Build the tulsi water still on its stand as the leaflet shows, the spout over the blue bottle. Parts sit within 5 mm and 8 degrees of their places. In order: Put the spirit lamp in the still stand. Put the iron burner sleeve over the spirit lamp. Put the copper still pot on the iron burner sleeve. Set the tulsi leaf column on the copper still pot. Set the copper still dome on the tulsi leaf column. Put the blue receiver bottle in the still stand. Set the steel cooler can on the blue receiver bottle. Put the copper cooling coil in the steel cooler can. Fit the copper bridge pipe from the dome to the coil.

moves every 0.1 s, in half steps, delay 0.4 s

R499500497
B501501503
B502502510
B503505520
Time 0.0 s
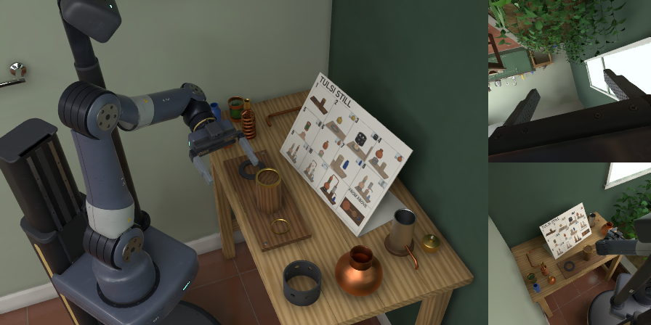C544 R488726480547530417587503550110e420665469

B505507531
B507510541
B509511548
B510513556
B510515563
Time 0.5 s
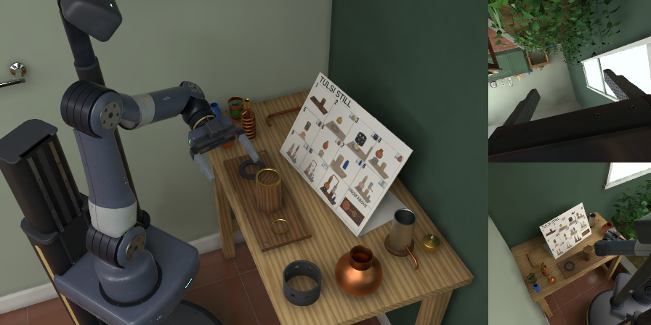C544 R489726484550530419584503553110e421665470

B511517569
B512518573
B513518576
B513518579
B513519580
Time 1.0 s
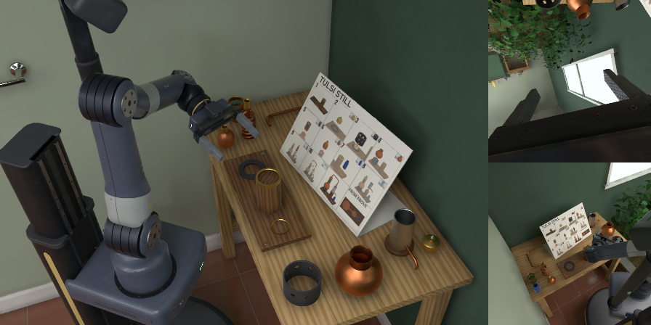C544 R491726505566530431571503570110e428665476

B512519579
B512518575
B512517571
B511516567
B510515561
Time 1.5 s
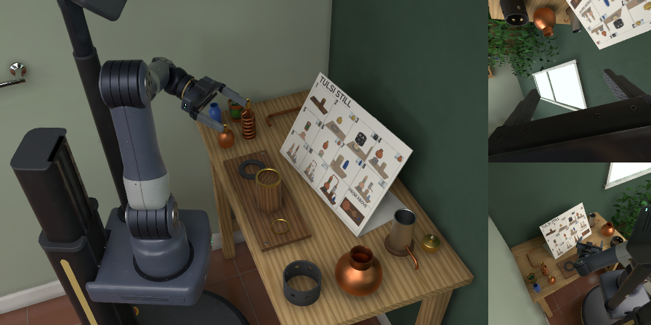C544 R488726535584530454548503588110e435665489

B509513554
B508510544
B506508535
R501498497 B504506526
B503504517
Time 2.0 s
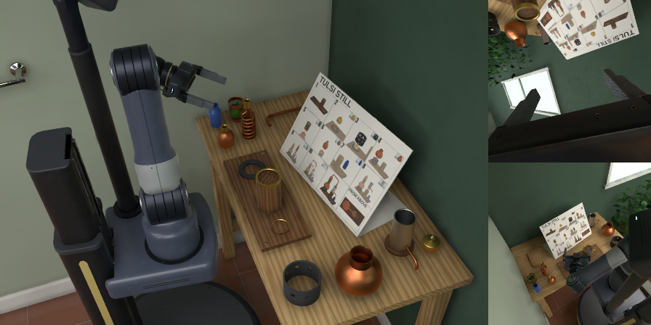C544 R477726560593530477524503597110e438665502

hold
hold
hold
hold
hold
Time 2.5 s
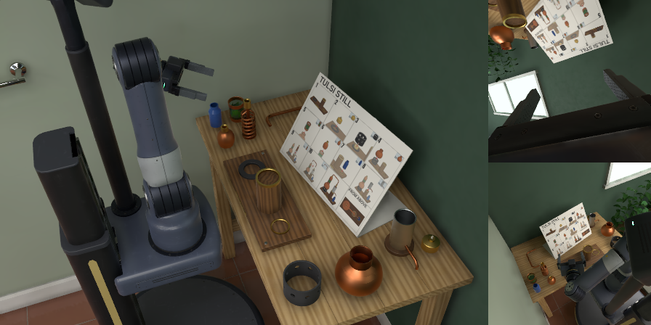C544 R471726568595530487513503599110e439665508

E493500
E472501
E440502
E407504
E380505
E364505
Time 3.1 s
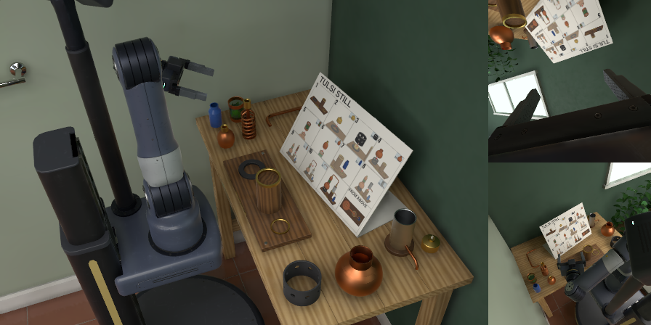C544 R471726568595530487513503599110e439665508

E361505
E371505
E393504
E426503
hold
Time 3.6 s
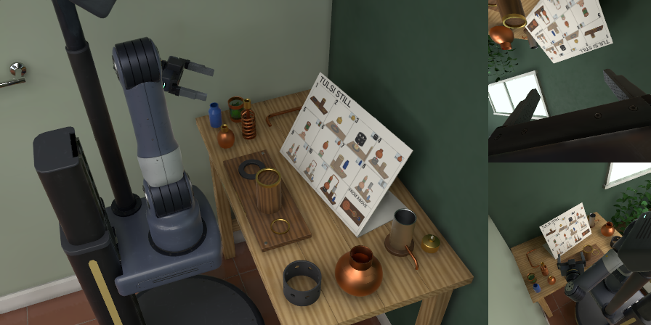C544 R471726568595530487513503599110e439665508

hold
hold
hold
hold
hold
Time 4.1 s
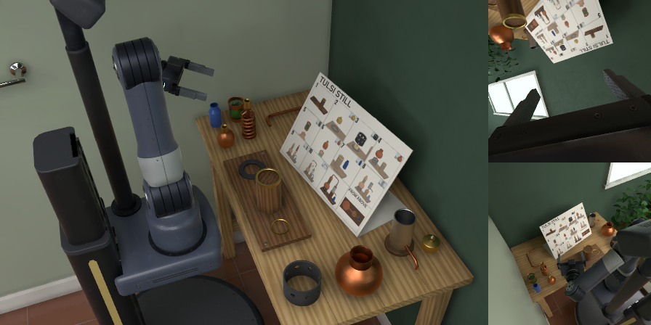C544 R471726568595530487513503599110e439665508

hold
R519500485500506500460
R539500472502516500500
R562502458506528503500
R576506444509538506500
R588510434517548507500
R590512432525556506500
R586516433534562506500
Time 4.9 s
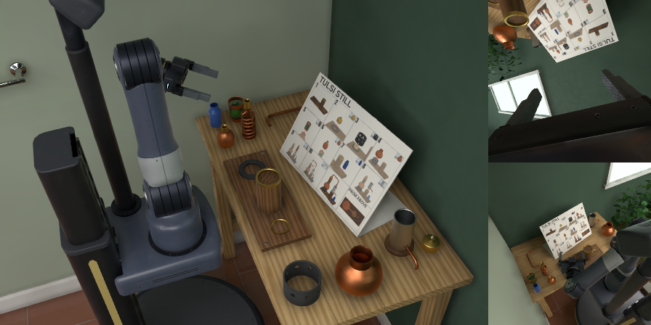C544 R475726565594530481519502598099e440665507

R577518440538562504500
R572518443538562502500
R572520445536562500500
R572524445535564496500
R572526445534564493500
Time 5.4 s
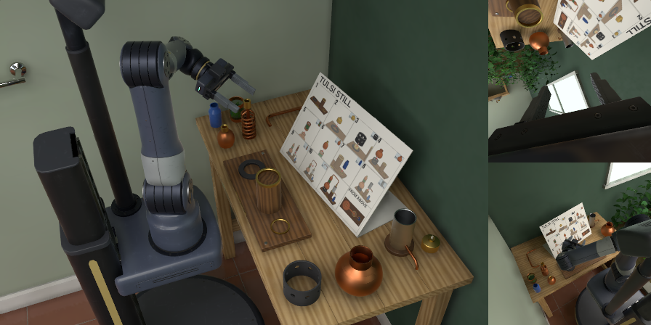C544 R498729549574543448562487578070e444665506

R572528445534564491500
R572528447532564489500
R576530446533566487500
R578532448531562485500
R580532448529562483500
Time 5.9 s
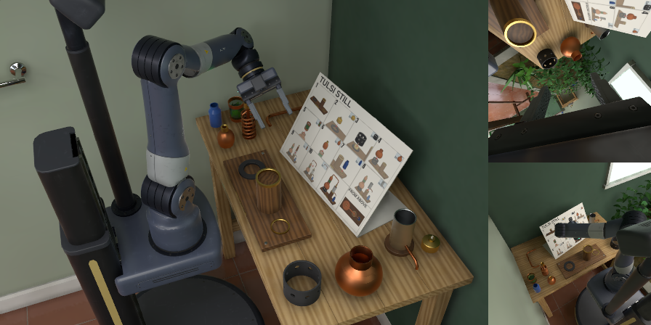C544 R518735533537563432592468521070e452666510

R582532447530564481500
R584532447528562480500
R588534444528562478500
R590534444528562478500
R590532446526560478500
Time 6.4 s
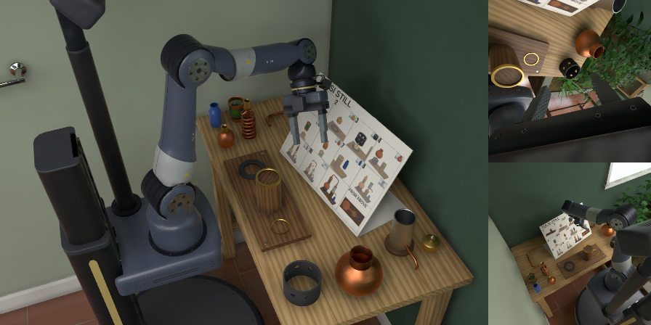C544 R539744519506581441580461454070e468669512

R590532446524558478500
R590530448524556476500
R592532448524554476500
R594534447524552478500
R593538451521546481500
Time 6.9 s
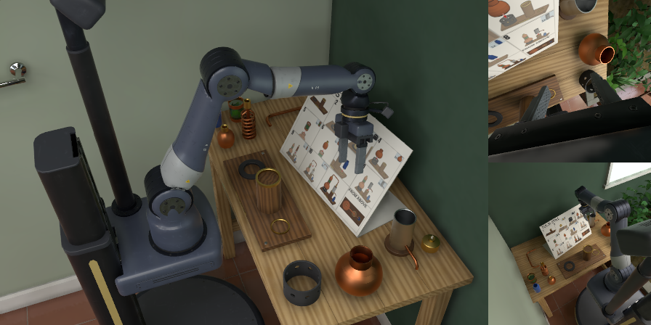C544 R563753504495594465530468410070e487677507

R593544453519540483500
R590556460515530484500
R582566473508520487500
R569576489503510492500
R555580501503504496500
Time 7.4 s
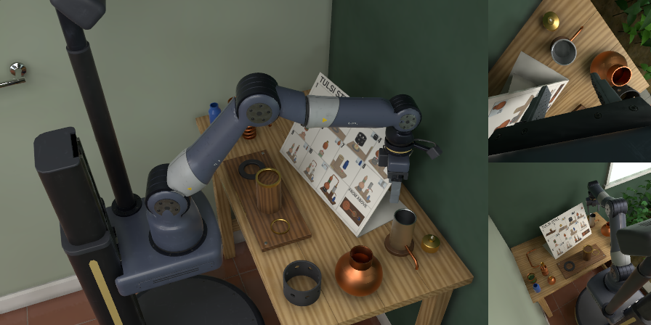C544 R589763490502599488477489403070e505689497

R533566508
R518546511
R509524510
hold
hold
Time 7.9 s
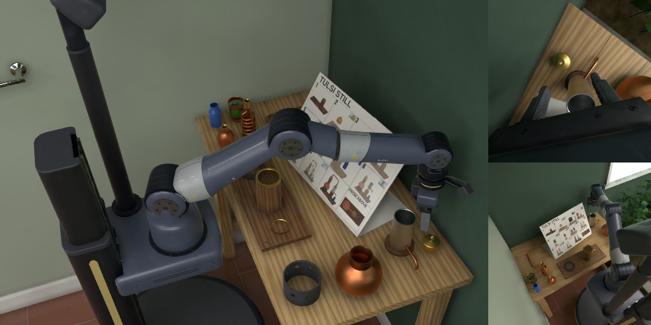C544 R610782483509599496459500409070e522710492

hold
hold
hold
R496496499
hold
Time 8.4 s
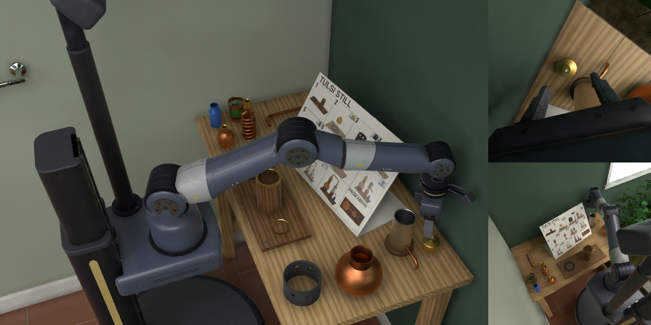C544 R613788484510599496459500409070e525715492

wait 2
R504512501
R508530499
R512546500
R512554500
R510558500
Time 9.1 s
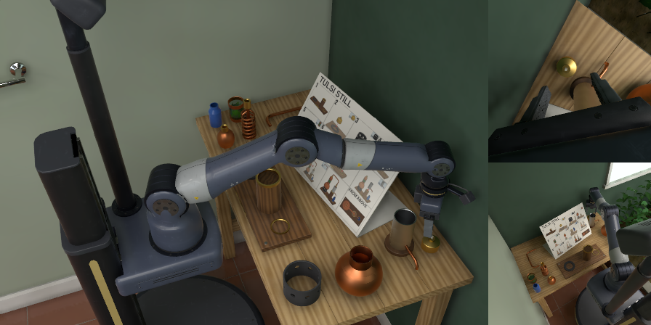C544 R613788484510599496459500409070e524715492

R506556499
R502544498
R500530498
R500514498
hold
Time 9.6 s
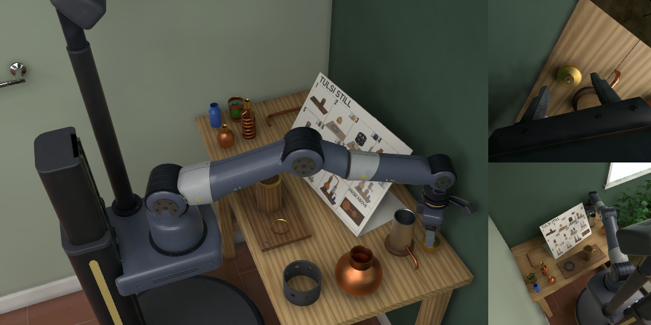C544 R616801484510599496459500409070e528724492

R498498500
R498498500500500500460
R498498500500500500460
R498498500500500500460
R498498500500500500460
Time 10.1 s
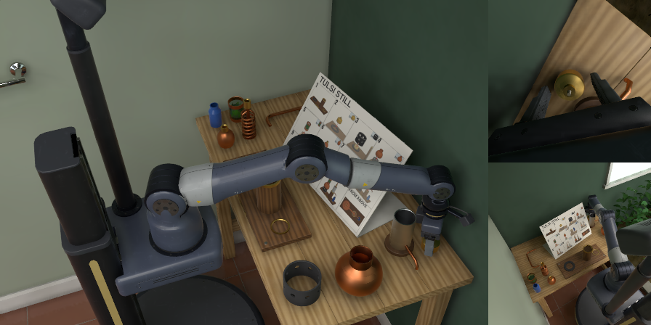C544 R617808484510599496459500409070e530729492

R498498500500500500460
R498498500500500500490
R498494500500500500490
R499480496500500500490
R500460490
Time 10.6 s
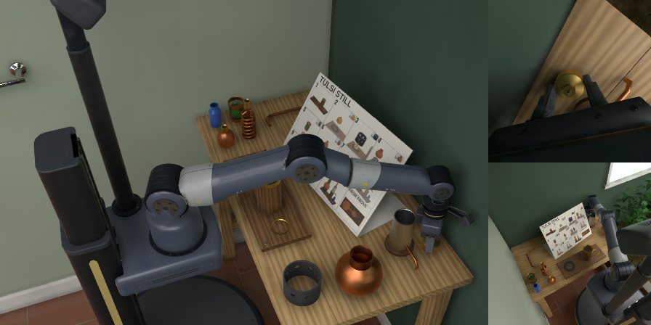C544 R617808484510599496459500409046e530729492

R497436479500498500500
R495418471
R487402469500496500500
R475400478500494500500
R463398492500492500500
R450404506500492500500
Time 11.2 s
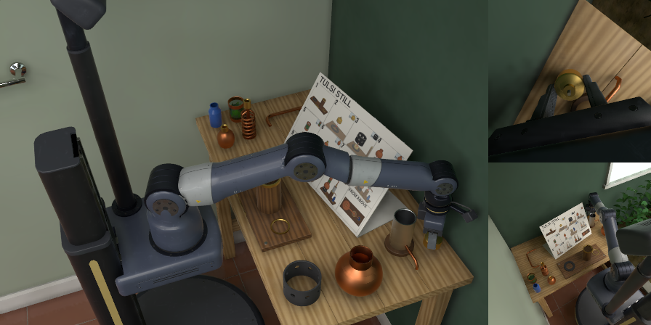C544 R617801482509599496460500409046e529726491

R439416522498490500500
R433428535500488500500
R427442547500488500500
R422452554500488502500
R417462559500488502500
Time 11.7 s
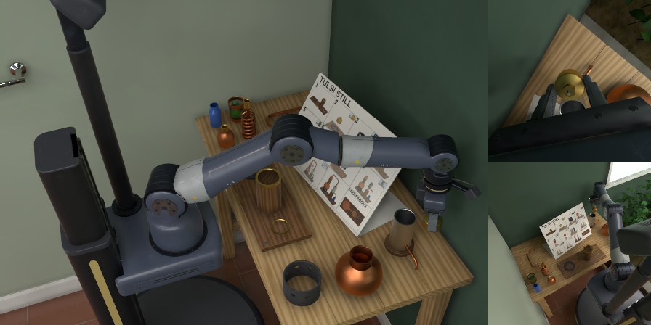C544 R609774478510599497465500406046e520707489

R414468563500488500500
R414476565500488500500
R414482567502488502500
R414488569502488502500
R414494567500488500500
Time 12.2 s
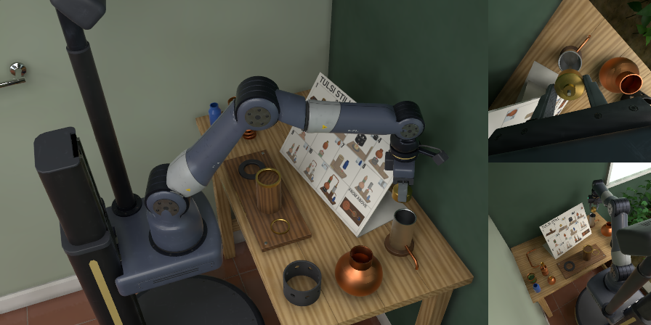C544 R589760491510599497476500403046e501685495

R412502566500486500500
R414508567502486500500
R414514567502488500500
R416518565500488502500
R418524563500488502500
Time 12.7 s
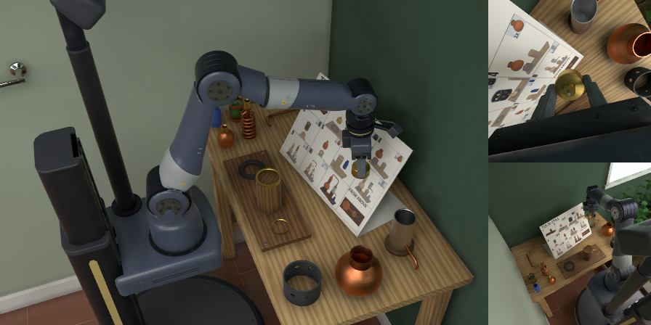C544 R566756509511599498487499401046e480672501

R419530561502488500500
R419536561502488500500
R419540561500488500500
R421546562500486502500
R425548559502486502500
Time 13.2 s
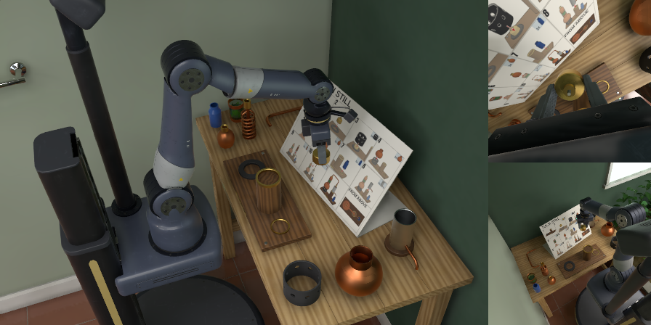C544 R543761528511599499500499400046e464667504

R428552557502488500500
R426554557500490500500
R426558557500492500500
R433560552502494500500
R437564548502494502500
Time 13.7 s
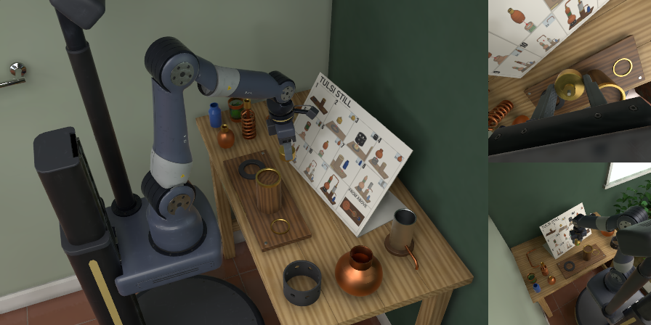C544 R521773545510599501512499401046e458666506

R444566543
R461556530
R479542515
R493524505
hold
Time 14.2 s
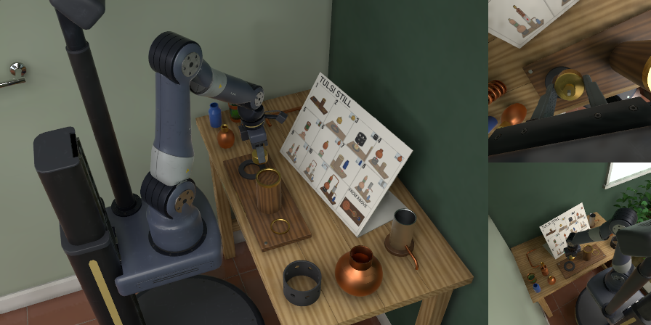C544 R502789560511599502520500402046e459668517

R500498498
hold
hold
hold
hold
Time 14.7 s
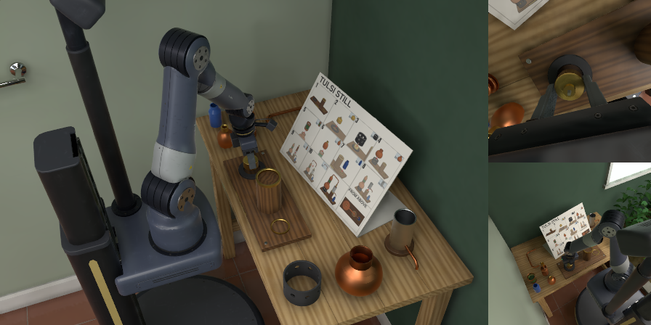C544 R496799565510599502520500402046e463671525

R503498496
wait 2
R498500498
hold
R500502498
R502508500
R502514500502500502500
R500516500
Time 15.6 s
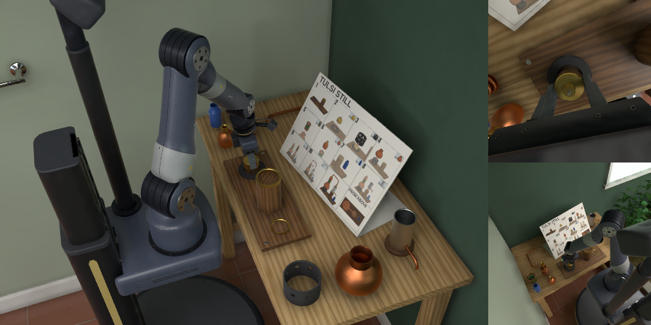C544 R496799564510599502520500402046e463671525

R500516498
R500516498
R500512498
hold
hold
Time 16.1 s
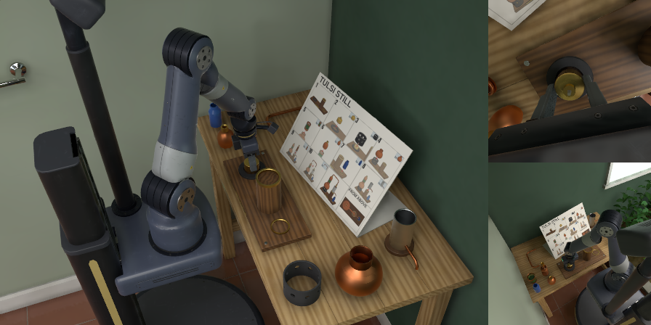C544 R497802565509600503520501402046e465673527

R500502498500500500518
hold
hold
hold
hold
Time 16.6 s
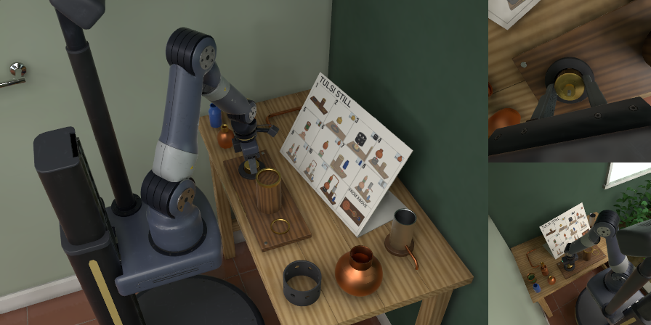C544 R497804565509600503520501402046e466674529

hold
R498486498
R496466497
R495442493
R498418486500502498500
R503406470499508496540
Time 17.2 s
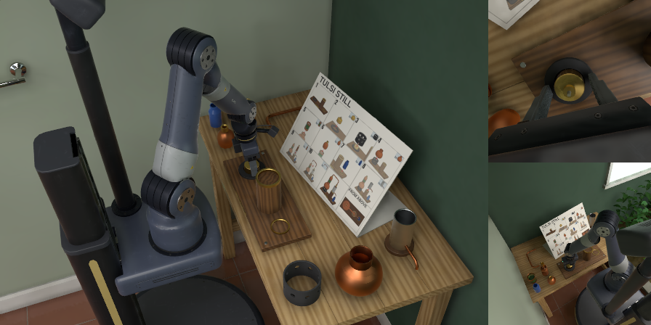C544 R497805565509600502520501402064e466674529

R506406452495516491540
R513418435494524489540
R519434422492528487536
R525448411493532483500
R528462405491534482500
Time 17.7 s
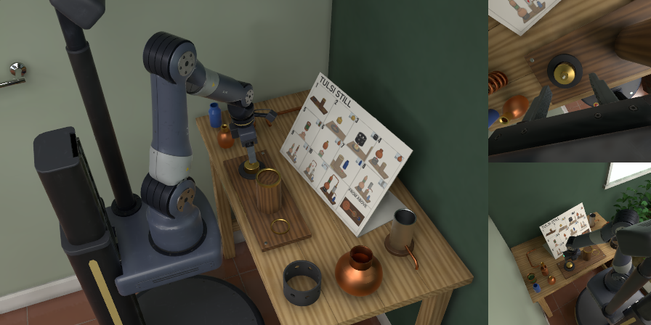C544 R497785560511599502516500401070e456667514

R529474401491534482500
R529484399491534482500
R529492399491532482500
R529498397491532482500
R529504397491534482500
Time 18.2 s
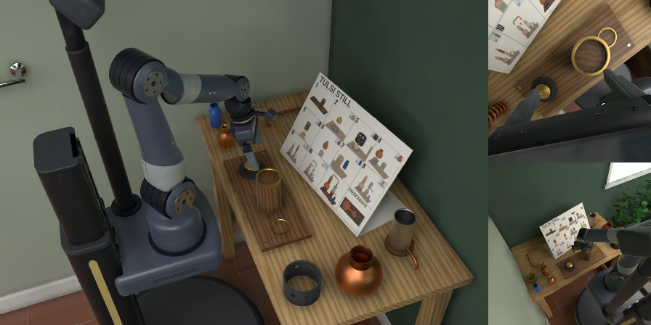C544 R502769537525596490487493401110e441665495

R529512399491534480500
R529520401491534480500
R526526403491532482500
R524532403491532482500
R524536405493534483500
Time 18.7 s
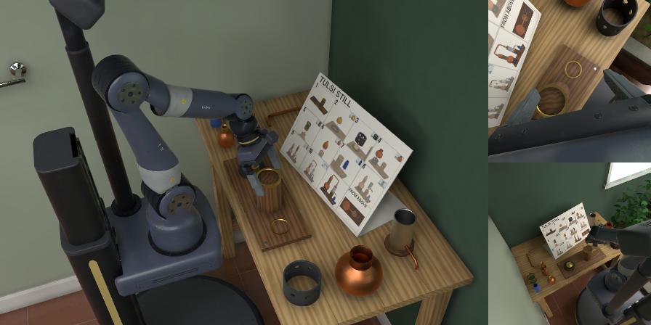C544 R510768510534590474455491411110e432665490

R524542407493532483500
R524548405491532482500
R526552407492528485500
R525556411496520489500
R521552422497512493500
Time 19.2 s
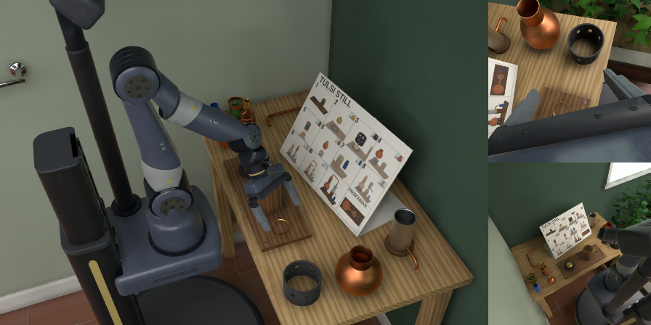C544 R516776483538582456429495430110e439665496

R515544444
R510528467
R504514487500500500500
hold
hold
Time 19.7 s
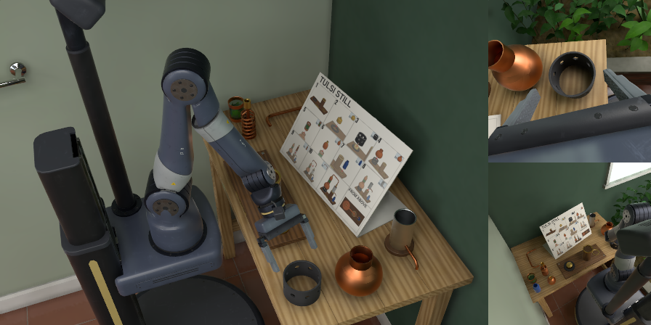C544 R523789460536576445417500445110e466667496

hold
hold
R505514495
R508530487
R511542482
R513544480
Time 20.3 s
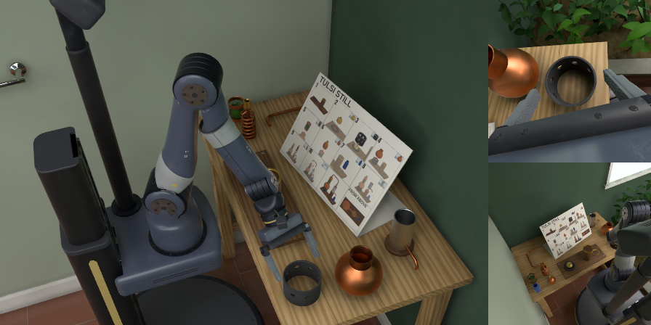C544 R523792458536575445416500445110e472669493

R513538484
R508528489
R503514494
hold
hold
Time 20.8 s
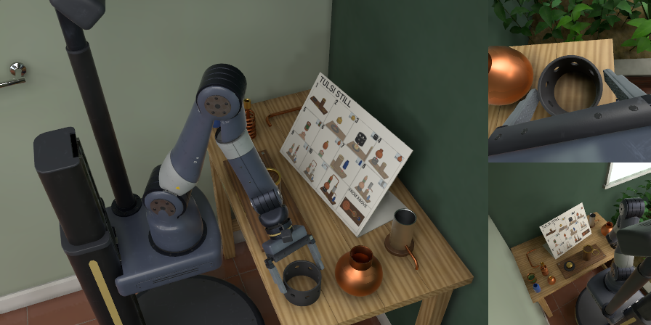C544 R526802454536576445416500445110e484675490

R498498500500500500460
R498500500500500500460
R500500500500500500460
R500500500500500500490
R500496500500500500490
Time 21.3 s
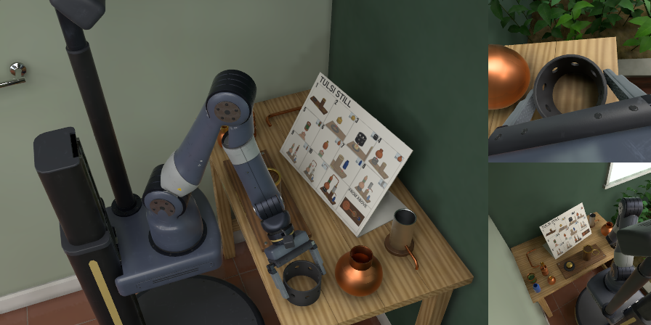C544 R527804453536576445416500445108e489678488

R500484500500500500490
R499466504
R495446517
R490430533500496500500
R486426546500490500500
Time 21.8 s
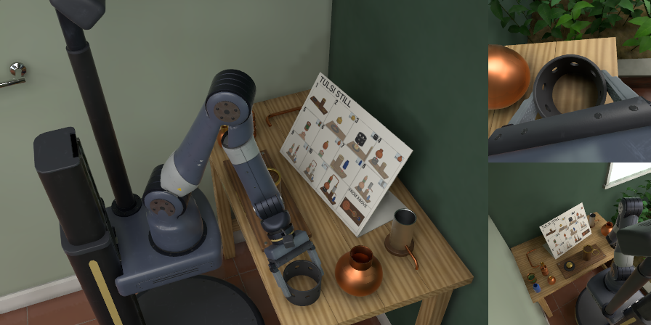C544 R527804453536576445416500445098e489677488

R485428556500486500500
R484432562500482500500
R483434566500476500500
R484436572500470500500
R483436576500468500500
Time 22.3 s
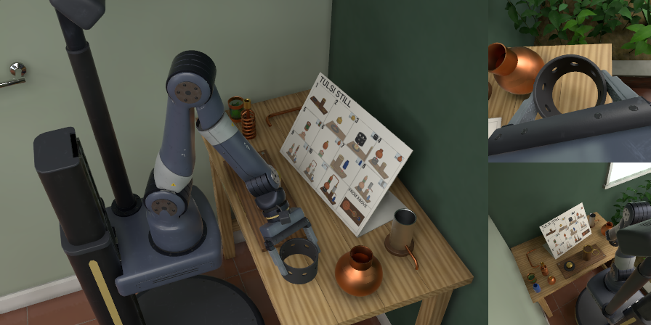C544 R525787461539575447419500441098e469668494

R482440582500466500500
R482442586500464500500
R481448590500464500500
R479456590502466500500
R479464588500468502500
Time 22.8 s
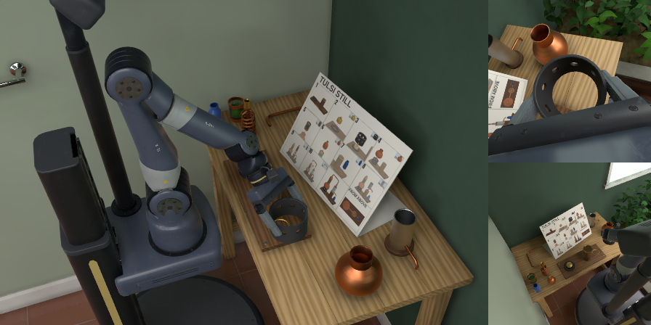C544 R520770481551575458437500423098e436665496

R479470590500468502500
R480480594500468500500
R478490596500468500500
R477500600500468500500
R475508603500466500500
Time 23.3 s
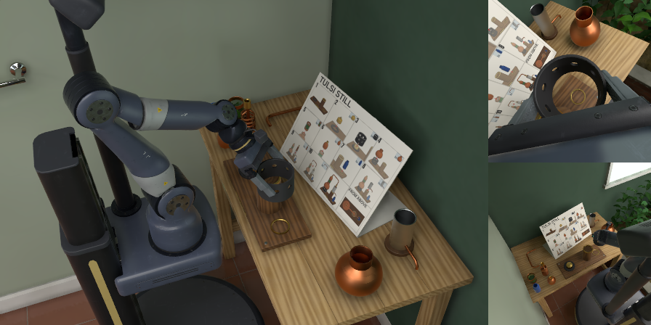C544 R514757505561575476465499406098e418669482

R475518601500466500500
R475528599502466500500
R475540599502464500500
R476550593500466500500
R480562582500468500500
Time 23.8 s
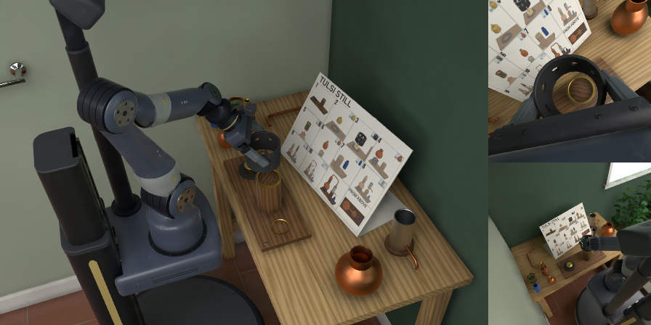C544 R507757532566575496495499400098e427668475

R484572572500470498500
R487580557500476500500
R489584541500484500500
R492582525502490500500
R494576513502494500500
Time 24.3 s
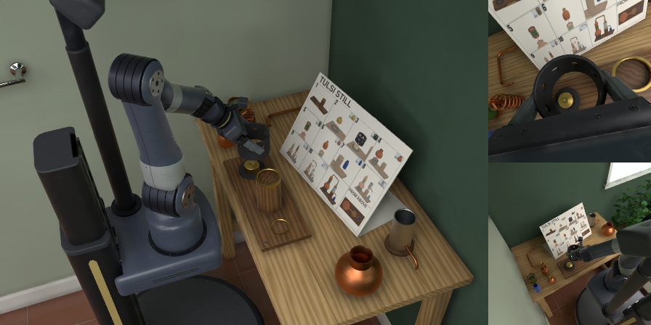C544 R501770557564575517526499403098e441665492

R497556504
R500538500
R500518498
hold
hold
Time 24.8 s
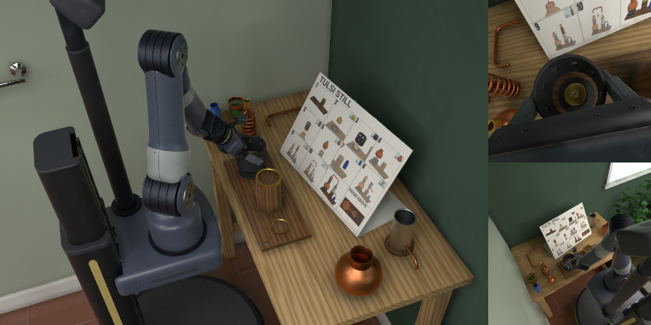C544 R499791566561575524537500407098e451668520

hold
R500506498
R501512496
R501514496
R500512498
R500512498
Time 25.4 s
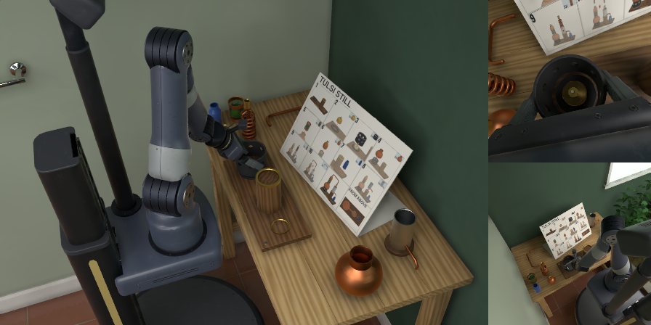C544 R499795566561575524537500407098e454671528

R500512498
hold
hold
hold
R500500500500500500512
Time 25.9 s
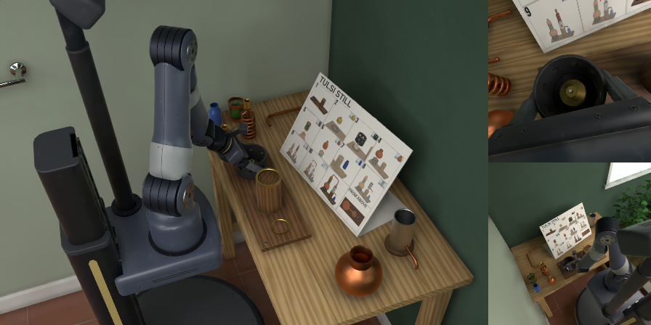C544 R499799566561575524537500407098e456673533

hold
R500500498
hold
R498498498
R491486494
R484472489
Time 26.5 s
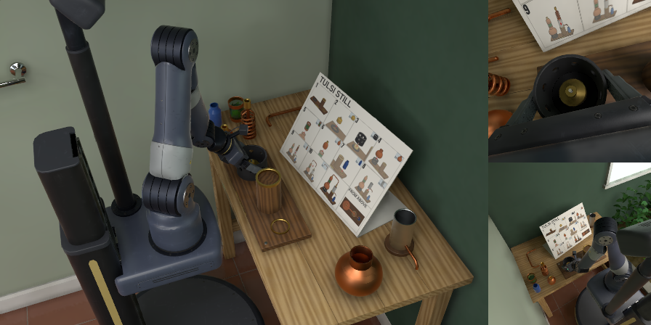C544 R499800566561575524537500407107e456674534

R476456484
R473444479
R476438472500504500500
R484434463500506500476
R497436455500510500500
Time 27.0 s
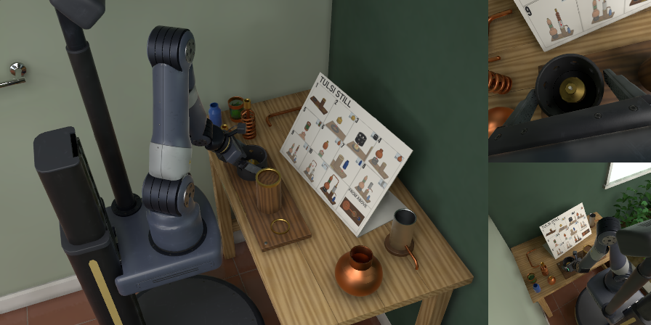C544 R497797565561575524537500407110e454671530

R510438443500514500500
R528442432498520500500
R541446422498526500500
R552456421500526500500
R558462422500526498500
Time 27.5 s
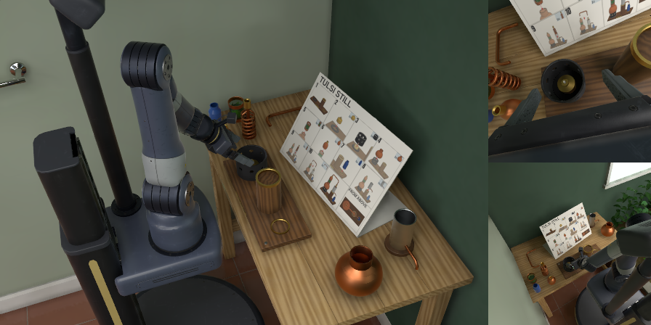C544 R492780556563575522533500405101e444665501

R557470424498526498500
R557476426498526498500
R557482428498526498500
R557486428498524498500
R559492425498526500500
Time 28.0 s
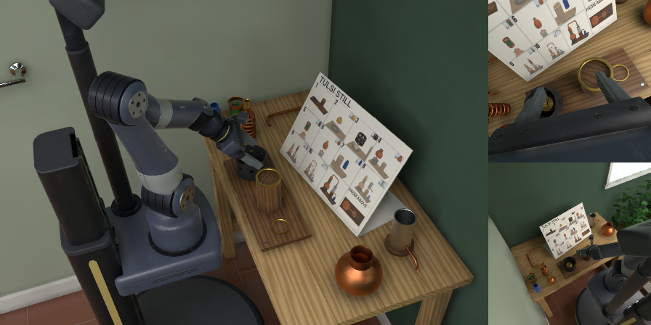C544 R503767536566575508512500401086e432667478

R561496425500526500500
R564502419498526498500
R565508414498528498500
R568514410498530498500
R567518412498530498500
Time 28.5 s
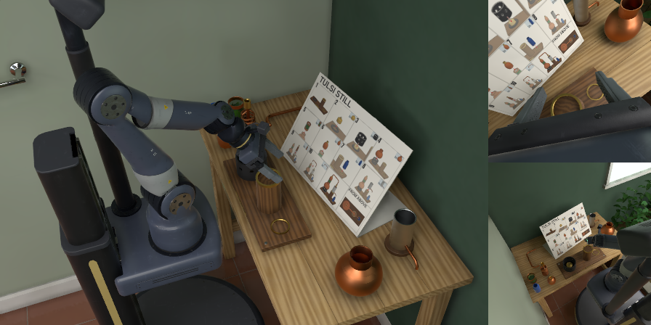C544 R518762516566574492488500401086e424667484

R565526412498530498500
R565532414498530498500
R565536416498528498500
R564540417500524500500
R559540425500516500500
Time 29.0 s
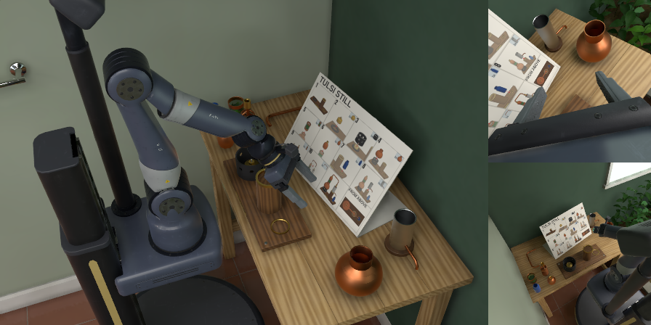C544 R535765494563574474462500407086e438665496

R557542428498512498500
R543534446
R533528463500502500500
R517514483
hold
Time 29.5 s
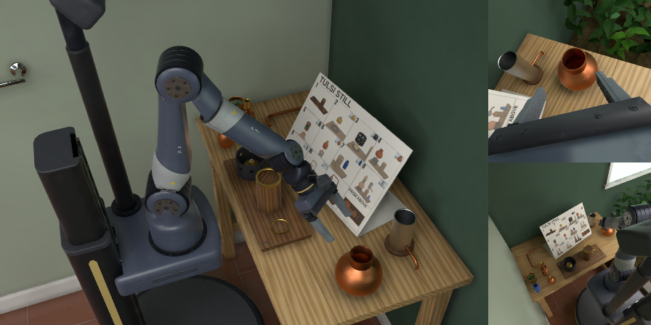C544 R552774471556573461442500418086e465667496

R500500500
hold
hold
hold
hold
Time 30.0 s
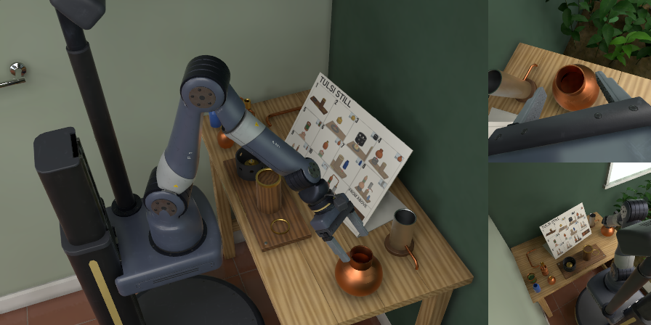C544 R560780462555573459440500420086e476671493

R500500502
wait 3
R505510495
R512520490
R516526487
R517530485
R514526486
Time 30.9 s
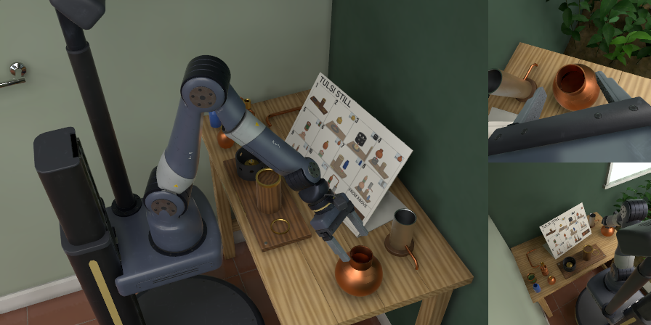C544 R560780463555573459440500420086e476671493

R512516490
R505508495
hold
hold
R500498500500500500460
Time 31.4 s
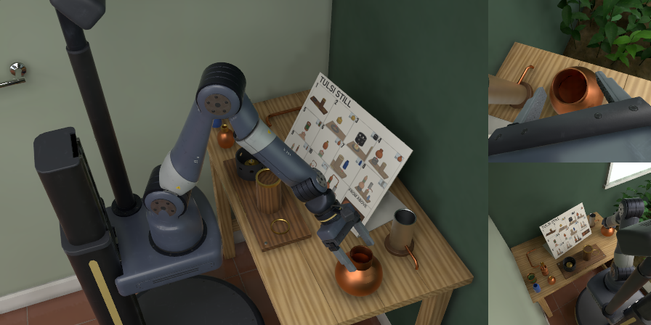C544 R564787459555573459440500420086e485675491

R500498500500500500460
R500500500500500500460
R498500500500500500460
R498500500500500500460
R498498500500500500490
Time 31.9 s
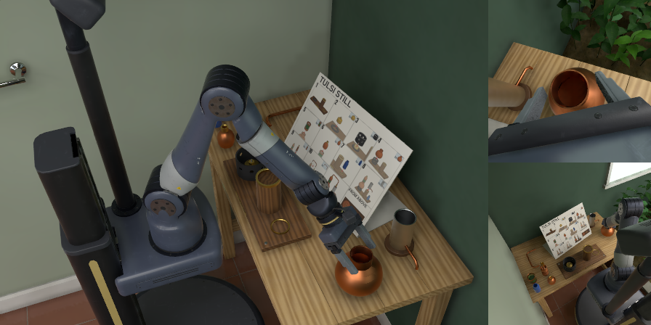C544 R565788459555573459440500420079e486676490

R498496500500500500490
R498480502500500500490
R495460507
R484440526500498498500
R470426546500492498500
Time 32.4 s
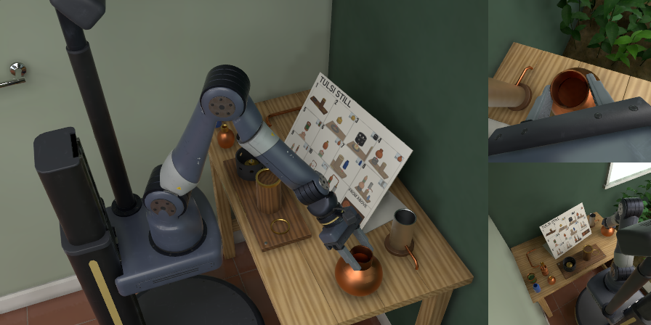C544 R565788459555573459440500420057e486676490

R461424562500486500500
R456430572500478500500
R453438577498470500500
R452444579500466498500
R452448581500464498500
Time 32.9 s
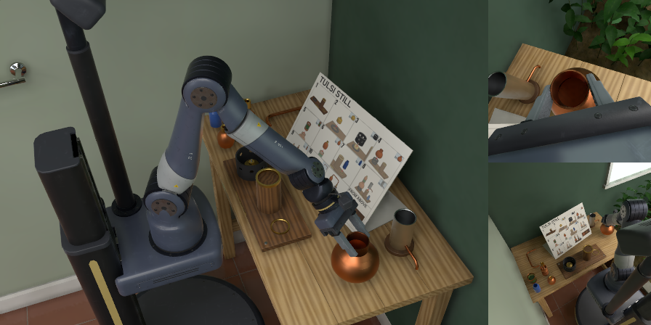C544 R561777464556573461442500419057e474670493

R451450585500462500500
R451456585500462500500
R449458587500460500500
R447464586500462500500
R447468588500462498500
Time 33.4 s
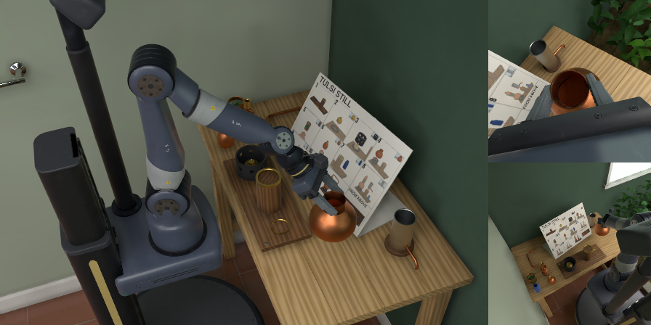C544 R548760486565573477466500406057e445665497

R444474590500462498500
R444478592500462500500
R444486590500462500500
R442490592500462500500
R442494592500462500500
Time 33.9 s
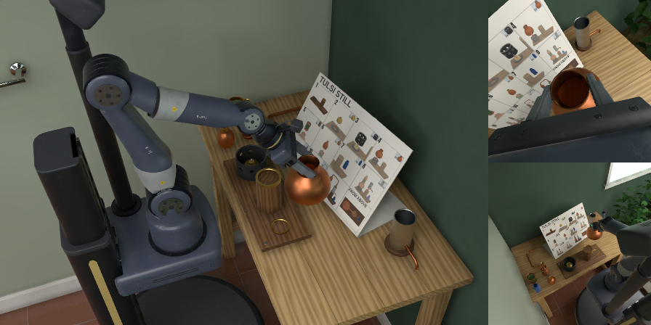C544 R534750509568573501501500400057e423667492

R442500594500462500500
R440508591500462500500
R438514593500462500500
R440524589500468500500
R445536584500474500500
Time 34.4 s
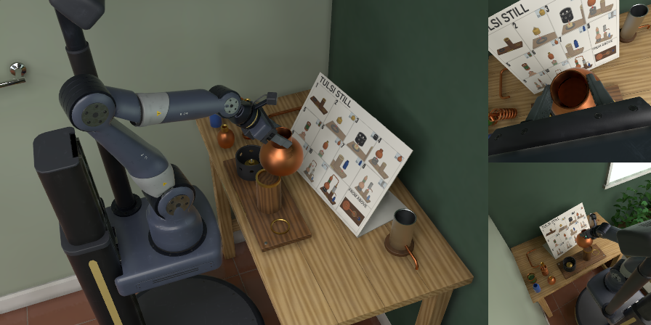C544 R519747535564573524536500407057e416670480

R454550569502482500500
R465558551502488500500
R479550529
R492538511
R498520502
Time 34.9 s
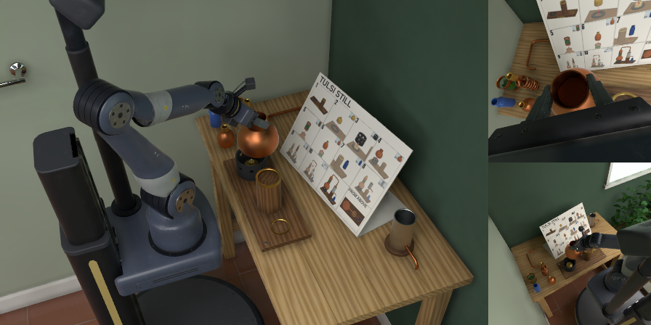C544 R503752559554573542563499422057e427668476

hold
hold
hold
hold
hold
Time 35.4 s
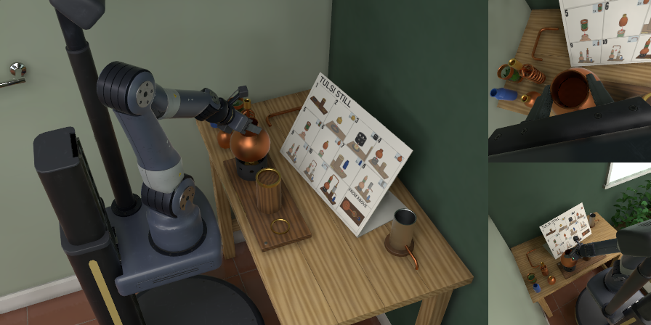C544 R498764567551573546567500426057e436665485

hold
R503496496
hold
R500498498
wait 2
R500506498498500500500
R500512498
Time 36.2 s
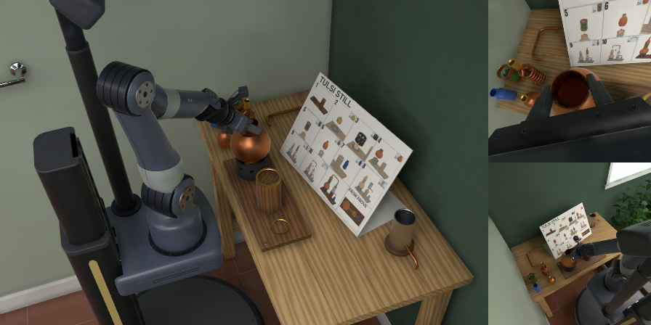C544 R498764566551573546567500426057e436665485

R502516500
R500516498
R500514498
R500512498
R500508498
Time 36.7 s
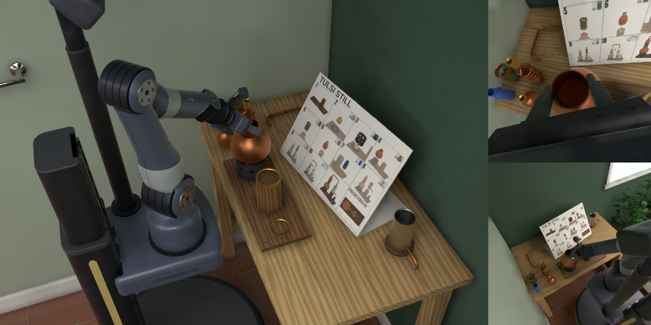C544 R498766566551573545567499426057e437665487

hold
hold
hold
hold
R498500500
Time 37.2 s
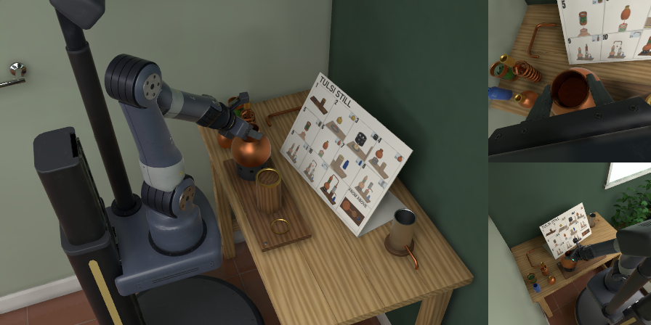C544 R498769566551573545567499426057e439665491

hold
hold
hold
R500502498498500500517
hold
hold
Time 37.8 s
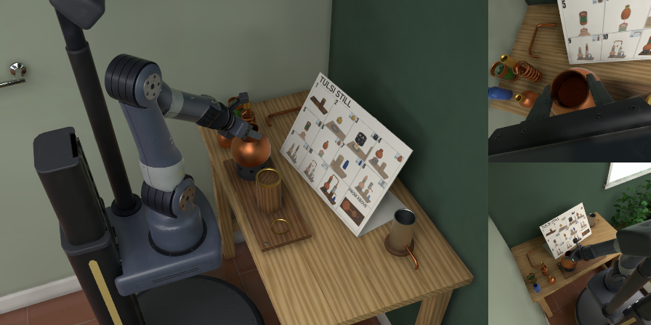C544 R498770566551573545567500426057e439665491

hold
hold
hold
R498494498
R493486493502500500500
R488476490
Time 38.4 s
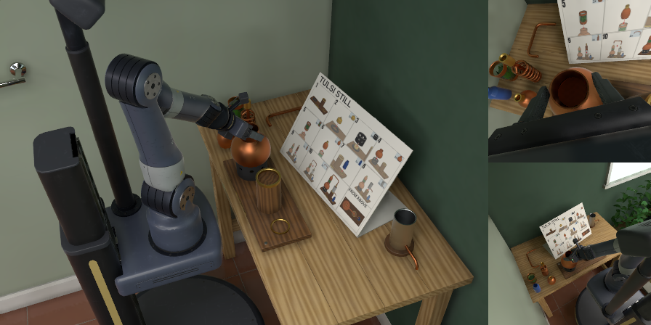C544 R498770566551573545567499426074e439665491

R479468490
R472462508
R466464533
R463472561498500502500
R464484581497502504500
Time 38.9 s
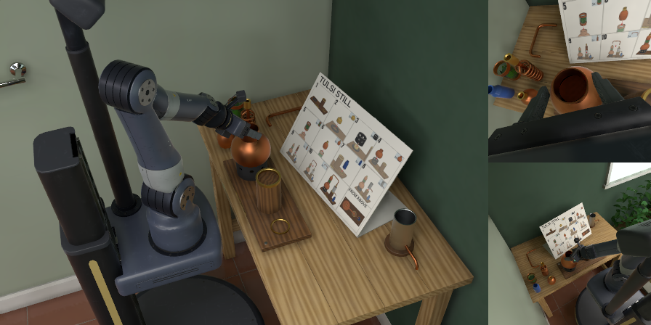C544 R496766565551573545567499426074e437665486

R465494589497502504511
R466502592497502506500
R466508592497502506500
R466516592497502504500
R467522590497502504500
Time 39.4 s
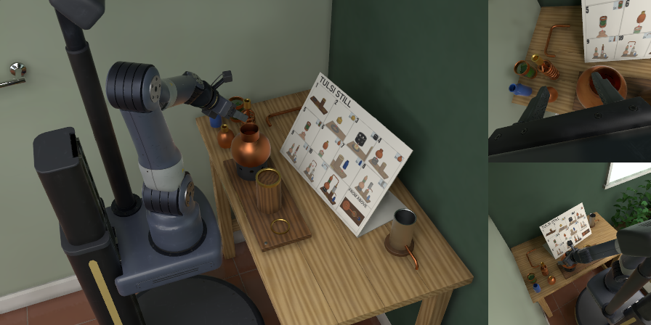C544 R486759579551574544566499425075e440665486

R467528588497502506500
R472536584497502506500
R476544583497502506500
R489552575
R507562568497500504500
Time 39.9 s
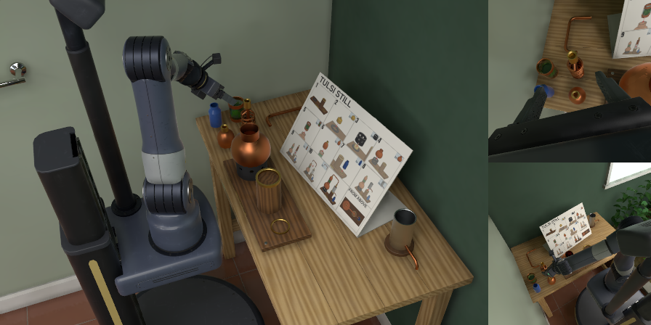C544 R477763605548578540564499423085e444666512

R523568557497502504500
R535570546499502504500
R537560533
R533544520
R521524510
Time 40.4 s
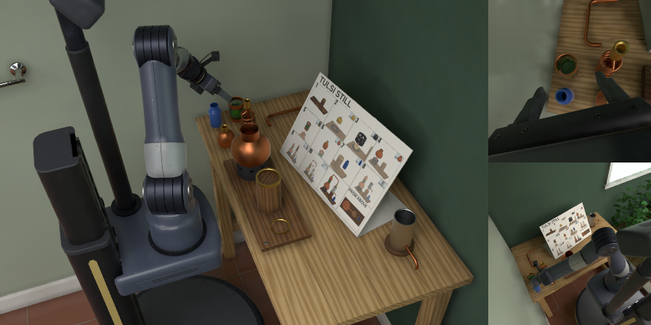C544 R474777627546581536562499422085e444675539

R508508501
hold
hold
hold
hold
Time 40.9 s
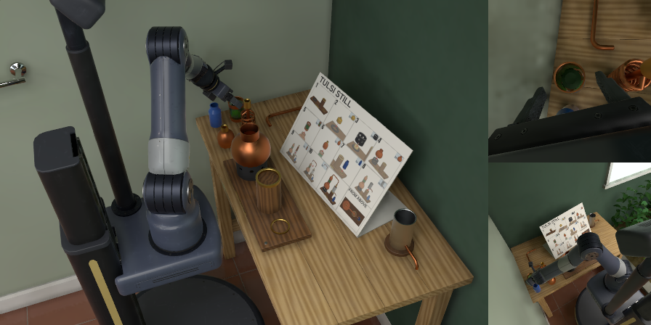C544 R482790634545582535562500421085e449684552

R500496498
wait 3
R506510503
R511524506
R516536511
R518540511
R515534509
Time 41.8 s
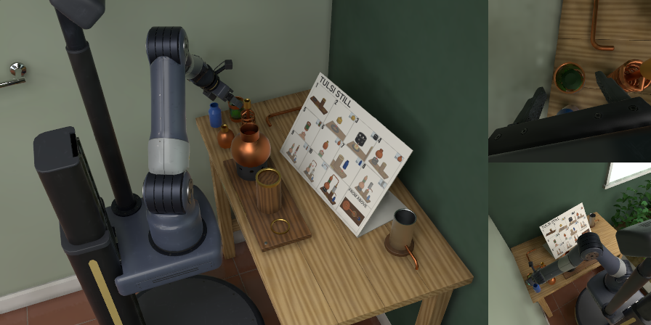C544 R482790634545582535562500422085e449684552

R509522506
R504510503
hold
R500498498
R500498498500500500460
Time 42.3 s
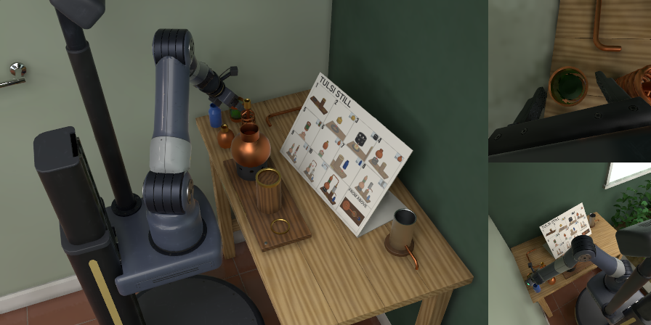C544 R486799637545582535562500422085e451689559

R500498498500500500460
R500498498500500500460
R500498498500500500460
R500500498500500500460
R500500498500500500490
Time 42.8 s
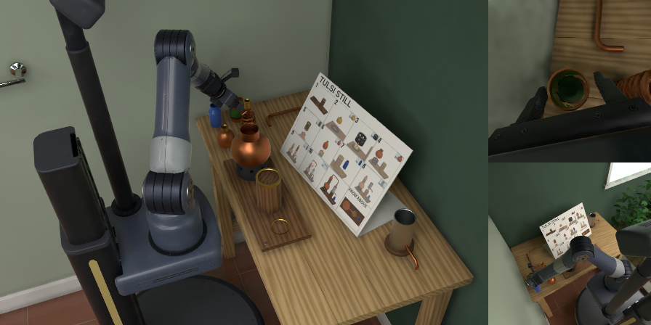C544 R487800637545582535562500422075e452690560

R500496498500500500490
R500480498500500500490
R499460496
R496436487
R492418476500498500500
R487416459500494500500
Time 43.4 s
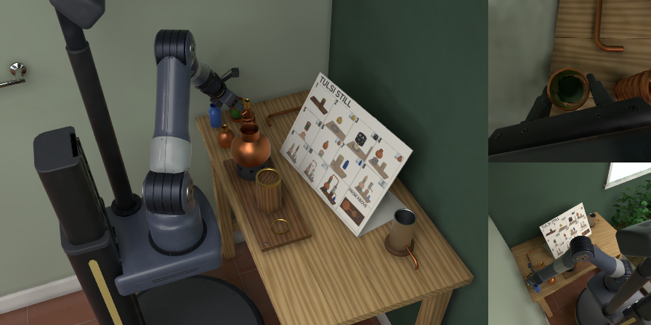C544 R487800637545582535562500421057e452690560

R485420445500494500500
R485422435500492500500
R486430429500492500500
R489434423500492500500
R491440421500492500500
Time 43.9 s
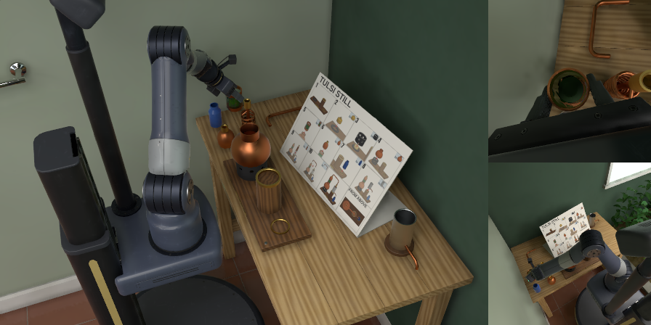C544 R485783632544582536564500423057e450680547

R495442418500492500500
R502444415500492502500
R510448415500492502500
R518450414500492500500
R527454413498492500500
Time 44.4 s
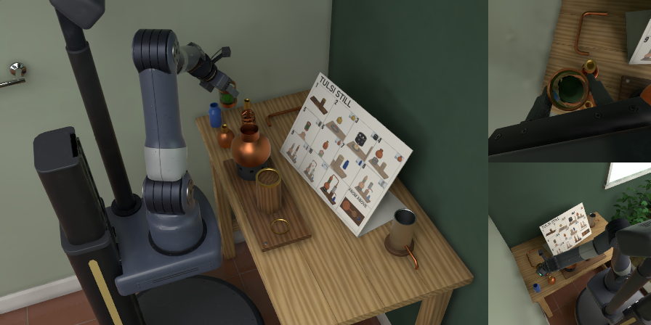C544 R481765613541582540569500428057e446668521

R535460415498492500500
R542468416500492500500
R546474420500492500500
R544486430
R540500442500498498500
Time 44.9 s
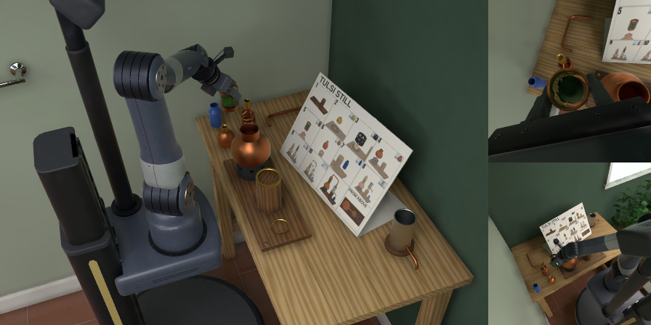C544 R485751589537582543575500434057e442665492

R527516460
R516524478
R508516491
hold
hold
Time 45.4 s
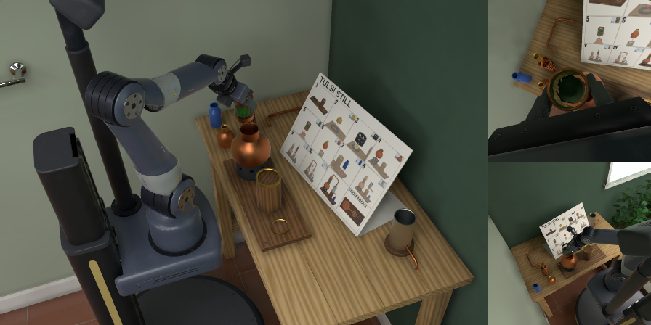C544 R496746569535582545579500438057e430667479

hold
hold
R500500500
R502500500
R502500500
hold
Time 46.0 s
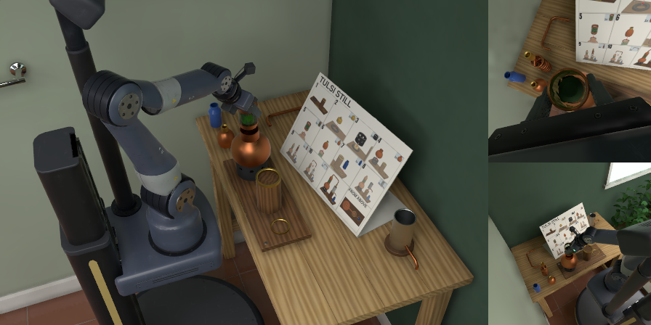C544 R497750566535582545579500438057e430667480

hold
R500506498
R500512498
R500514498
R500514498
R500514498
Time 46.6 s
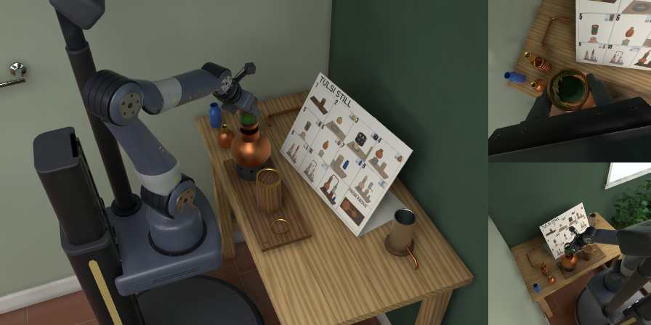C544 R498750567535582545579500438057e430667480

R500516498
R500514498
R500512498
R500506498
R500502498
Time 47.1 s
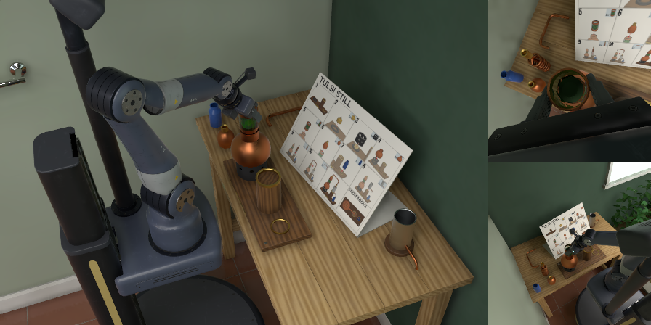C544 R498754566535582545579500438057e431667481

hold
hold
R500502500500500500516
hold
hold
hold
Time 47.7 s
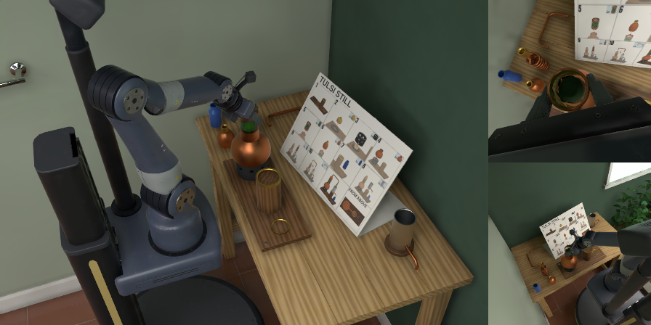C544 R498756566536582545579500438057e432666483

hold
hold
R497490495
R492474488
R483456481
R469444477
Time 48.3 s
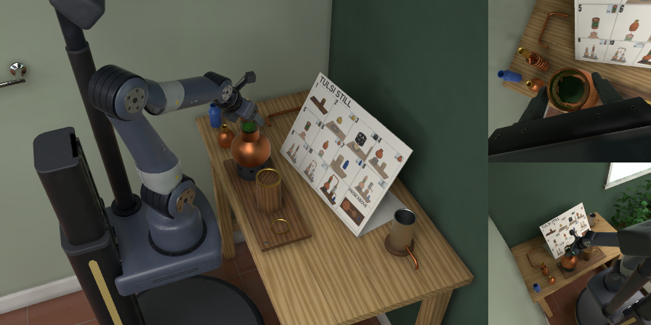C544 R498757566536582545579500438073e432666483

R455450480500502500500
R445470491500504498500
R443492503502504498500
R445512513502506498500
R450526522502506498500
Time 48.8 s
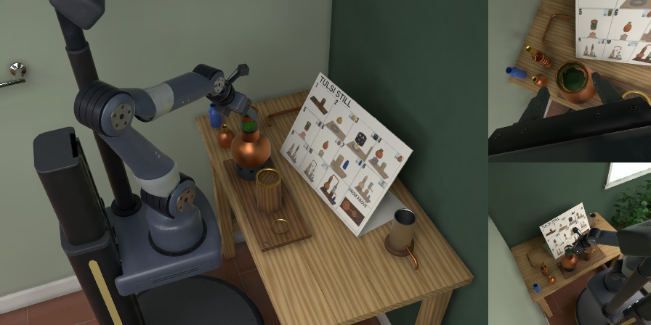C544 R492747562536582545579499438073e426669474

R451534528502508498500
R456544535502510498478
R462556546504510499500
R469564554505510497500
R479566553505510497500
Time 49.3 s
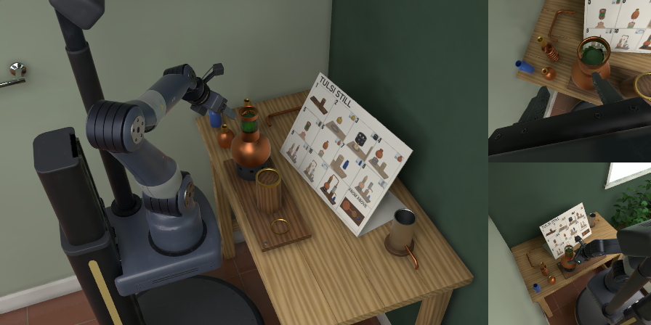C544 R477748565540580544575499434073e433672462

R489562551504510499500
R496560550504510499500
R500562551505508497500
R506562552505508497500
R510560550504508499500
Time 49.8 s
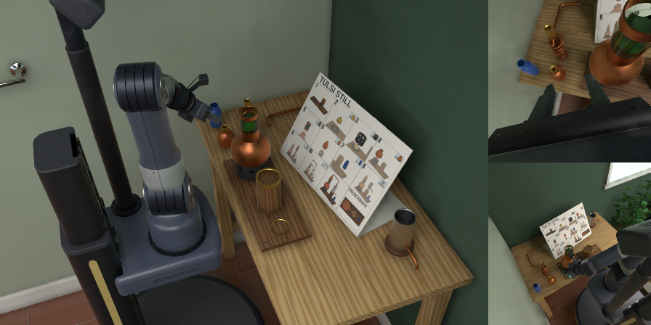C544 R469764579546577543569499428051e443665485

R514562551504508499500
R515556545
R512542535
R509524518
hold
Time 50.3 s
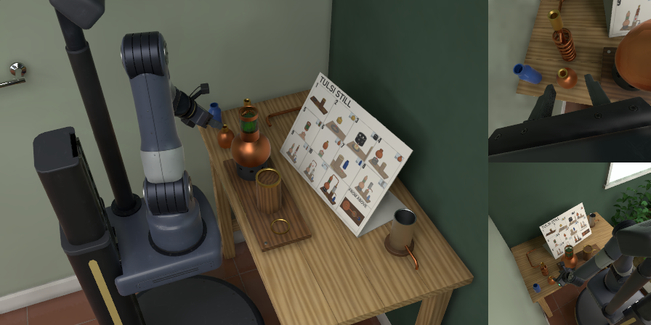C544 R470781593552575541563500422051e442667518

R502500500
hold
hold
R511510508
R522522516
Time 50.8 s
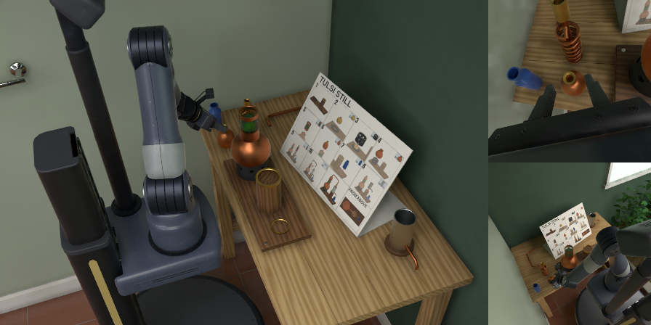C544 R472789600552575541562500421051e442673534

R525526518
R522522514500500498500
R511510506
R504502501
R500498498
R500500498500502500460
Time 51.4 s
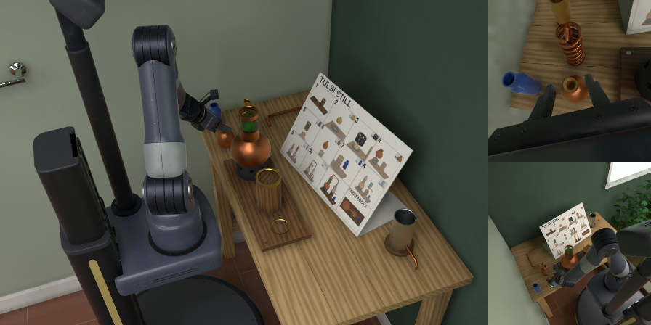C544 R476794603552575541562500421051e444675540

R500498498500502500460
R500498498500500500460
R500498498500498500460
R500500498500500500466
hold
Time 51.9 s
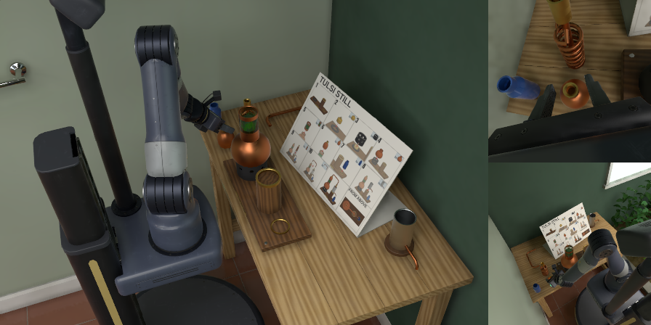C544 R477795604553574541561499421051e444677542

hold
hold
R500490498
R500472498
R501444496
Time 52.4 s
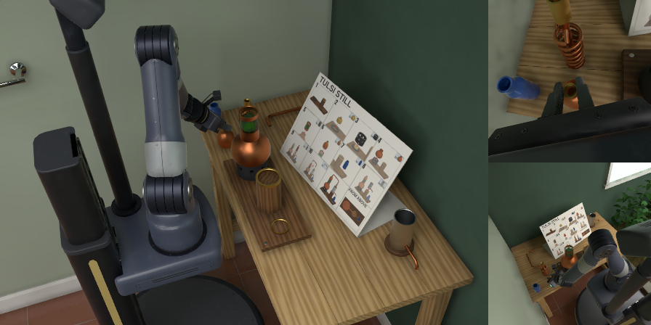C544 R477795604553574541561499421022e444677542

R504422490
R509408485
R512400480
R514400474
R517404470
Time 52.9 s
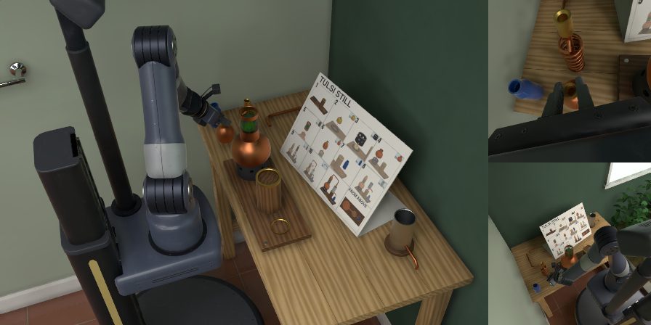C544 R477787604553574541561499421022e444673536

R520404467500500500500
R520404463
R521408459500502500500
R524410455
R528412454
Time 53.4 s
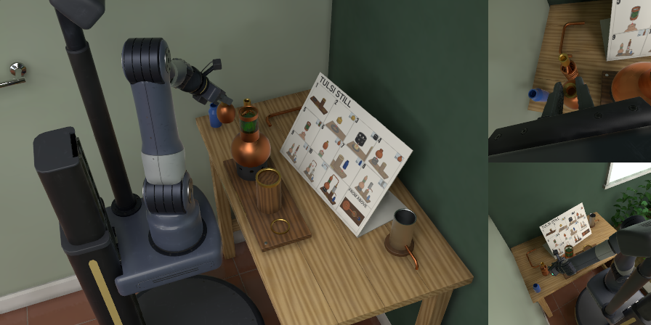C544 R481760597553574541561500421022e444665510

R531416448
R534422441
R538434433500502500500
R539456434
R537482439
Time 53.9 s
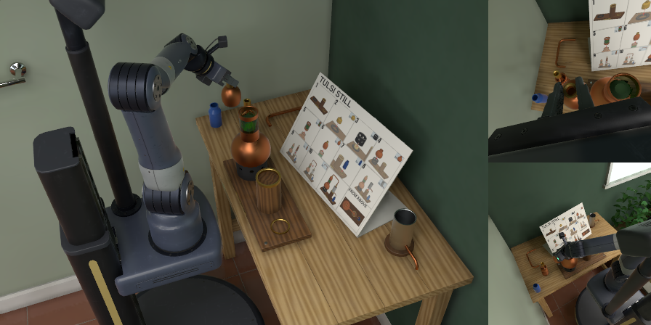C544 R487735585553574540560500420022e441665486

R526506454
R514524474
R506526489
R503512496
hold
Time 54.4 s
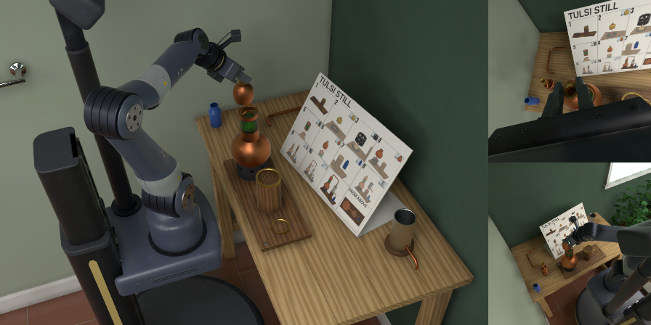C544 R497724569554574540560500420022e431669470

hold
R504504501
R506512499
R504516499
R502514498
R502514498
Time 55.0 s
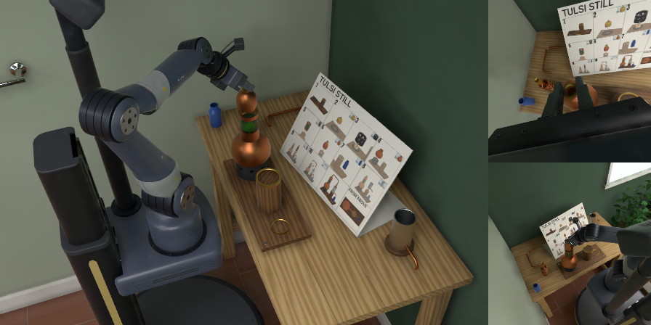C544 R498728566554574540560500420022e429670469

R502514498
R500514498
R500514500
R500508500
hold
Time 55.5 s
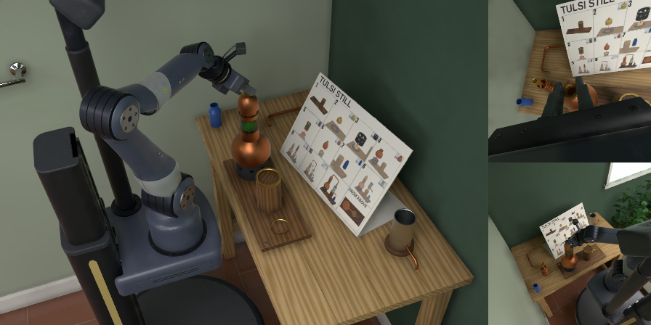C544 R499732566554574540560500420022e429669471

R500500498
hold
hold
hold
R500500498500500500518
hold
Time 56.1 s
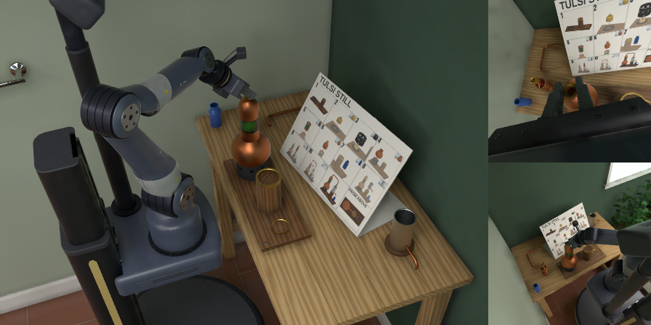C544 R499734566554574540560500420022e430669471

hold
hold
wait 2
R496492497
R487476492
R479464492
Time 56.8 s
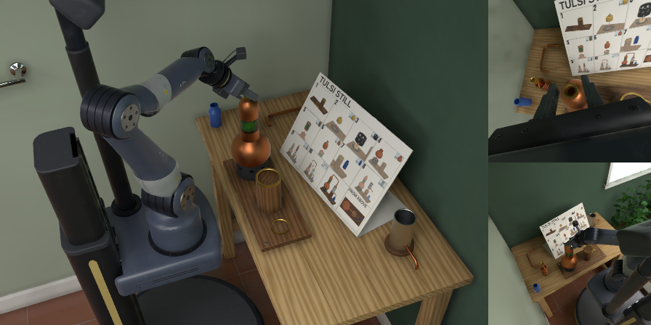C544 R499734566554574540560500420040e429669471

R471458503500498500500
R465464529500494500500
R462480560500488500500
R464504579500480500500
R466522584500470500500
R469538578502464500532
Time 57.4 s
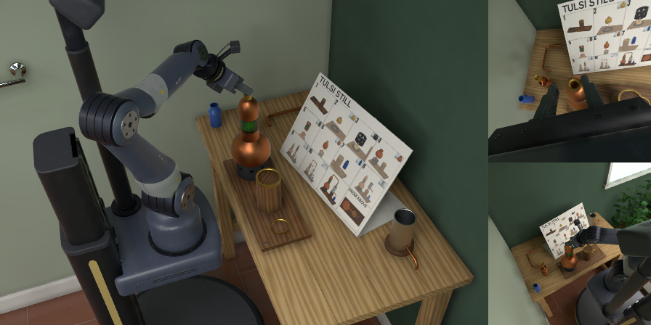C544 R494728566554574540560500420040e430671466

R472548572502464500500
R475556563502464500500
R476562557502462500500
R477566553502462500500
R478568549502464500500
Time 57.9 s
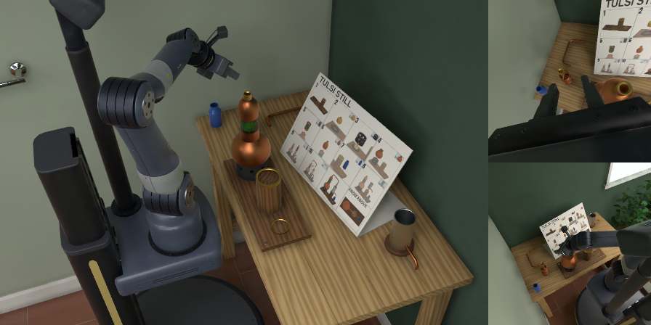C544 R485730586544574551576499435042e438667477

R479566543502466502500
R482562537500468502500
R484558534500472500500
R487552530502474498500
R488548526502474500500
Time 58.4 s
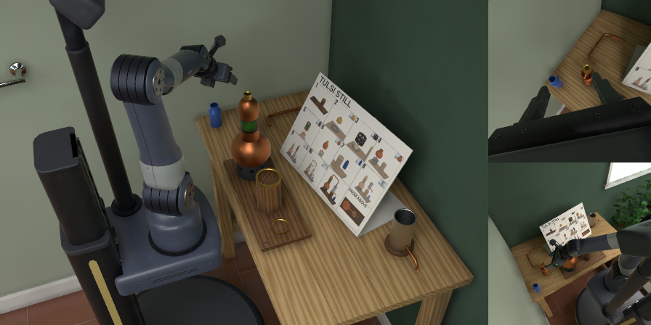C544 R478747602524574563593500464072e442665493

R486546524502476500500
R485548528502476500500
R485556532502472500500
R482564536500472500500
R481572539500476500500
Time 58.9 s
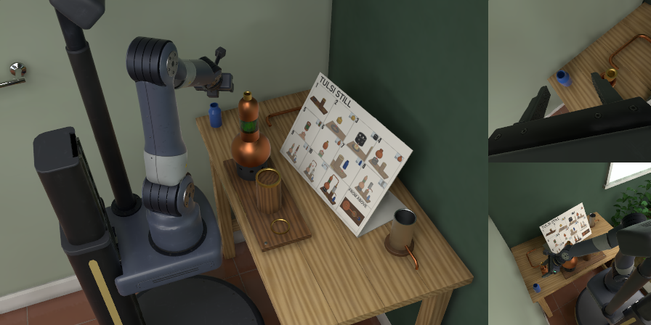C544 R473762611507574567600500490072e448666511

R484566538502484500500
R489552529502492498500
R493530515
R497510504
hold
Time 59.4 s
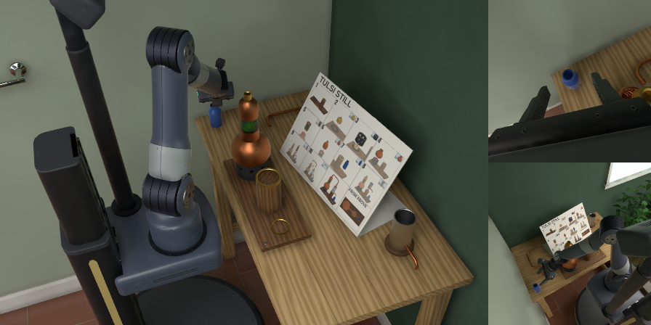C544 R469779621490574567599500514072e455672531

hold
hold
hold
hold
R498498498
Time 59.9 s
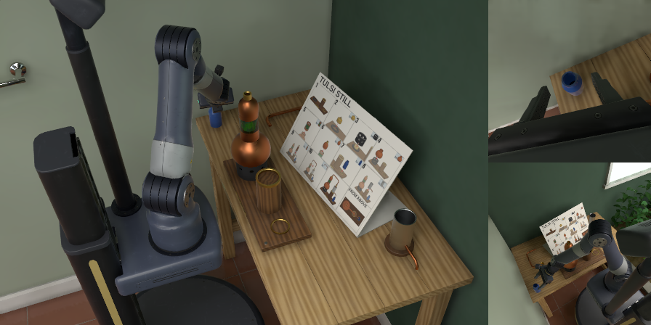C544 R467787626488574567598500517072e457676539

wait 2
R500498498
hold
R500500500
R499512504
R499524508
R498538512
R497546516
R497548518
R497544516
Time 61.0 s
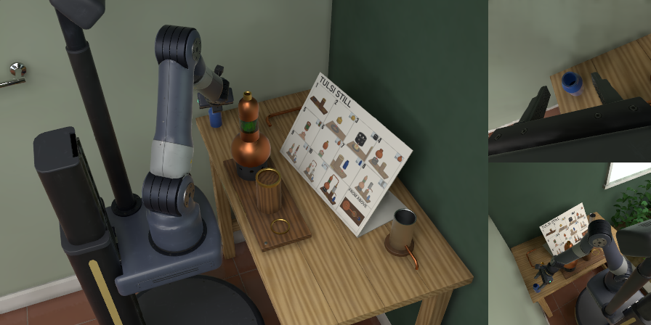C544 R467788626488573567598500517072e457677540

R498534512
R499522508
R500510502
hold
hold
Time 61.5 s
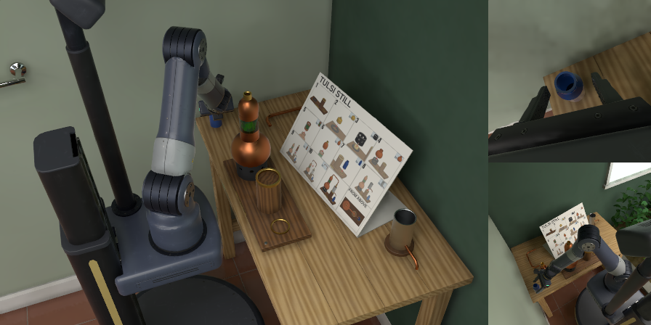C544 R466800631488574567598500518072e460684551

R500498498500500500460
R500498498500500500460
R500498498500500500460
R498500498500500500460
R498500500500500500460
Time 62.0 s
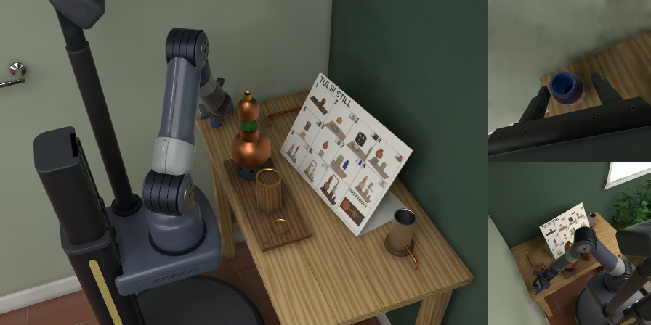C544 R466804632488574567598500518072e460687554

R500498498500500500460
R500496498500500500490
R500478498500500500490
R500454498502500500490
R503424494
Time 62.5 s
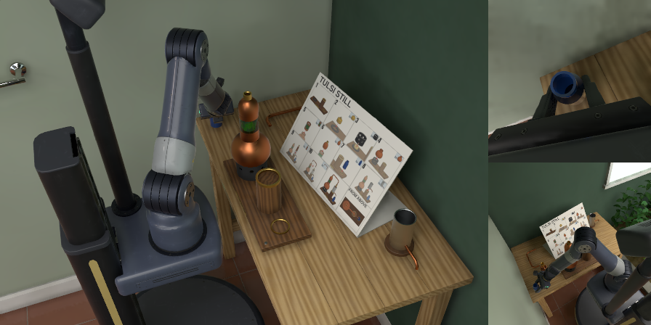C544 R466804632488574567598500518042e460687554

R508404491500502502500
R514396486500504502500
R521396481500508500500
R529398474500510500500
R536398467500512500500
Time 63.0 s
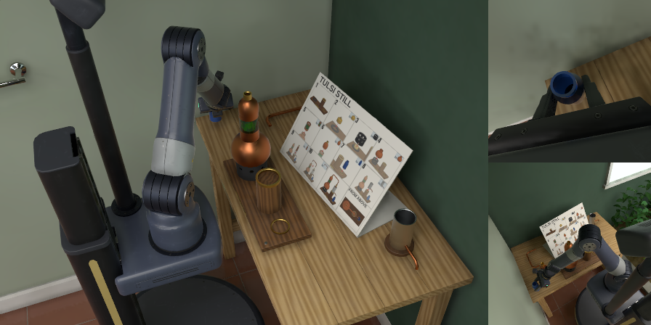C544 R466794632488573567598500518042e459681547

R543406463498514500500
R550410456498516500500
R553418450500516500500
R556422444500516500500
R561428437500518500500
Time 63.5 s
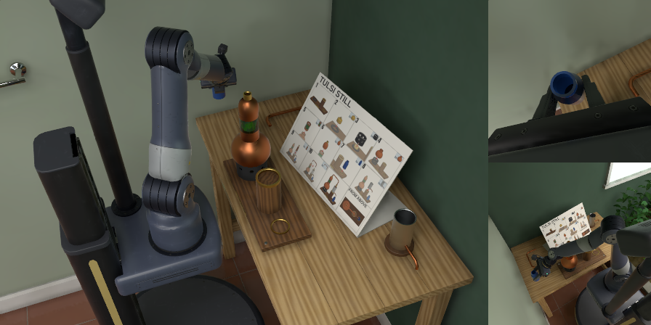C544 R473766626493573568599500510042e454670525

R564434432500518500500
R563444427500516500500
R565450424500516500500
R564456417500518500500
R561464413500518500500
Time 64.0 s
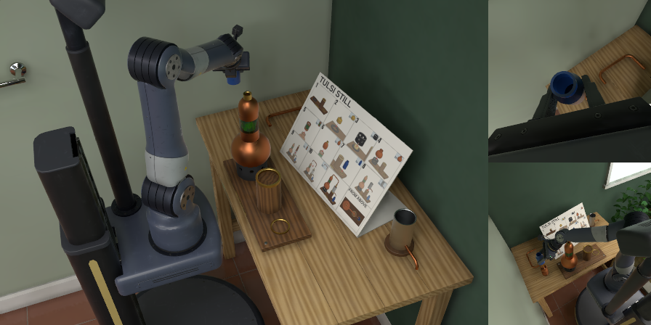C544 R488744612504573568600500494042e448665506

R556474408500518500500
R552484405500518500500
R549498401500516500500
R543508398500516500500
R536520394500518500500
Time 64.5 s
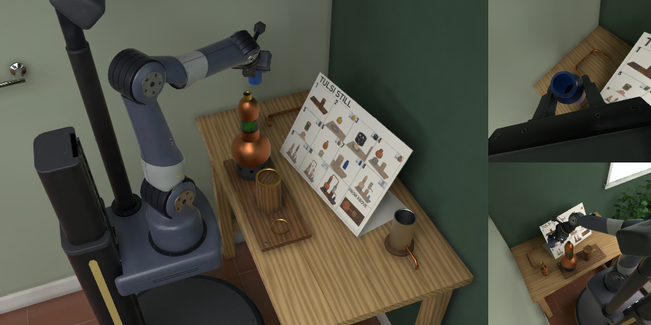C544 R505731590515573566598500478042e440665493

R527530397500518500500
R523540400498516500500
R519548400498516498500
R513554401500518500500
R508558404500518500500
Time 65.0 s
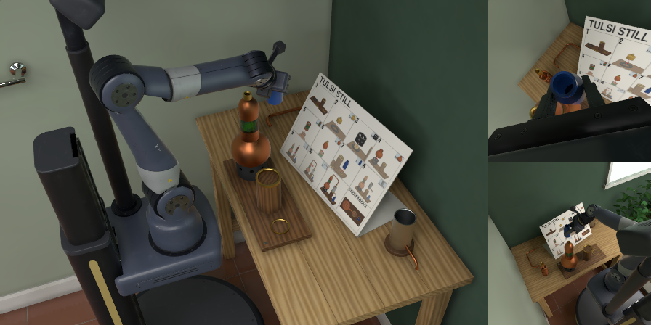C544 R517731562525573563593501462042e429666490

R505564410500518500500
R503570411500518500500
R500574415498516500500
R497580418498516500500
R496586426500516500500
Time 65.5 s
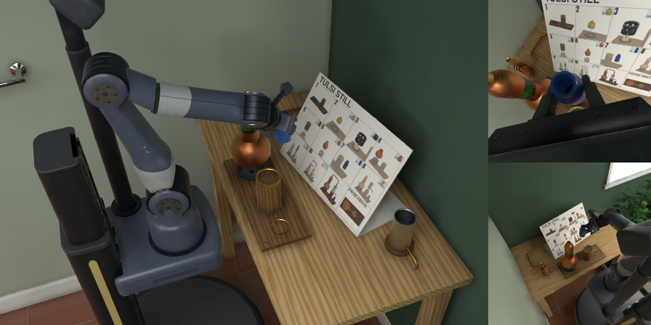C544 R521744535535573558585500448042e424666495

R492590436500512500500
R488598449498510500500
R488598465498508500500
R488590484
R488580498500504500500
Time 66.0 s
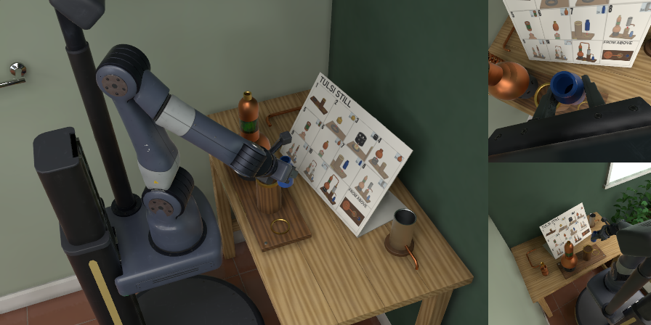C544 R520764513544573553577500436042e435665499

R489560506
R492538509498500502500
R497518506
hold
hold
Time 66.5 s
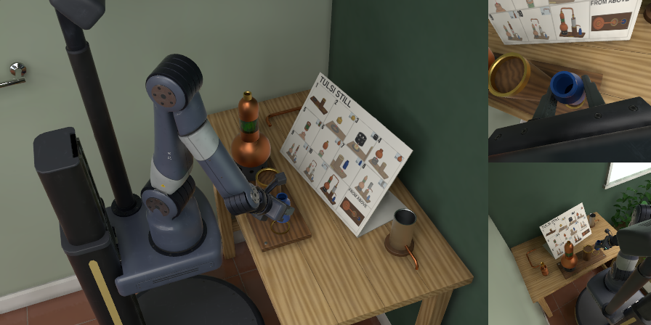C544 R517789506547573550573500431042e463667488

hold
hold
hold
R500500502
hold
hold
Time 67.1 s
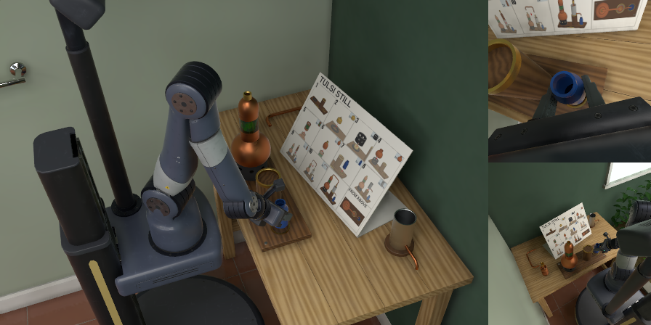C544 R516794507546574549573500431042e470669486

hold
R500506500
R498512500
R498516500
R498516500
R498516500
R500514500
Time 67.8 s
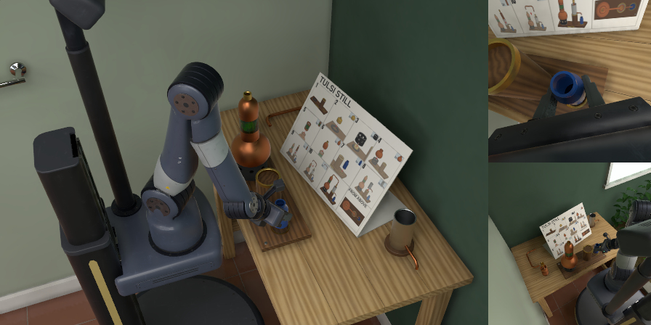C544 R516795507546574549573500431042e471670485

R500508500
hold
hold
R500502500500500500518
hold
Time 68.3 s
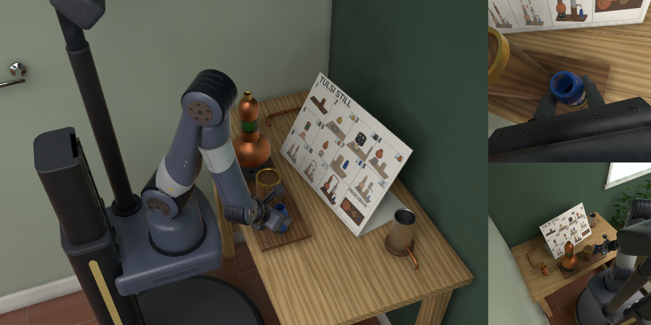C544 R516799507546574549573500431042e478673483

hold
hold
hold
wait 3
R496492497
R493482493
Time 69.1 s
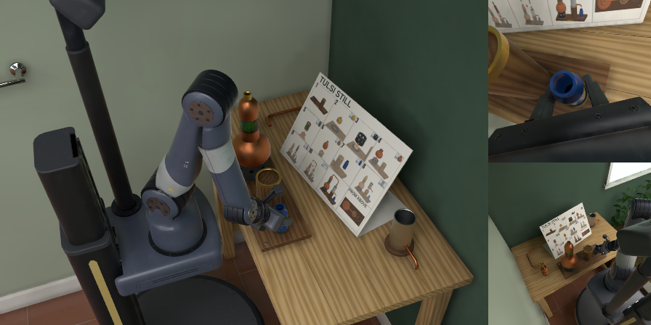C544 R516800507547574549573500431053e479673483

R488468484
R482456477
R483444471
R489436466
R506438463500498502500
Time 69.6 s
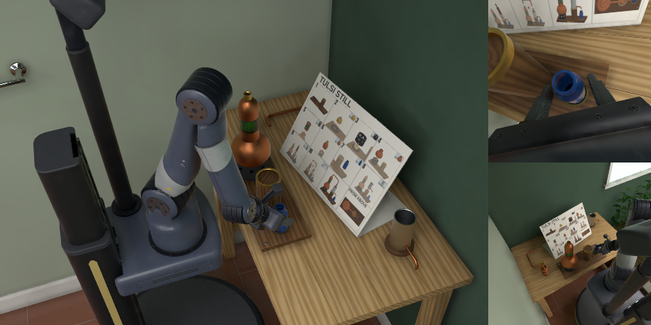C544 R515797506547574549573500431060e476672483

R530448464497498504500
R558462469497496504525
R581476477497496504500
R594488481495498503500
R598492486496498501500
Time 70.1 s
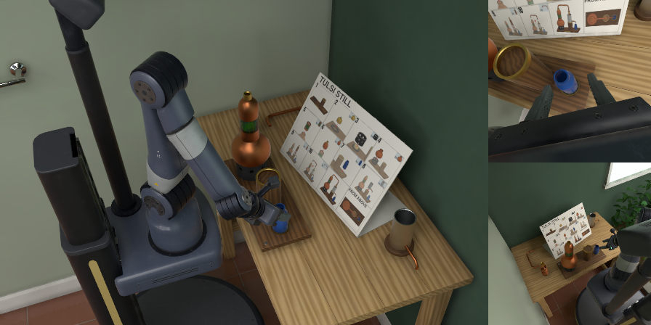C544 R514781497546574549573500432060e453665490

R598494486498496502500
R600496486497496504500
R598496486495498503500
R598496486495498503500
R598496486496498501500
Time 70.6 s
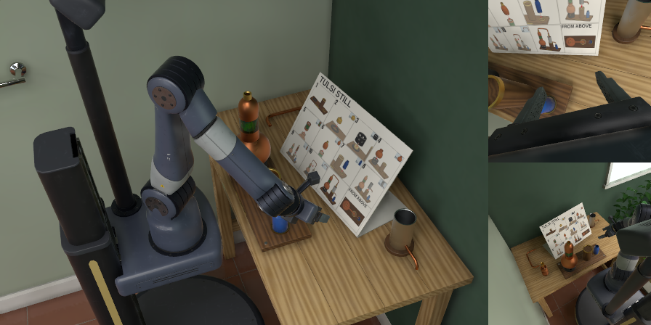C544 R537776491542577547575500434085e461667488

R594496485496498501500
R591494487496498501500
R587496488498496502500
R585502490498498502500
R583508491498500502500
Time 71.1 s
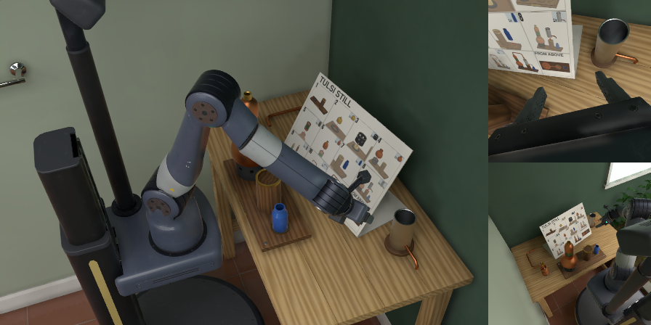C544 R565775487538581545577500436085e480674483

R571512498
R551516500
R528514501
R510506502
hold
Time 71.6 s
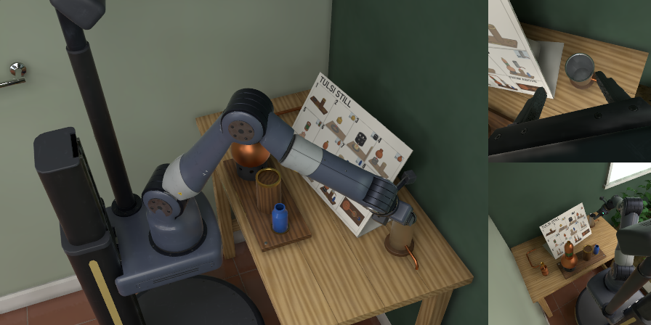C544 R589776484535583544578500438085e497684480

hold
hold
hold
hold
R496496499
hold
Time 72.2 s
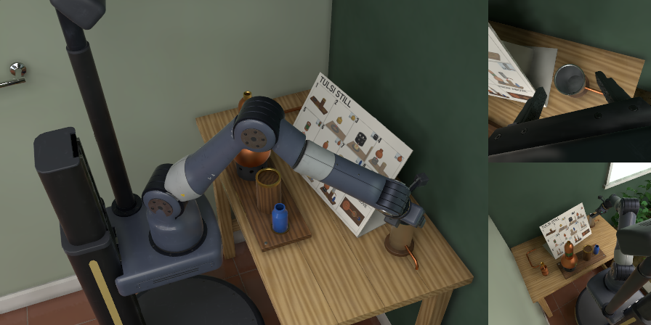C544 R594778485535583544578500438085e503689480

R498498500
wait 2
R501514504
R507530509
R510544514
R512546516
R510540514
R507528509
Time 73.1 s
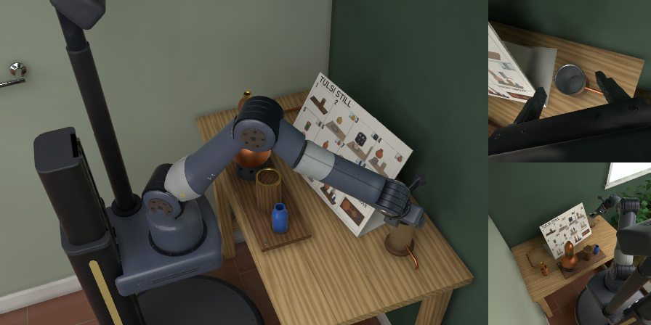C544 R594779485535583544578500438085e503690480

R501512506
hold
R498498500
R498498500500500500460
R498498500500500500460
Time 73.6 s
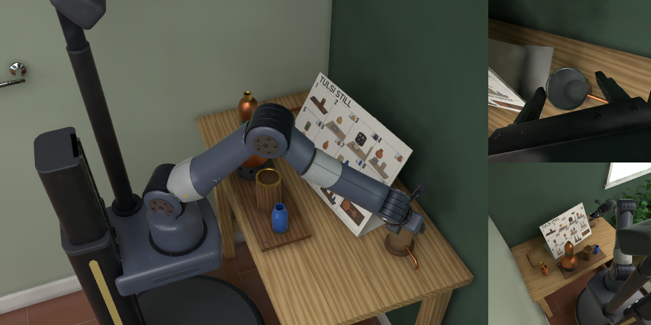C544 R597790488535583544578500438085e509695480

R498498500500500500460
R498498500500500500460
R498498500500500500460
R498500500500500500460
R498496500500498500490
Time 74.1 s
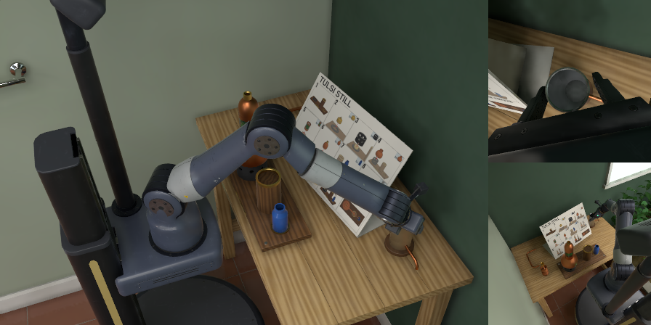C544 R597791489535583544578500438071e509695480

R498478500500500500490
R494456499500500500490
R473438502
R449426504
R426428508
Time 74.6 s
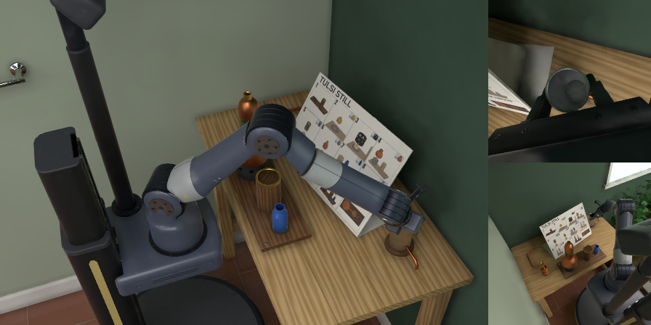C544 R597790489534583544579500438057e509695480

R411436510
R403442512
R402448514
R399452520
R403456524
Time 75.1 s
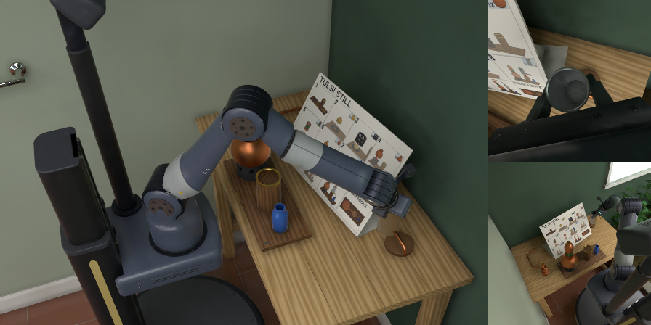C544 R585774490535583544578500438057e497684482

R402458530
R403462536
R404466543
R407470547
R408474554
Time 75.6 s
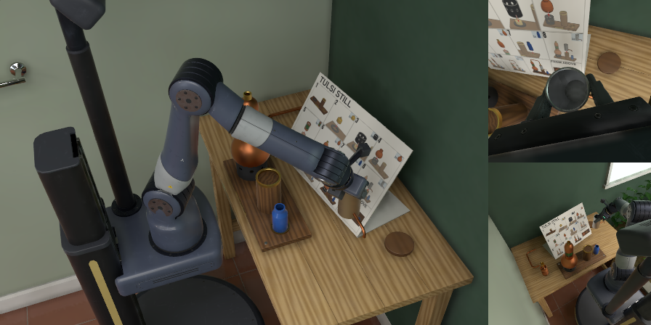C544 R558761495535583544578500438057e471669489

R409478562
R412482564
R418488567
R422498568
R429508563
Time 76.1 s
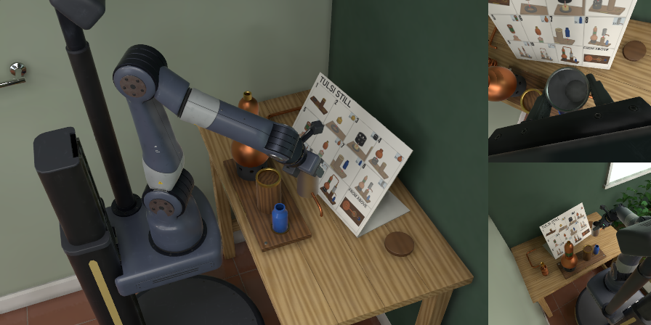C544 R532753509535583544578500438057e442664497

R452520543
R474528524
R490518511
R498506502
hold
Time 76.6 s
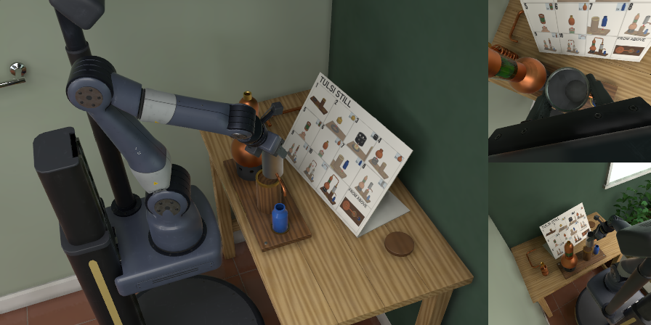C544 R511752526535583544578500438057e416669495

hold
hold
hold
R502498498
R504500499
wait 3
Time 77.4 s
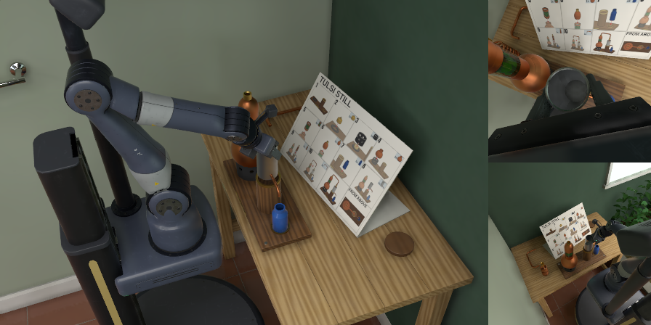C544 R509756528535583544579500438057e414669493

R500506500
R500514500498502498500
R500516500
R500516498
R500518498
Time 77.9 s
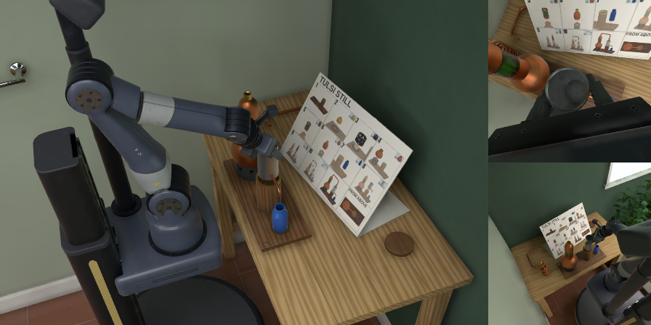C544 R509756528535583544579500438057e415669493

R500516500
R500510500
hold
hold
R500500498500500500517
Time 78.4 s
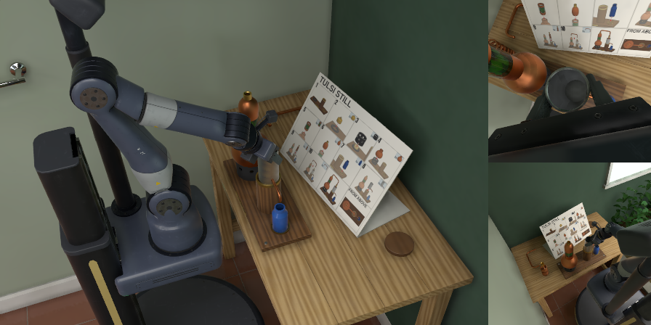C544 R510761528536583543578499437057e418668493

hold
hold
hold
hold
hold
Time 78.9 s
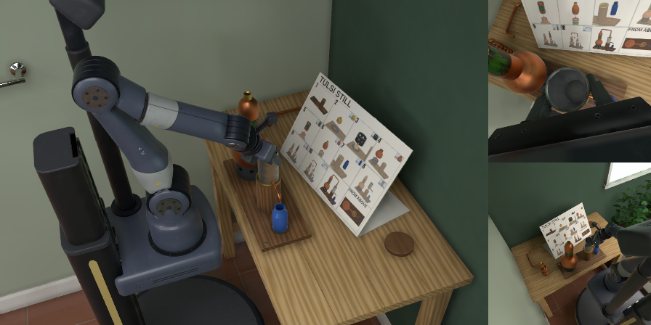C544 R509762528536582544578499437062e419668493

R499492496
R492476488
R485458481500494500500
R478444474500486500500
R481434483502480500500
R487426506502478500500
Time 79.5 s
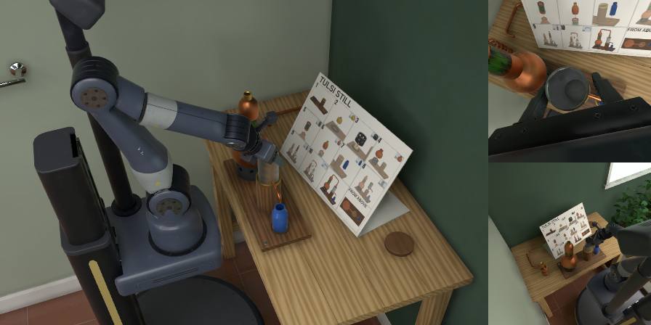C544 R509761528536582544578499437074e418668493

R498426534502480500478
R506432560502484498500
R510442575502490500500
R509450581502496500500
R507458582
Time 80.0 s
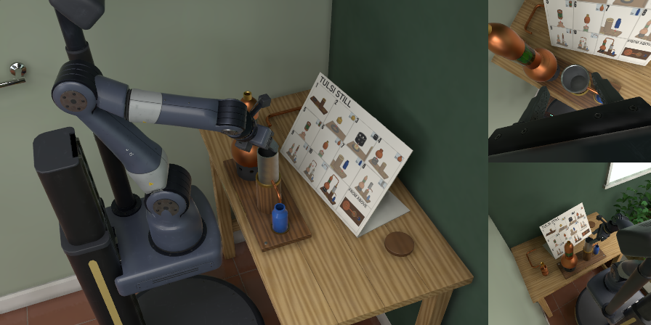C544 R504743526529582549587499450074e407672497

R500462585
R491470588
R482478586
R473486587
R467496588
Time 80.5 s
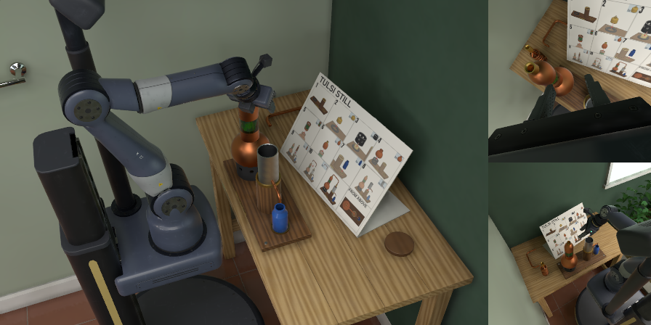C544 R506729547526582552589499455052e413670486

R463512585
R459526586504498499500
R462542585
R466558580502498500500
R476572571
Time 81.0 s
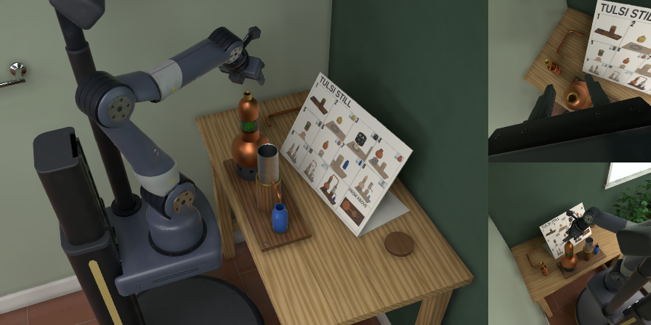C544 R500725571527581552589499455052e426668480

R486582562502496500500
R493588556
R502594549
R509596542500498500500
R516594535
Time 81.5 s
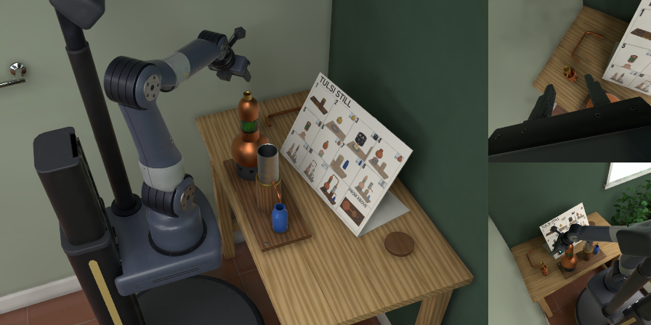C544 R491739594526580554590500457052e439665489

R518580527
R513560518
R509536510
hold
hold
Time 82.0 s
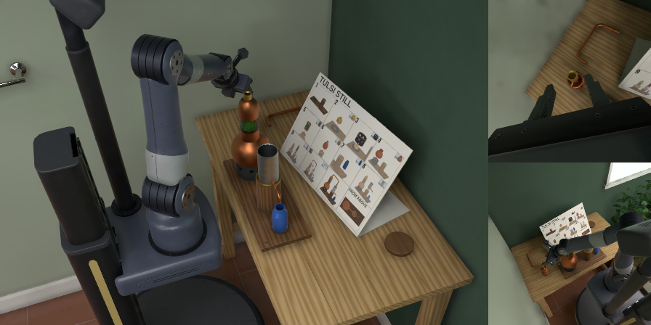C544 R492765607525580554591500459052e449666512

R501498496
hold
R502504502
R505514509
R508524513
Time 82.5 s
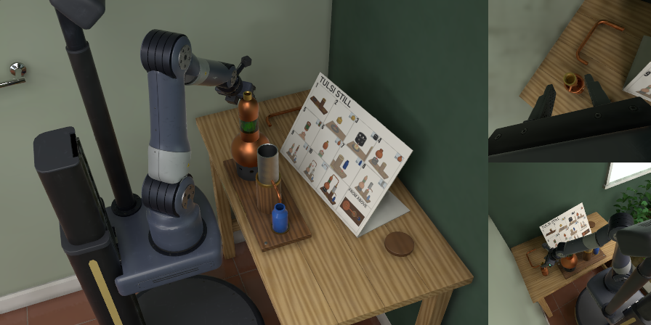C544 R494771609525580555591500459052e453668520

R511528518
R509528518
R506522511
R505512507
R502504502
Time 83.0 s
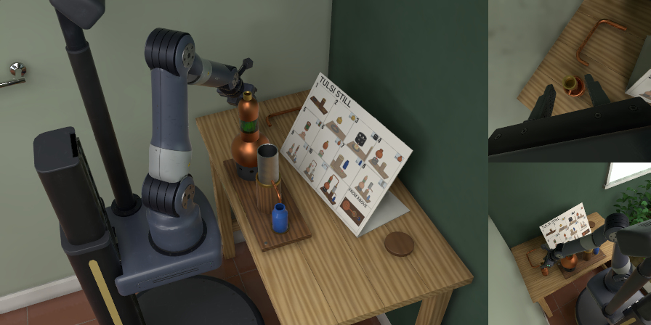C544 R495775612525580555591500459052e455669523

hold
hold
R501498496500500500460
R501498496500500500460
R500500498500500500460
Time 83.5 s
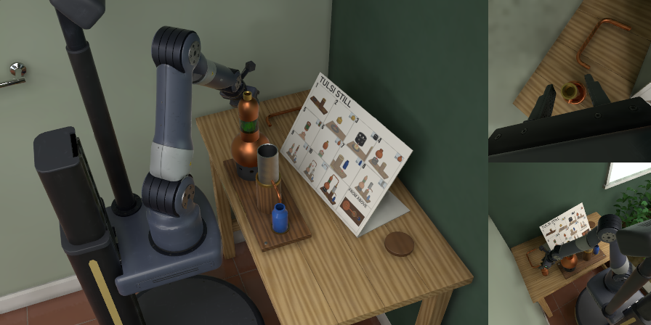C544 R496779615525580555591500459052e458672529

R500500498500500500462
hold
hold
hold
hold
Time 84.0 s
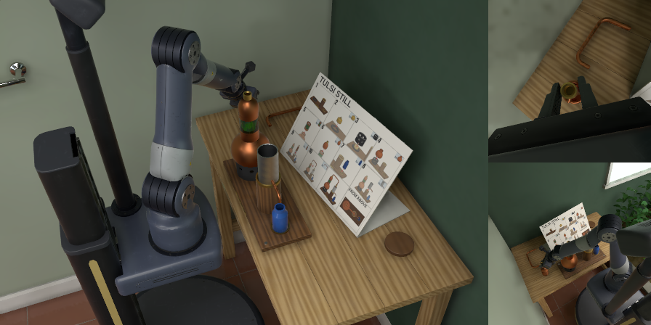C544 R496780614525580554591500459025e458672529

R500486498
R500468498
R500440498
R503414494
R510398491
R517394485
R524398478502502500500
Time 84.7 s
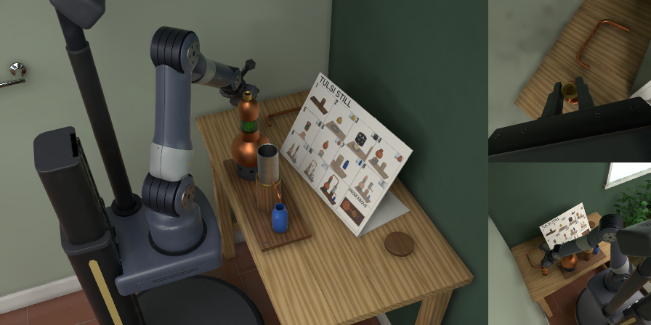C544 R497777614525580554591500459023e457671528

R534402467
R546412457502504498500
R556426446
R561442437500504500500
R563454425
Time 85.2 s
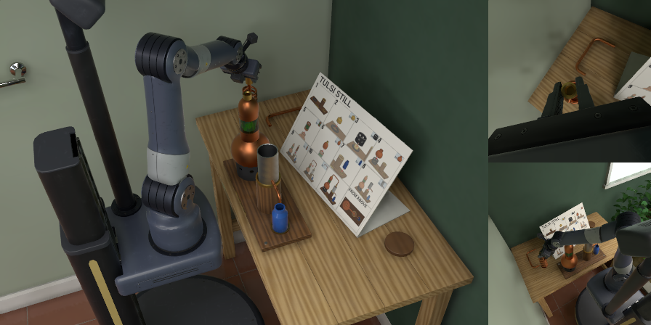C544 R500751611525580554591500458023e451666512

R560462419500504500500
R553466414
R544466408500504498500
R531464402
R515464399500504500500
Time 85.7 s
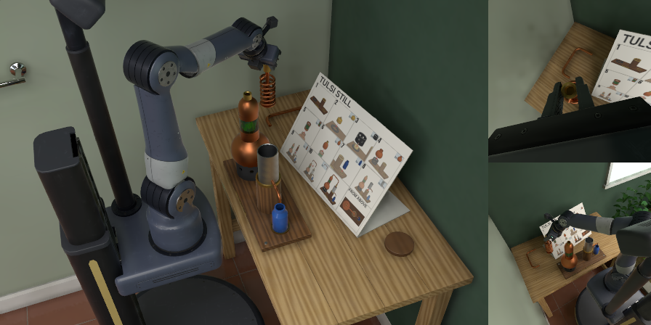C544 R515732595526580554590500456023e447665501

R503466399500504500500
R489466399500504500500
R476468401
R466470401498504500500
R458474402
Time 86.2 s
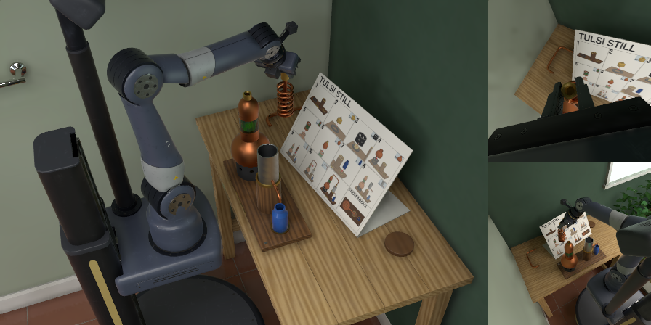C544 R525723570528580553588500453023e438665494

R455480407
R457490418500502500500
R466504438
R478520462
R489522480
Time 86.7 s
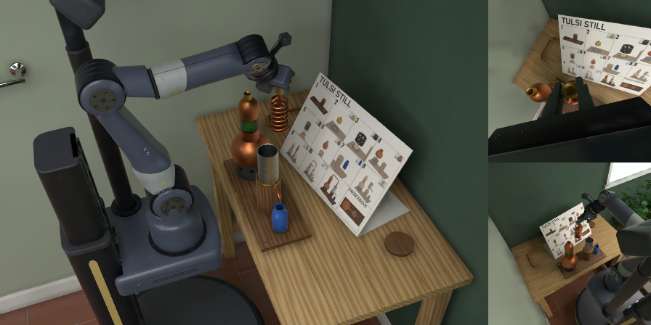C544 R518714543530580552587500450023e419668490

hold
hold
hold
R500508500498500500500
R500516500
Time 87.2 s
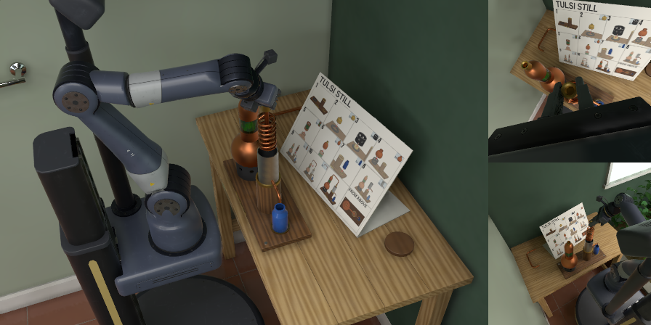C544 R509716529531580552586500450023e408671496

R502518500498500500500
R502518498
R500520498
R500522498
R500534500
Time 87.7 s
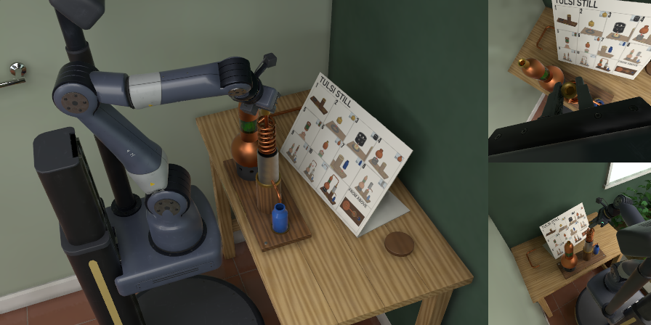C544 R509719529531580551586499450023e408672495

R500544500
R500550498
R500552498
R500552498
R500552498
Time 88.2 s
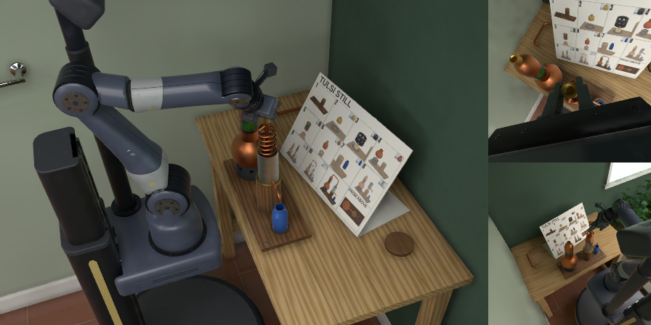C544 R509727529531580551586499450023e408671495

R500548498
R500540500
R500530500
R500518498
R500508498
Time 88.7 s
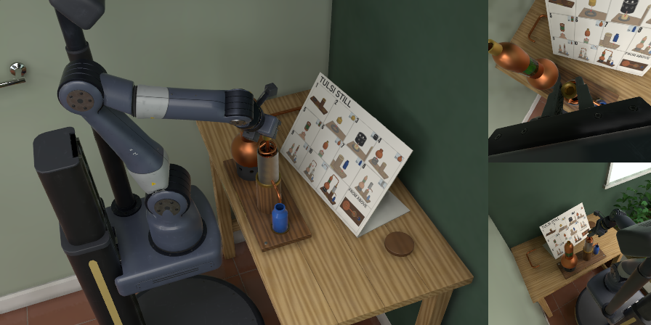C544 R509741529531580551586499450023e411670495

hold
hold
R502502500500500500517
hold
hold
R500500498
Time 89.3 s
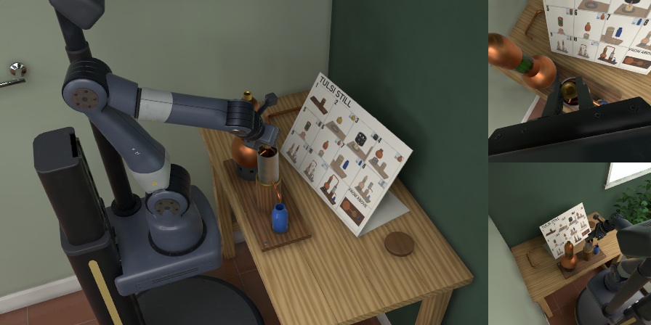C544 R509747529531580551586499450023e413669495

hold
hold
R497490495
R494474489
R495462493500498500500
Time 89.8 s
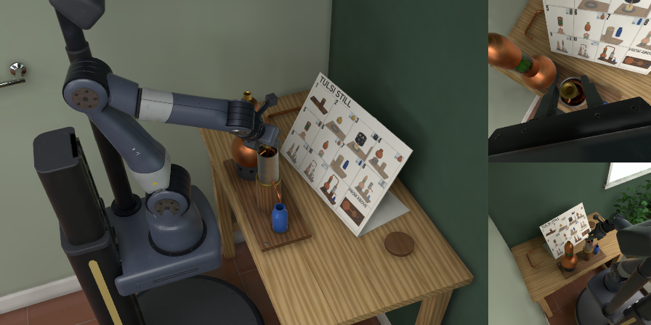C544 R509747529531580551586499450040e414669495

R505464509500494500500
R518474537500488502500
R529488568498482510500
R536502587495482515500
R541512596492490521500
R538518598488500522500
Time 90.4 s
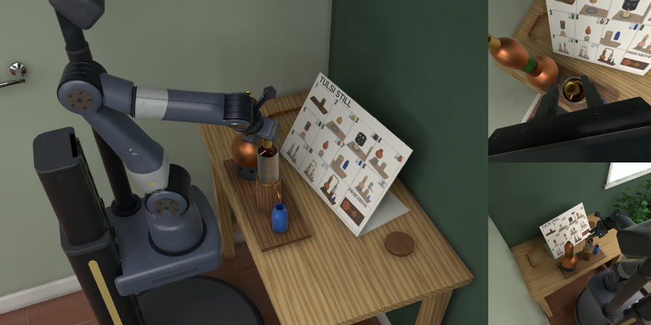C544 R509740528530580551587499452040e411670496

R535522595486510522500
R533528595485516520500
R531534594483520517500
R529540594482524513500
R525544593482528509500
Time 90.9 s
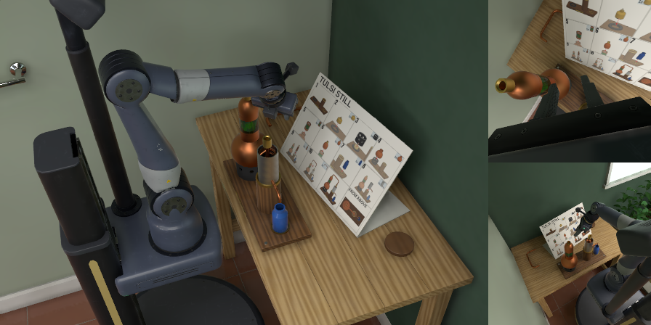C544 R518741551512587548591510460040e437665494

R519546590485530508500
R517550590485530504500
R514554587488532500500
R510558585488534498500
R508560585490534496500
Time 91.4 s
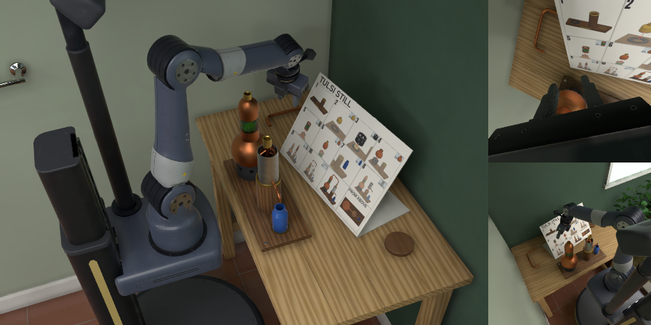C544 R527751578506595531579514441040e461667511

R506562586493534493500
R505562582495534491500
R503564580498534489500
R501568579500530490500
R499570579499522492500
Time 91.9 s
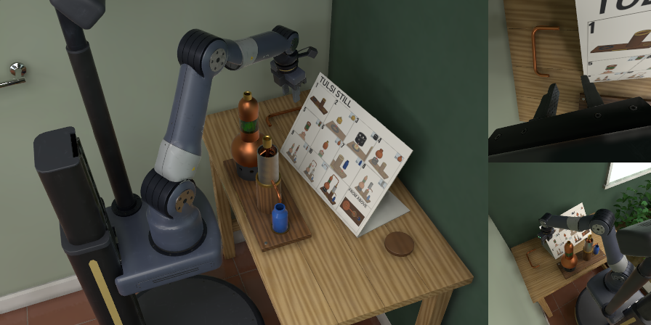C544 R531766603513598516557506418040e473678533

R498570575501512494500
R496570570503504496500
R496564560
R499550540502500498500
R498532522
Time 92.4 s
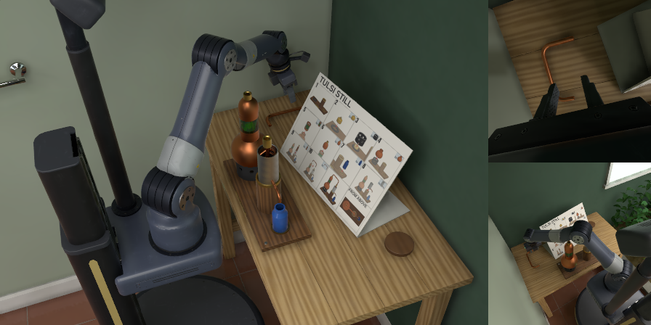C544 R532785626524597507532499405040e477695555

hold
hold
hold
R500498498
hold
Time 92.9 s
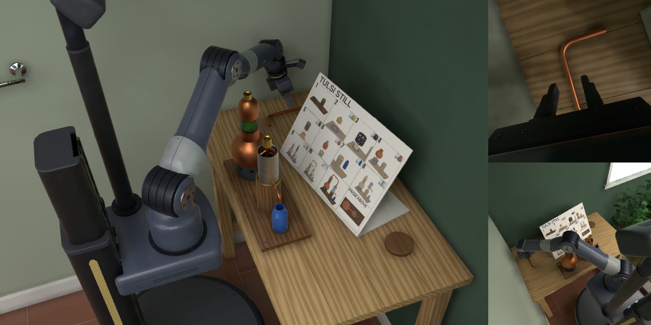C544 R531801640526596508530500405040e479711567

hold
hold
hold
R497496495
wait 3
R500510500
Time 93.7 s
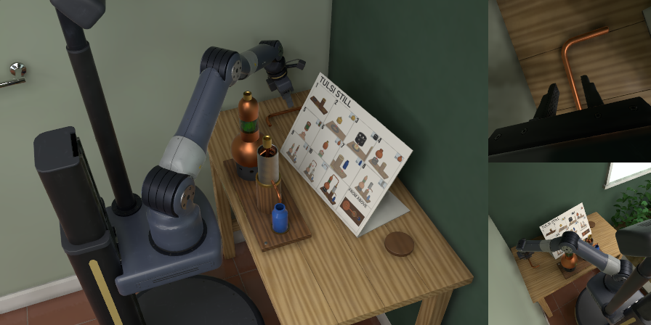C544 R531801640526596508530500405040e479711567

R500524500
R500534500
R500538498500502500500
R500532498
R500522498
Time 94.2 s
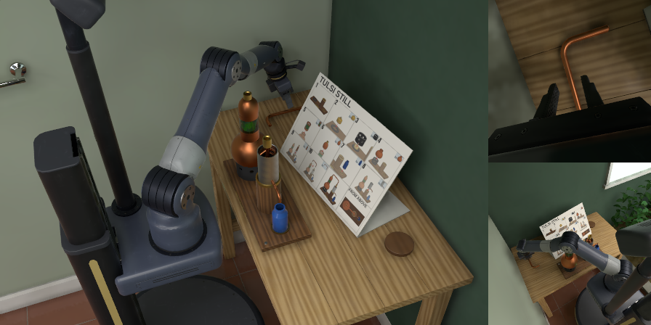C544 R531803640526596508530500405040e479711567

R498510498
R498502498
hold
R498498498500500500460
hold
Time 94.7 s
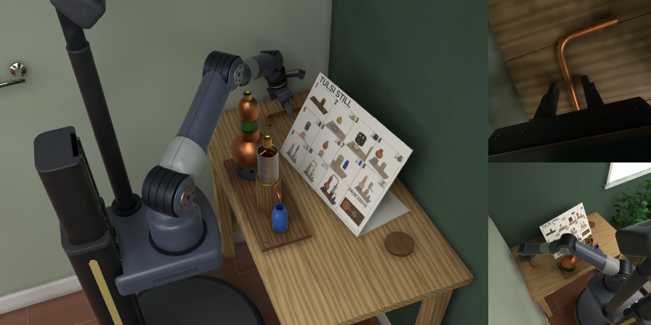C544 R531811641526596508529500404040e481716570

hold
hold
hold
hold
R500494498
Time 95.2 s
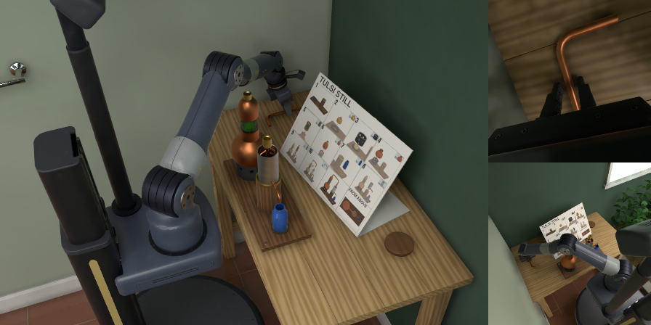C544 R531811641526596508529500404022e481716570

R500476498
R498454498
R491430490504500499500
R481414481510500500500
R474404471520500503500
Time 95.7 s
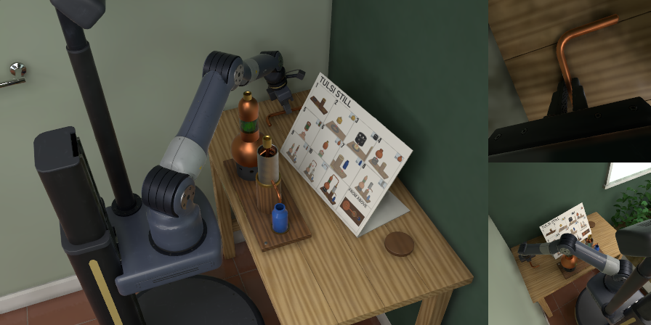C544 R531811641526596508529500404011e481716570

R471406469527502507500
R472416471531506507500
R474430473534508506500
R478438476536508504500
R481442479536510504500
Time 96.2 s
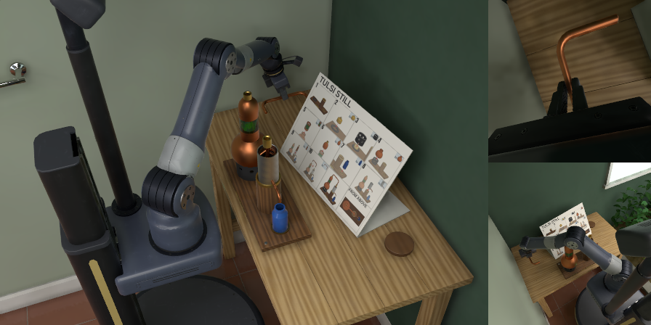C544 R527790636525595519529511405011e477700561

R481442479536512502500
R484444477534512502500
R484442475533514499500
R484444475533516497500
R482444473533516495500
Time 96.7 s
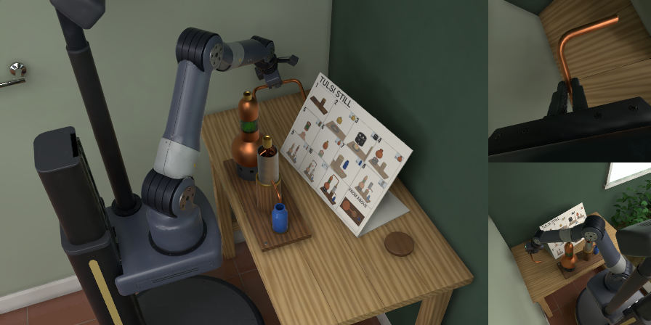C544 R521772630524585547520543412011e469681542

R483444471533516495500
R485442469531518495500
R485442467532520493500
R485442467532520491500
R486444465530520491500
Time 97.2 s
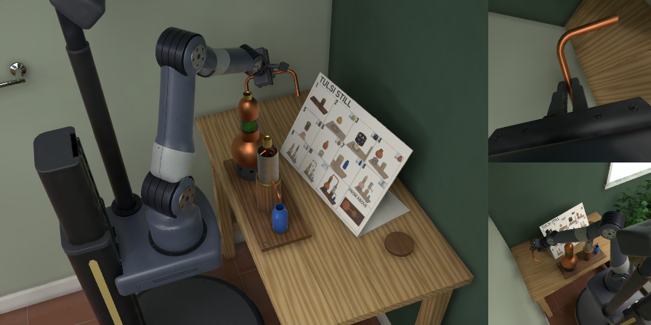C544 R516757623533566567511569428011e461671526

R486444461528520492500
R487444459528522492500
R487444455528524490500
R488446453526524490500
R488446451524524490500
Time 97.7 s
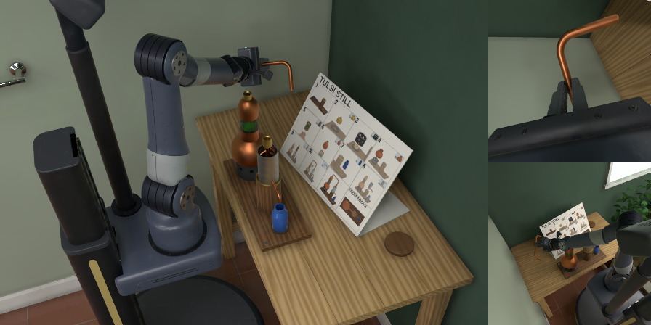C544 R512741614551541576505586450011e451666512

R489448447524526492500
R487450443524528492500
R488452439524528492500
R490456436523530494500
R493462432521532495500
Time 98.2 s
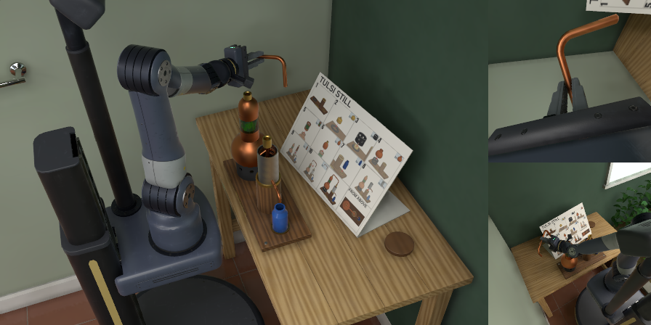C544 R508726602570518569504596472011e444665500

R493466432517532497500
R493470430514532498500
R496476426514534500500
R497480422512536502500
R496484416510536502500
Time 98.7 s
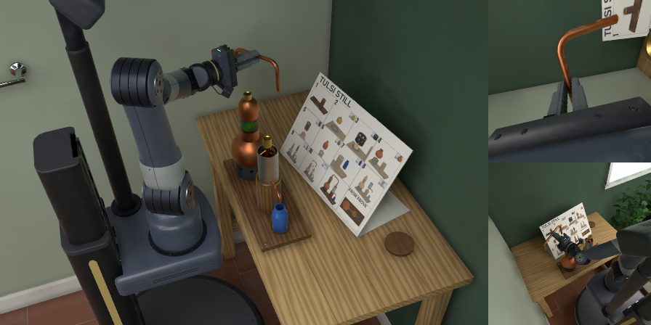C544 R505715584587501549504600492011e441665489

R497490406510536504500
R500502401506530503500
R502514405500524502500
R501524433496514501500
R502530466494506501500
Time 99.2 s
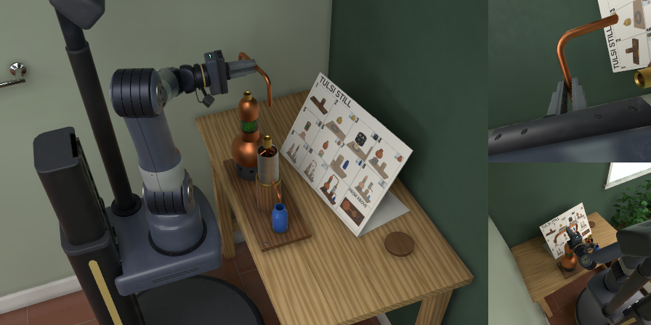C544 R503709562598498518502600502011e442666481

R502520488
hold
R500500500
hold
hold
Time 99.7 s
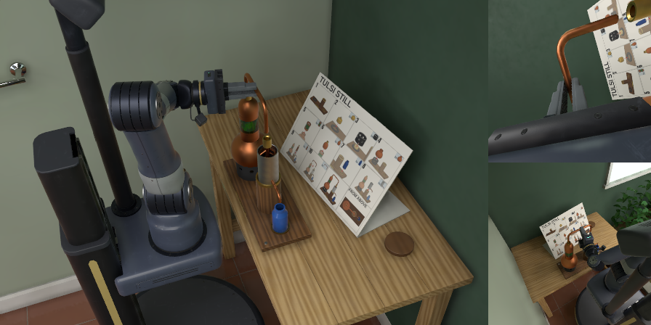C544 R503715544600500503500600500011e442668473

hold
R502500500
hold
R502500500
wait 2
R500506498
R501514496500500498500
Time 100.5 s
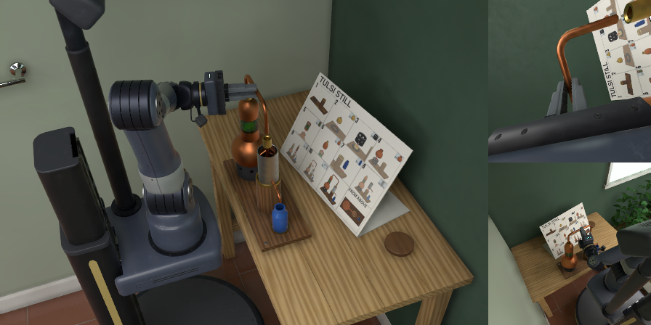C544 R503715544600500503500600500011e442667474

R503516496
R503516496
R500518498
R500518500
R500516500
R500516498
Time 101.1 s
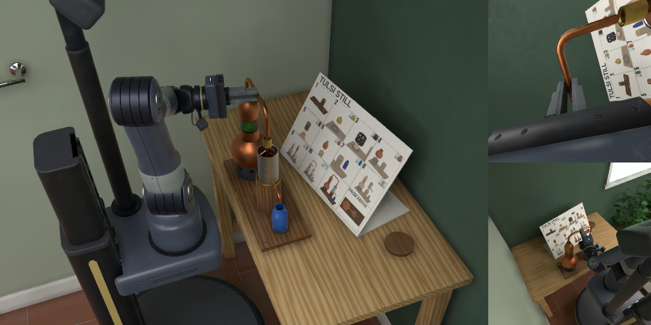C544 R504718544600499503501600500011e442667476

hold
hold
hold
R502500498502500500517
hold
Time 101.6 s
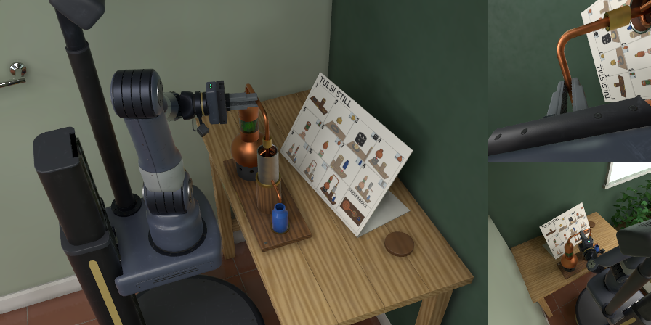C544 R503723544600499503501600500011e442666481

hold
R500500500
hold
hold
R494500499
R484500497498500500500
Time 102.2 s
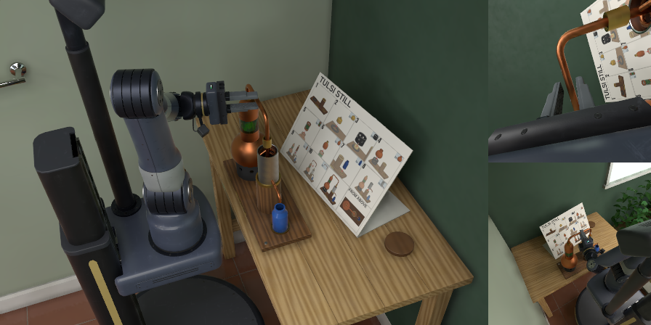C544 R504723544600499503501600501028e442666481

R472500497
R460498497
R448492497500500500540
R438484498500500500540
R438468498500500500540
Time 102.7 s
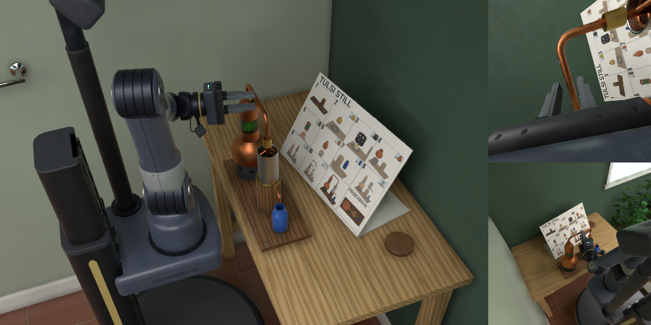C544 R501723544600499503501600500028e443666481

R444448497500500500532
R458442497
R478446498
R492462499
hold
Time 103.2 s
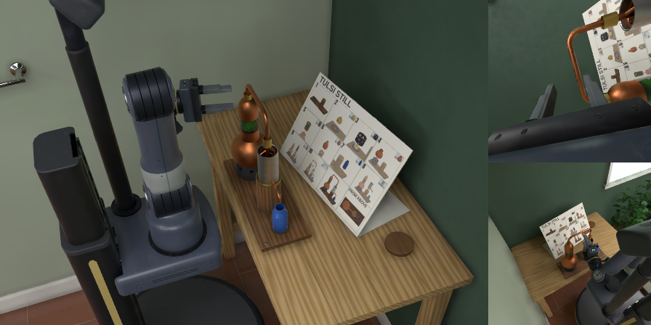C544 R486718544600499503501600500052e448666480

hold
hold
hold
hold
hold
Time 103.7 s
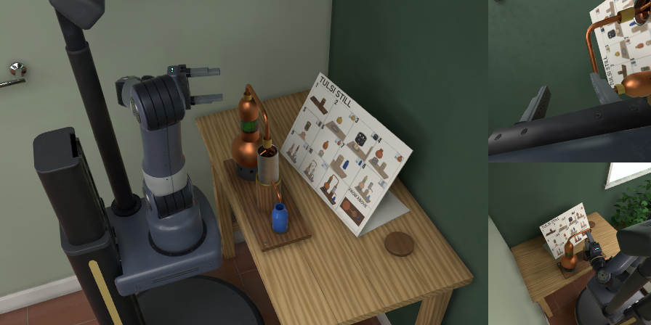C544 R481708543600499503501600500070e453668475

hold
hold
hold
hold
hold
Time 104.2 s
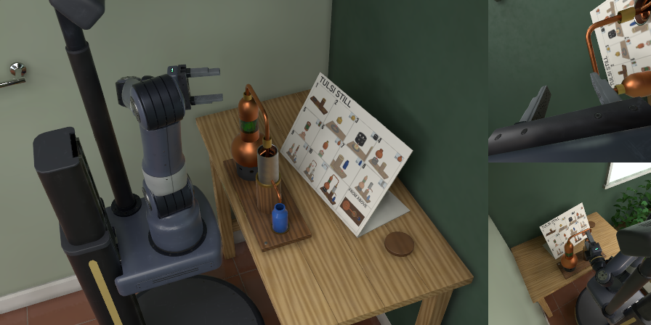C544 R481708543600499503501600500070e453668475

hold
hold
hold
hold
hold
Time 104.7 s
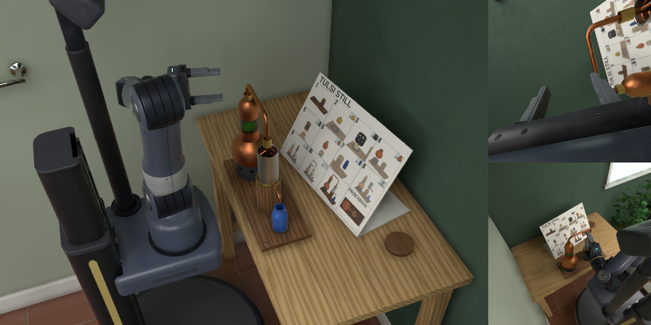C544 R481708543600499503501600500070e453668475

done
